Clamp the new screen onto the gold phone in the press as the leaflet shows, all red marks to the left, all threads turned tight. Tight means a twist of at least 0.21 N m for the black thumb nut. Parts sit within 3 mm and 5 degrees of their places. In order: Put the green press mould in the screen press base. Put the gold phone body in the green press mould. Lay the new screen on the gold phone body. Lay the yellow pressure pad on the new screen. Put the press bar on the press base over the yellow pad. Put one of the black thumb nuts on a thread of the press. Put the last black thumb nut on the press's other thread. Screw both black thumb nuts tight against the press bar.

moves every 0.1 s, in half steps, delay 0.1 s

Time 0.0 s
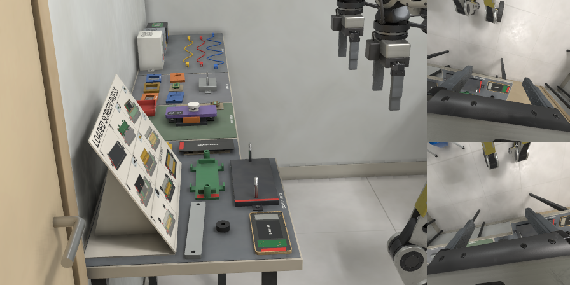C524 R584616639500600500502500400110e592572710 L584609549500600500502500400110e632546495

hold
B505500505
B517500518
B532501534
L495502497 B545502546
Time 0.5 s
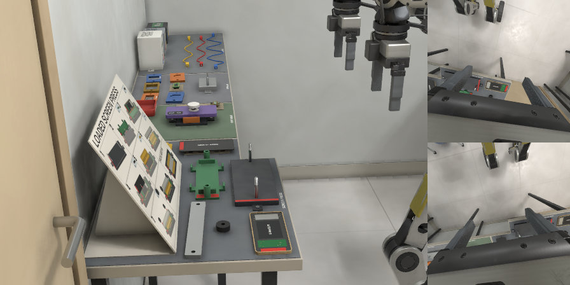C524 R576616634500600500507500400110e580572706 L581609544500600500507500400110e631546493

R495502497 B552502553
B553502554
B547502549
B535502537
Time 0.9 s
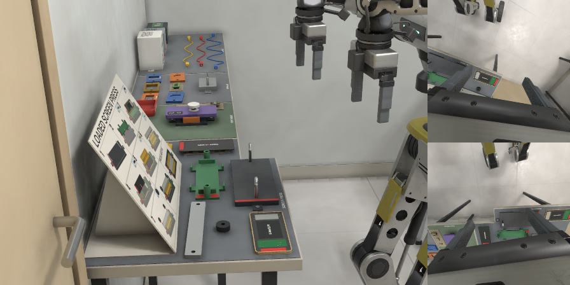C524 R550616617500600500523500403110e544572689 L570609529500600500523500403110e628547487

B520501521
B509501504
R504498505 L503498504 B512500488
B527499474
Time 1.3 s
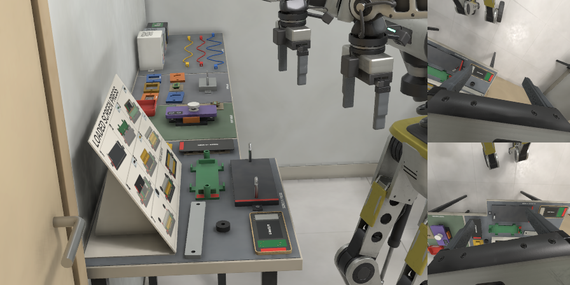C524 R543616614500600500524500403110e535572684 L563609526499600500524500403110e624547485

B543498463
L491504500 B552498457
B554498456
B549498460
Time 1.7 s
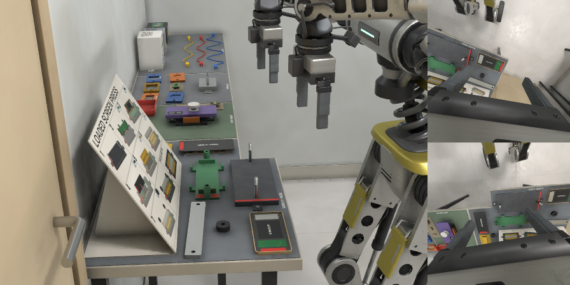C524 R524616620500600500513500401110e525572692 L535609530500600500513500401110e588546482

B537499469
B522500482
hold
hold
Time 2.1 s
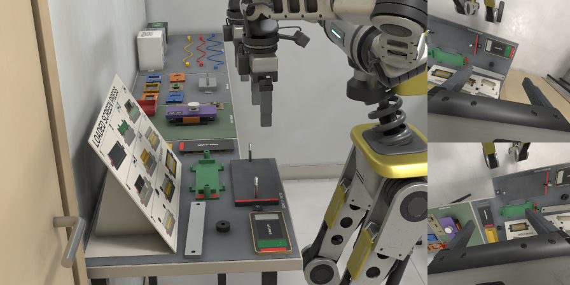C524 R514616624500600500507500400110e520572695 L519609534500600500507500400110e569546483

hold
L500500500
hold
hold
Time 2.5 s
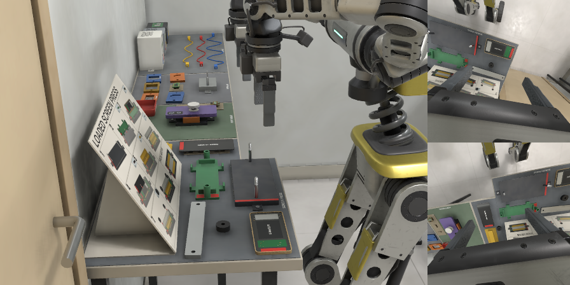C524 R515616624500600500507500400110e520572695 L520609534500600500507500400110e570546483

hold
R489520490500520500500 L504508479500508500500
R477542479500542500468 L508520457500516500486
R464566466500566500500 L514532429500526500500
R453584456500584500500 L519540406500534500500
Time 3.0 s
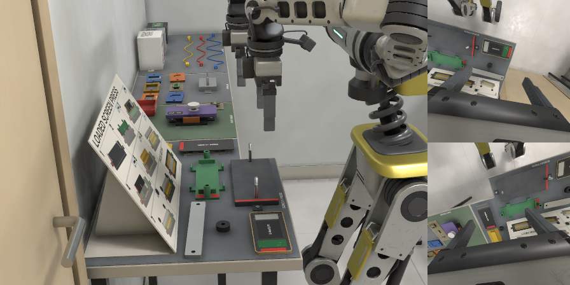C524 R510625620500600500477500403078e517575691 L522613525500600500495500400096e576555477

R448594451500594500500 L521546396500538500500
R447596450500596500500 L520552398498542499500
R446598452499596502500e474540444 L518562412498552499500
R448598453499596502500 L515574436498564499500
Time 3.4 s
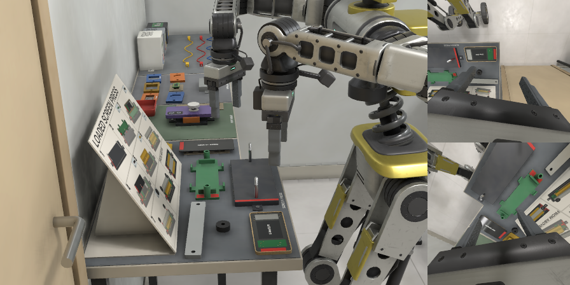C524 R499646609501600500418501442078e510584680 L526625504500600501463501407096e588584469

R452596458499588502500 L507584486497572501500e520562501
R458590463499576502500 L499588533497576501500e496482500
R470572476499552502500 L493580566497572501500
R485550486499528502500 L489572580500564500500
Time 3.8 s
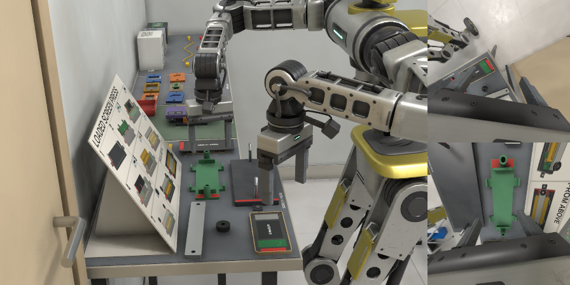C524 R490665601500600501400500494078e508594669 L526643508500600500420500441096e587583469

R495528493499512502500 L487570588500562500500
R496514498 L488572590500560500500e365424548
L490572585502554501500
L490568573502546501500e383488557
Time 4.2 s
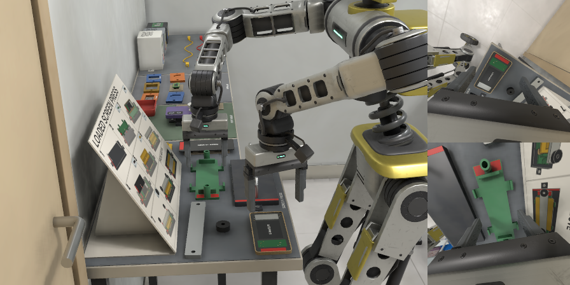C524 R489669600500600500400500500078e508596667 L524659526500600499402500481096e559564478

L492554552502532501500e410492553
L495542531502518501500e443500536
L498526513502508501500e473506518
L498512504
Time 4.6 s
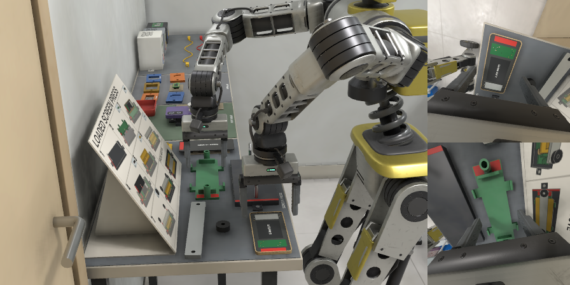C524 R489669600499600500400499499078e508596667 L523668534500600499400500498096e545564486

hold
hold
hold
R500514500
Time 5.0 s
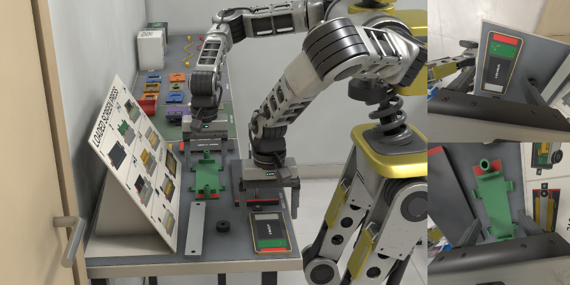C524 R489669600499600500400499499078e508596667 L523669534500600500400500499096e545564487

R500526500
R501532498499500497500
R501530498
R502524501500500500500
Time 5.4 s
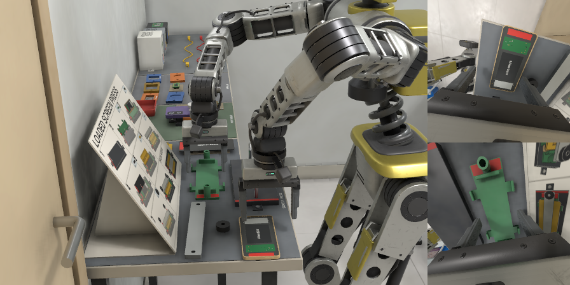C524 R489674600501600500400501499078e508600666 L523669534500600500400500498096e545564487

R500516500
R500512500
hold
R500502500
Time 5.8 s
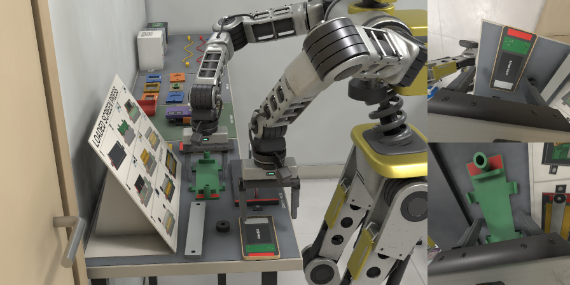C524 R489678600500600500400500499078e508601666 L523669534500600500400500498096e545564487

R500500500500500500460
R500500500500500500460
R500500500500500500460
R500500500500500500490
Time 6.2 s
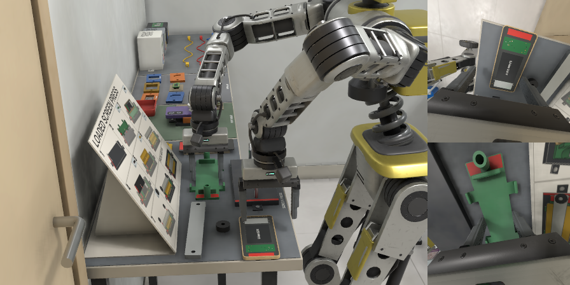C524 R489678600500600500400500499057e508601666 L523669534500600500400500498096e545564487

R500500500500500500490
R500500500500500500490
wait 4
R510478498 L498484499
R523456494 L492470494
R549436487 L479476485
R575426480 L467492477500502500500
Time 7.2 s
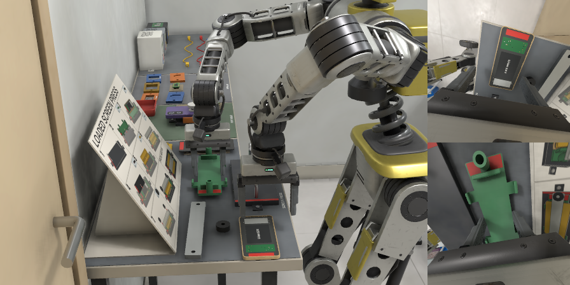C524 R495670598500600500400500499057e508597667 L520665532500600500400500498096e547562486

R589428476 L473512482
R589436476 L486526493
R577454481 L495522497
R559476485 L498510499
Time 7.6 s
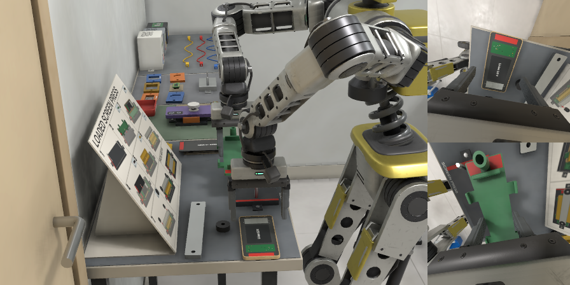C524 R513656594500600500400500499057e507591665 L517668530500600500400500499096e545564486

R534504490
R513524496500498500500
R503524499
R500512500
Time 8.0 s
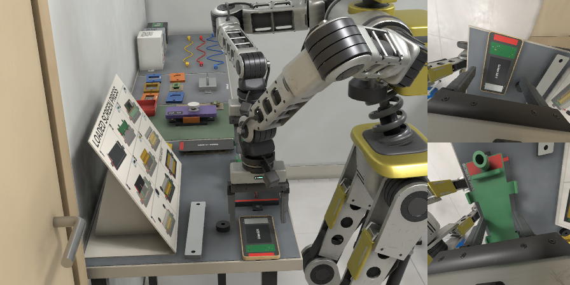C524 R518659593500600500400500499057e507593663 L517669530500600500400500499096e545564486

R500504500
hold
hold
R500502500
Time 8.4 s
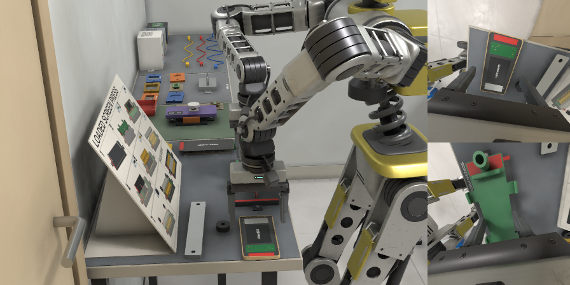C524 R518660593500600500400500499057e507593663 L517669530500600500400500499096e545564486

R500506500
R500510500
R500510500
R500510500
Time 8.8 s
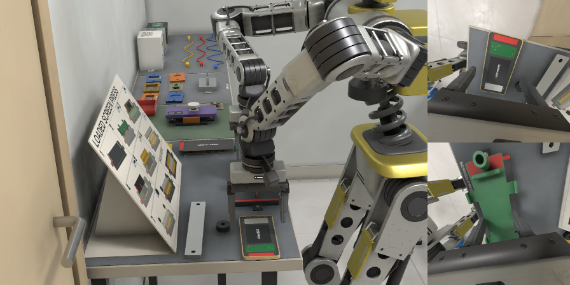C524 R518662593500600500400500499057e507594663 L517669530500600500400500499096e545564486

R500510500
hold
hold
hold
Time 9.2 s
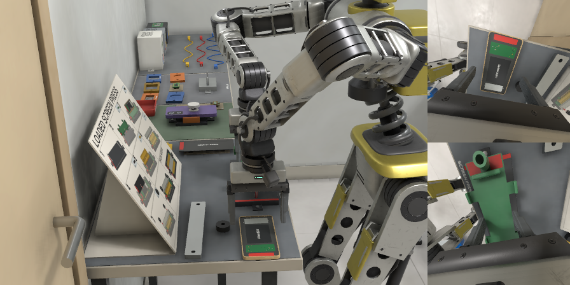C524 R518663593500600500400500499057e507595663 L517669530500600500400500499096e545564486

R499506502
R499512502
R499514502
R499514502
R501510498
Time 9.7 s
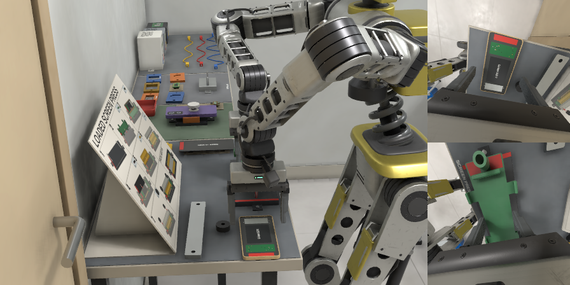C524 R518666593500600500400500499057e507597663 L517669530500600500400500499096e545564486

R505506496
R504506497
R499506502
hold
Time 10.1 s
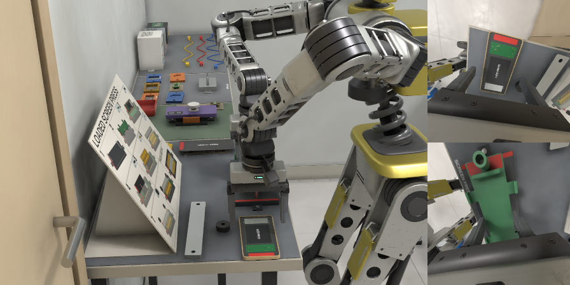C524 R518667592500600500400500499057e507597662 L517669530500600500400500499096e545564486

hold
hold
R500510500 L500514500
R500522500 L500528500
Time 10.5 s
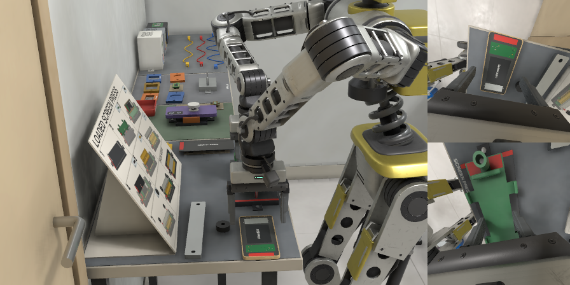C524 R518668593500600500400500499057e507598662 L516670530500600500400500499096e545565486

R500528500 L503534499
R500526500 L503532499503500499500
R500518500 L500526500
R500512500 L500518500
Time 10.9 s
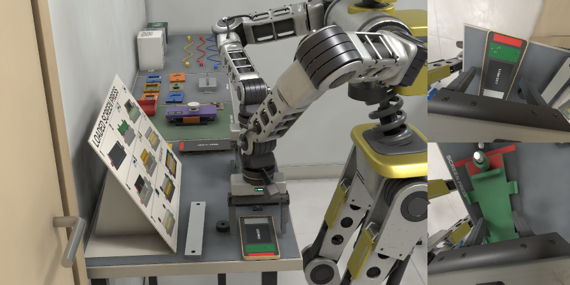C524 R518674593500600500400500499057e508601662 L517677530500600501400500499096e542569487

R500506500 L500510500e492500507
R500502500 L500506500e491496509
hold
hold
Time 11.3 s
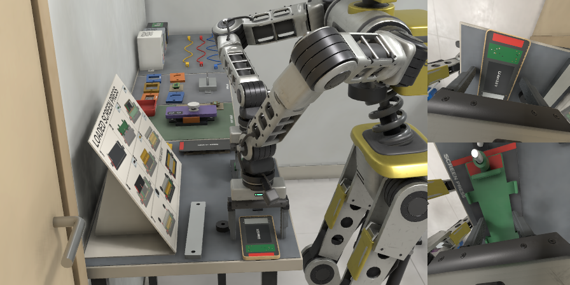C524 R518675593500600500400500499057e508601662 L517678530500600501400500499096e540568489

hold
L500500500500500500460
L500500500500500500460
L500500500500500500460
L500500500500500500490
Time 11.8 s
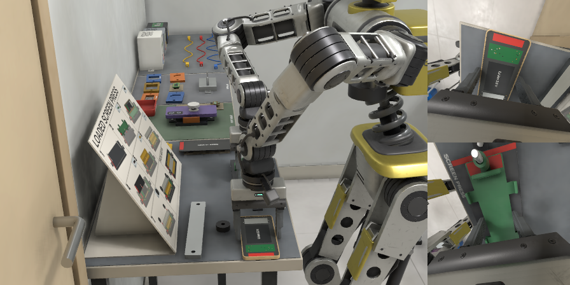C524 R518674593500600500400500499057e508601662 L517678530500600501400500499076e540569489

L500500500500500500490
L500500500500500500490
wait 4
R500502500500500500514
hold
hold
hold
R500490500
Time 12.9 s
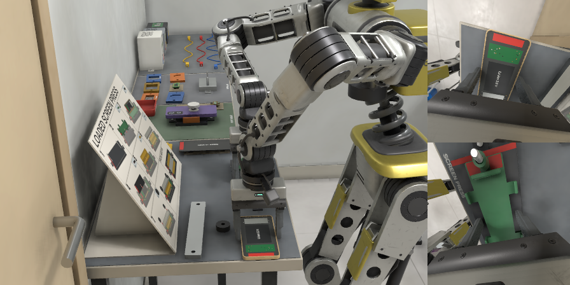C524 R518675593500600500400500499071e508602662 L517678530500600501400500499076e540569489

R499474502500502500500
R489464517500516500500
R475466545500538500500
R461470572500560500521
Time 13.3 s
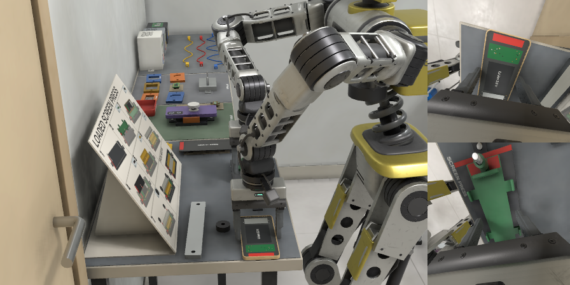C524 R517669595500600500400500508071e508598668 L517678530500600501400500499076e540568489

R453478593500576500500
R447484601500584500500e533484598
R445486604501586498500e539480592
R446488602501586498500
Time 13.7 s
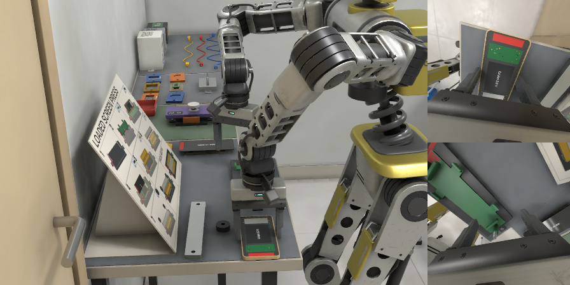C524 R504664619500600500427501568092e515594689 L517678530500600501400500499076e540569489

R446490602500586500500
R447494599502580501500
R454500591503572499500
R464508571501558498500
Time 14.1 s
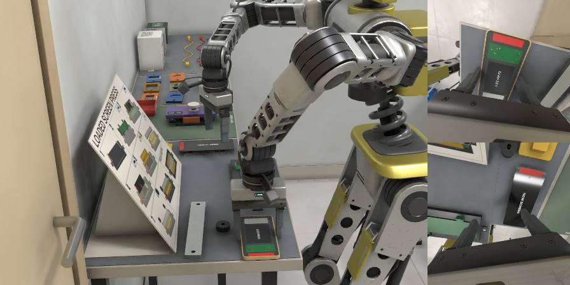C524 R493663640501600500479500598092e525593703 L517678530500600501400500499076e540569489

R475518545500538500500
R486520522502520501500
R495514509502508501500
hold
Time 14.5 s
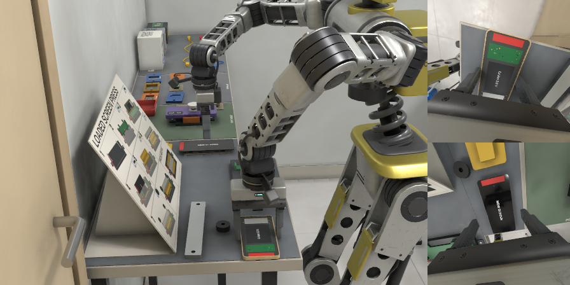C524 R489666647501600500499500600092e527594706 L517678530500600501400500499076e540569489

hold
hold
hold
R501476498
R500450500500498500500
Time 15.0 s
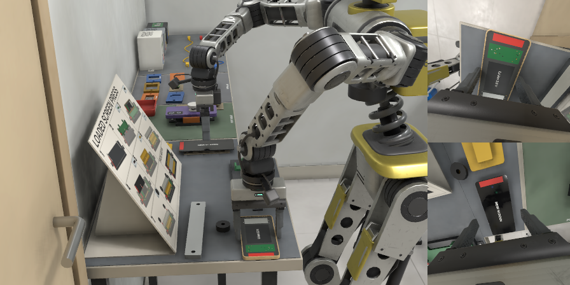C524 R489662647500600500499500600092e527594706 L517678530500600501400500499076e540569489

R502436501
R505440503500496500500e505472507
R505468503e505478507
R504498502500498500500e503494504
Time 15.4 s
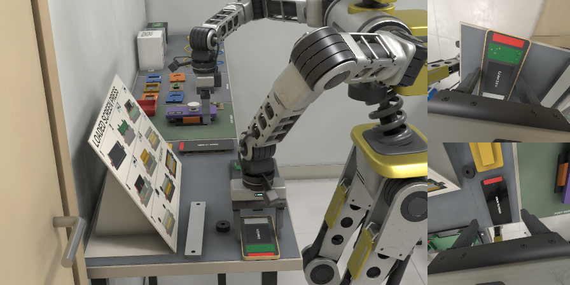C524 R490653647500600500497500600092e528588708 L517678530500600501400500499076e540569489

hold
hold
hold
R498496499
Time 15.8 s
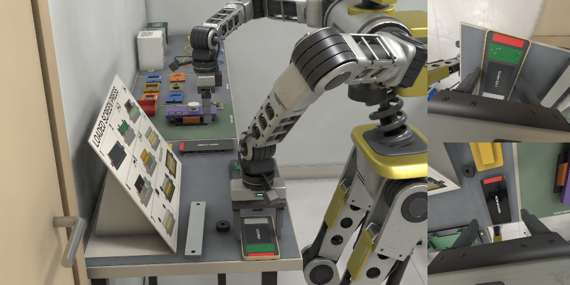C524 R490653647500600500496500600092e529589708 L517678530500600501400500499076e540569489

hold
R496524498500502500500
R495556497500504500500
R495562497 L500500500
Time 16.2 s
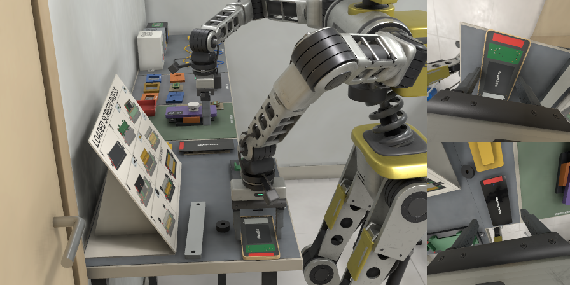C524 R489661647500600500498500600092e528591707 L517678530500600501400500499076e540569489

R498550499
R501530498
R500512500
hold
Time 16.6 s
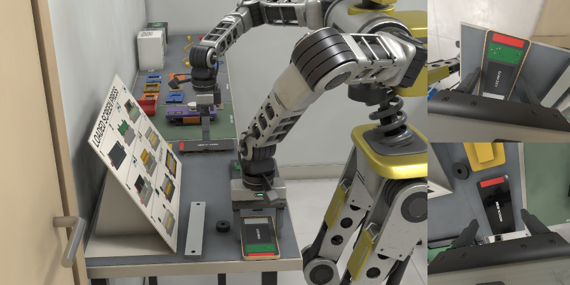C524 R489666647500600500498500600092e527594706 L517678530500600501400500499076e541569489

hold
R500500500
hold
R500496500
R500474500
R502450501
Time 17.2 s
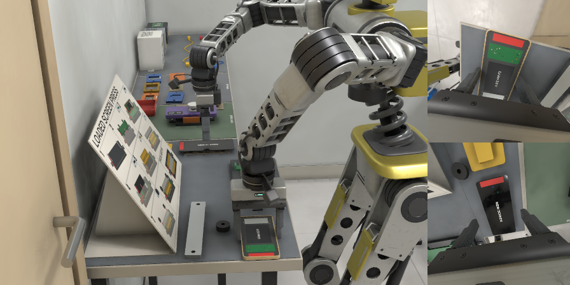C524 R489665647500600500498500600092e527593706 L517678530500600501400500499076e541569489

R504438502
R505440503500498500500
R505468503500496500500
R504498502
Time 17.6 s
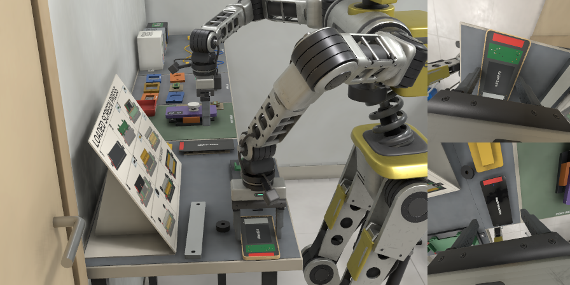C524 R490653647500600500497500600092e529589708 L517678530500600501400500499076e540569489

hold
hold
hold
R498494499
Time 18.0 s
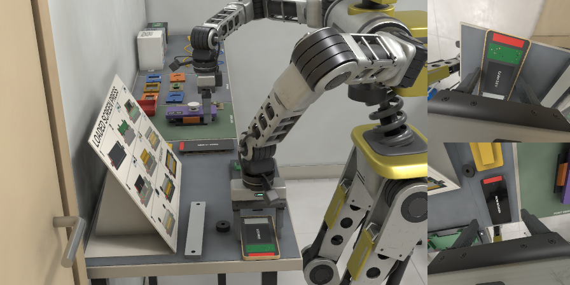C524 R490654647500600500496500600092e529589708 L517678530500600501400500499076e541569489

R496496498500502500500
R495524497500504500500
R495558497
R496564498500502500500
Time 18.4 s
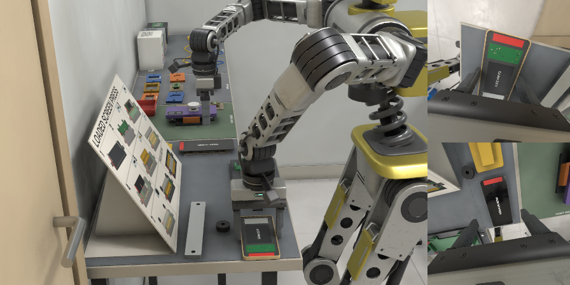C524 R489661647500600500498500600092e528592707 L517678530500600501400500499076e541569489

R498548499e495510493
R500528500e497502496
R500512500e499506497
R500504500e500502500
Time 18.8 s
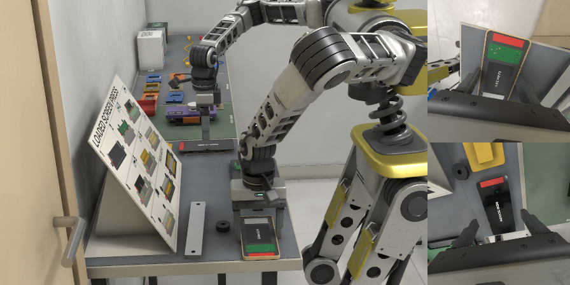C524 R489666647500600500499500600092e527594706 L517678530500600501400500499076e540568489

Re500500500
hold
hold
R502474501
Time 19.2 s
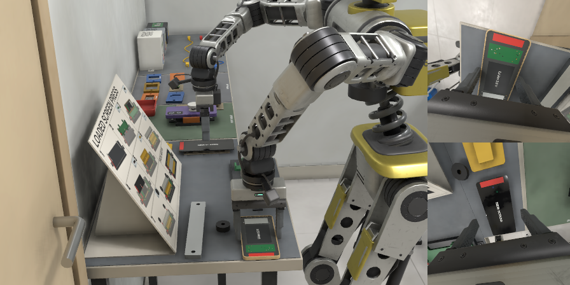C524 R489666647500600500499500600092e527594706 L517678530500600501400500499076e540569489

R502450501
R504436502500498500500
R505440503501496498500
R505468503
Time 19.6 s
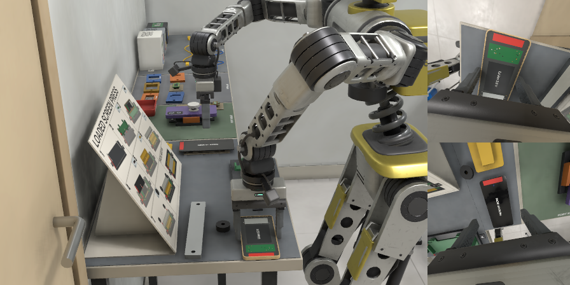C524 R490653647500600500497500600092e528589707 L517678530500600501400500499076e540569489

R504496502500498500500
R502506501
R500504500
hold
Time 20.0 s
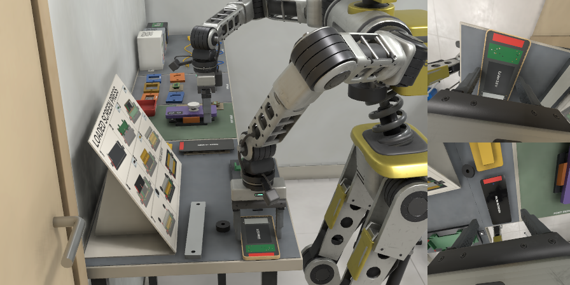C524 R490654647500600500496500600092e529589708 L517678530500600501400500499076e540569489

hold
R498494499
R496494498
R495524497500502500500
R495558497500504500500
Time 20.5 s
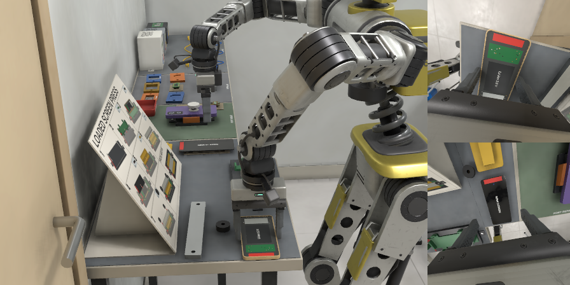C524 R489655647500600500497500600092e528590707 L517678530500600501400500499076e540569489

R496564498
R498548499500502500500
R500528500
R500512500
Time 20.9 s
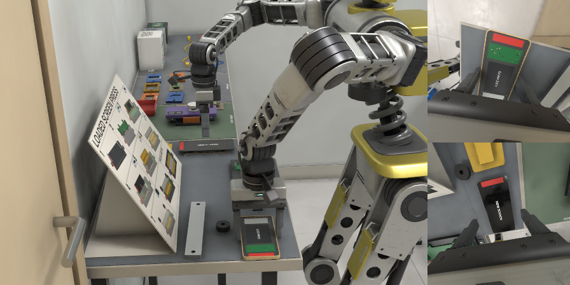C524 R489666647500600500499500600092e527594706 L517678530500600501400500499076e540569489

hold
hold
hold
R501474503
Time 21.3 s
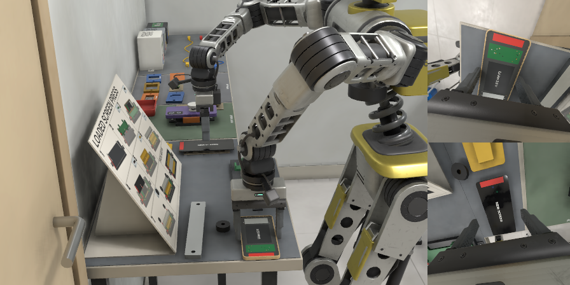C524 R489666647500600500499500600092e527595706 L517678530500600501400500499076e540569489

R501448503500498500500e502470505
R504436502e504470506
R506440501500496500500e505474507
R504468502e504488505
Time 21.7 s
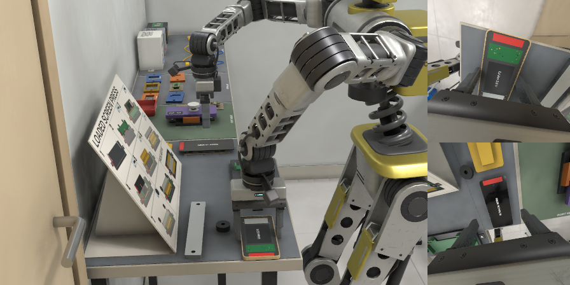C524 R490654647500600500497500600092e528589707 L517678530500600501400500499076e540569489

R504498502
hold
R500504500
hold
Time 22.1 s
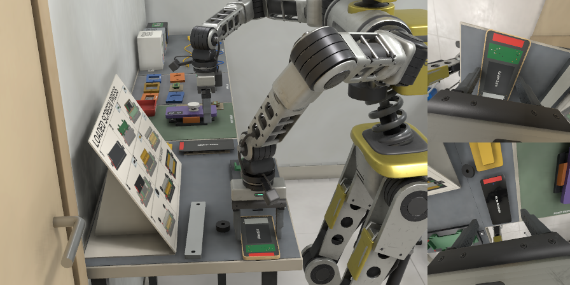C524 R490654647500600500497500600092e529589708 L517678530500600501400500499076e540568489

hold
R500494500
R498494499
R495524497502502501500
R495558497
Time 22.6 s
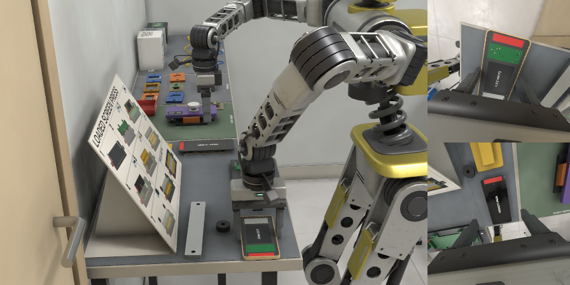C524 R489655647500600500497500600092e528590707 L517678530500600501400500499076e540568489

R496564498500502500500
R498548499
R500528500
R500512500
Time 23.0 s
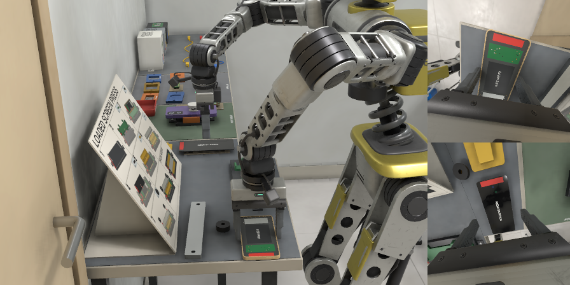C524 R489666647500600500498500600092e527594706 L517678530500600501400500499076e540568489

hold
hold
hold
R500474500
R501448503
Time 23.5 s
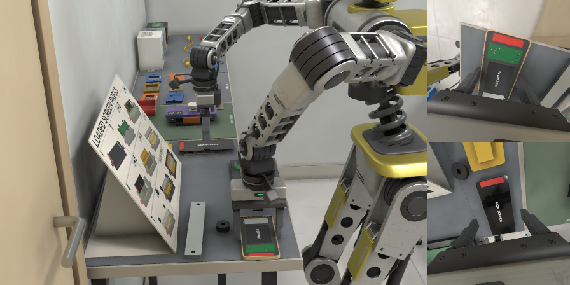C524 R489666647500600501498499600092e527594706 L517678530500600501400500499076e540568489

R504436502500498500500
R506440501
R504468502499498497500
R502498501
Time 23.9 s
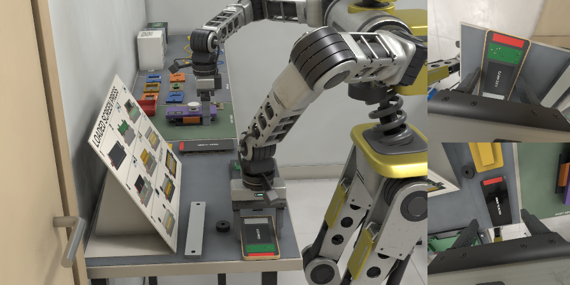C524 R490653647500600500497500600092e528589708 L517678530500600501400500499076e540568489

R500506500500498500500
hold
hold
R500494500
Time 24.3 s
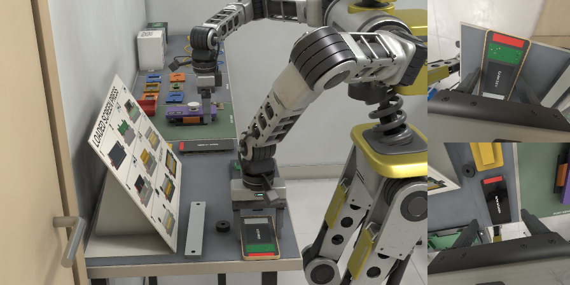C524 R490653647500600500496500600092e528590708 L517678530500600501400500499076e540568489

R498496499500502500500e498492499
R496526498500504500500e496504495
R495558497500504500500e493520492
R496562500
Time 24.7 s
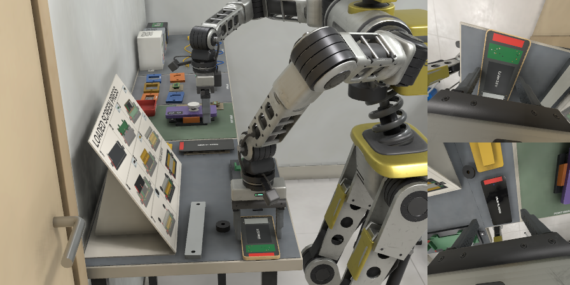C524 R489657647500600500498500600092e528591706 L517678530500600501400500499076e540569489

R497548501500502500500
R500528500
R500512500
R500504500
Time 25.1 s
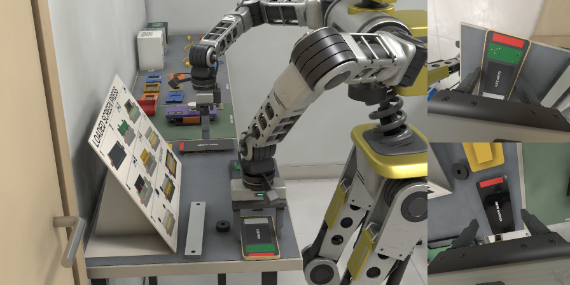C524 R489666647500600500499500600092e527594706 L517678530500600501400500499076e540569489

hold
hold
hold
R500474500
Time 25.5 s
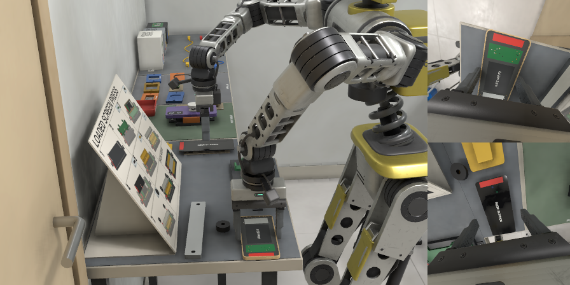C524 R489666647500600500499500600092e527594706 L517678530500600501400500499076e540569489

R502448501500498500500
R504436502
R506440501500496500500
R504468502
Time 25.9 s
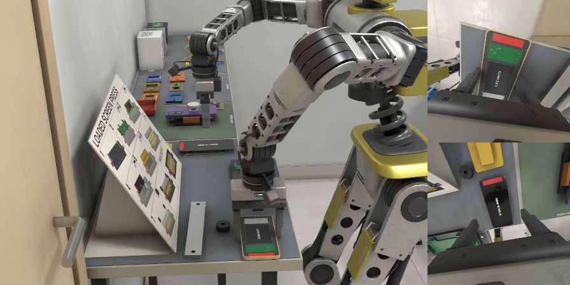C524 R490654647500600500497500600092e528589707 L517678530500600501400500499076e540569489

R504496502500498500500
R502506501
R500504500
hold
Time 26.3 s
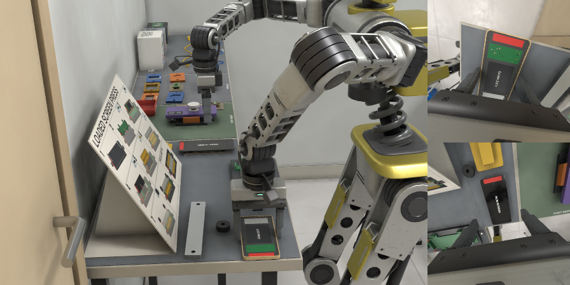C524 R490654647500600500496500600092e529589708 L517678530500600501400500499076e540569489

hold
R498494499
hold
R496524498500502500500
R495558497500504500500
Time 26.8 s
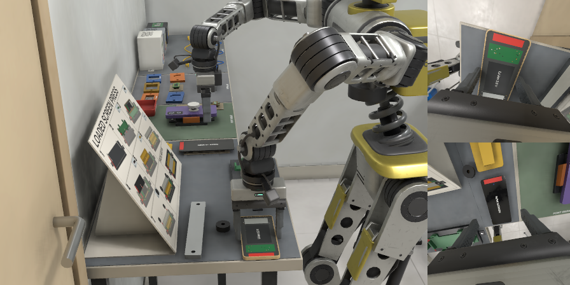C524 R489655647500600500497500600092e528590707 L517678530500600501400500499076e540569489

R496564498500504500500
R498548499e495512493
R498528499
R498512499
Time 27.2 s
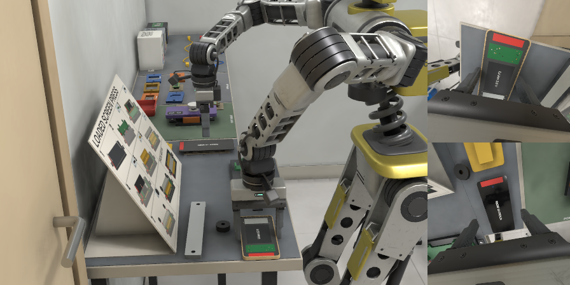C524 R489665647500600500499500600092e527593706 L517678530500600501400500499076e540569489

hold
hold
hold
R500474500
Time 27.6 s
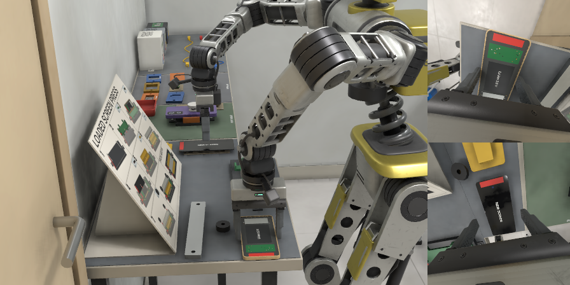C524 R489666647500600500499500600092e527594706 L517678530500600501400500499076e540569489

R502448501
R505436503500498500500
R505440503500496500500
R504468502501496498500
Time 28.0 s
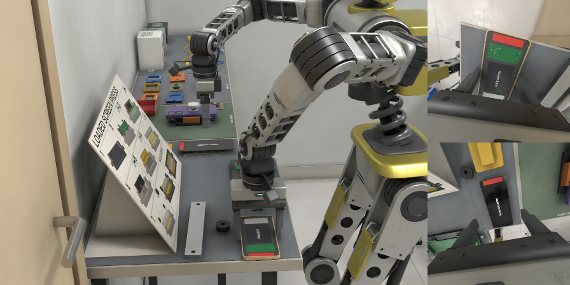C524 R490654647499600500497500600092e528589708 L517678530500600501400500499076e540569489

R504496500
R502506501
hold
hold
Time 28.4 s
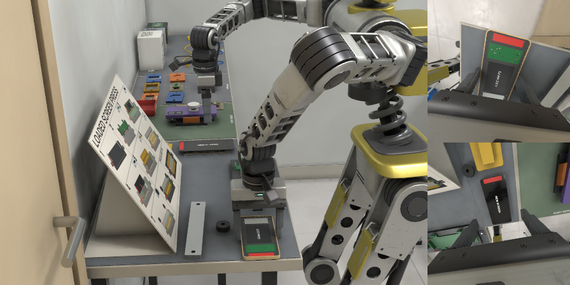C524 R490653647500600500496500600092e528589708 L517678530500600501400500499076e540569489

R500502500
hold
hold
R498494499
hold
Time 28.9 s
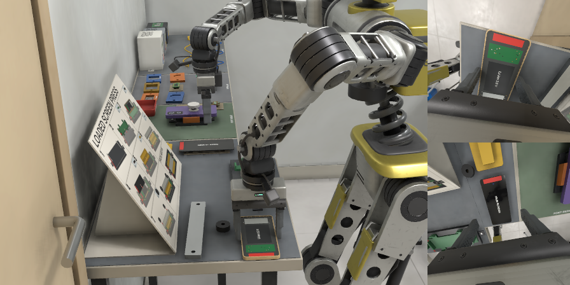C524 R490654647500600500496500600092e528589707 L517678530500600501400500499076e540569489

R495524497500502500500
R493558496500504500500
R496562498500504500500
R498548499
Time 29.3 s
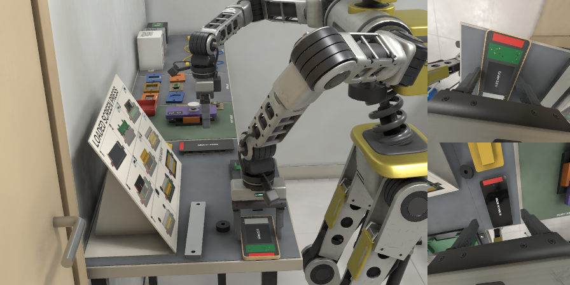C524 R489661647500600500498500600092e527593706 L517678530500600501400500499076e540569489

R500528500
R500512500
hold
hold
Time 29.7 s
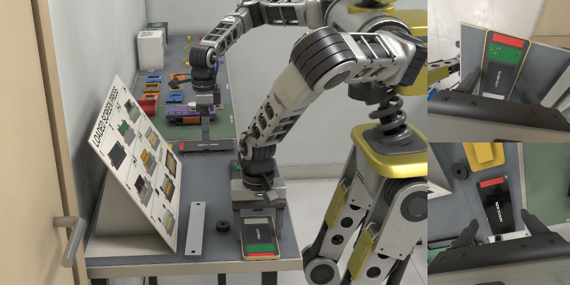C524 R489666647500600500499500600092e527594705 L517678530500600501400500499076e540569489

R500500500
hold
R500496500
R502474501
R502450501
R504438502500498500500e506472510
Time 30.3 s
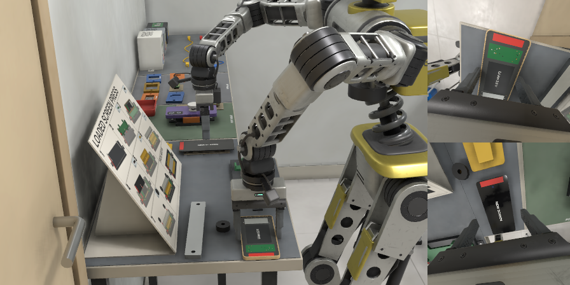C524 R489662647500600500499500600092e528592706 L517678530500600501400500499076e540569489

R505440503500496500500e505472507
R505468503500496500500e505480507
R504498502e502498501
Re500504500
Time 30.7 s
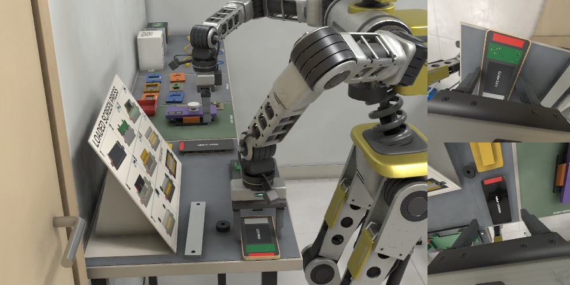C524 R490653647500600500496500600092e529589708 L517678530500600501400500499076e540568489

hold
hold
hold
R498496499
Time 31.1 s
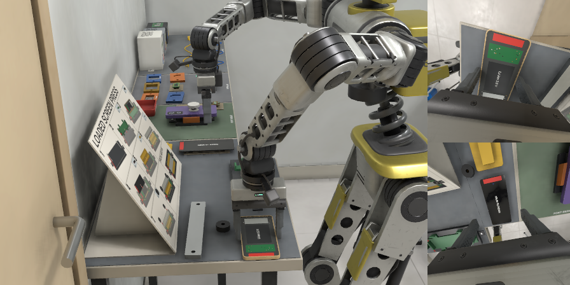C524 R490653647500600500496500600092e529589708 L517678530500600501400500499076e540569489

R496496498
R495524497500502500500
R495556497500504500500
R496562498500504500500
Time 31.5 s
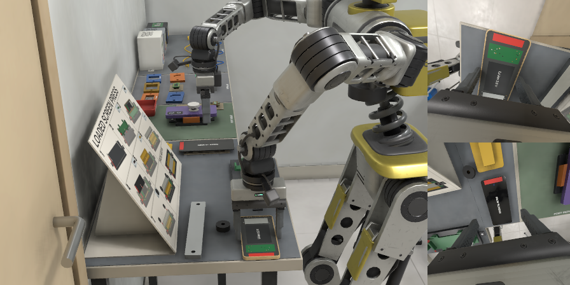C524 R489659647500600500498500600092e528591706 L517678530500600501400500499076e540569489

R498550499
R500530500
R500512500
hold
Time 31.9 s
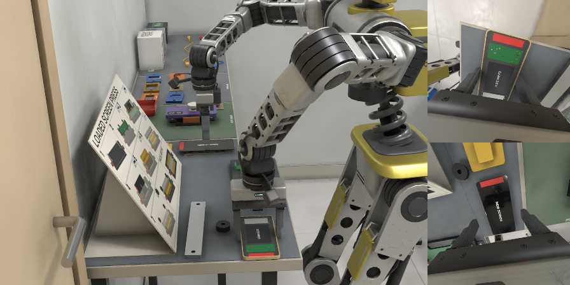C524 R489666647500600500499500600092e527594706 L517678530500600501400500499076e540569489

R500500500
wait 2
R500476500
R502450501
R504436502500498500500
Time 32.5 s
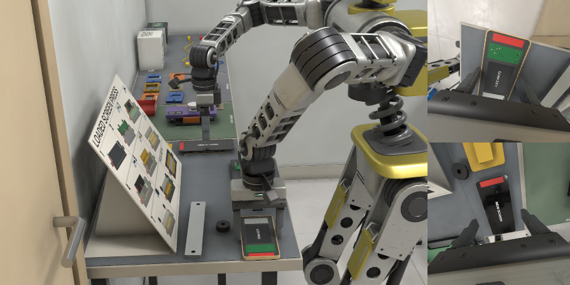C524 R489661647500600500499500600092e528592706 L517678530500600501400500499076e540569489

R505440503500496500500
R505466503500496500500
R504496502
R502508501
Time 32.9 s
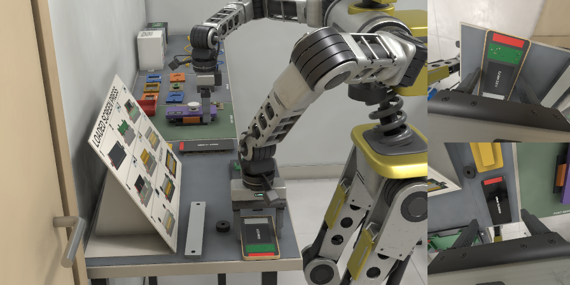C524 R490653647500600500496500600092e529589708 L517678530500600501400500499076e540569489

hold
hold
hold
R498494499
R496494498
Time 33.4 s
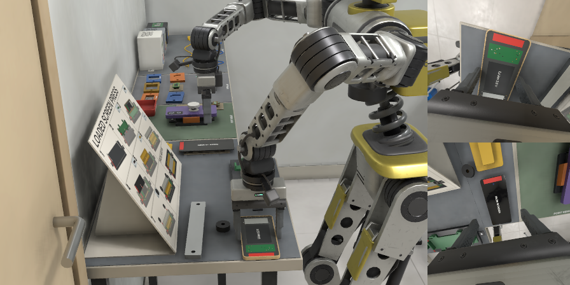C524 R490653647500600500496500600092e529589708 L517678530500600501400500499076e540569489

R495524497500502500500
R495556497500504500500e493516492
R496562498e495520493
R498548499500502500500e495516493
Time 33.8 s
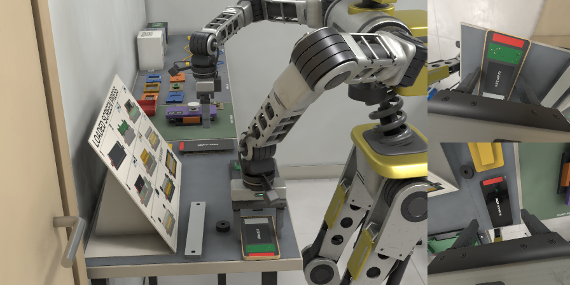C524 R489662647500600500498500600092e527592706 L517678530500600501400500499076e540568489

R500530500
R498512499
hold
R500500500
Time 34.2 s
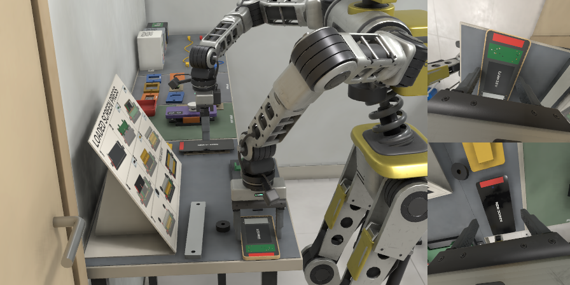C524 R489666647500600500499500600092e527594705 L517678530500600501400500499076e540569489

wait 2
R502474501
R502448501
R504436502500498500500
R505440503500496500500
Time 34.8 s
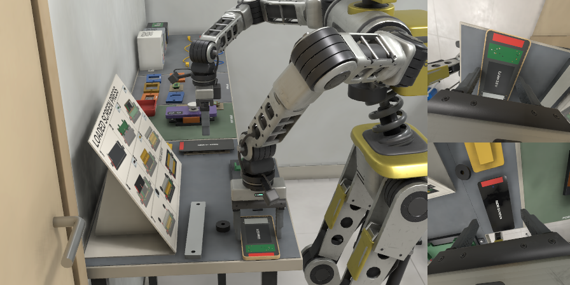C524 R489657647500600500498500600092e528590707 L517678530500600501400500499076e540569489

R505468503500496500500
R504498502
hold
hold
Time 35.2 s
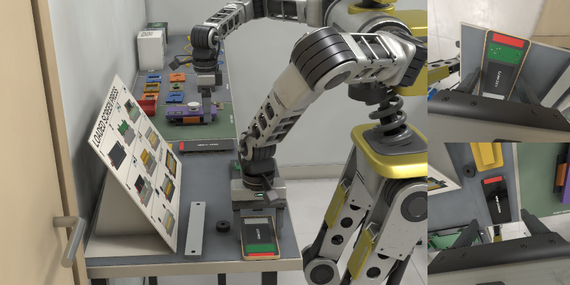C524 R490654647500600500496500600092e529589708 L517678530500600501400500499076e540569489

hold
R498494499
hold
R495524497500502500500
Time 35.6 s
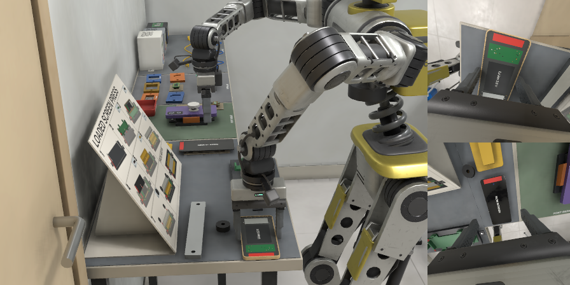C524 R490653647500600500496500600092e529589708 L517678530500600501400500499076e540569489

R495558497500504500500
R496564498
R498548499500502500500
R500528500
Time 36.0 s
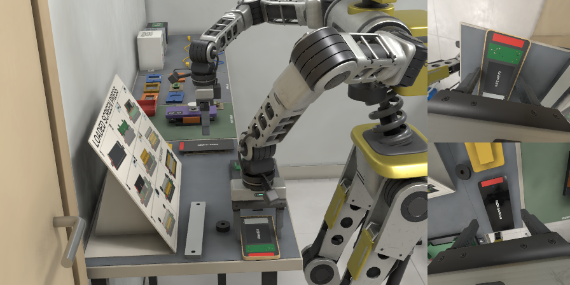C524 R489665647500600500499500600092e527594706 L517678530500600501400500499076e540569489

R500512500
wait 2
R500500500
hold
R500496500
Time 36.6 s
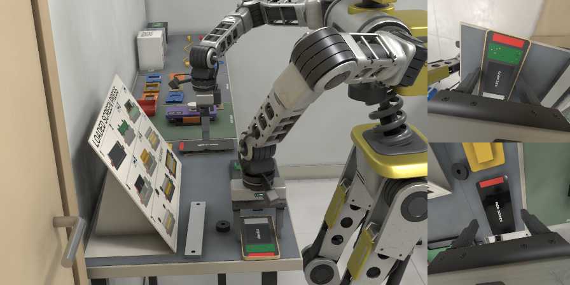C524 R489666647500600500499500600092e527594706 L517678530500600501400500499076e540569489

R500476500
R502452501
R504438502500498500500e506468510
R505438503500496500500
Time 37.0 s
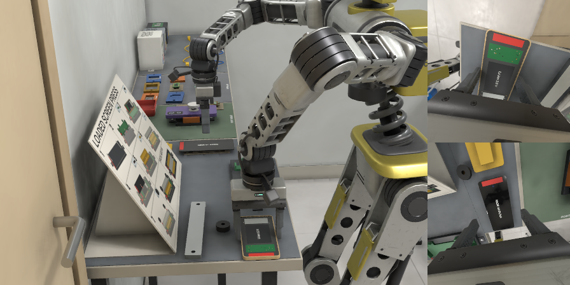C524 R489655647500600500498500600092e528590707 L517678530500600501400500499076e540569489

hold
R504498500500498500500
R502508501
hold
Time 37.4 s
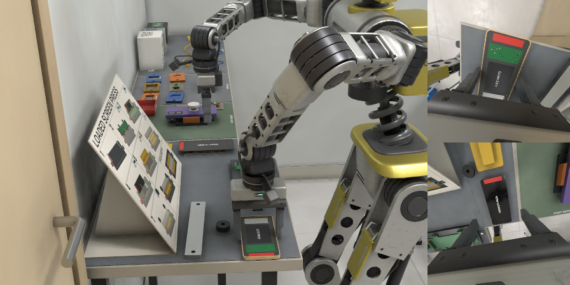C524 R490654647500600500496500600092e529589708 L517678530500600501400500499076e540568489

hold
hold
R498494499
hold
R495524497500502500500
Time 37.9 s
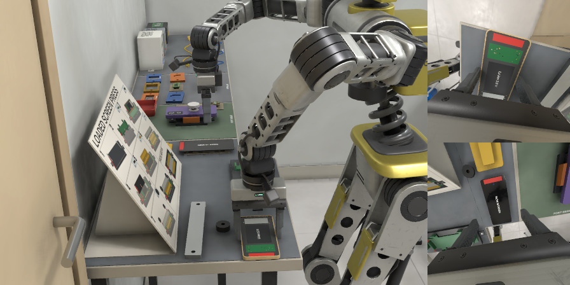C524 R490653647500600500496500600092e529589708 L517678530500600501400500499076e540568489

R495556497501504498500
R496562498
R498550499500502500500
R501530498
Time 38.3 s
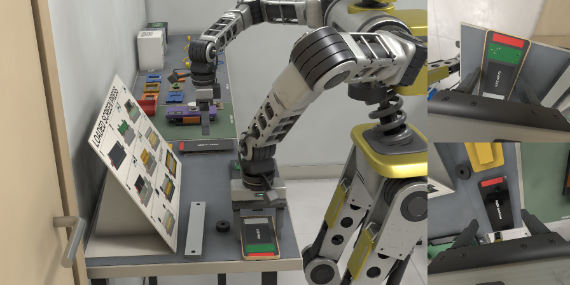C524 R489665647501600500498500600092e527594706 L517678530500600501400500499076e540568489

R500512500
hold
hold
hold
R500474500
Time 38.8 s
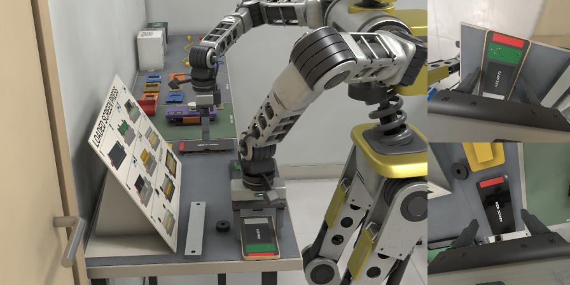C524 R489666647500600500499500600092e527594705 L517678530500600501400500499076e540568489

R502448501
R504436502499498502500
R505440503500496500500
R504466502500496500500
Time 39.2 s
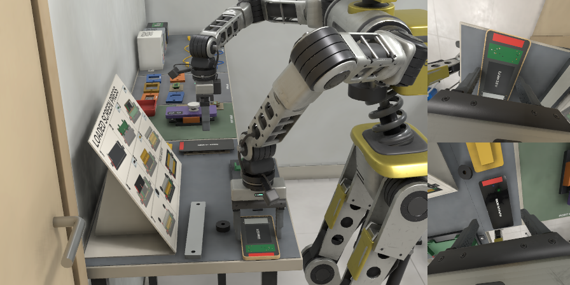C524 R489655647500600500498500600092e528590707 L517678530500600501400500499076e540569489

R504498502
R502508501
hold
hold
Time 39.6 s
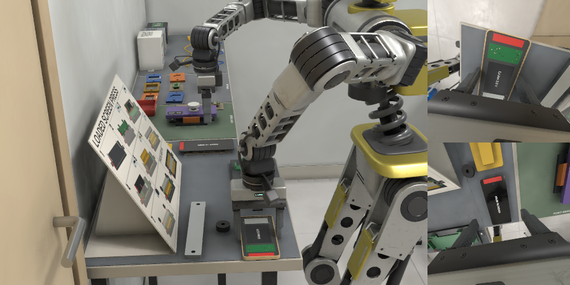C524 R490654647500600500496500600092e529590708 L517678530500600501400500499076e540568489

hold
R498494499
hold
R495524497500502500500e494500495
R495558497500504500500
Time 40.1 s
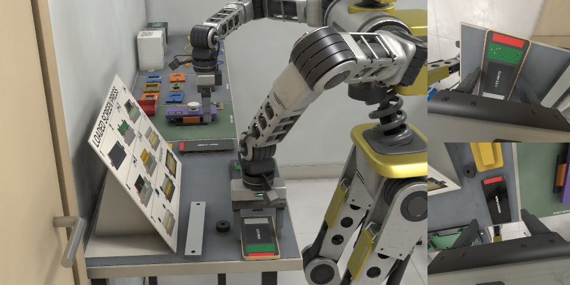C524 R489655647500600500497500600092e528589707 L517678530500600501400500499076e540569489

R496562498
R498550499500502500500
R500530500
R500512500
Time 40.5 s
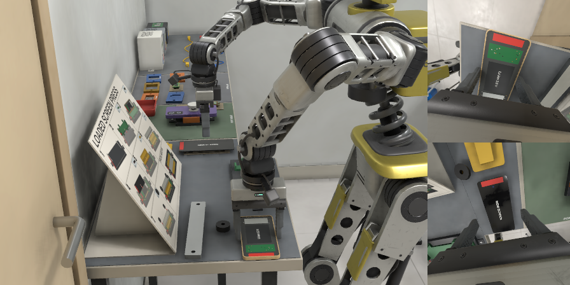C524 R489666647500600500499500600092e527594706 L517678530500600501400500499076e540569489

hold
hold
R500474500
R502448501
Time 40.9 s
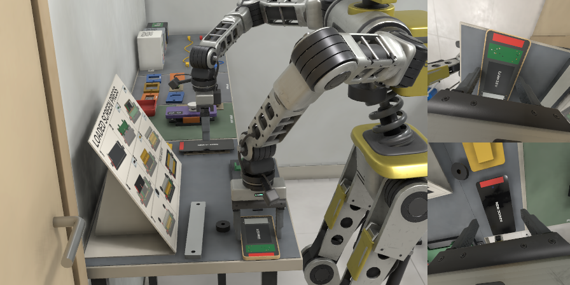C524 R489664647500600500499500600092e527593706 L517678530500600501400500499076e540569489

R504436502500498500500
R505440503500496500500
R504468505
R504498502499498497500
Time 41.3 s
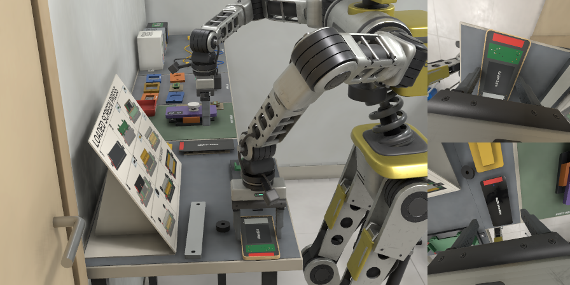C524 R490653647499600500497500600092e529589708 L517678530500600501400500499076e540569489

hold
R500504500500498500500
hold
R500500500
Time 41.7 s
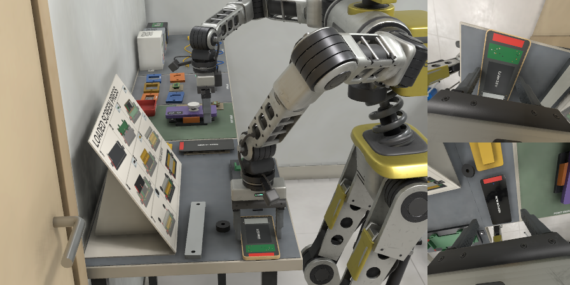C524 R490654647500600500496500600092e529589708 L517678530500600501400500499076e540569489

hold
R498494499500502500500
R496494498
R495524497500504500500
R495556497500504500500
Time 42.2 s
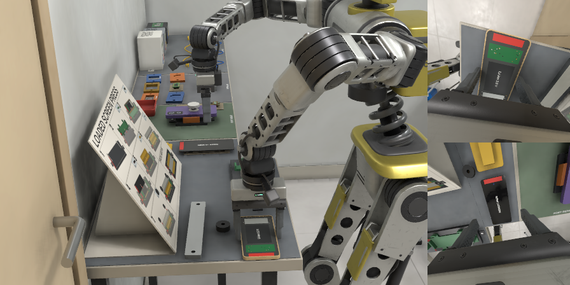C524 R489653647500600500497500600092e528590707 L517678530500600501400500499076e540569489

R496562498
R498548499502502501500
R500530500
R500514500
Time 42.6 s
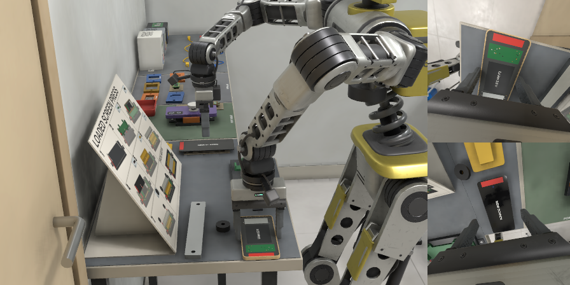C524 R489666647500600501499499600092e527594705 L517678530500600501400500499076e540569489

hold
hold
hold
R500474500
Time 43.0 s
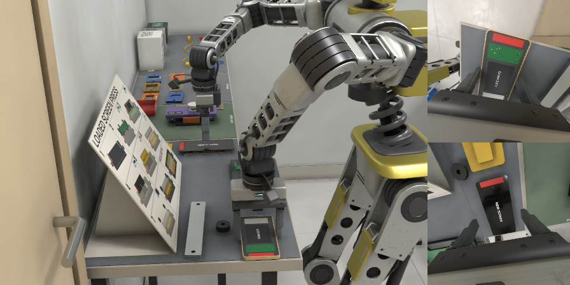C524 R489666647500600501499499600092e527594705 L517678530500600501400500499076e540569489

R502448501e506474510
R504436502497498501500e508468511
R505440503498496499500
R505468503500496500500
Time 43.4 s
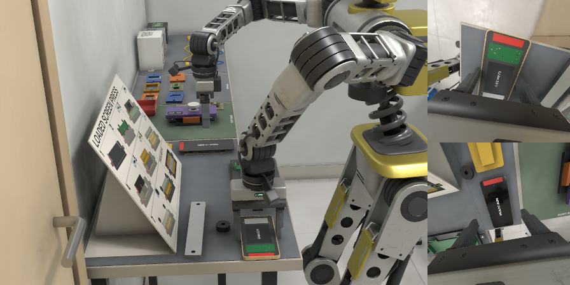C524 R490653647500600499497501600092e528589707 L517678530500600501400500499076e540569489

R504496502500496500500
R502506501
R500504500
hold
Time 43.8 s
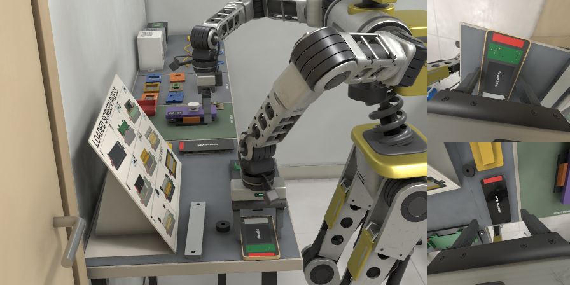C524 R490654647500600499496501600092e529589708 L517678530500600501400500499076e540569489

hold
R498494499
R496494498500502500500
R495524497500504500500
R495558497500504500500
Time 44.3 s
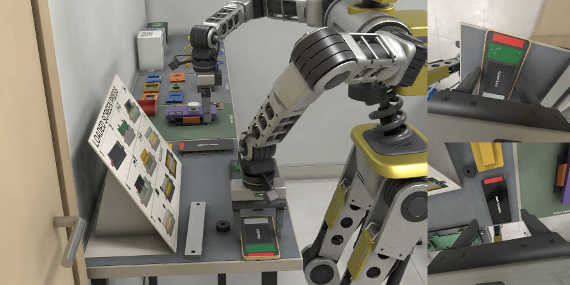C524 R489655647500600500498500600092e528589707 L517678530500600501400500499076e540569489

R496562500
R497548501502502501500
R500528500
R501514498
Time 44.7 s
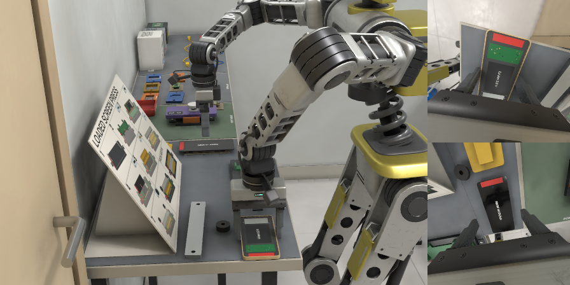C524 R489666647500600500499500600092e527594706 L517678530500600501400500499076e540569489

R500504500
hold
hold
R502474501
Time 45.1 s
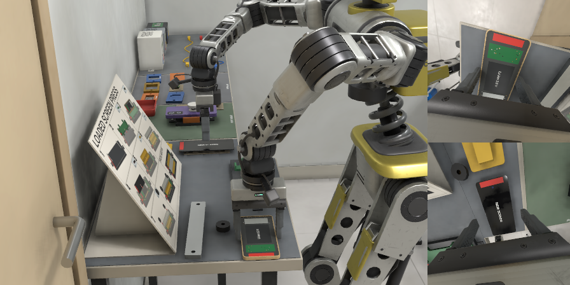C524 R489666647500600500499500600092e527594706 L517678530500600501400500499076e540569489

R502448501500498500500
R504436502
R505440503498496499500
R505468503
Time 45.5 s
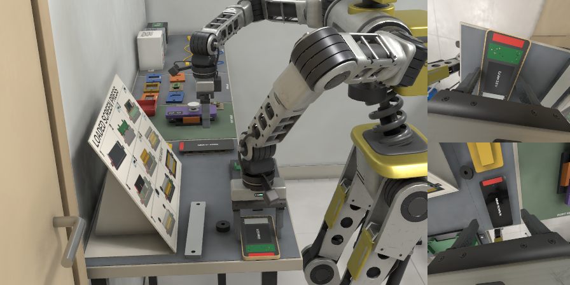C524 R490654647499600500497500600092e529590708 L517678530500600501400500499076e540569489

R504498502501498498500
hold
hold
hold
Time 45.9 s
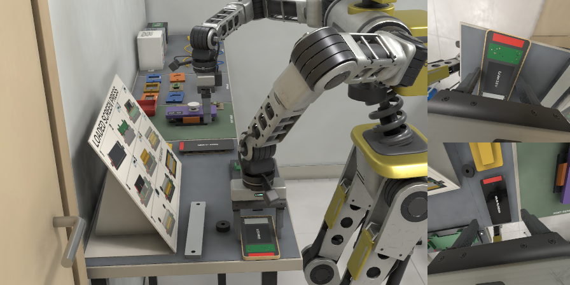C524 R490653647500600500496500600092e529589708 L517678530500600501400500499076e540569489

R498494499
R496496498
R495526497499502502500
R495558497499504502500e493514492
R496562498
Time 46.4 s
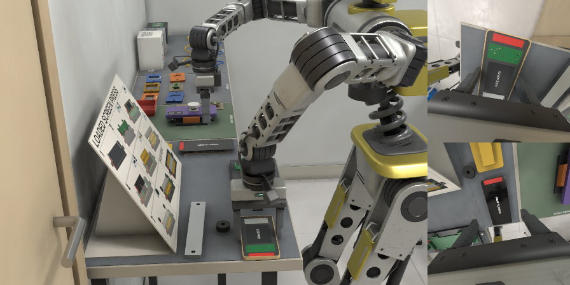C524 R489657647500600500498500600092e528591707 L517678530500600501400500499076e540569489

R498548499500502500500
R501528498
R500512500
hold
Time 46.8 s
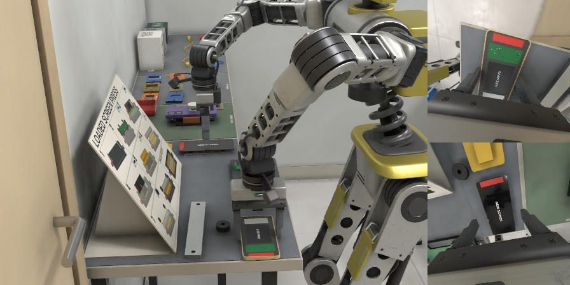C524 R489666647500600500499500600092e527594706 L517678530500600501400500499076e540569489

hold
hold
R500474500
R502448501500498500500
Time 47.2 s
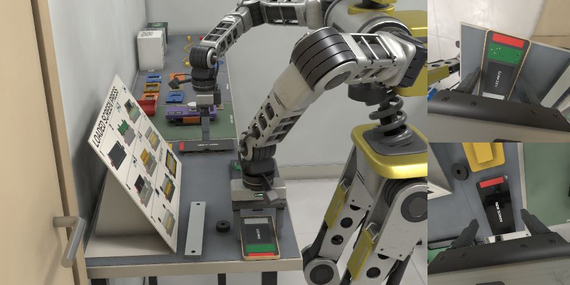C524 R489664647500600500499500600092e527593706 L517678530500600501400500499076e540569489

R504436502
R505440503500496500500
R505468503
R504498502
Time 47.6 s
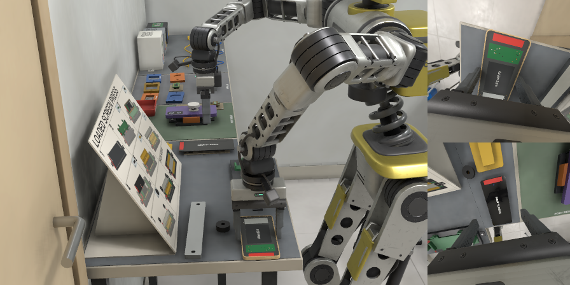C524 R490653647499600500496500600092e529589708 L517678530500600501400500499076e540569489

hold
hold
hold
R498494499
R496494498
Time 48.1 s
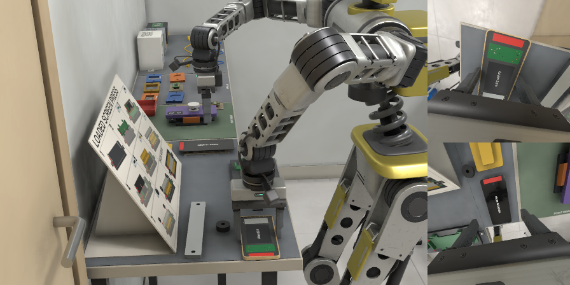C524 R490653647500600500497500600092e529589708 L517678530500600501400500499076e540569489

R495524497500502500500
R495558497500504500500
R496564498
R498548499
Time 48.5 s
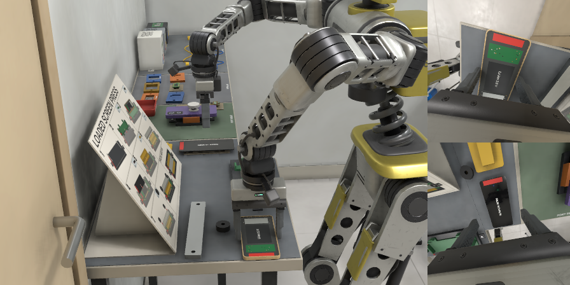C524 R489662647500600500498500600092e528593706 L517678530500600501400500499076e540569489

R501528498
R501512498
hold
hold
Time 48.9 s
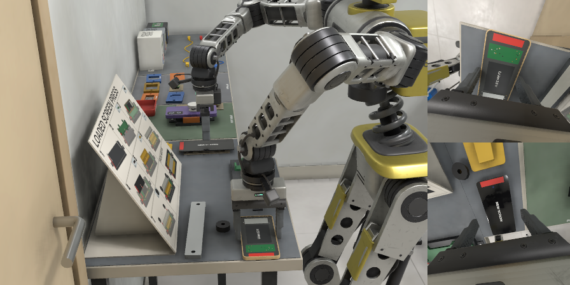C524 R489666647500600500498500600092e527594706 L517678530500600501400500499076e540569489

R500476500
R502450501
R504436502501498498500e504470506
R505440503501496498500e504466506
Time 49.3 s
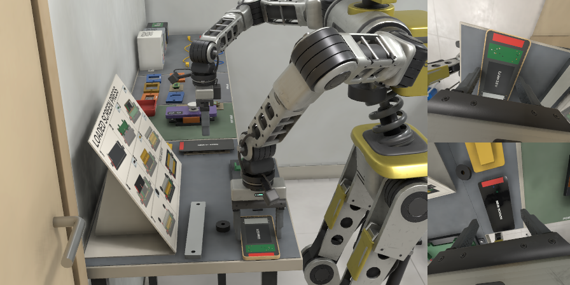C524 R489659647500600500498500600092e528591707 L517678530500600501400500499076e540569489

R505466503e503480504
R504498502e502502501
hold
R500504500
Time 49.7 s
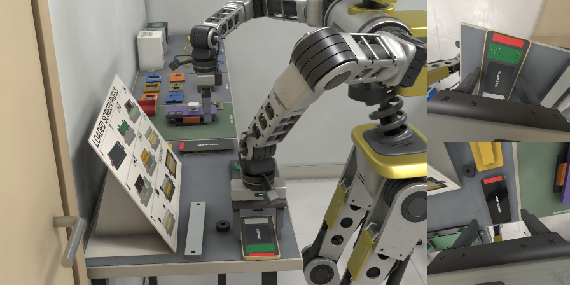C524 R490653647500600500497500600092e528589707 L517678530500600501400500499076e540568489

hold
hold
R499494502
R497494501
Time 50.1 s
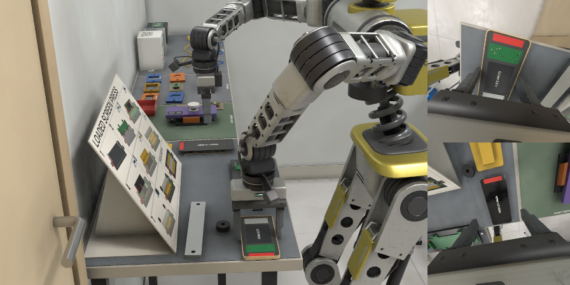C524 R490653647500600500497500600092e528589708 L517678530500600501400500499076e540568489

R495524497502502501500
R495558497502504501500
R496562498
R498548499
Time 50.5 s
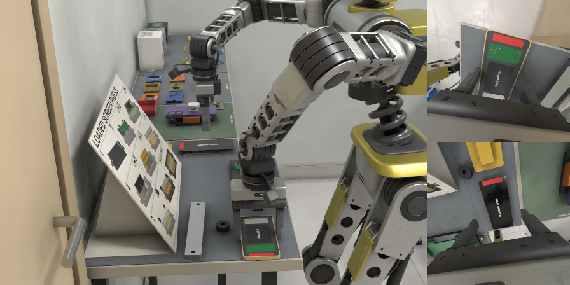C524 R489663647500600501498499600092e527592706 L517678530500600501400500499076e540568489

R500528500
R500512500
hold
R500502500
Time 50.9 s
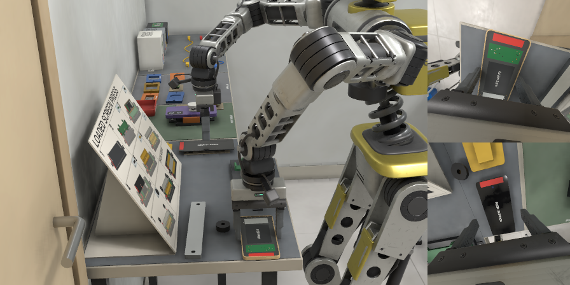C524 R489666647500600501498499600092e527594705 L517678530500600501400500499076e540568489

hold
hold
R500474500
R502448501
R504436502498498499500
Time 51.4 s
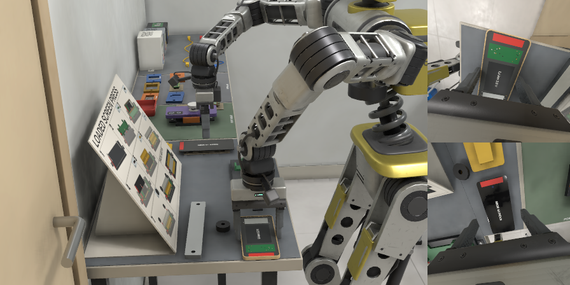C524 R489659647500600501498499600092e527592706 L517678530500600501400500499076e540568489

R505440503498496499500
R504466502
R504496500500498500500
R502506501
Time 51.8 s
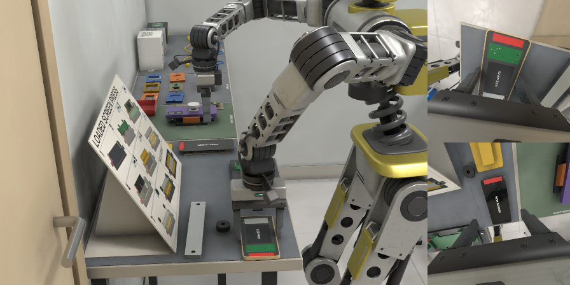C524 R490653647500600500496500600092e529589708 L517678530500600501400500499076e540568489

hold
R500502500
hold
hold
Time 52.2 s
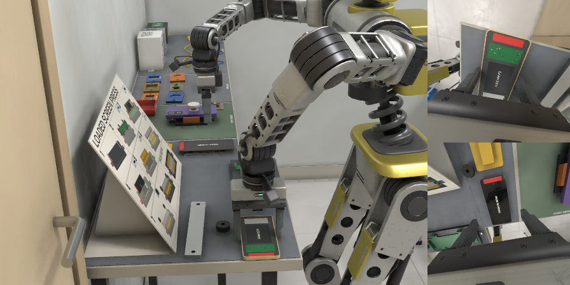C524 R490654647500600500496500600092e529590708 L517678530500600501400500499076e540568489

hold
R498494499
R496494498500502500500
R495524497500504500500e494500495
R495556497500504500500e493516492
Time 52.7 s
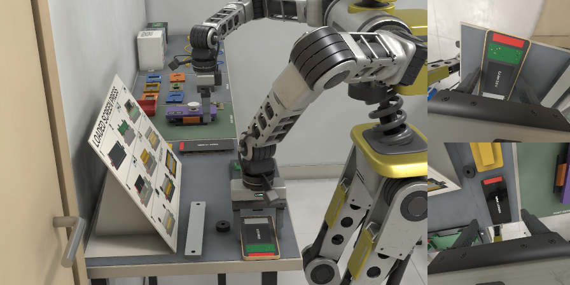C524 R489657647500600500498500600092e528589707 L517678530500600501400500499076e540569489

R496562498e495524493
R498550499
R500528500
R500512500
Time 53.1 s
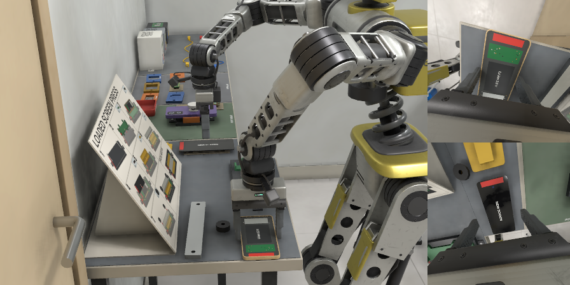C524 R489666647500600500498500600092e527594706 L517678530500600501400500499076e540569489

hold
hold
hold
R500474500
R502448501
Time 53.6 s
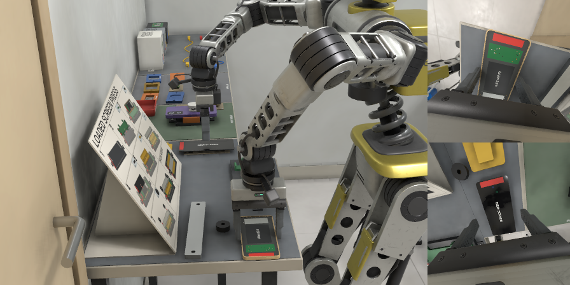C524 R489666647500600500498500600092e527593706 L517678530500600501400500499076e540569489

R504436502500498500500
R505440503
R505468503501498498500
R504498502501498498500
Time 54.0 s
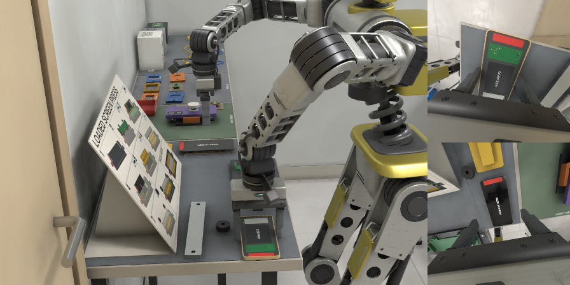C524 R490653647499600500497500600092e528589708 L517678530500600501400500499076e540569489

R502508501500498500500
hold
hold
R500500500
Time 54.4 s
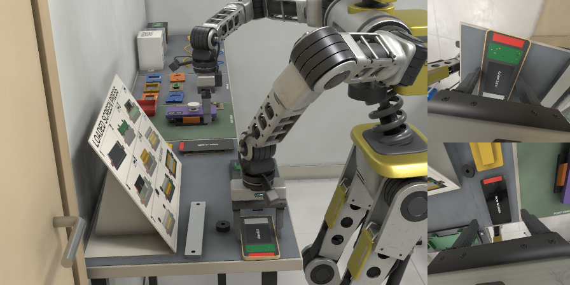C524 R490654647500600500496500600092e529589708 L517678530500600501400500499076e540569489

hold
R498494499
R496494498500502500500
R495524497
R495558497500504500500
R498562499
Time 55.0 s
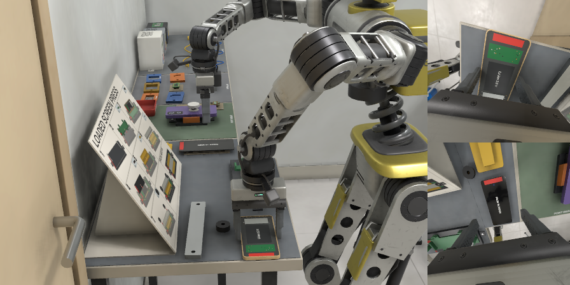C524 R489659647500600500498500600092e528591706 L517678530500600501400500499076e540569489

R497548501
R498528499
R500512500
R500504500
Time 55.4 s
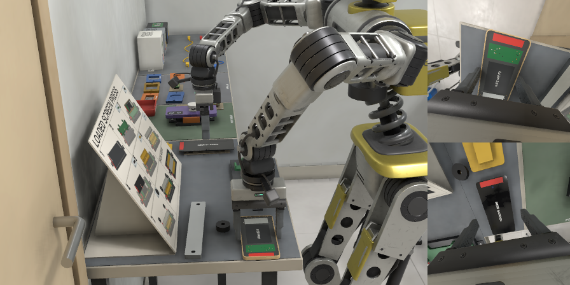C524 R489666647500600500499500600092e527594706 L517678530500600501400500499076e540569489

hold
hold
R502474501e499480502
R502448501e502472505
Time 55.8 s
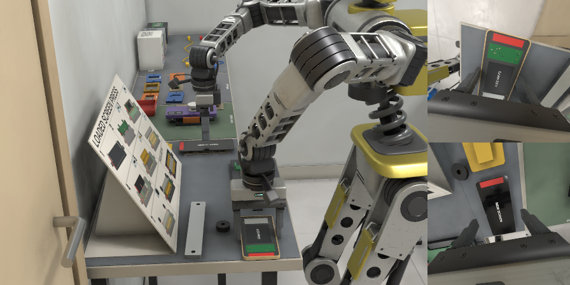C524 R489664647500600500499500600092e527593706 L517678530500600501400500499076e540569489

R504436502500498500500
R506440501500496500500
R505466503500496500500
R504496502
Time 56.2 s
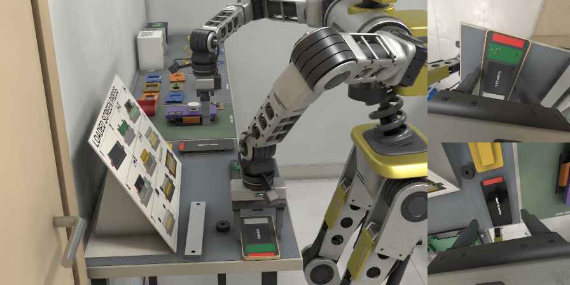C524 R490653647499600500497500600092e529588708 L517678530500600501400500499076e540569489

R502508501
R500504500
hold
hold
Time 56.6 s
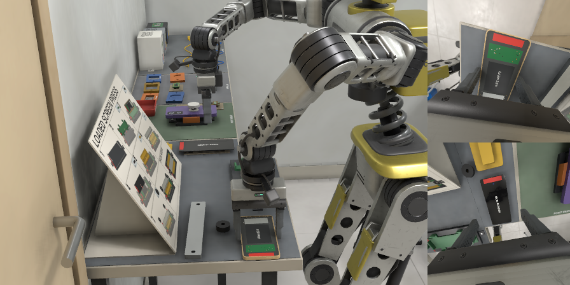C524 R490654647500600500496500600092e529589708 L517678530500600501400500499076e540569489

R498494499
R496494498500502500500
R495524497
R495558497500504500500
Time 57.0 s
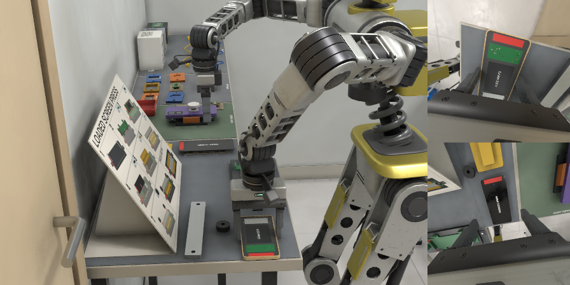C524 R489657647500600500497500600092e528589707 L517678530500600501400500499076e540569489

R496564498
R497550501
R500528500
R500512500
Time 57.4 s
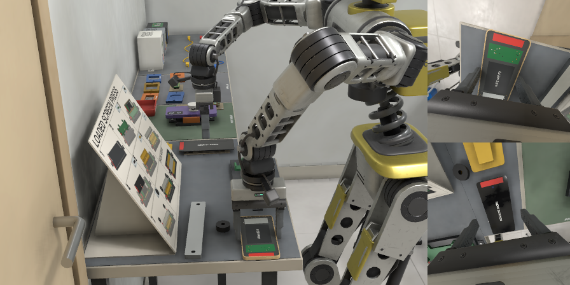C524 R489666647500600500499500600092e527594706 L517678530500600501400500499076e540569489

hold
hold
hold
R500474500
R502448501
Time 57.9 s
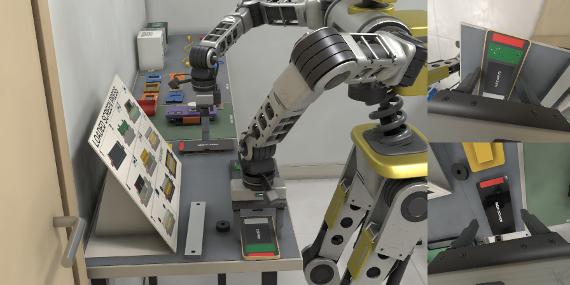C524 R489664647500600500499500600092e527593706 L517678530500600501400500499076e540569489

R504436500500498500500
R506440501501496498500
R505468503
R504498502500498500500e503490504
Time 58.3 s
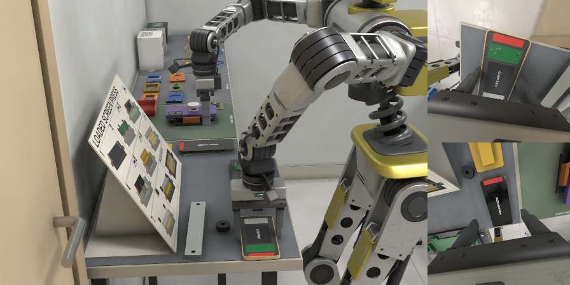C524 R490653647500600500497500600092e528589707 L517678530500600501400500499076e540569489

hold
R500502500
hold
hold
R498494499
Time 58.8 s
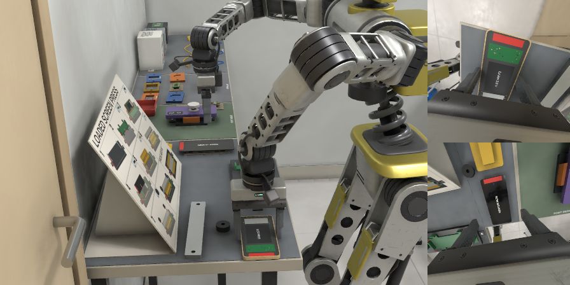C524 R490654647500600500496500600092e528588708 L517678530500600501400500499076e540569489

R498494499500502500500
R496524498
R495558497500504500500
R494564499
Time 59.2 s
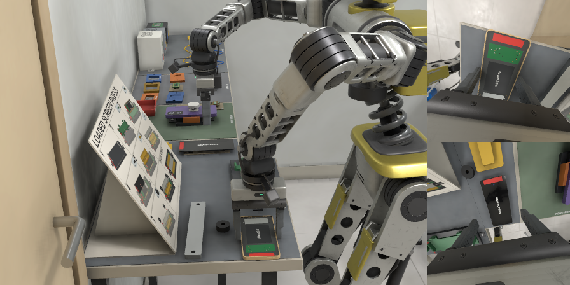C524 R489659647500600500498500600092e527591706 L517678530500600501400500499076e540569489

R497550501
R500528500
R500512500
hold
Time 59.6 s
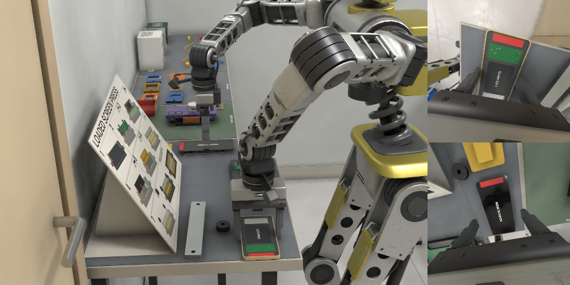C524 R489666647500600500499500600092e527594706 L517678530500600501400500499076e540569489

hold
R500500500
hold
R500496500
R502474501
R502450501
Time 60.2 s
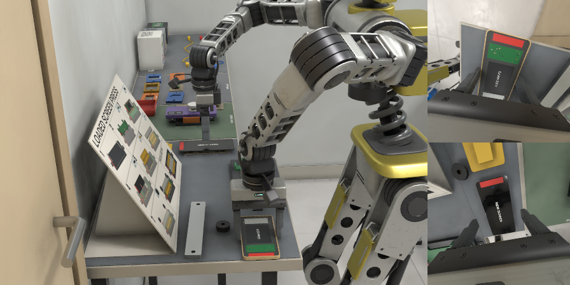C524 R489662647500600500499500600092e527593706 L517678530500600501400500499076e540569489

R504438500500498500500
R506440501500496500500
R505468503
R504498502501498498500
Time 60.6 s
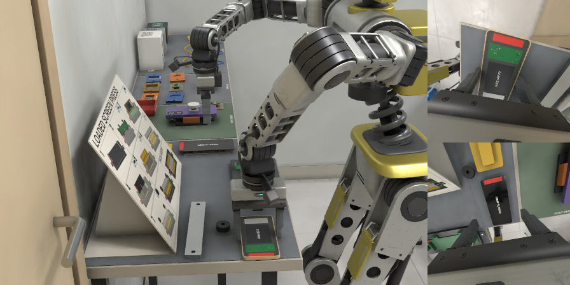C524 R490653647500600500497500600092e529589708 L517678530500600501400500499076e540569489

hold
hold
hold
R498494499
R496496498
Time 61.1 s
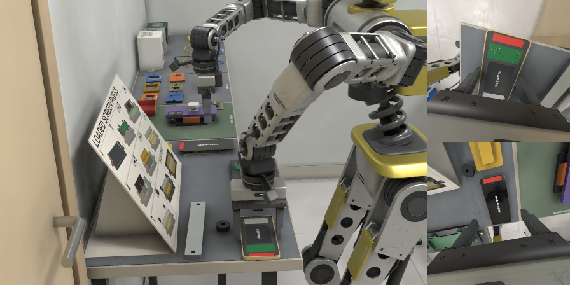C524 R490653647500600500496500600092e528589707 L517678530500600501400500499076e540569489

R495526497499502502500
R495558497500504500500
R496562498498504499500
R498548499e495510493
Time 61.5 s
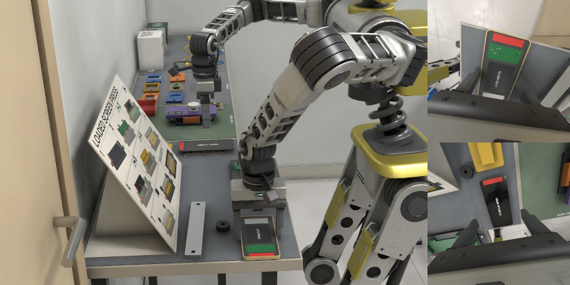C524 R489661647500600500498500600092e527593706 L517678530500600501400500499076e540569489

R500528500e497504496
R498510499
R500504500
hold
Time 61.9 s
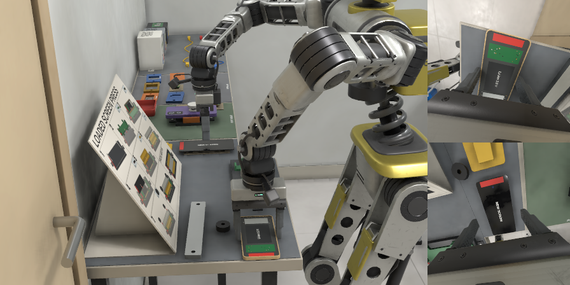C524 R489666647500600499499501600092e527594706 L517678530500600501400500499076e540568489

hold
hold
R500474500
R502448501
R504436502502498501500
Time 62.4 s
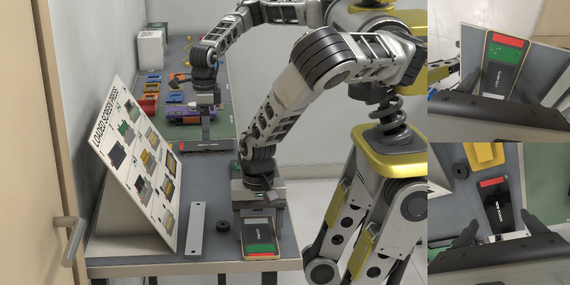C524 R489661647500600499499501600092e528592706 L517678530500600501400500499076e540568489

R505440503502496501500
R505468503501496498500
R504496502
R502506501
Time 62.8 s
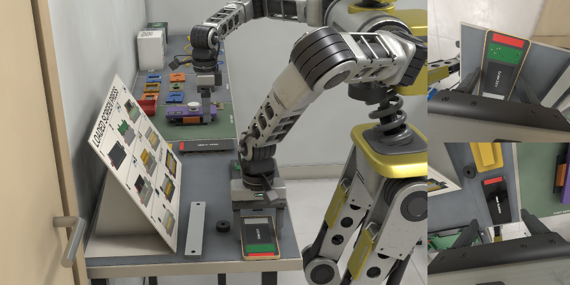C524 R490653647500600500496500600092e528589708 L517678530500600501400500499076e540568489

R500504500
hold
hold
R498494499
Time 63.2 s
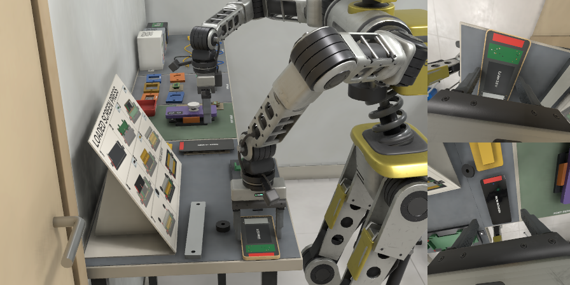C524 R490654647500600500496500600092e528589707 L517678530500600501400500499076e540568489

hold
R496524498499502502500
R495558497499504502500
R496564498500504500500
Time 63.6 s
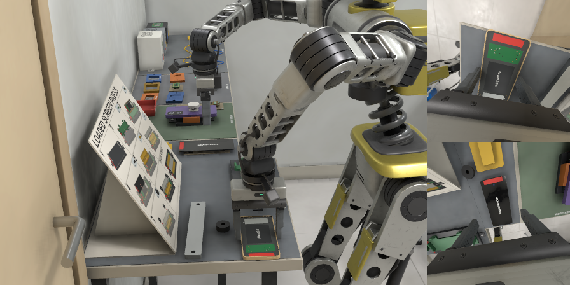C524 R489661647500600500498500600092e528591707 L517678530500600501400500499076e540568489

R496548500
R498528499
R500512500
hold
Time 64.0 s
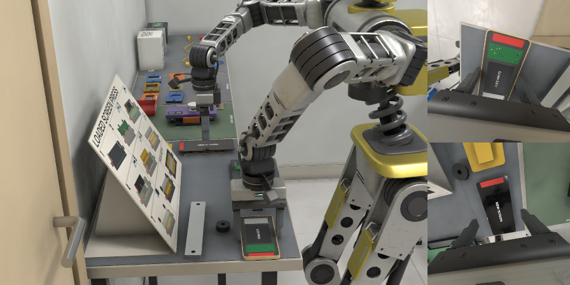C524 R489666647500600500499500600092e527594706 L517678530500600501400500499076e540568489

hold
R500500500
hold
R500496500
R502474501
R502450501
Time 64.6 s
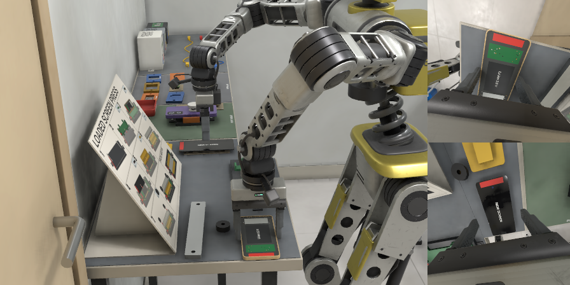C524 R489665647500600500499500600092e528594706 L517678530500600501400500499076e540568489

R504438500500498500500e504470506
R506440501500496500500e504466506
R505468503501496498500e503484504
R504498502
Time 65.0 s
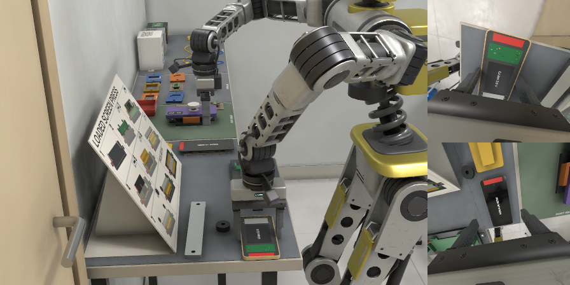C524 R490653647499600500497500600092e528588708 L517678530500600501400500499076e540569489

hold
hold
hold
R498496499
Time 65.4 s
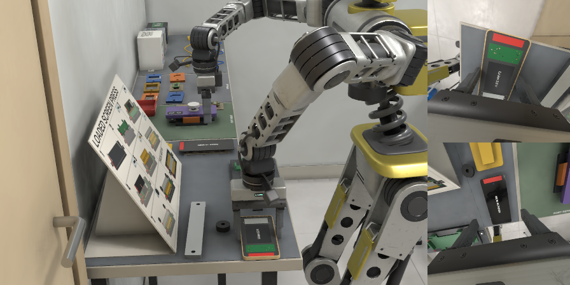C524 R490653647500600500496500600092e528589707 L517678530500600501400500499076e540568489

R496496498
R495524497499502502500
R495556497499504502500
R496562498
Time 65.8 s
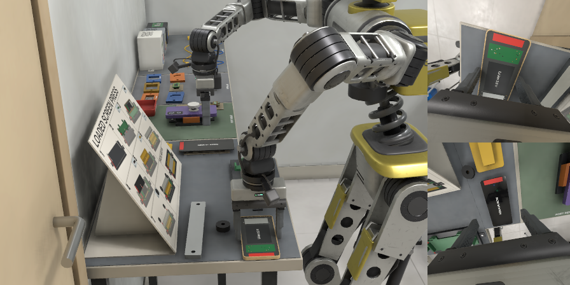C524 R489661647500600500498500600092e528591707 L517678530500600501400500499076e540568489

R498550499500502500500
R500528500
R500512500
hold
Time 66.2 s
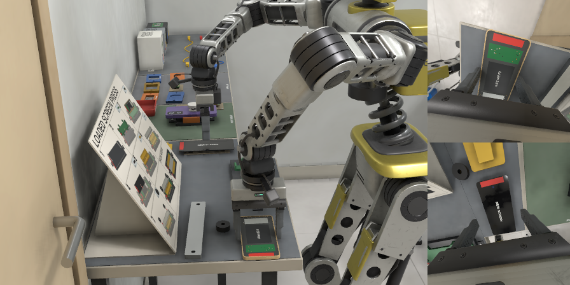C524 R489666647500600500499500600092e527594706 L517678530500600501400500499076e540568489

hold
hold
R502474501
R502448501
R504436502500498500500
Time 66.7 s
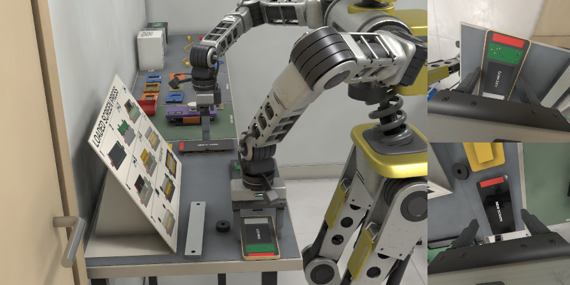C524 R489662647499600500499500600092e528592706 L517678530500600501400500499076e540568489

R505440503500496500500
R505468503500496500500
R504498502
R502508501
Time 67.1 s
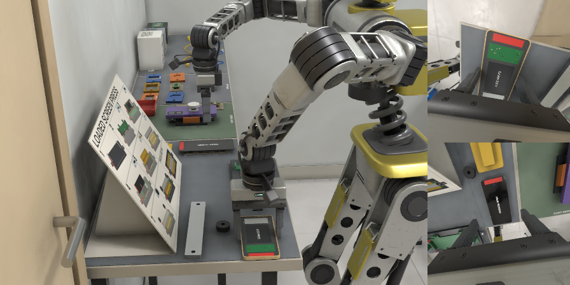C524 R490653647499600500496500600092e529589708 L517678530500600501400500499076e540568489

hold
hold
hold
R498494499
R496494498
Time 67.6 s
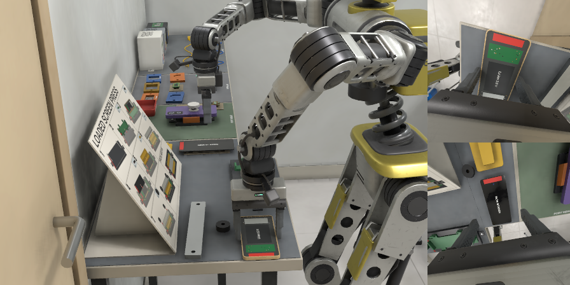C524 R490653647499600500496500600092e529589708 L517678530500600501400500499076e540568489

R495524497500502500500
R495558497501504498500e491516491
R496562498
R498548499500502500500
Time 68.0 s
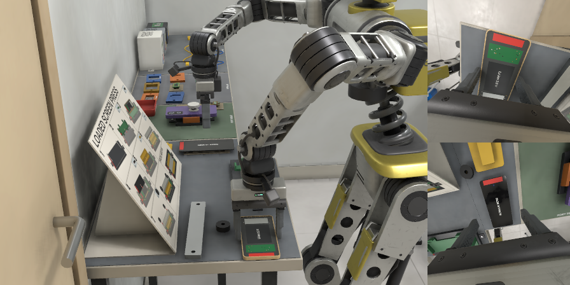C524 R489661647500600500498500600092e527592706 L517678530500600501400500499076e540569489

R500528500
R499512502
hold
hold
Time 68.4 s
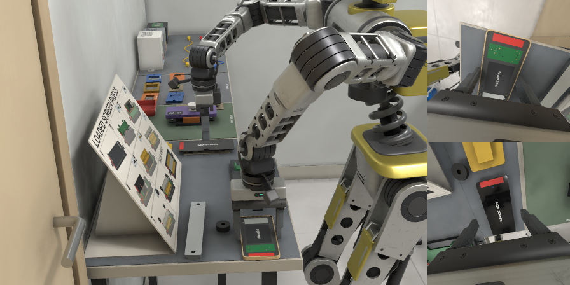C524 R489666647500600500499500600092e527594705 L517678530500600501400500499076e540569489

R500500500
hold
R500496500
R502474501
R502450501
R504438500500498500500
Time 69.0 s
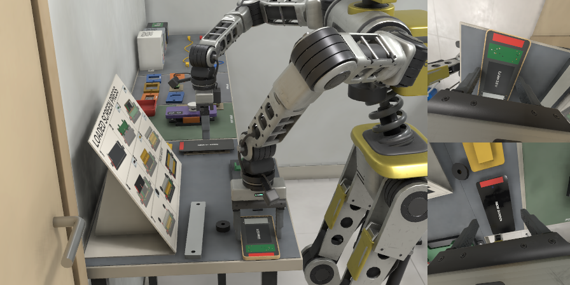C524 R489661647500600500499500600092e527592706 L517678530500600501400500499076e540569489

R506440501500496500500
R505468503500496500500
R504498502
hold
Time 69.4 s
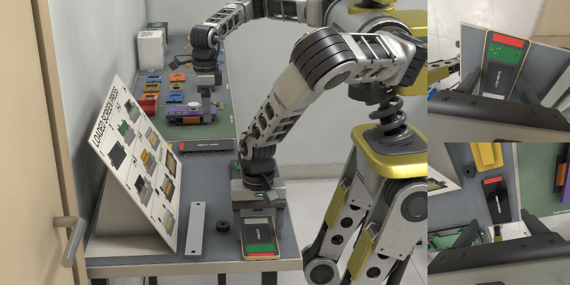C524 R490653647500600500496500600092e529589708 L517678530500600501400500499076e540569489

hold
hold
R498494499
R496496498
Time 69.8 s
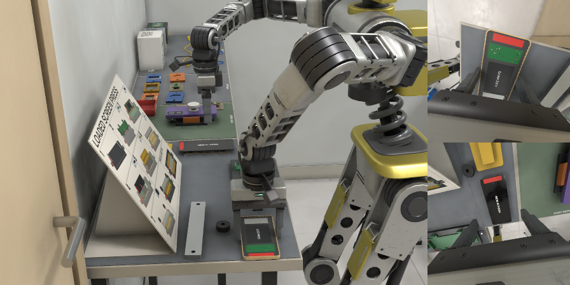C524 R490653647500600500496500600092e529589708 L517678530500600501400500499076e540569489

R495524497500502500500
R495558497500504500500
R496564500500504500500
R496548500e495514493
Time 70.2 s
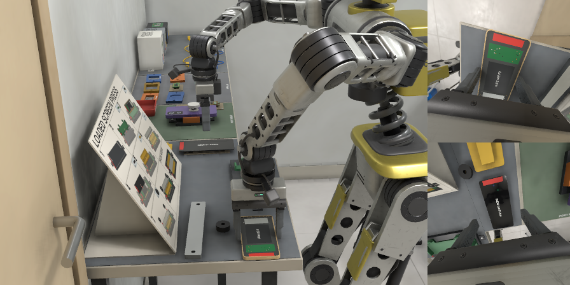C524 R489664647500600500499500600092e527593706 L517678530500600501400500499076e540569489

R498528499e497506496
R500512500e500502500
hold
hold
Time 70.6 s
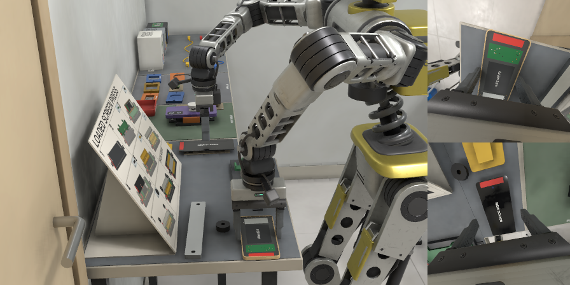C524 R489666647500600500499500600092e527594706 L517678530500600501400500499076e540569489

hold
hold
R500474500
R503448499
R506436501500498500500
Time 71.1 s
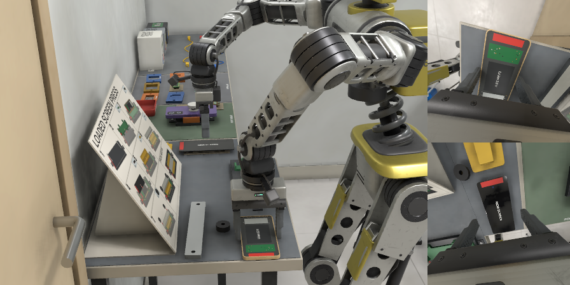C524 R489661647500600500499500600092e527592706 L517678530500600501400500499076e540569489

R505440503500496500500
R504468502500496500500
R504498502
R502508501
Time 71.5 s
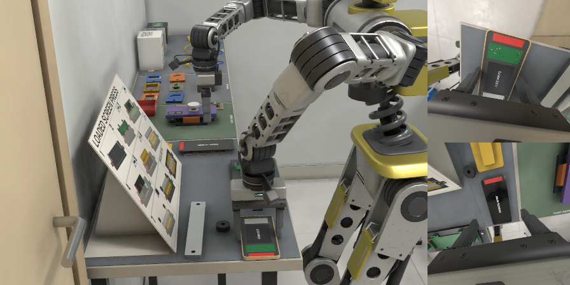C524 R490653647500600500496500600092e529589708 L517678530500600501400500499076e540569489

hold
hold
hold
L500476500
L500448500
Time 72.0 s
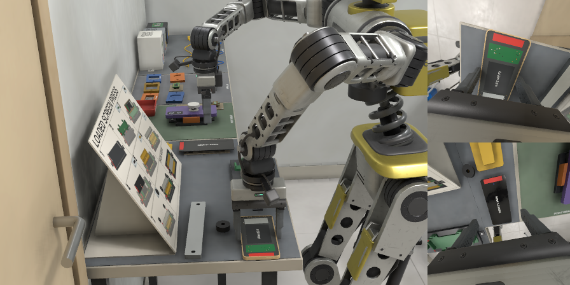C524 R490654647500600500496500600092e529589708 L517676530500600501400500499076e541567488

L500418500
L500396500
L500396500
L502412501
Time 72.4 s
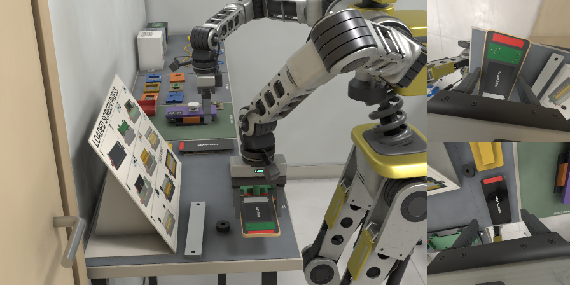C524 R490654647500600500496500600092e529589708 L517656530500600501400500499076e552557485

L500438500
L500460500
L500480500
hold
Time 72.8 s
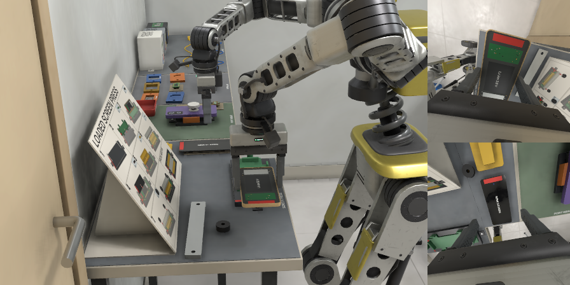C524 R490654647500600500496500600092e529589708 L517646530500600501400500499076e558553483

hold
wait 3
L499500497
L501498494500498500500
L500494487499496502500
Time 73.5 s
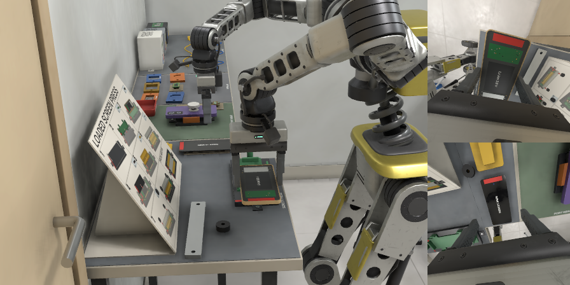C524 R490654647500600500496500600092e529589708 L517646529500600501400500499076e558554483

L502492479499492502500
L503490472500490500500
L505488469500488500500
L507488465500486500500e534502486
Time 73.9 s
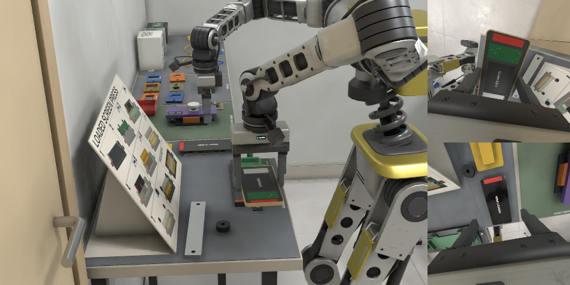C524 R490654647500600500496500600092e529589708 L517644523499600501400500491076e565555479

L510488463498484499500e536502487
L511488461498484499500e539508484
L514488460500482500500e545514482
L517490462500480500500e547518483
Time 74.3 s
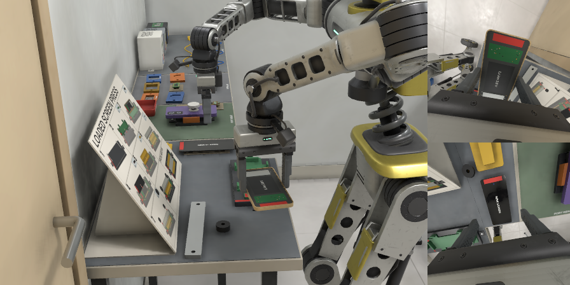C524 R490654647500600500496500600092e529589708 L520642516500600501402500481076e574557476

L520494465500480500500e544522484
L522498471498480499500e542528483
L525502477498480499500e541544481
L523506489500482500500e538566479
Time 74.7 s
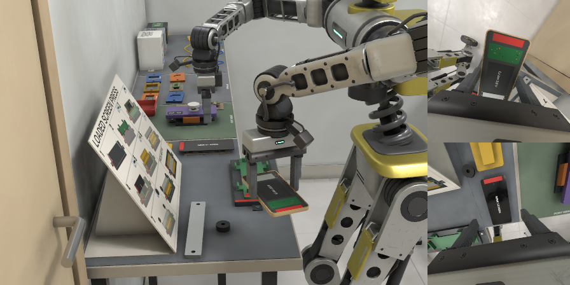C524 R490654647500600500496500600092e529589708 L524641509500600500406500466076e584565472

L517508502500488500500e523584480
L512508506498494499500e512592486
L508506502500496500500e512594495
L504504502
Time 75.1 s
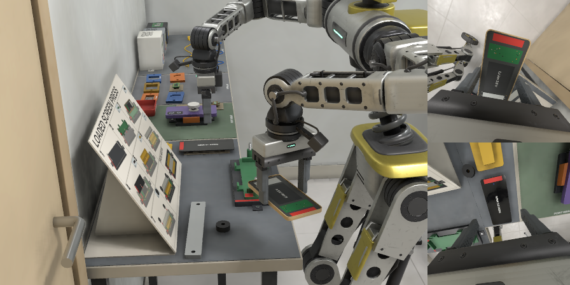C524 R490654647500600500496500600092e529589708 L528643509500600500409500458076e588584469

L500502509500500500500e497568501
L501504516e490554502
L500506522e483524503
L502508528500502500500e480516503
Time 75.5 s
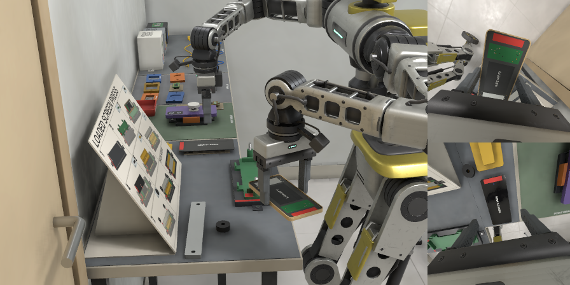C524 R490654647500600500496500600092e529589708 L528644512500600500409500458076e586594469

L498506530500506500500e479524503
L496504534500508500500e470524505
L493502539500510500500e462526508
L492500543500512500500e457524510
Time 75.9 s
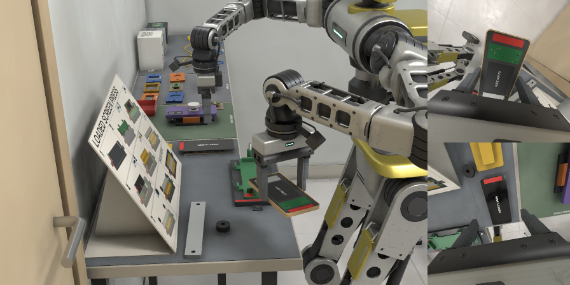C524 R490654647500600500496500600092e529589708 L527645518500600500408500462076e579599470

L492498543503514499500e456516511
L490494542501516498500e454516510
L490492542500518500500e450508515
L489490539500518500500e456504511
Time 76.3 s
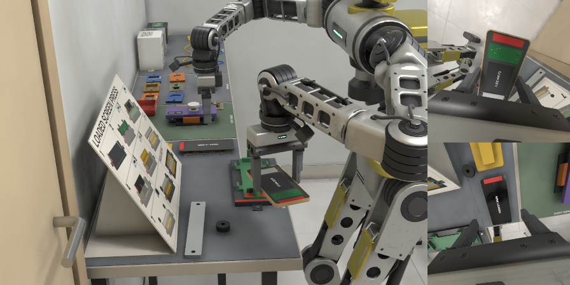C524 R490654647500600500496500600092e529589708 L525644528500600500404500473076e569602473

L491488536502518501500e460496513
L491488531500518500500e460492513
L493486528500516500500e465490511
L493486523500514500500e470488510
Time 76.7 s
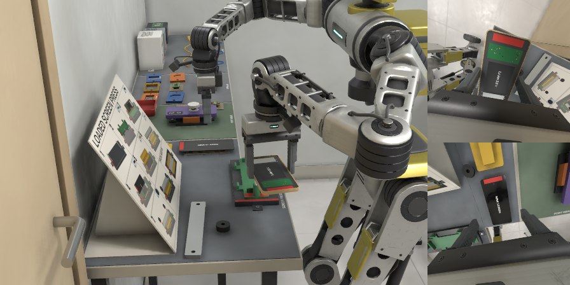C524 R490654647500600500496500600092e529589708 L523642536500600500401500488076e560601476

L494488520500512500500e476488508
L495490515500512500500e481488506
L495492513500510500500e484488505
L495492509502506501500
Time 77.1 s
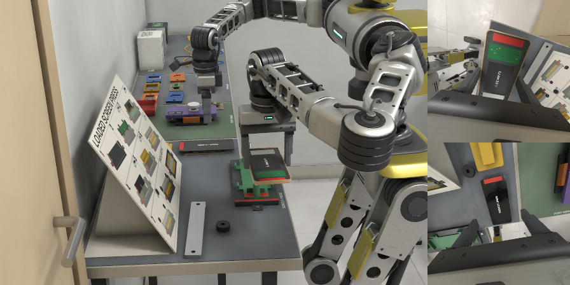C524 R490654647500600500496500600092e529589708 L522639539500600500400500496076e555599477

L497494505502504501500
L499498502500502500500
hold
hold
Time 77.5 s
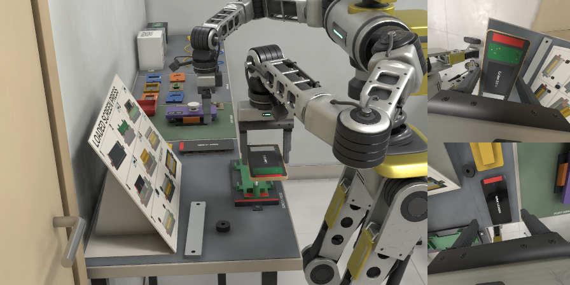C524 R490654647500600500496500600092e529589708 L521639540500600501400500498076e555598478

R500494500 L499504520
R498494499 L498512544
R494524499500502500500 L497522572
R494556499500504500500 L495528594
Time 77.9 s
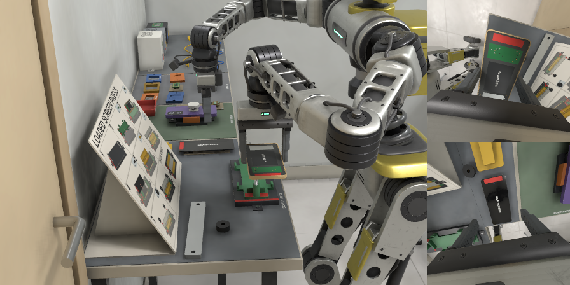C524 R490653647499600500496500600092e528590707 L521641547500600500400500498076e546602483

R496562498500504500500 L493532606e415514578
R498550499500502500500 L494534609e422506584
R500530500 L495534607e432516593
R500512500 L495534607e445526595
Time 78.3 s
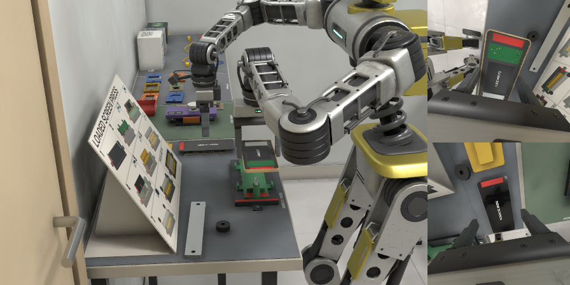C524 R489665647500600500499500600092e527594706 L519648570500600500400500498076e529606502

L497538599e458528595
L497544586e473528580
L497550559
L498552530
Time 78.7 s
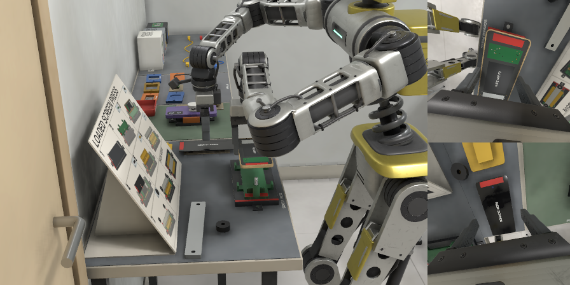C524 R489666647500600500499500600092e527594706 L518659591500600500400500498076e522612520

L499550511
L499540502
L500524500
L499510497
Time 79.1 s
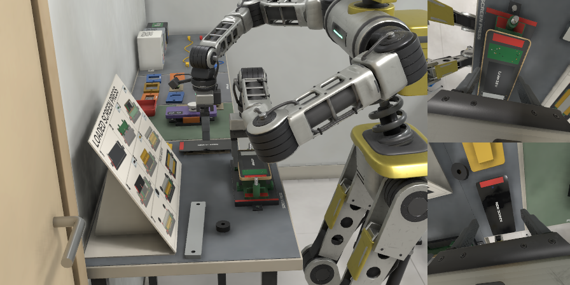C524 R489666647500600500499500600092e527594706 L518668593500600500400500498076e524616521

hold
L500500500
hold
hold
R500516500 L500504500
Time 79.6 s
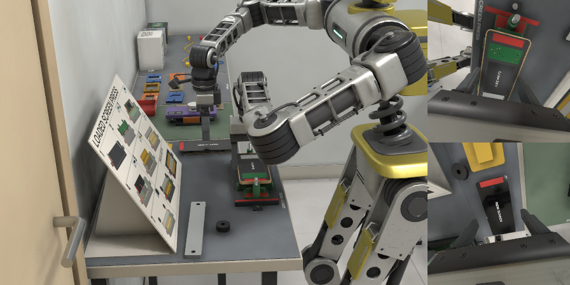C524 R489666647500600500499500600092e527594706 L518668593500600500400500498076e524617521

R500532500 L500510500
R500538500 L500514500
R500532500 L500514500
R500524500 L501512498
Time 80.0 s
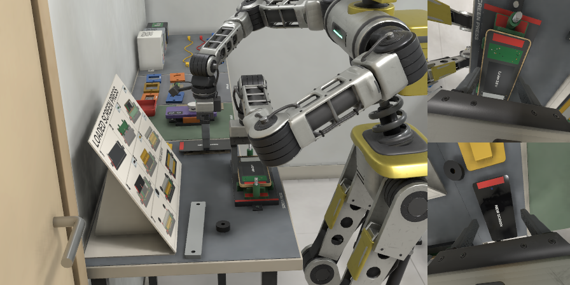C524 R489673647500600500499500600092e527597705 L518671593500600501400500498076e524618521

R501516498 L501512498
R501510498 L500510500
R500504500 L500506500
L500502500
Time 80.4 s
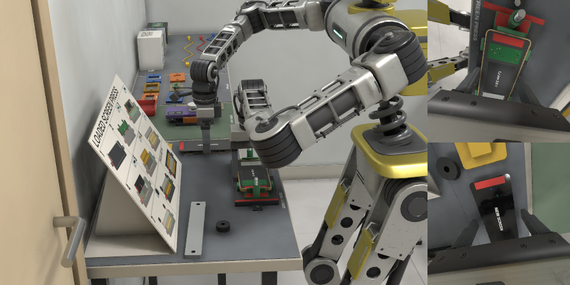C524 R489676647500600500499500600092e526598704 L518673593500600501400500498076e525619520

hold
R500500500500500500460
R500500500500500500460
R500500500500500500460
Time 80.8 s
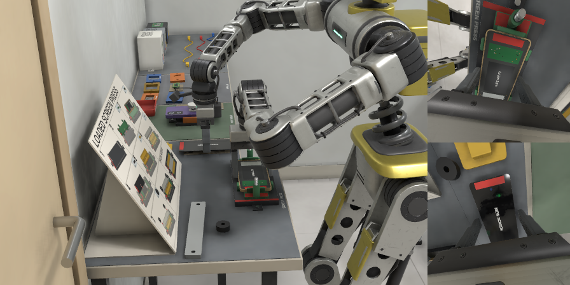C524 R489676647500600500499500600071e527598704 L518673593500600501400500498076e525619520

R500500500500500500490
R500500500500500500490
R500500500500500500490
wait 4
L500502500500500500513
hold
hold
hold
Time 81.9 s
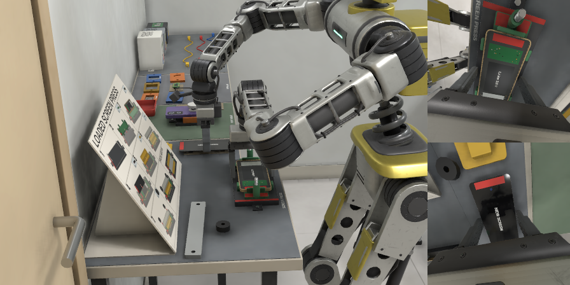C524 R489676647500600500499500600071e527598704 L518674593500600501400500498089e525619520

R500488500e499488502 L500490500
R501466498e500478504 L498474499
R510448480500486500500 L487464482
R524436452500460500500 L469468455498502499500
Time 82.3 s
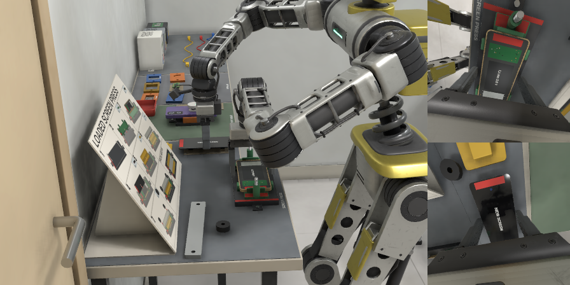C524 R489671646500600500497500600071e526595705 L518670592500600501400500498089e524616519

R538442425500438500500 L451476428500504500462
R549460408501424498500 L441484409
R553476399501416498500 L435490402500502500500
R555482396500414500500e450492425 L434494401497504501500
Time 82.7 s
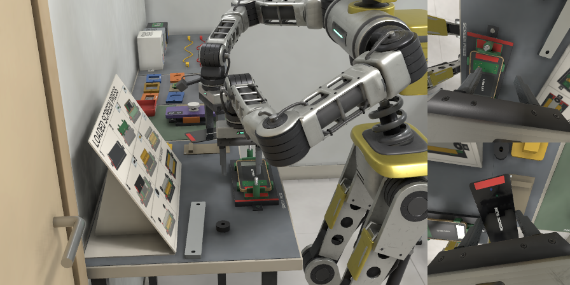C524 R498660629500600500450500586071e518592695 L507665575500600501400500500051e529610504

R555486396500414500500e452490417 L431494402
R557490397498414499500 L432496400500502500500
R553494399498418499500 L436500405500502500500
R549502408500424500500 L441506414499504502500
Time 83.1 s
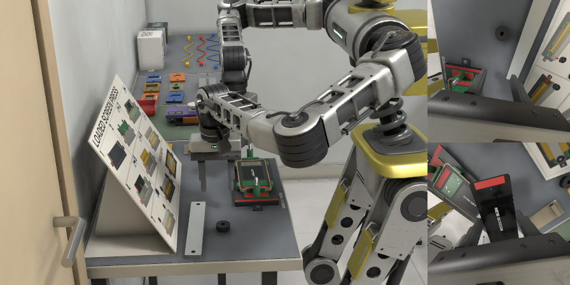C524 R512657604500600500405500530071e509591675 L490664551500600500400500502051e535606494

R538516430500440500500 L453512433
R524534458498464499500 L471520456
R510542480498484499500 L485522477
R504544493 L493514492
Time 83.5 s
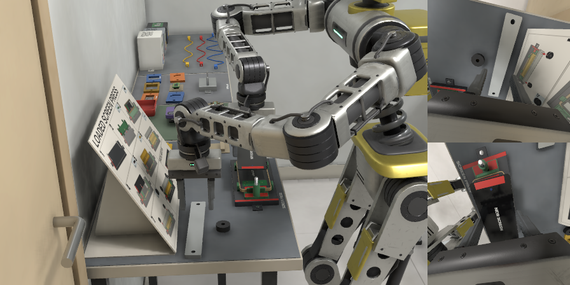C524 R518664593500600500400500499071e507595663 L483668540500600500400500504051e537606492

R501534498500498500500 L500506500
R500518500
R499506502
L500500500
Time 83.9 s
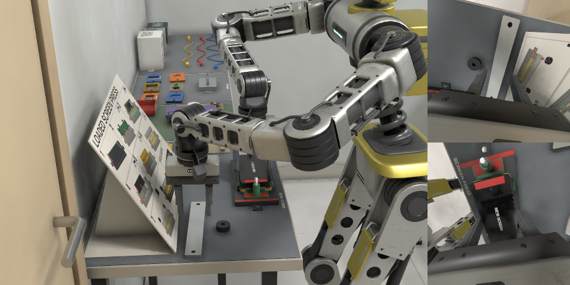C524 R518668593500600500400500498071e507598662 L483669540500600500400500504051e537606493

hold
hold
R497508501
R496516503
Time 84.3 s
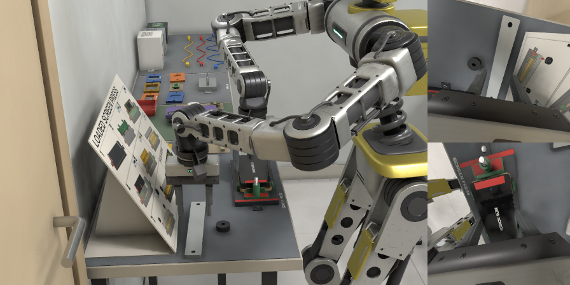C524 R518670593500600500400500498071e507598662 L483669540500600500400500504051e537606493

R499516502
R501512498
R505506496
R507502495
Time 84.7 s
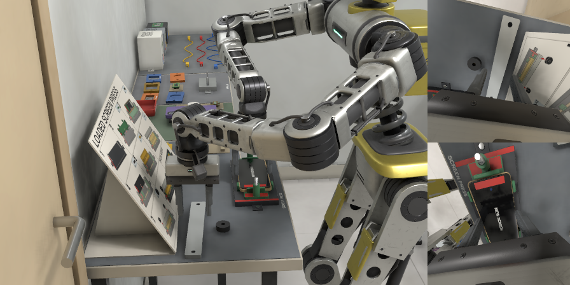C524 R518672593500600500400500498071e507600662 L483669540500600500400500504051e537606493

R503502499
R498500504
hold
hold
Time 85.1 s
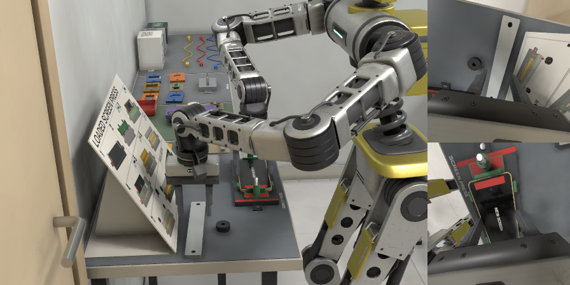C524 R518672593500600500400500498071e507600662 L483669540500600500400500504051e537606493

hold
R498500499500500500514
hold
R500500500
hold
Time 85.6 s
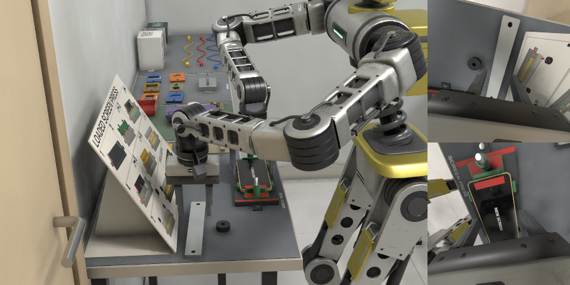C524 R518672593500600500400500498085e507600662 L483669540500600500400500504051e537606493

R499490502500502500500
R498474504
R480464517500514500500
R453468539500534500500
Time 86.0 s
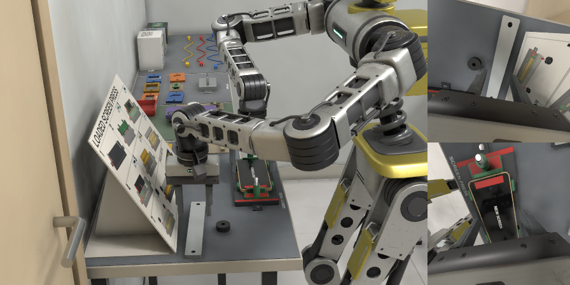C524 R516667594500600500400500503085e507597664 L483669540500600500400500504051e537606493

R428478562500552500461
R412486576500564500500
R406492583500568500500
R404496583500570500500e521488560
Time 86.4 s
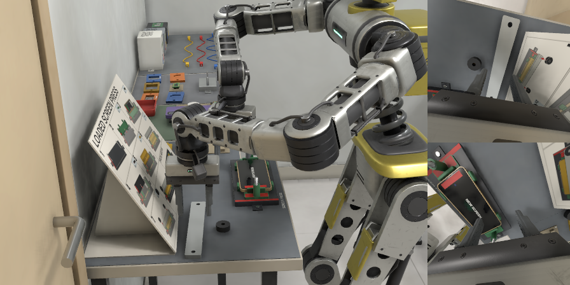C524 R498663610500600500412500547046e511595680 L483669540500600500400500504051e537606493

R405498584500570500500
R405496584502568501500
R405496582502568501500
R405498582500570500500
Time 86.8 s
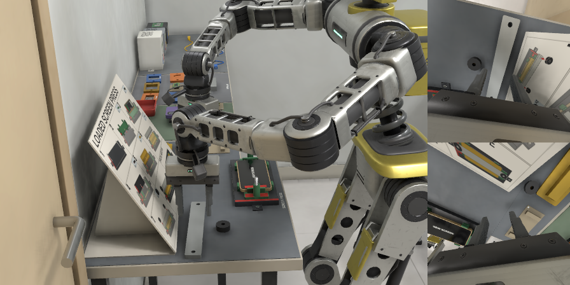C524 R477663628500600500448500585046e514593688 L483669540500600500400500504051e537606493

R410502580500566500500
R415506575502560501500
R433514558501548503500
R456522538501532503500
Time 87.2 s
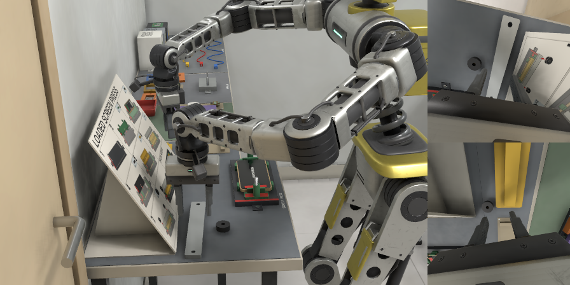C524 R459664644500600500491500600046e514595688 L483669540500600500400500504051e537606493

R477522520502518501500
R491514504
R498508499
hold
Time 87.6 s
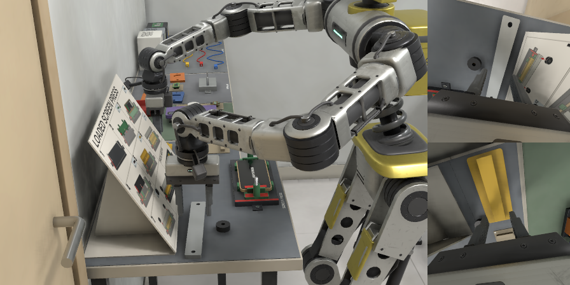C524 R456667647500600500499500600046e514596686 L483669540500600500400500504051e537606493

hold
hold
hold
R500512500
R500526500
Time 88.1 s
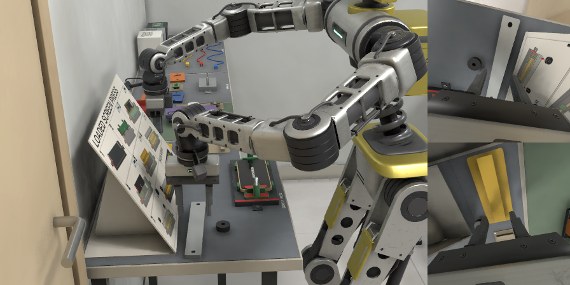C524 R456669647500600500499500600046e514597686 L483669540500600500400500504051e537606493

R501534498
R501530498
R501524498
R500518500
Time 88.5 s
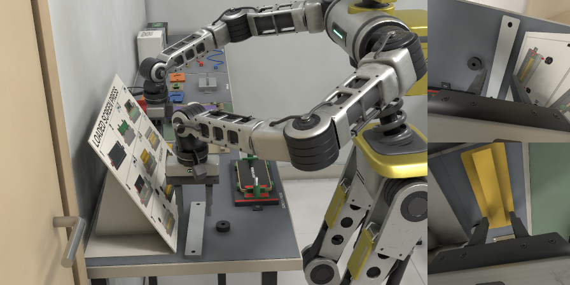C524 R456675646500600500499500600046e514600684 L483669540500600500400500504051e537606493

R500512500
R500506500
R500502500
hold
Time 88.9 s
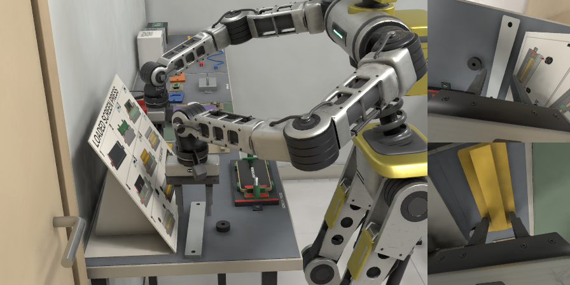C524 R456677646500600500499500600046e514601684 L483669540500600500400500504051e537606493

R500500500498500499460
R500500500498500499460
R500500500500500500460
R500500500500500500490
R500500500500500500490
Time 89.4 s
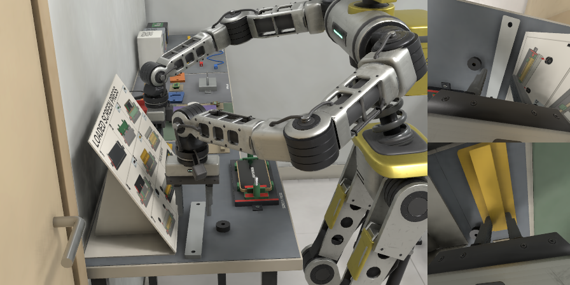C524 R456677646500600500499500600029e514601684 L483669540500600500400500504051e537606493

R500500500500500500490
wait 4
R500476500
R500446500
R504410500
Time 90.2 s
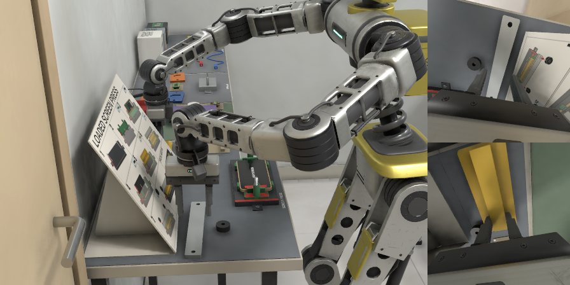C524 R456669646500600500499500600029e514598685 L483669540500600500400500504051e537606493

R515390501499498502500
R546402506500494500500e524448550
R584432507500488500500e535458563
R610468504500480500500 Le498496499
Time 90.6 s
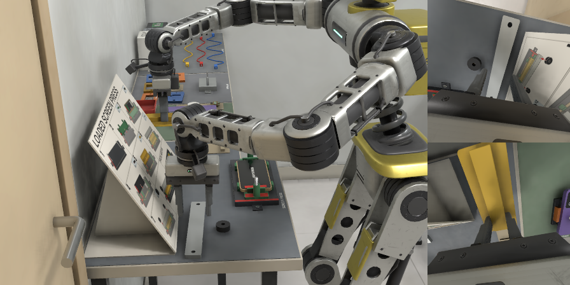C524 R469650647499600500492500600029e519588696 L483669540500600500400500504051e537607493

R622494495501472498500
R620506471501456498500
R614510448501440498500
R602508426499424497500
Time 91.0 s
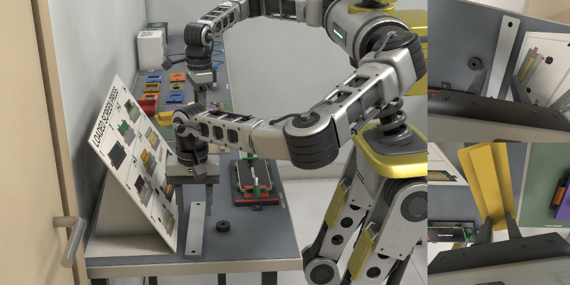C524 R492651642499600500462499593029e526587705 L483669540500600500400500504051e537606493

R591508409499414497500
R577506398500408500500
R565506394500404500500
R558510395498406499500e447504410
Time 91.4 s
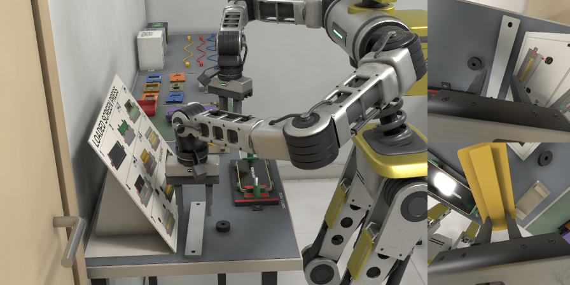C524 R509652621500600501412499547029e516589692 L483669540500600500400500504051e537606493

R552518403498416499500e455506408
R536532429498440499500
R520546456498464499500
R507550481499484502500
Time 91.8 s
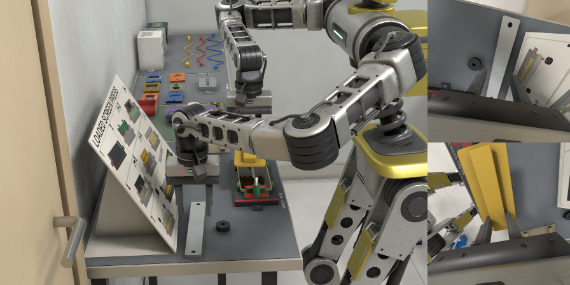C524 R518661604500600500400500499029e509593675 L483669540500600500400500504051e537606493

R503544495499496502500
R500528500
R500512500498500499500
hold
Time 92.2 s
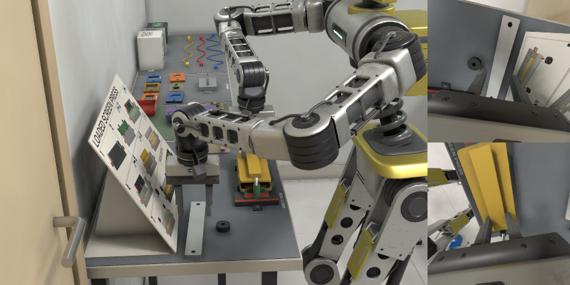C524 R518666604500600500400500498029e509596674 L483669540500600500400500504051e537606493

hold
hold
R500506500 L500514500
R500514500 L500528500
R500514500 L500534500
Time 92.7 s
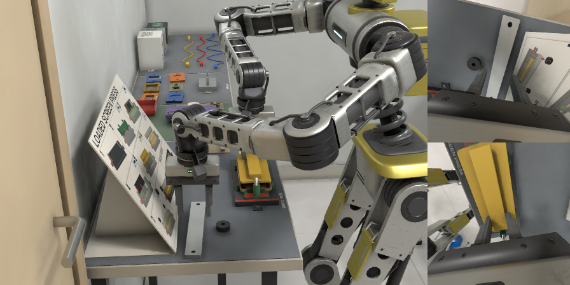C524 R518667604500600500400500498029e509597674 L483671540500600500400500504051e537607493

R500510500 L501532498
R500508500 L500526500
L502518501
L500512500
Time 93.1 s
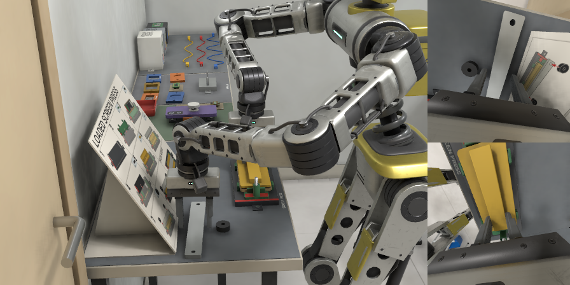C524 R518670604500600500400500498029e509598674 L483677540500600500400500504051e537610494

L500506500
hold
L500500500500500500460
L500500500500500500460
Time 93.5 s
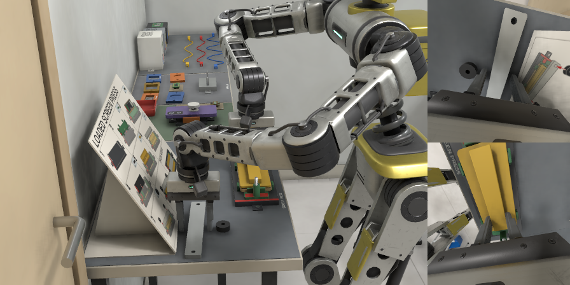C524 R518670604500600500400500498029e509598674 L483678540500600500400500504050e537610494

L500500500500500500464
hold
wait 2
R500502500500500500514
hold
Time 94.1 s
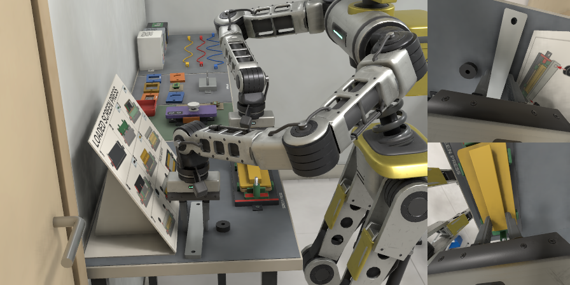C524 R518670604500600500400500498035e509598674 L483678540500600500400500504033e537610494

hold
hold
R502486501 L504492505
R502464501 L509476513
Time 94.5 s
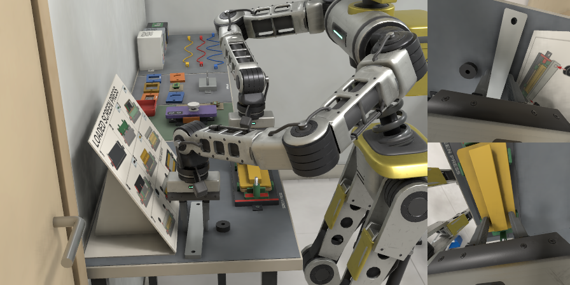C524 R518669604500600500400500498043e509598674 L484678540500600500400500504033e537610494

R497450510 L521460533
R492450525497498501500 L541454561500498500500
R484464553494492499504 L555458582
R473484585489488499500 L559462591501498498500e476494526
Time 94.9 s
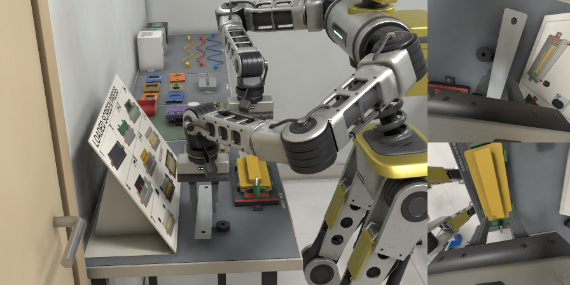C524 R516658613500600497400500494047e512592683 L493668555499600500400499503033e535608495

R453502597485486499500 L559464591501498498500
R431510588485484499500 L562464590501498498500
R409510568486486497500 L562468590500498500500
R394508545486486497500 L560468589500496500500
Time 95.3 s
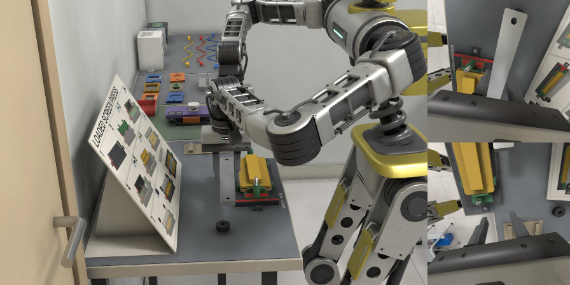C524 R502660629502599486401500485047e524592703 L505661572499600500400499501033e529609504

R384508526487486498500e490502488 L559474586
R380508511489488499500e471502465 L554482579501498498500
R385510502491490500500 L543494562
R395514498493492501500 L528506541
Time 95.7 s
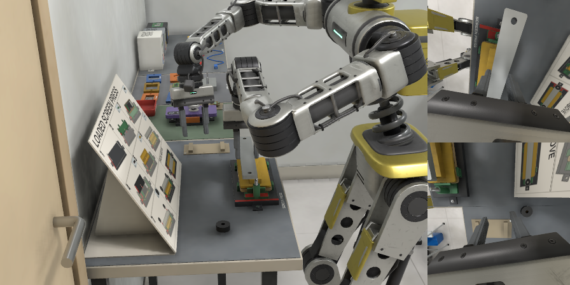C524 R473662632506597477403500476047e520593697 L517658591500600500400500499033e522611518

R419520497496494500500 L515512523
R448528496496494500500 L504510509
R475526496 L501506503
R492516498 L500502500
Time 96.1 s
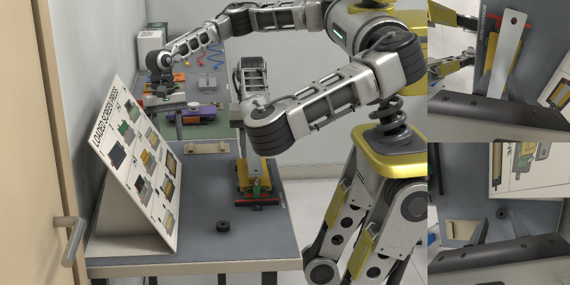C524 R463667632507596475404500473047e515597689 L518660593500600500400500499033e522612521

hold
R500502500
hold
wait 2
L500502500500498500500
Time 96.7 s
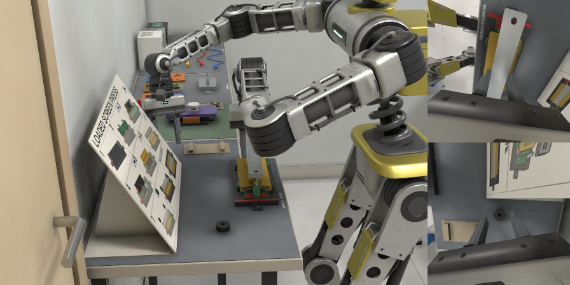C524 R463668632507597475404500473047e515598688 L518660593500600500400500499033e522612521

L500506500
L500508500
L500508500
L501510498
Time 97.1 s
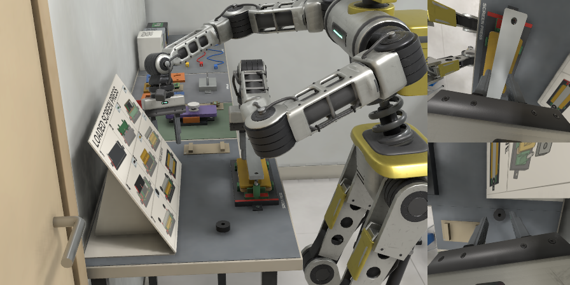C524 R463668632507597475404500473047e515598688 L518662593500600500400500499033e522613521

L501510498
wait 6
L502498501
hold
hold
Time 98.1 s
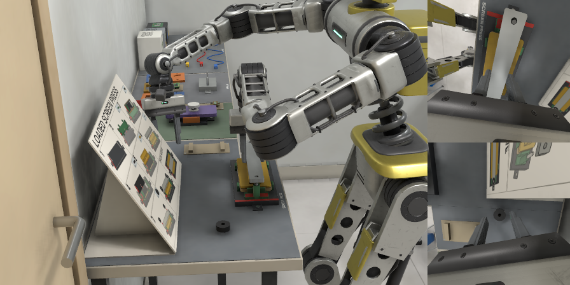C524 R463668632507597475404500473047e515598688 L518663592500600500400500499033e523614521

R500514500 L500506500
R500528500 L500514500
R500534500 L500514500
R500530500 L500508500
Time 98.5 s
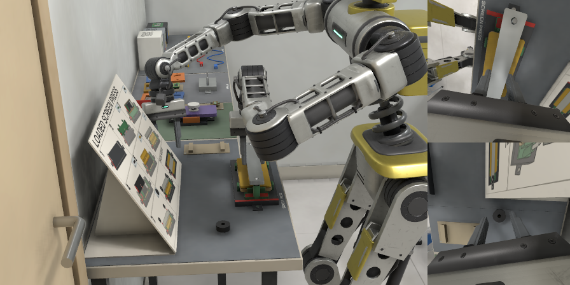C524 R463673632507597475404500473047e515600687 L518665593500600500400500499033e523615521

R501524498 L500504500
R500520500 L500502500
R500512500
R500506500
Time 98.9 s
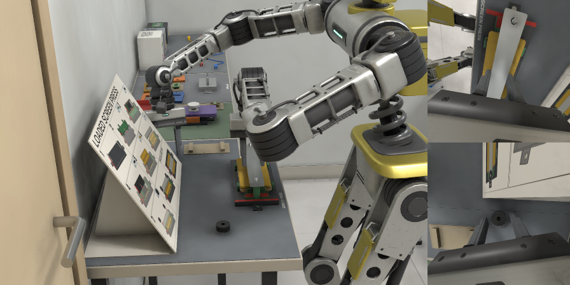C524 R463677632507597475404500473047e515602686 L518666593500600500400500499033e523615521

hold
hold
R500500500500500500460
R500500500500500500460
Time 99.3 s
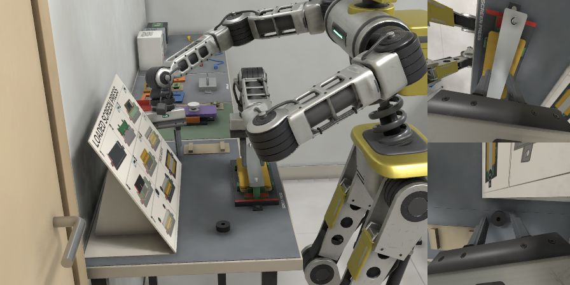C524 R463677632507597475404500473030e515602686 L518666593500600500400500499033e523615521

R500500500500500500468
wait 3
L500502500500500500514
hold
hold
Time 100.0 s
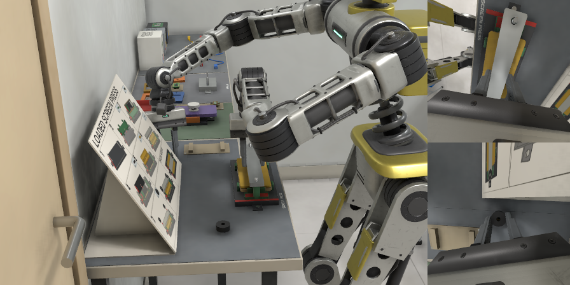C524 R463677632507597475404500473030e515602686 L518666593500600500400500499047e523615521

hold
R508490502500494500500 L500488500500498500500
R523474503500484500500 L499470497500494500500
R551464506500460500500 L495464484500476500500
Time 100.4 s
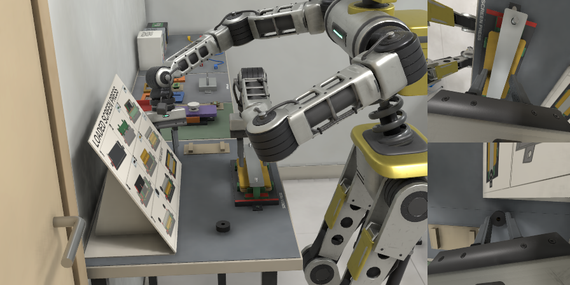C524 R465675632508597475405500468030e516601688 L518663592500600500400500497047e523614521

R588464511501430498500 L486474461500446500500
R612468514501412498500 L479488444500424500500
R615472516500406500500 L477498435500410500500e527500442
R609476511501406498500 L475502431500404500500
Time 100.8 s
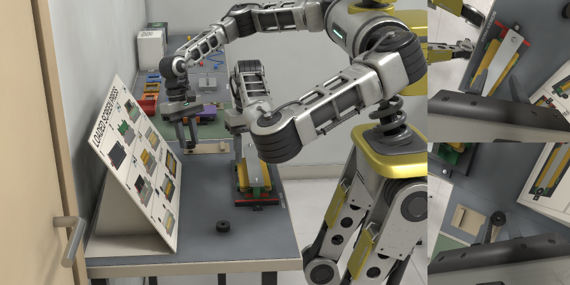C524 R487668635520597485441499419030e521597698 L514660581500600500416500446047e527613511

R597478502501404498500e504484509 L472504432500404500500
R585478496501404498500e495480497 L473506430500404500500
R575476489501404498500 L475506431500402500500
R563476478501404498500 L475506431500402500500
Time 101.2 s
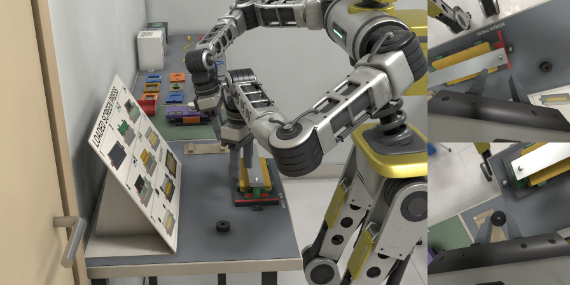C524 R504663635525597500500500400030e520593698 L509660568500600501465500406047e535615499

R551478470501406498500 L472506432498404499500
R539478464501406498500 L474506433498404499500
R527478455500404500500 L475506431500404500500
R518480451500408500500 L475508434499406502500
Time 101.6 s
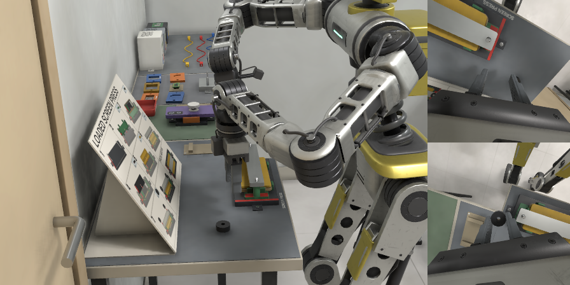C524 R515658628519597518567500426030e513591687 L503662553500600500538500407047e543615491

R514488451500416500500e470484431 L477514439499412502500e528496476
R509500460501434498500 L480520452500430500500e520496483
R506514471500454500500 L486526466500452500500
R504520484498474499500 L494526481500474500500
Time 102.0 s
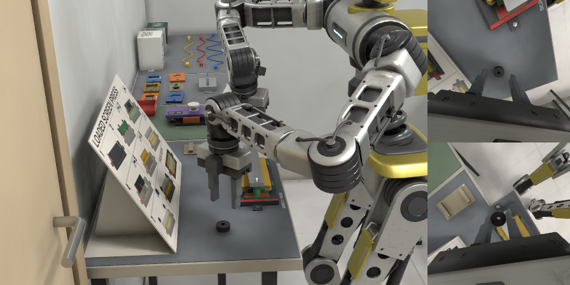C524 R518657618506596526597500478030e509590674 L499666540500600500585500448047e548615487

R503514495498490499500 L496516494500490500500
hold
L501502503
hold
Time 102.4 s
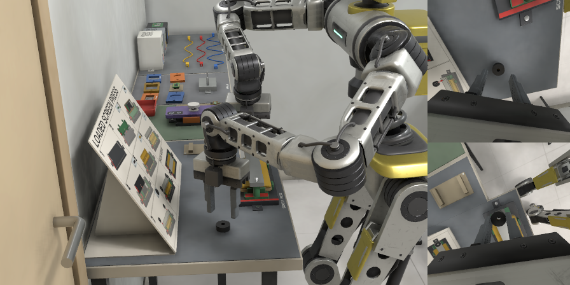C524 R518659617505597526598500482030e508591673 L498668539500600500588500452047e549616487

hold
hold
R500504500 L500514500500508500500
R500508500 L500528500500514500500
R500508500 L500532500500512500500
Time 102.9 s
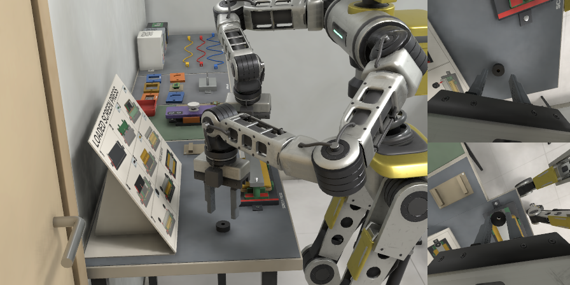C524 R518660617505597526598500482030e508591673 L498671539500600500585500447047e549617488

R498506499 L498530499499510502500
R498506499 L498526499
R500506500 L500520500500502500500
R500504500 L500512500
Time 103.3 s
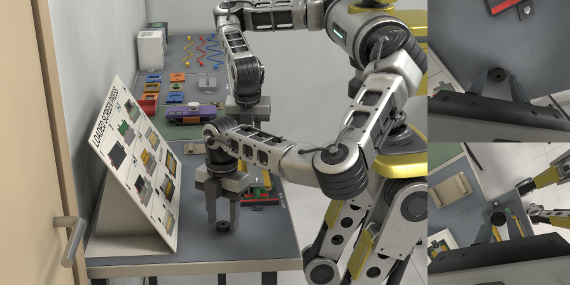C524 R518661617505597526598500482030e508592673 L498677539500600500582500443047e550619488

R500504500 L500506500
hold
hold
L500500500500500500460
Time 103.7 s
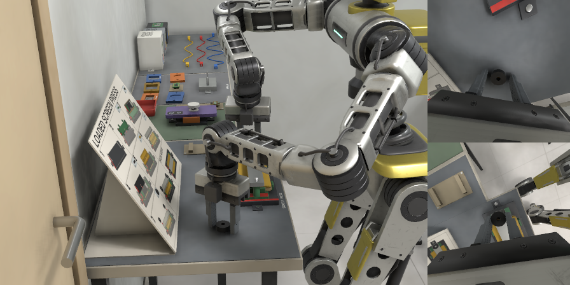C524 R518661617505597526598500482030e508592673 L498678539500600500582500443047e550619489

L500500500500500500460
L500500500500500500469
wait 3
R500504500500500500514
hold
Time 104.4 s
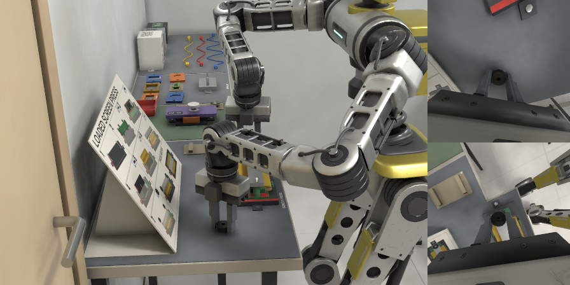C524 R518661617505597526598500482030e508592673 L498678539500600500582500443031e550619488

hold
hold
R500500500492502503500 L503490504
R500500500475504505500 L508472511500496500500
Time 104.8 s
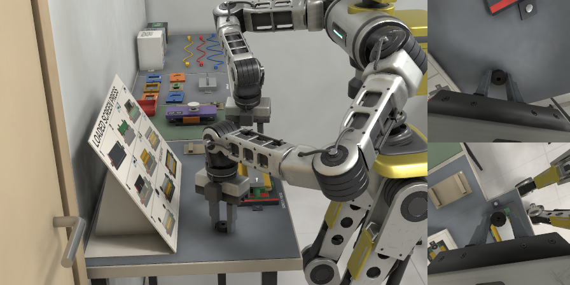C524 R518662617505597525598500482044e509592674 L498678539500600500582500443031e550619488

R502500501465504507500 L519456528500488500500
R502500501467504508500 L537446555500480500500
R500500500478502504500 L550444573500474500500
R500500500490500502500 L556446580500472500500
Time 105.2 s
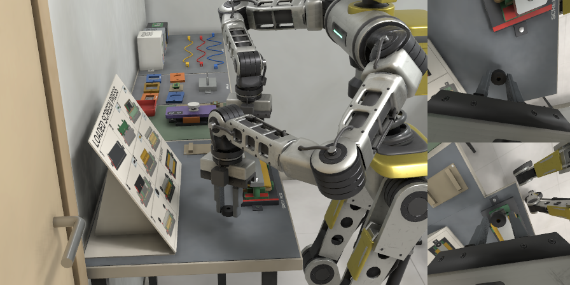C524 R518662617500600501598500479044e514594687 L506666550499600500589501455031e547619491

L555452577500472500500e460498535
L551462571501472498500e456490538
L542480559501478498500e467500535
L528500541501486498500
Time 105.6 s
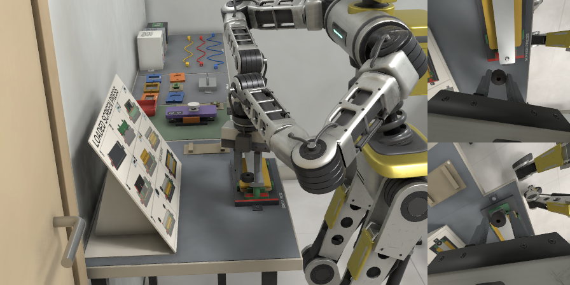C524 R518662617500600500598500479044e514594688 L517658565499600499596500473031e538619499

L516510522500492500500
L507510508500496500500
R500500500500500500460 L501506503
R500500500500500500460
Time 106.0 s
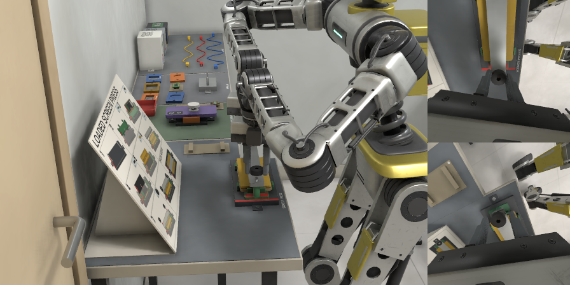C524 R518662617500600500598500479035e514594688 L519660568499600500597500477031e538621501

R500500500500500500465
R500500500
hold
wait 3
L499504497500486500500
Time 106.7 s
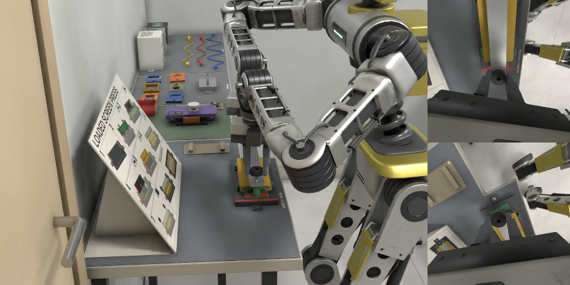C524 R518662617500600500598500479030e514594688 L519660568499600500598500478031e538621501

L499506497500474500500
L500506500500482500500
L500506500
L500508500
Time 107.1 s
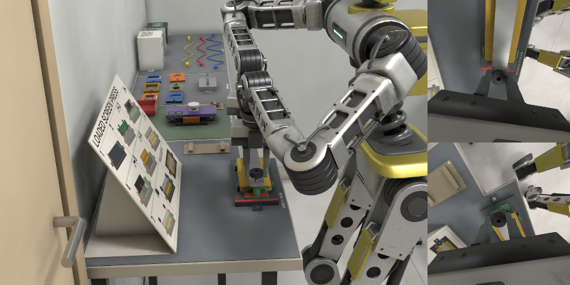C524 R518662617500600500598500479030e514594688 L519661568500600500599500489031e539623501

L500506500
L500504500
L500502500500500500500
hold
hold
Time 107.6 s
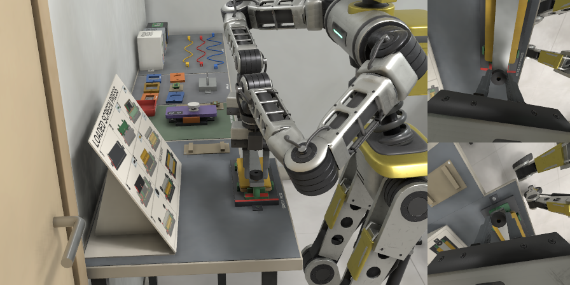C524 R518662617500600500598500479030e514594688 L518662568500600500599500489031e539623501

R500502500500530500500 L500502500500530500500
R500502500500564500500 L500502500500562500500
R500502500500590500500 L502502501500590500500
R500502500500608500500 L503502499500608500500
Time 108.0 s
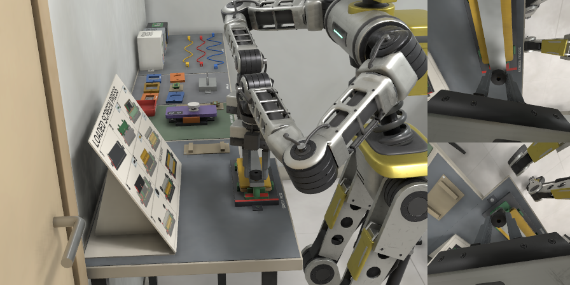C524 R518662617500600500581500441030e515596688 L519662568499600500586500450031e538621500

R500502500500616500500 L501502498500616500500e490470488
R500502500500618500500 L501502498500618500500
R500502500500618500500 L501502498500618500500
R500502500500618500500 L501502498500618500500
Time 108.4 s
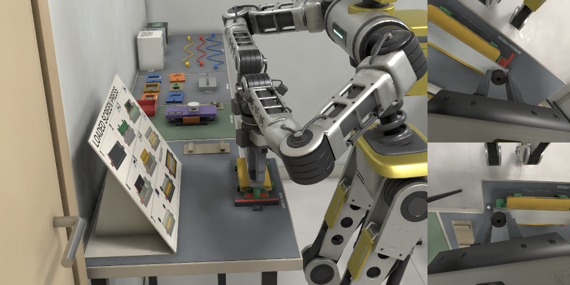C524 R518662617500600500505500400030e516600689 L519662568500600500515500401031e536615498

R500502500500618500500e504512502 L501502498500618500500
R500502500500618500500 L501502498500616500500
R500502500500618500500 L500502500500616500500
R500502500500618500500 L500502500499618502500e492476498
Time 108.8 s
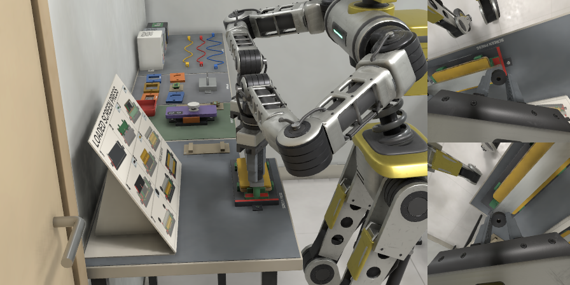C524 R518662617500600500425500433030e517603689 L519662568500600500433500426031e535611497

R500502500500618500500 L500502500499618502500
R500502500500618500500 L500502500500618500500
R500502500500618500500 L500502500500618500500
R500502500500618500500 L500502500499618502500
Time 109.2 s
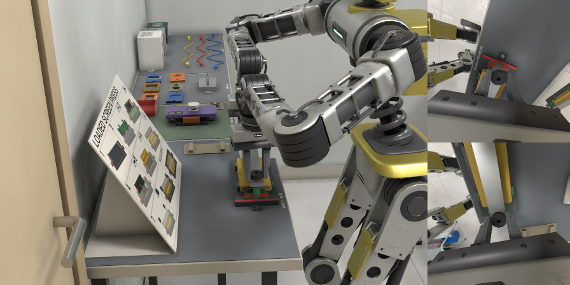C524 R518662617500600500401500517030e518608689 L518662568500600500400500506031e533606497

R500502500500618500500 L500502500500618500500
R500502500500618500500 L500502500500618500500
R500502500500616500500 L500502500499618502500e492480503
R500502500500616500500 L500502500500618500500
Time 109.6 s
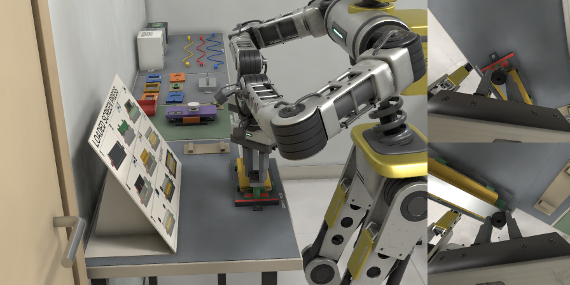C524 R518662617500600500461500592030e520613689 L518662568500600500451500587031e532602497

R500502500500618500500e506518496 L500502500500618500500
R500502500500618500500 L500502500500616500500
R500502500500618500500 L500502500500616500500
R500502500500618500500e509520496 L502502501500618500500
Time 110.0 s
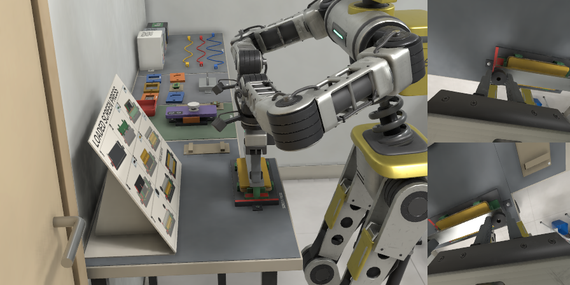C524 R518662617500600500547500588030e522618688 L518662568500600500537500593031e530599498

R500502500500618500500e503504499 L502502501500618500500
R500502500500610500500 L502502501500610500500
R500502500500568500500 L500502500500568500500
R500502500500524500500 L500502500500524500500
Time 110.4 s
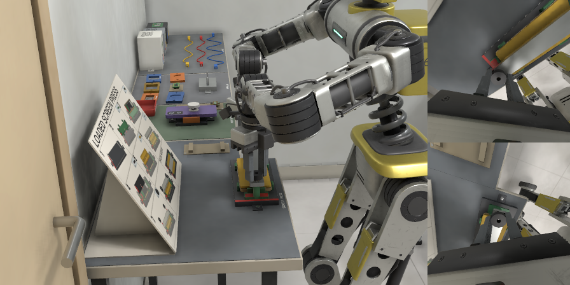C524 R518662617500600500590500543030e523620688 L518662568500600500585500553031e530596498

hold
hold
R500502500500490500513 L500502500500492500512
R500502500500480500500 L501502498500480500500
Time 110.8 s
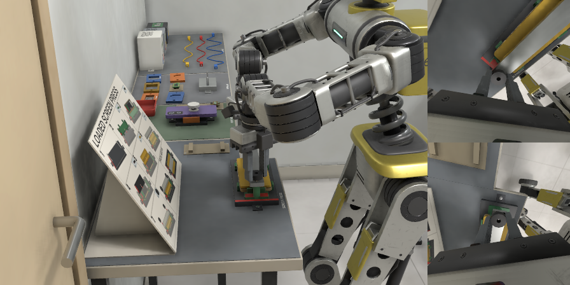C524 R518662617500600500590500544030e523620688 L518662568500600500584500554039e530596498

R500502500500458500500 L501500498500456500500e502500496
R500502500500432500500 L500498500502434501500
R500502500500408500500 L499500502502410501500
R500500500500392500500 L500500500500394500500
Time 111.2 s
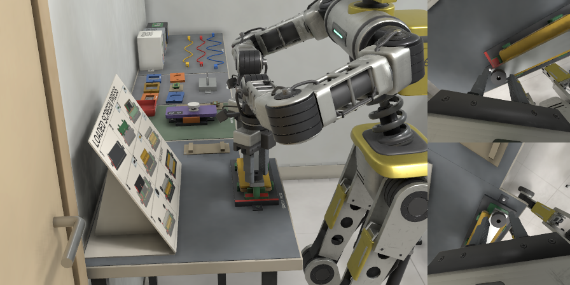C524 R518662617500600500560500580043e522617689 L519662568500600500550500587043e530597497

R500498500500384500500e487470503 L498498499500386500500
R500498500500384500500 L500500500500384500500
R500500500500384500500 L500500500500384500500
R500500500500384500500 L500500500500384500500e504514502
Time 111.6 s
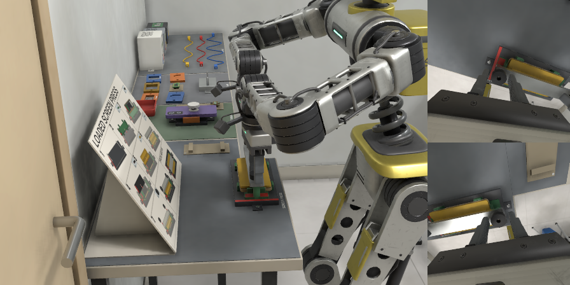C524 R518662617500600500466500594043e520611689 L519662568500600500455500590043e531601497

R500500500500384500500 L500500500500384500500
R501500498500384500500 L500500500500384500500
R500500500500384500500 L500500500500384500500
R500500500500384500500 L500500500500384500500e504514502
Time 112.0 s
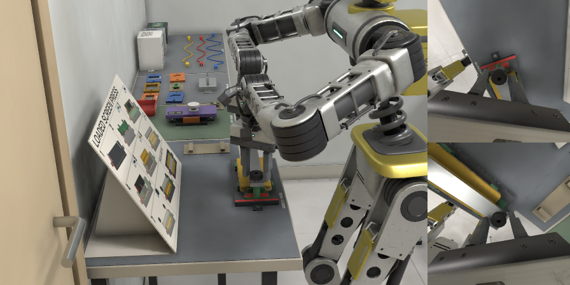C524 R518662617500600500410500544043e518607689 L518662568500600500406500533043e533605497

R500500500500384500500 L502500501500384500500
R500500500500384500500 L500500500500384500500
R500500500501384498500e492476498 L500500500500384500500
R500500500501384498500 L500500500500384500500
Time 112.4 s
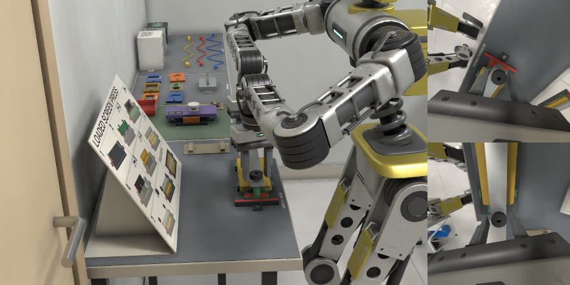C524 R518662617500600500409500458043e517603689 L519662568500600500415500448043e534609497

R500500500500384500500 L500500500500384500500
R500500500500384500500 L500502500500384500500e506516501
R500500500500384500500 L500502500500384500500
R500500500500384500500 L499500502502384501500
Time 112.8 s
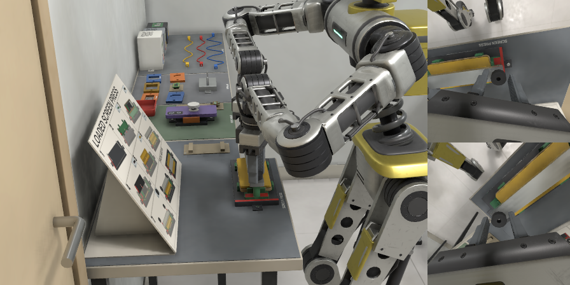C524 R518662617500600500485500401043e515599689 L519662568500600500497500400043e535613498

R500500500500384500500 L500500500500384500500
R500500500500384500500 L500500500500384500500
R500500500501384498500 L500500500500384500500e507518504
R500500500501384498500 L500500500500384500500
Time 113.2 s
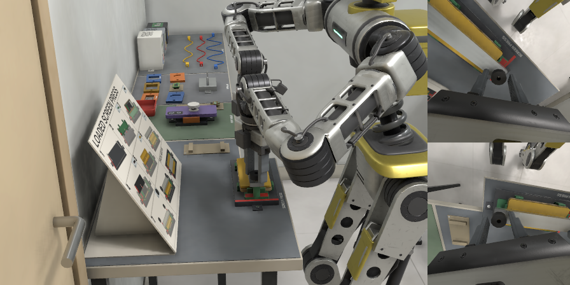C524 R518662617500600500558500419043e515595688 L519662568500600500567500426043e537618499

R500500500500384500500e495478493 L500500500500384500500
R500500500500392500500 L500500500500392500500
R500500500500434500500 L500500500500434500500
R500500500500478500500 L500500500500478500500
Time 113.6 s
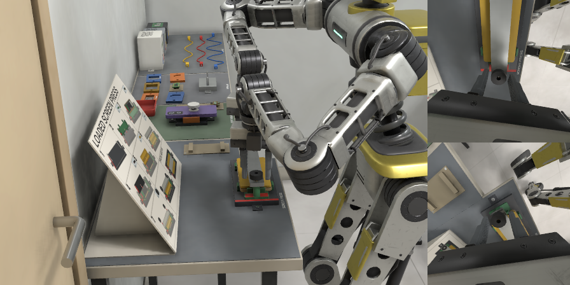C524 R518662617500600500598500479043e514592687 L519662568500600500600500491043e539623501

L500500500
R500500500500500500500
hold
R500500500500502500460 L500500500500502500460
R500500500500508500460 L500500500500508500460
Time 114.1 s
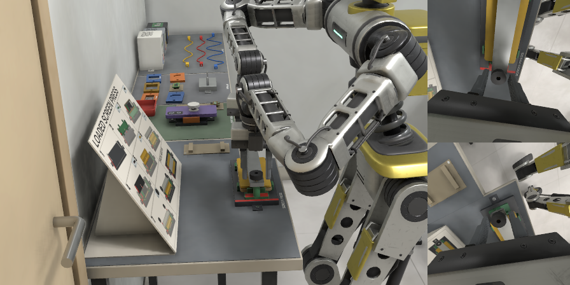C524 R518662617500600500598500479031e514592687 L518662568500600500600500490031e539623501

R500500500500518500469 L500500500500518500469
R500500500500542500500 L500500500500540500500
R500500500500566500500 L500500500500566500500
R500500500500588500500 L500500500500590500500e491476491
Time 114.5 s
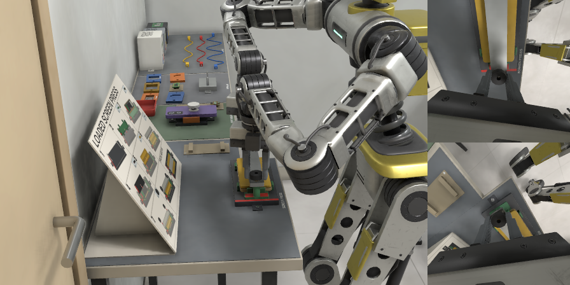C524 R518662617500600500587500450031e514593688 L518662568500600500592500461030e538621500

R500500500500606500500 L500500500500606500500
R500500500500614500500 L500500500500614500500
R500500500500616500500 L500500500500616500500
R500500500500618500500 L500500500500616500500
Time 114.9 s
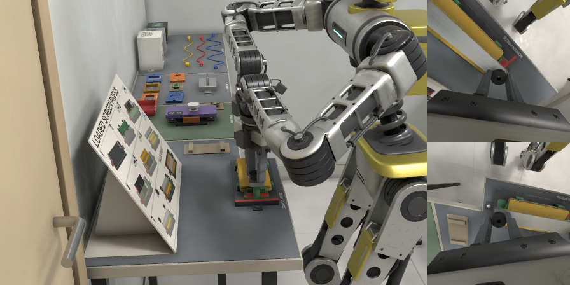C524 R518662617500600500510500401031e515597688 L518662568500600500522500402030e536616499

R500500500500616500500 L500500500500616500500e491474491
R500500500500616500500 L500500500500616500500
R500500500500616500500e504512502 L500500500500616500500
R500500500500616500500 L500500500500616500500
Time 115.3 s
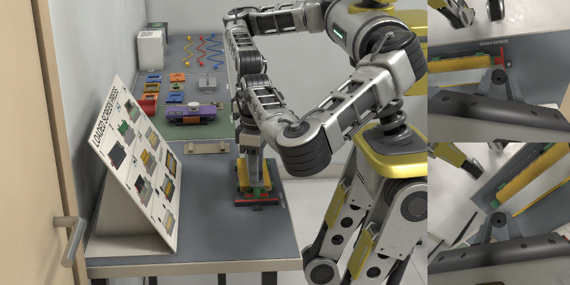C524 R518662617500600500430500429031e516601689 L518662568500600500439500421030e534611498

R500500500500616500500 L500500500500616500500
R500500500500616500500 L500500500500616500500
R500500500500616500500 L500500500500616500500
R500500500500616500500 L500500500500616500500
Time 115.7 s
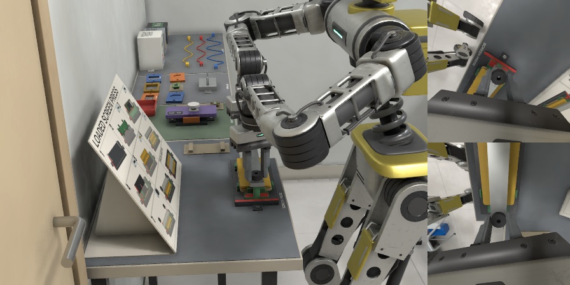C524 R518662617500600500400500498031e517605689 L518662568500600500401500486030e533607497

R500500500500616500500 L500500500500616500500e492476498
R500500500500616500500e504514500 L500500500500616500500
R500500500500616500500 L500500500500616500500
R500500500500616500500 L500500500500618500500
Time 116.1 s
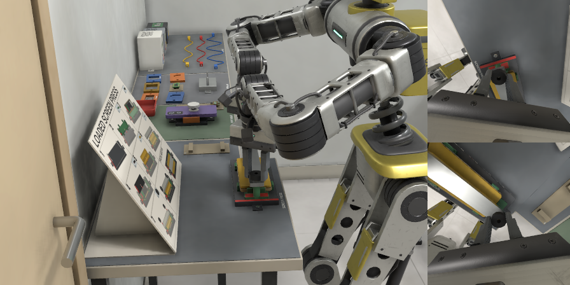C524 R518662617500600500443500582031e519609689 L518662568500600500434500575030e532602497

R500500500500616500500 L500500500500618500500
R500500500500616500500 L500500500500616500500
R500500500500616500500 L500500500500616500500
R500500500500616500500 L500500500500616500500
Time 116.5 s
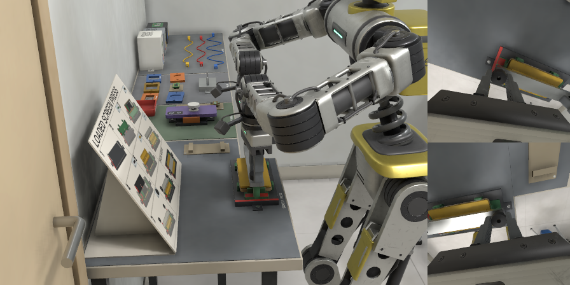C524 R518663617500600500517500599031e521614689 L519662568500600500506500600030e531599497

R500500500500618500500e508518497 L500500500500616500500e495480502
R500500500500616500500 L500500500500616500500
R500500500500608500500 L500500500500608500500
R500500500500568500500 L500500500500568500500
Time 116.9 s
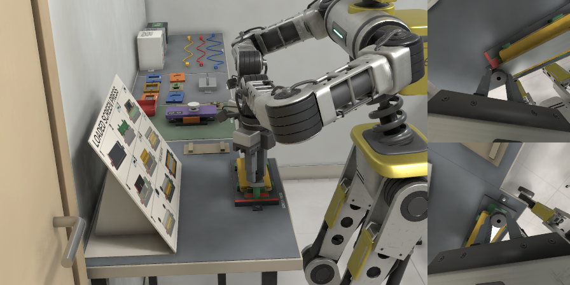C524 R518663617500600500586500552031e523619688 L518662568500600500579500561030e530596498

R500500500500524500500
hold
L500500500500500500500
hold
R500500500500498500513 L500500500500498500513
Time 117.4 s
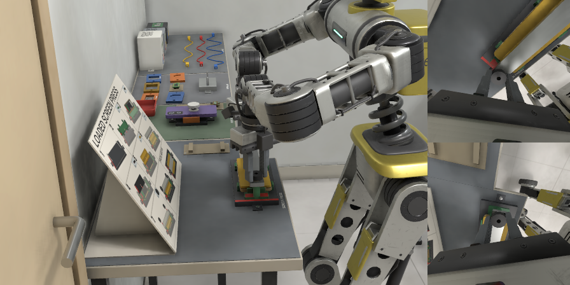C524 R518663617500600500591500542031e523620688 L518662568500600500585500553033e530595498

R500500500500492500500 L500500500500492500500
R500500500500482500500 L500500500500482500500
R500500500500458500500 L500500500500460500500
R500500500500434500500 L500500500500434500500
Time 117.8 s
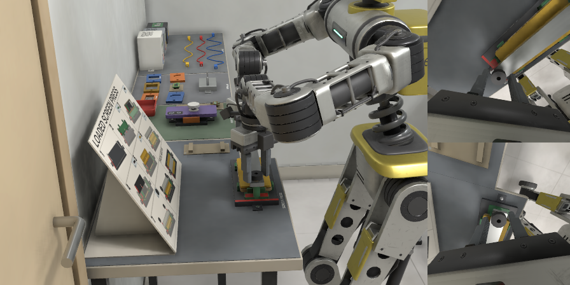C524 R518663617500600500582500557044e523619688 L518662568500600500575500566043e530596498

R500500500500412500500 L501500498500410500500
R500500500500394500500 L500500500500394500500e503510499
R502500501500386500500 L500500500500386500500
R500500500500384500500 L500500500500384500500
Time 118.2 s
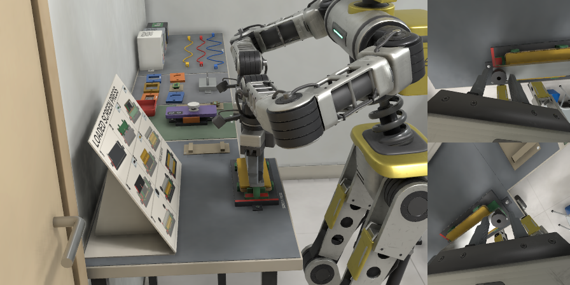C524 R518663617500600500510500600044e521614689 L519662568500600500498500600043e531599497

R500500500500384500500 L500500500500384500500
R500500500500384500500 L500500500500384500500
R500500500500384500500e490472502 L500500500500384500500
R500498500500384500500 L500500500500384500500
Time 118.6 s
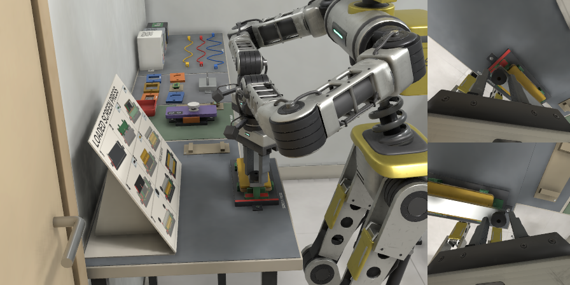C524 R518663617500600500437500578044e519609689 L519662568500600500429499570043e532603497

R500498500500384500500 L500502500500384500500e503510499
R500500500500384500500 L500500500500384500500
R500500500500384500500 L502500501500384500500
R500500500500384500500 L502500501501384498500
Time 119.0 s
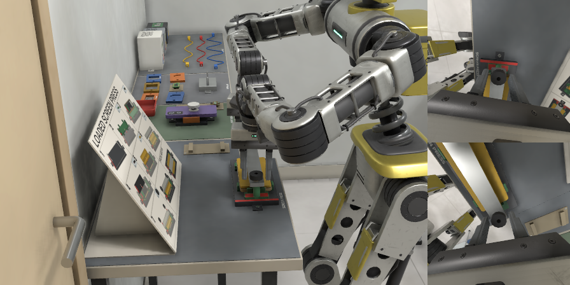C524 R518662617500600500400500490044e517605689 L519662568500600500402500479043e533606497

R500500500500384500500 L500500500501384498500
R500500500501384498500 L498500499500384500500
R500500500501384498500 L499500502500384500500
R500500500500384500500e493476496 L500500500500384500500e504516505
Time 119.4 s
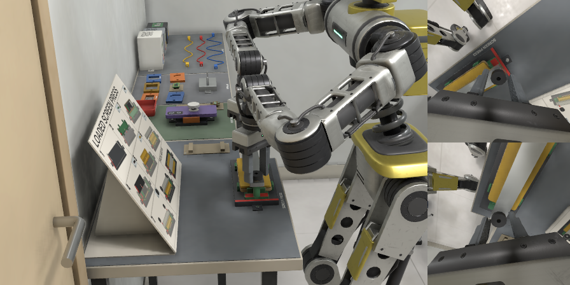C524 R518663617500600500444500417044e516601689 L519662568500600500455500411043e535611498

R500500500500384500500 L500500500500384500500
R500500500500384500500 L500500500500384500500
R500500500500384500500 L500500500500384500500
R500500500500384500500 L500500500500384500500
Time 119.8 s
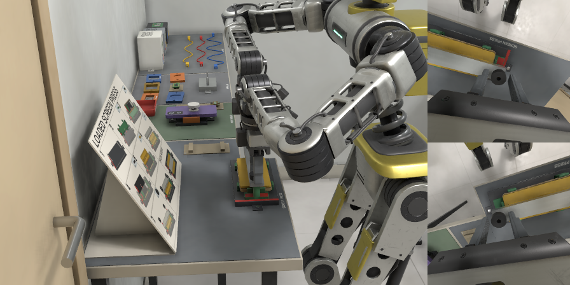C524 R518663617500600500518500402044e515597688 L519662568500600500530500404043e536616499

R500500500500384500500 L500500500500386500500e507518504
R500500500500384500500 L500500500500386500500
R500500500500384500500 L500500500500384500500
R500500500500392500500 L500502500500392500500
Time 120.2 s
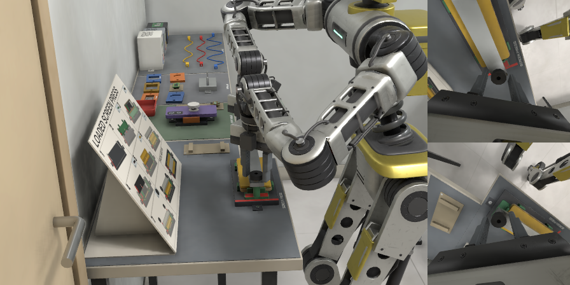C524 R518663617500600500587500451044e514593688 L519662568500600500592500462043e538621500

R500500500500434500500 L500502500500432500500
R500500500500476500500 L500500500
hold
hold
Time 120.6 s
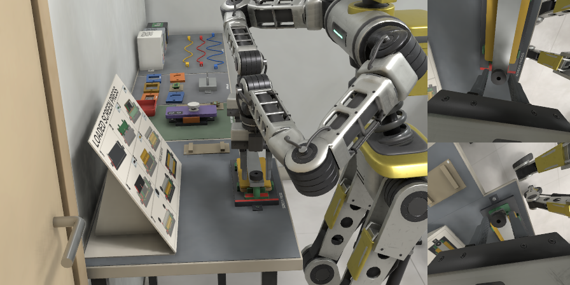C524 R518663617500600500598500480044e514592688 L519662568500600500600500491043e539623501

R500500500502510501460 L500500500500508500460
R500500500502520501460 L500500500500520500460
R500500500500542500460 L500500500500542500470
R500500500500566500490e501504503 L500500500500564500500
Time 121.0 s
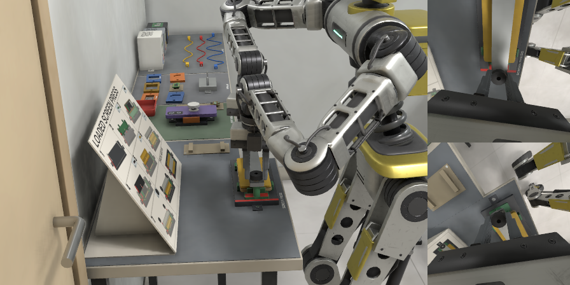C524 R518663617500600500593501463030e514593688 L518662568500600500597500474030e539622500

R500500500500590500490 L500500500500588500500e490476493
R500500500500606500490 L500500500500606500500
R500500500500614500500 L500500500500616500500
R500500500500616500500 L500500500500616500500
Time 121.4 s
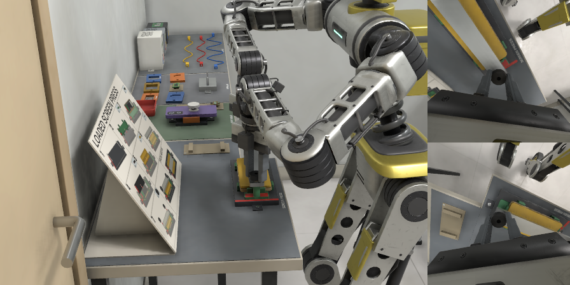C524 R518663617500600501542501409030e515596688 L518663568500600500552500415030e537617499

R500500500499616502500 L500500500500616500500
R500500500499616502500 L500500500500616500500e489472495
R500500500500616500500 L500500500500616500500
R500500500500616500500e504512502 L500500500500616500500
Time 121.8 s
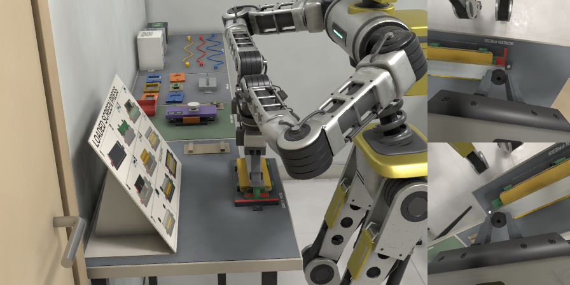C524 R518663617500600501457501410030e516600688 L518663568500600500467500405030e535612498

R500500500499616502500 L500500500500616500500
R500500500499616502500 L500500500500616500500
R500500500499616502500 L500500500500616500500
R500500500499616502500 L500500500500616500500
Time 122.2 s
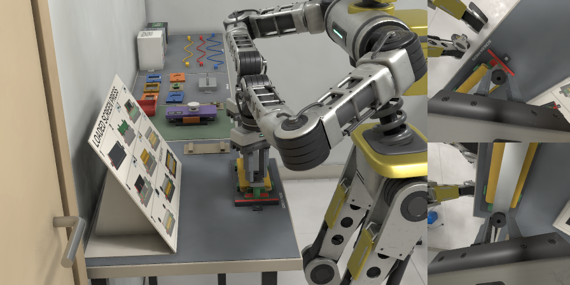C524 R518663617500600500403500476030e517604689 L518663568500600500406500465030e533608497

R500500500499616502500 L500500500500616500500
R500500500499616502500e504514500 L500500500500616500500e493478501
R500500500502616501500 L500500500500616500500
R500500500502616501500 L500500500500616500500
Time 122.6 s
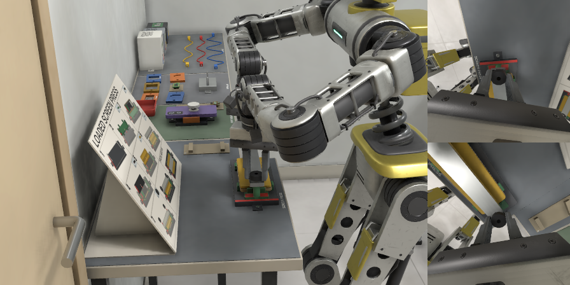C524 R518663617500600500420500559030e518608689 L518663568500600500413500550030e532603497

R500500500501616503500 L500500500500616500500
R500500500502616501500 L500500500500618500500
R500500500500616500500 L500500500500618500500e493476501
R500500500500618500500 L500500500500616500500
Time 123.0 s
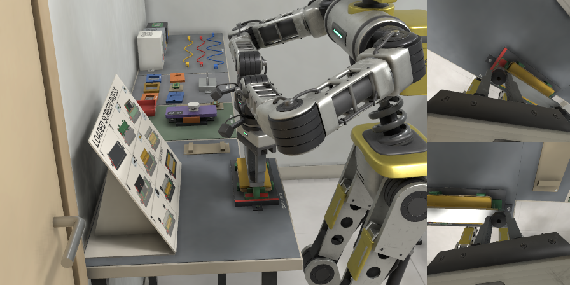C524 R518663617500600500495500600030e520613689 L518663568500600500484500599030e531600497

R500500500500616500500 L500500500500616500500
R500500500500616500500 L500500500500616500500
R500500500500616500500e507518495 L500500500500616500500
R500500500500608500500 L500500500500608500500
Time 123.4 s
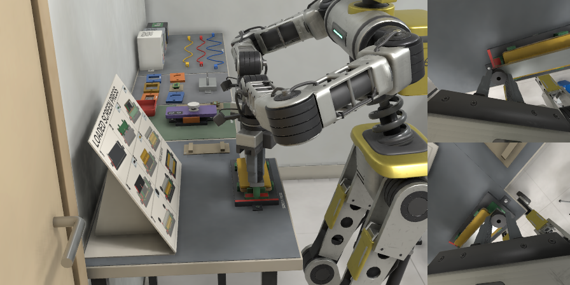C524 R518663617500600500580500560030e522618689 L518663568500600500573500568030e530596498

R500500500500568500500 L500500500500568500500
R500500500500524500500
hold
hold
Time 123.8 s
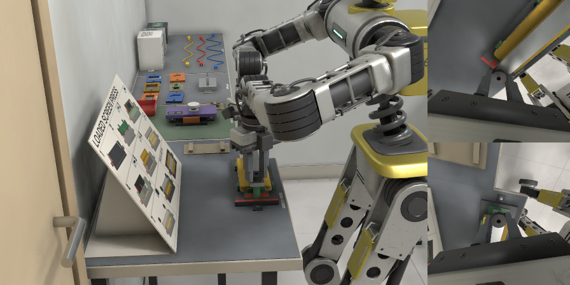C524 R518663617500600500591500542030e523620688 L518663568500600500585500552030e529595498

R500500500500492500513 L500500500500492500513
R500500500500480500500 L500500500500480500500
R500500500500458500500 L500500500500458500500
R500500500500436500500 L500500500500436500500
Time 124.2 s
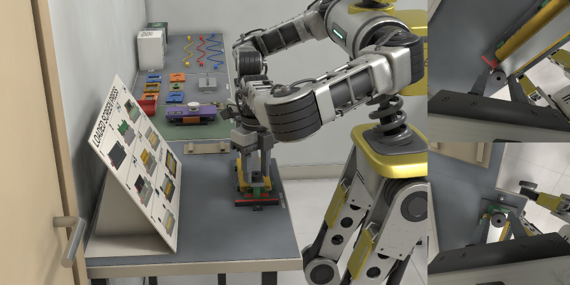C524 R518663617500600500578500562043e523619688 L518663568500600500571500571043e530596498

R500500500500412500500 L501500498500412500500
R500500500500392500500 L501500498500392500500e504508497
R500500500500384500500 L500500500500384500500
R500500500500384500500 L499500502500384500500
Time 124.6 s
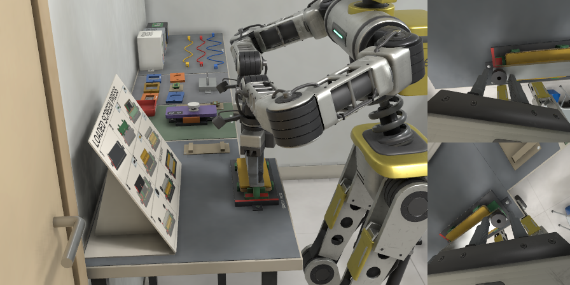C524 R518663617500600500509500600043e521614689 L519663568500600500498500600043e531598497

R500500500500384500500 L500500500500384500500
R500498500500384500500 L500500500500384500500
R500500500500384500500e489472499 L500500500500384500500
R500500500500384500500 L500500500500384500500
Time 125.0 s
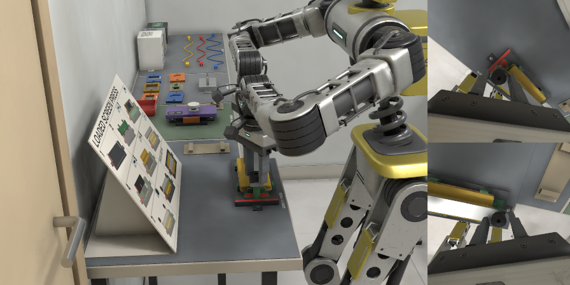C524 R518663617500600500429500570043e519609689 L518663568500600500421500562043e532603497

R500500500500384500500 L500500500500384500500
R500500500500384500500 L500502500500384500500
R500500500500384500500 L500500500500384500500e504512502
R500500500500384500500 L500500500500386500500
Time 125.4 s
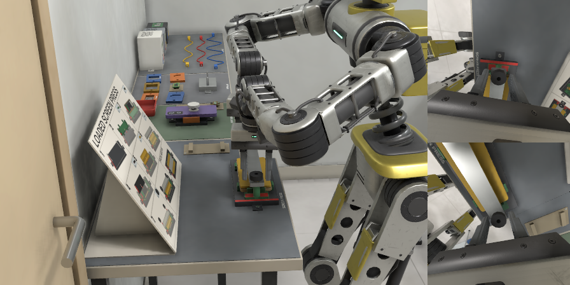C524 R518663617500600500400500501043e517605689 L518663568500600500401500489043e533606497

R500498500500384500500 L502500501500386500500
R500500500500384500500 L500500500500384500500
R501500498500384500500 L500500500501384498500
R500500500500386500500 L500500500500384500500
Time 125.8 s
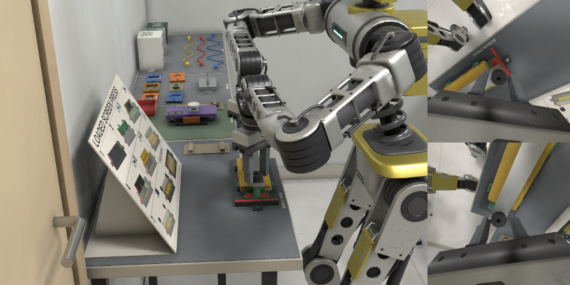C524 R518663617500600500436500423043e516601689 L519663568500600500445500417043e535611498

R500500500500384500500e493476496 L500500500500384500500e505516503
R500500500501384498500 L500500500500384500500
R500500500500384500500 L500500500500384500500
R500500500500384500500 L500500500500384500500
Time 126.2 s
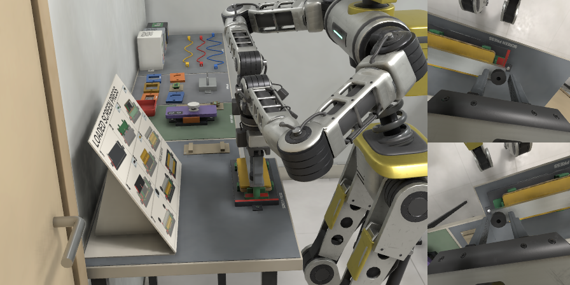C524 R518663617500600500518500402043e515596688 L519663568500600500529500404043e536616499

R500500500500384500500 L500500500500384500500
R500500500502384501500 L500502500500384500500e509520505
R500500500502384501500 L500502500500384500500
R500500500500392500500 L500500500500392500500
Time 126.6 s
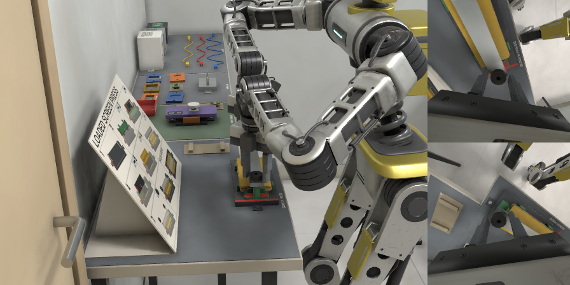C524 R518663617500600500587501452043e514593687 L518663568500600500592500462043e538621500

R500500500500434500500 L500500500500432500500
R500500500500476500500
R500500500 L500500500
hold
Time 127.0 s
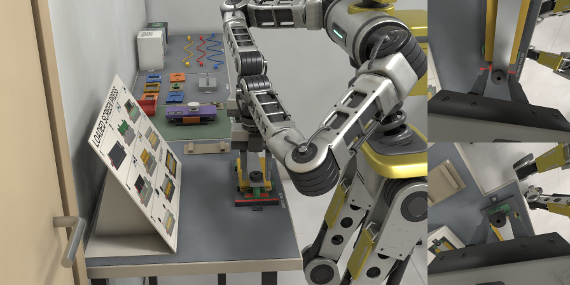C524 R518663617500600500598500480043e514592687 L519663568500600500600500491043e539623501

R500498500500504500460 L500500500500502500460
R500500500500510500460 L500500500500508500460
R500500500500518500466 L500500500500518500466
R500500500500540500500 L500500500500542500500
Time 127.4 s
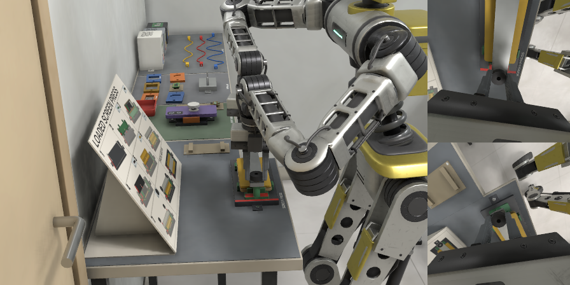C524 R518663617500600500596500473029e514592687 L518663568500600500599500484029e539622500

R500500500500566500500 L500500500500566500500
R500500500500590500500e502506501 L500500500500588500500e490476493
R500500500500606500500 L500500500500606500500
R500500500500614500500 L500500500500614500500
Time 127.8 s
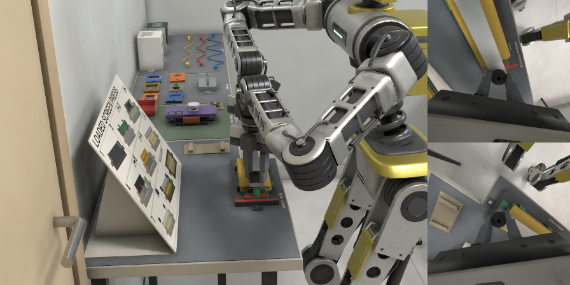C524 R518663617500600500552500415029e514594688 L518663568500600500561500421029e537618499

R500500500500616500500 L500500500500616500500
R500500500500616500500 L500500500500616500500
R500500500500616500500 L500500500500616500500e489474495
R500500500500616500500 L500500500500616500500
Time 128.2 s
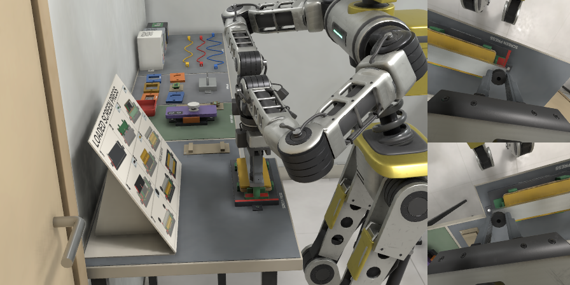C524 R518663617500600500478500403029e515599688 L518663568500600500489500401029e535613498

R500500500500616500500 L500500500500616500500
R500500500499616502500 L500500500500616500500
R500500500499618502500e504512500 L500500500500616500500
R500500500500618500500 L500500500500616500500
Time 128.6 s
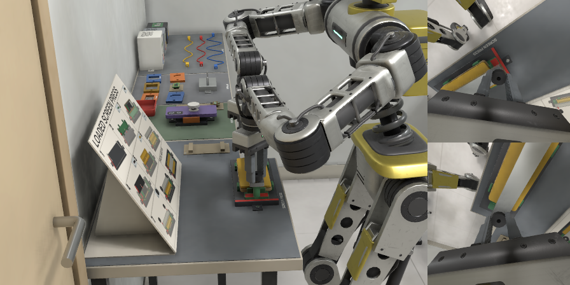C524 R518663617500600500406500466029e516602689 L518663568500600500411500455029e534609498

R500500500500616500500 L500500500500616500500
R500500500500616500500 L500500500500616500500
R500500500502616501500 L500500500500618500500e492474498
R500500500502616501500 L500500500500618500500
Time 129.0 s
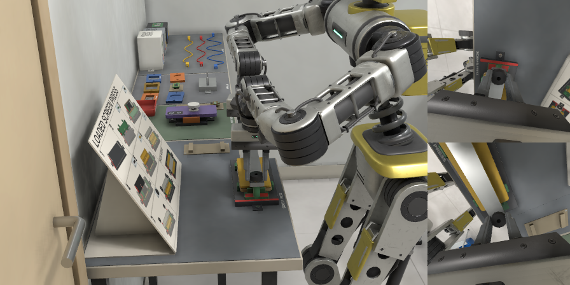C524 R518663617500600500409500541029e518607689 L518663568500600500405500530029e532604497

R500500500502616501500 L500500500500616500500
R500500500502616501500 L500500500500616500500
R500500500502616501500 L500500500500616500500
R500500500502616501500e505516498 L500500500500616500500
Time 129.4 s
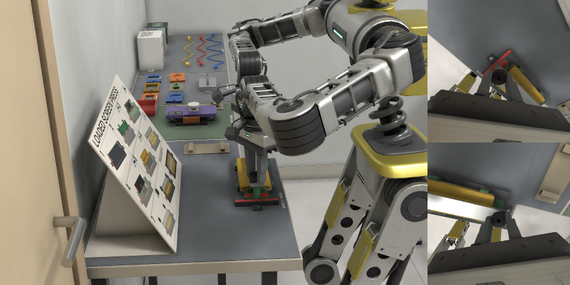C524 R518663617500600500474500596029e520612689 L518663568500600500463500593029e531601497

R500500500502616501500 L500500500500616500500
R500500500502616501500 L500500500500616500500
R500500500500616500500 L500500500500616500500
R500500500500616500500 L500500500500616500500
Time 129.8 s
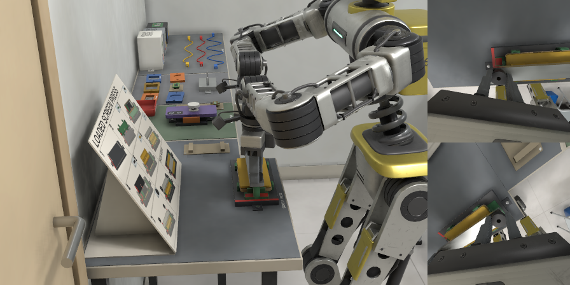C524 R518663617500600500566500575029e522617689 L518663568500600500557500582029e530598498

R500500500500608500500 L500500500500608500500e495480502
R500500500500568500500 L500500500500568500500
L500500500500524500500
hold
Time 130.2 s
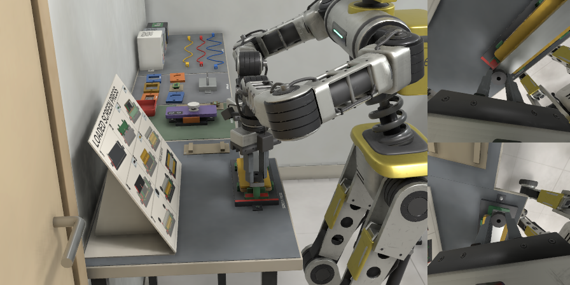C524 R518663617500600500591500542029e523620688 L518663568500600500585500552029e529595498

hold
R500500500500492500514 L500500500500492500514
R500500500500480500500 L500500500500480500500
R500500500500458500500 L500500500500458500500
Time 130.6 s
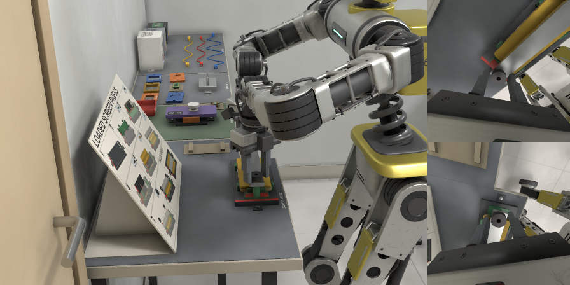C524 R518663617500600500585500552043e523620688 L518663568500600500579500561043e529595498

R500500500500436500500 L500500500500436500500
R500500500500412500500 L500500500500412500500
R500500500500394500500e487472503 L500500500500394500500
R502500501502388501500 L501500498500386500500
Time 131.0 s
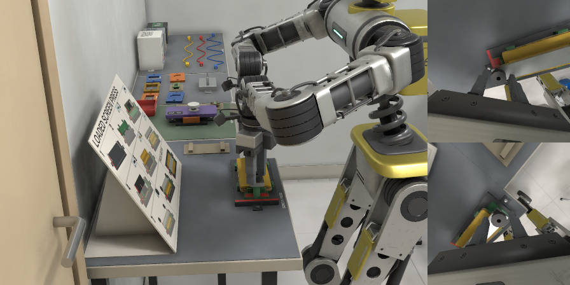C524 R518663617500600500541500591043e521615689 L519663568500600500531500595043e530598498

R500500500500386500500 L500500500500384500500
R500500500501384498500 L500500500500384500500e503510499
R499500502500386500500 L500500500500386500500
R500500500500386500500 L500500500500386500500
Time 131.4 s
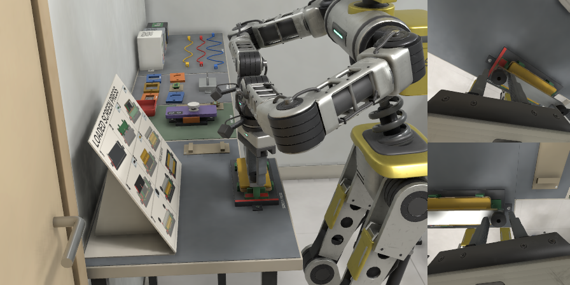C524 R518663617500600500457500590043e519610689 L518663568500600500447500585043e531601497

R500500500500384500500 L500500500500384500500
R501500498500384500500 L500500500500384500500
R500500500500386500500e491474500 L500500500500386500500
R500500500500386500500 L500500500500386500500
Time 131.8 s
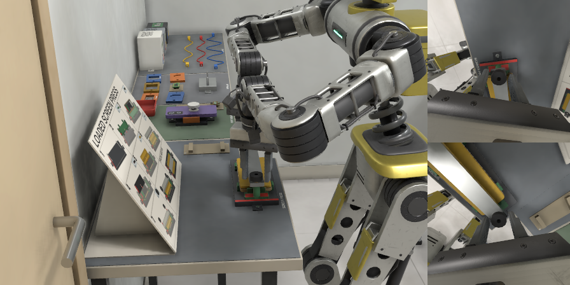C524 R518663617499600500401499515043e517606689 L519663568500600500400500503043e533606497

R500500500500386500500 L500500500500384500500
R500500500501384498500 L501500503500384500500e504514502
R500500500501384498500 L500500500500386500500
R500500500500386500500 L500500500500386500500
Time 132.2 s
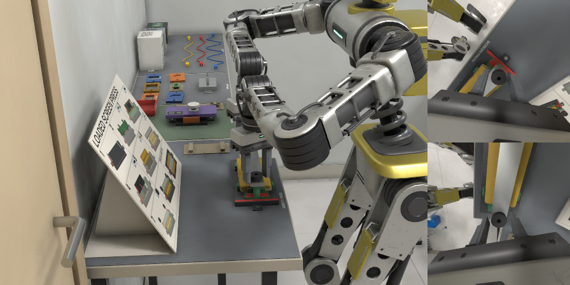C524 R518663617500600500419500442043e516601689 L519663568500600500426500433043e534609498

R500500500500386500500 L500500500500384500500
R500498500500386500500 L500500500500384500500
R500500500500386500500 L500500500500386500500e506516501
R500500500500384500500 L500500500502386501500
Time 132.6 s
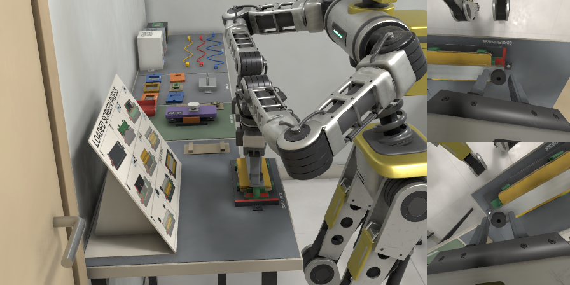C524 R518663617500600500503500400043e515598688 L519663568500600500515500401043e535614498

R500500500500384500500 L500500500500384500500
R500500500501386498500 L500502500501384498500
R500500500501386498500e494476495 L500500500500386500500
R500500500500386500500 L500500500500386500500
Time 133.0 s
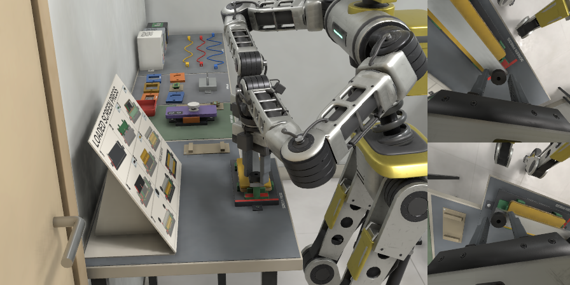C524 R518663617500600500578500438043e514594688 L518663568500600500586500448043e538619499

R500500500500392500500 L500500500500392500500
R500500500500432500500 L500500500500432500500
hold
hold
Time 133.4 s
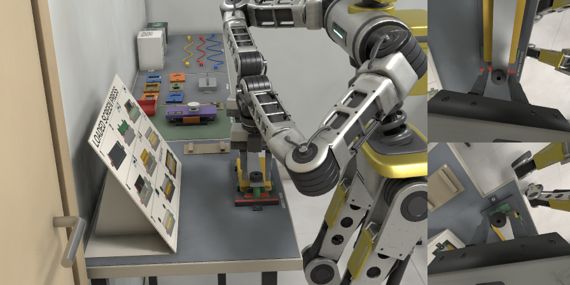C524 R518663617500600500597500474043e514592687 L518663568500600500599500487043e539623500

hold
R500500500500508500460 L500500500500508500460e495492497
R500500500500520500460 L500500500500520500460
R500500500500542500460 L500500500500542500469
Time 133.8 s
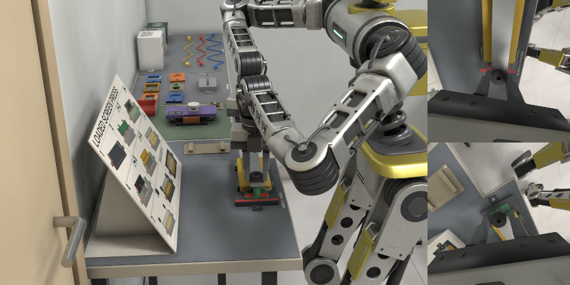C524 R518663617500600500593500463029e514592687 L518663568500600500597500476029e539622500

R500500500500566500490 L500500500500566500500
R500500500500590500490 L500500500500590500500
R500500500500608500490 L500500500500608500500
R500500500500616500500 L500500500500616500500e490472493
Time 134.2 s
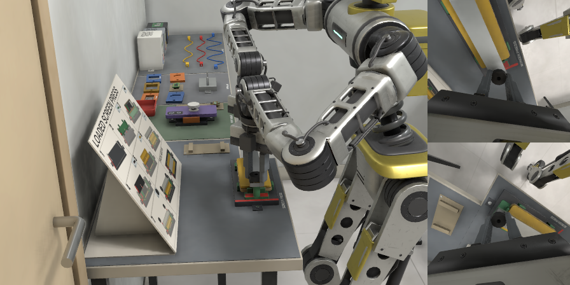C524 R518663617500600500546500411029e514595688 L518663568500600500557500418029e537618499

R500500500500616500500 L500500500500618500500
R500500500500616500500 L500500500500618500500
R500500500500618500500e504514502 L500500500500616500500
R500500500500618500500 L500500500500616500500
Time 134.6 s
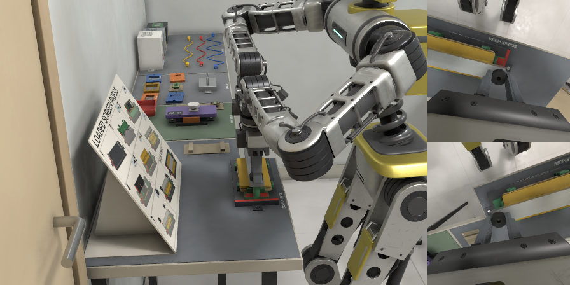C524 R518663617500600500460500408029e515599689 L518663568500600500472500404029e535613498

R500500500500616500500 L500500500500618500500
R500500500500616500500 L500500500500618500500e491474495
R500500500500618500500 L500500500500618500500
R500500500500618500500 L500500500500618500500
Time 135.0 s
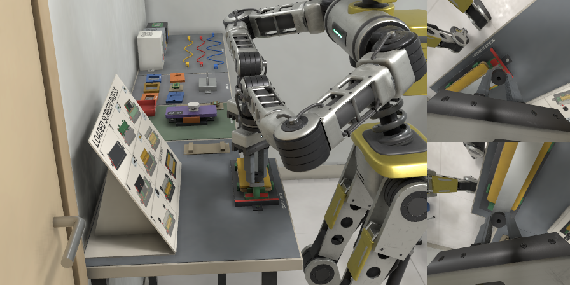C524 R518663617500600500407500462029e517603689 L518663568500600500413500451029e533608498

R500500500500618500500 L500500500500618500500
R500500500500618500500e504514500 L500500500500618500500
R500500500500618500500 L500500500500618500500
R500500500500618500500 L500500500500620500500
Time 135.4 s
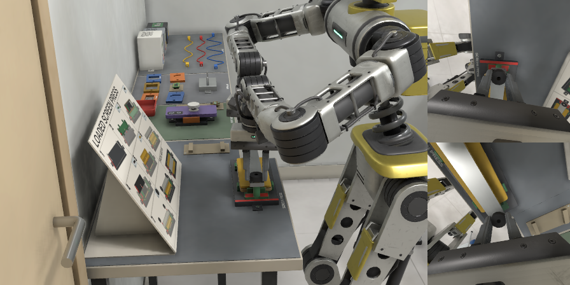C524 R518663617500600500417500556029e518607689 L518663568500600500411500545029e532604497

R500500500500620500500 L500500500500622500500e494478499
R500500500500622500500 L500500500500626500500
R500500500500624500500 L502500501500626500500
R500500500500624500490 L502500501500624500500
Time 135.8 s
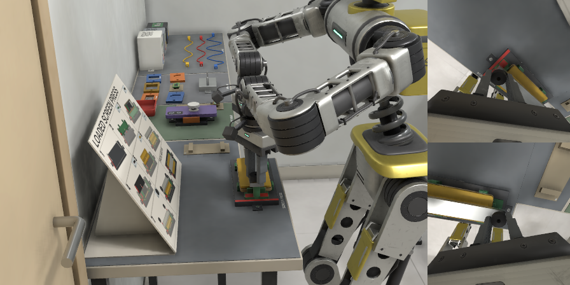C524 R518663617500600500479500598032e520612689 L518663568500600500469500595031e531600497

R500500500500616500490 L502500501500614500500
R500500500500574500490 L500500500500574500500
R500500500500528500490 L500500500
R500500500500508500490
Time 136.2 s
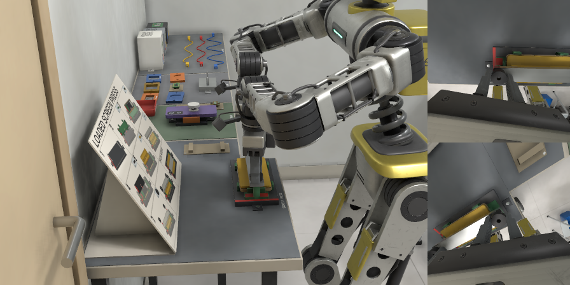C524 R518663617500600500532500595030e521615689 L519663568500600500521500598031e530599498

R500500500500504500490
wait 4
R500500500500552500500 L500500500500552500500e496488503
R500500500500598500500 L500500500500598500500
R500500500500608500490e508518497 L500500500500606500500
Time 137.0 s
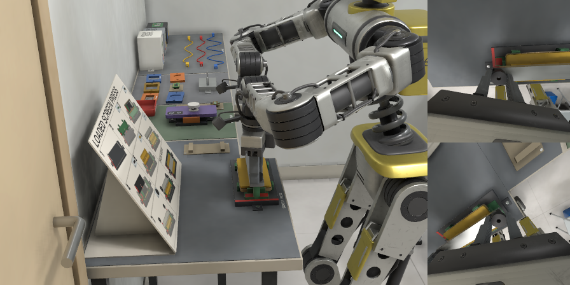C524 R518663617500600500563500578032e522617688 L519663568500600500555500584030e530597498

R499500502500596500490 L500500500500592500500
R499500502500558500490 L500500500500558500500
R500500500500522500490
R500500500500508500490
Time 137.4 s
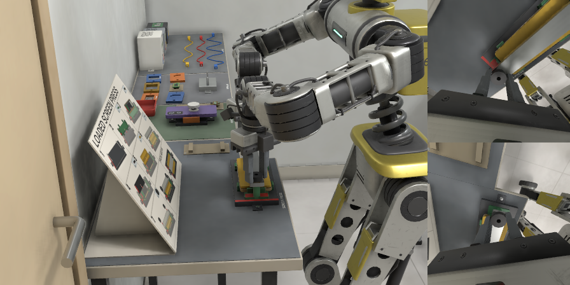C524 R518663617500600500590500544030e523619688 L518663568500600500584500554031e530595498

L500500500500504500500
hold
hold
R500500500500504500513 L500500500500510500500
L500500500500518500500
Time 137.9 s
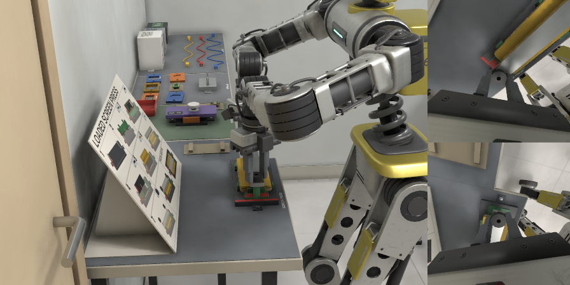C524 R518663617500600500590500543043e523619688 L518663568500600500586500551031e530595498

L500500500500524500500
L500500500500526500500
L500500500500518500500
hold
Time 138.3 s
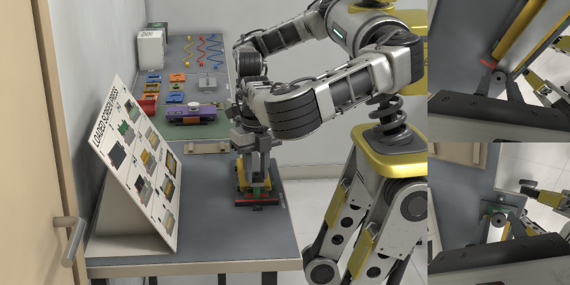C524 R518663617500600500591500543043e523619688 L518663568500600500592500539031e529595498

hold
R500500500500500500507 L500500500500502500520
hold
hold
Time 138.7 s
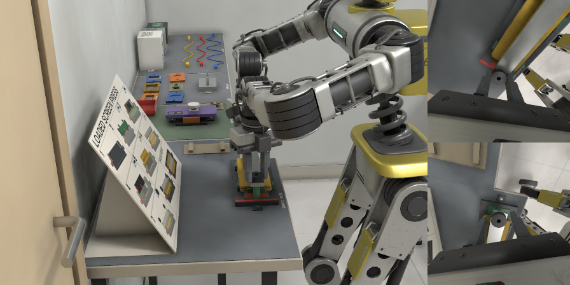C524 R518663617500600500591500542050e523619688 L518663568500600500592500539030e529595498

hold
hold
hold
R500496500 L500496500
R500478500 L500478500
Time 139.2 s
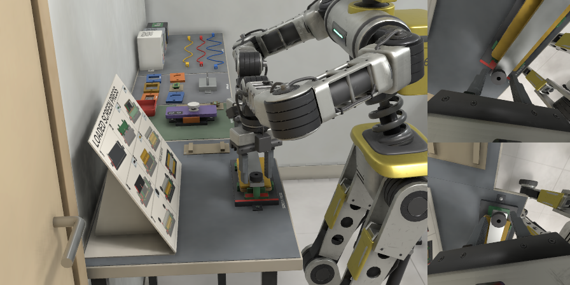C524 R518663617500600500591500542050e523619688 L519663568500600500592500538050e529594498

R504456502 L504454497
R514432516e485458512 L515432483
R526418533e485424535 L526418466
R535428545e499424547 L536430456
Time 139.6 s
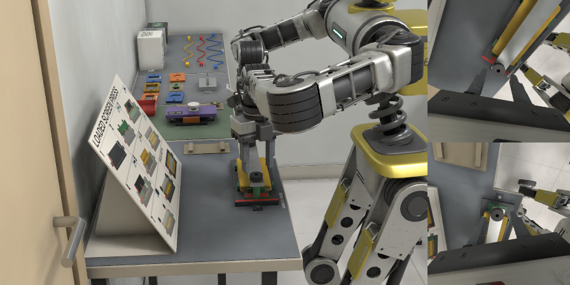C524 R521649621499600500590501543050e520610691 L522649564500600500592500538050e533587493

R540450549e515438550 L540450453
R532470539e516452539 L532470460
R520482526e513470527 L520482474
R510490512 L508492488
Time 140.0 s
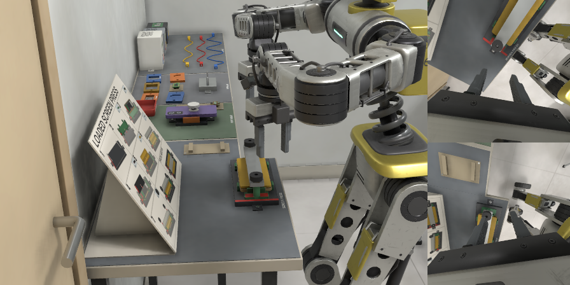C524 R527641629499600500591501542050e523599700 L528641556500600500592500538050e542583485

hold
L500500500
hold
hold
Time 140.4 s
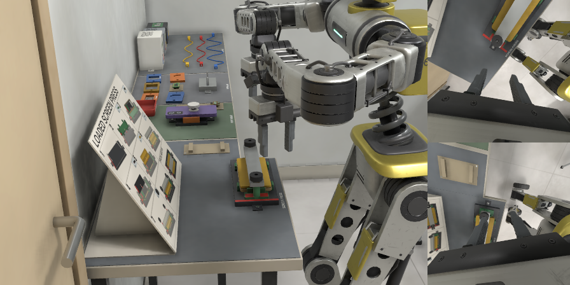C524 R528641630500600500591500543050e523599700 L529641556500600500592500538050e542583485

hold
hold
hold
hold
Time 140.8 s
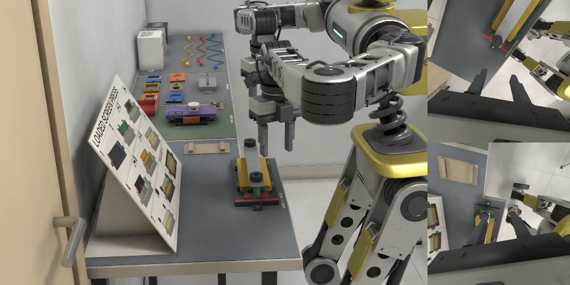C524 R528641630500600500591500542050e523599700 L529641556500600500592500538050e542583485

hold
hold
hold
hold
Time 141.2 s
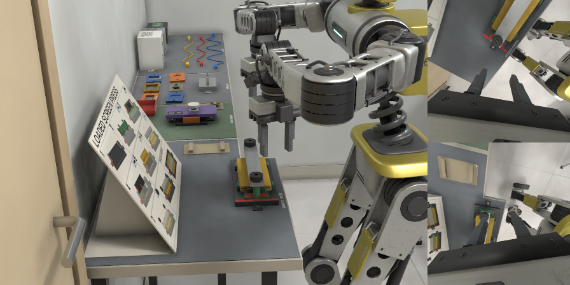C524 R528641630500600500591500542050e523599700 L529641556500600500592500538050e542583485

done
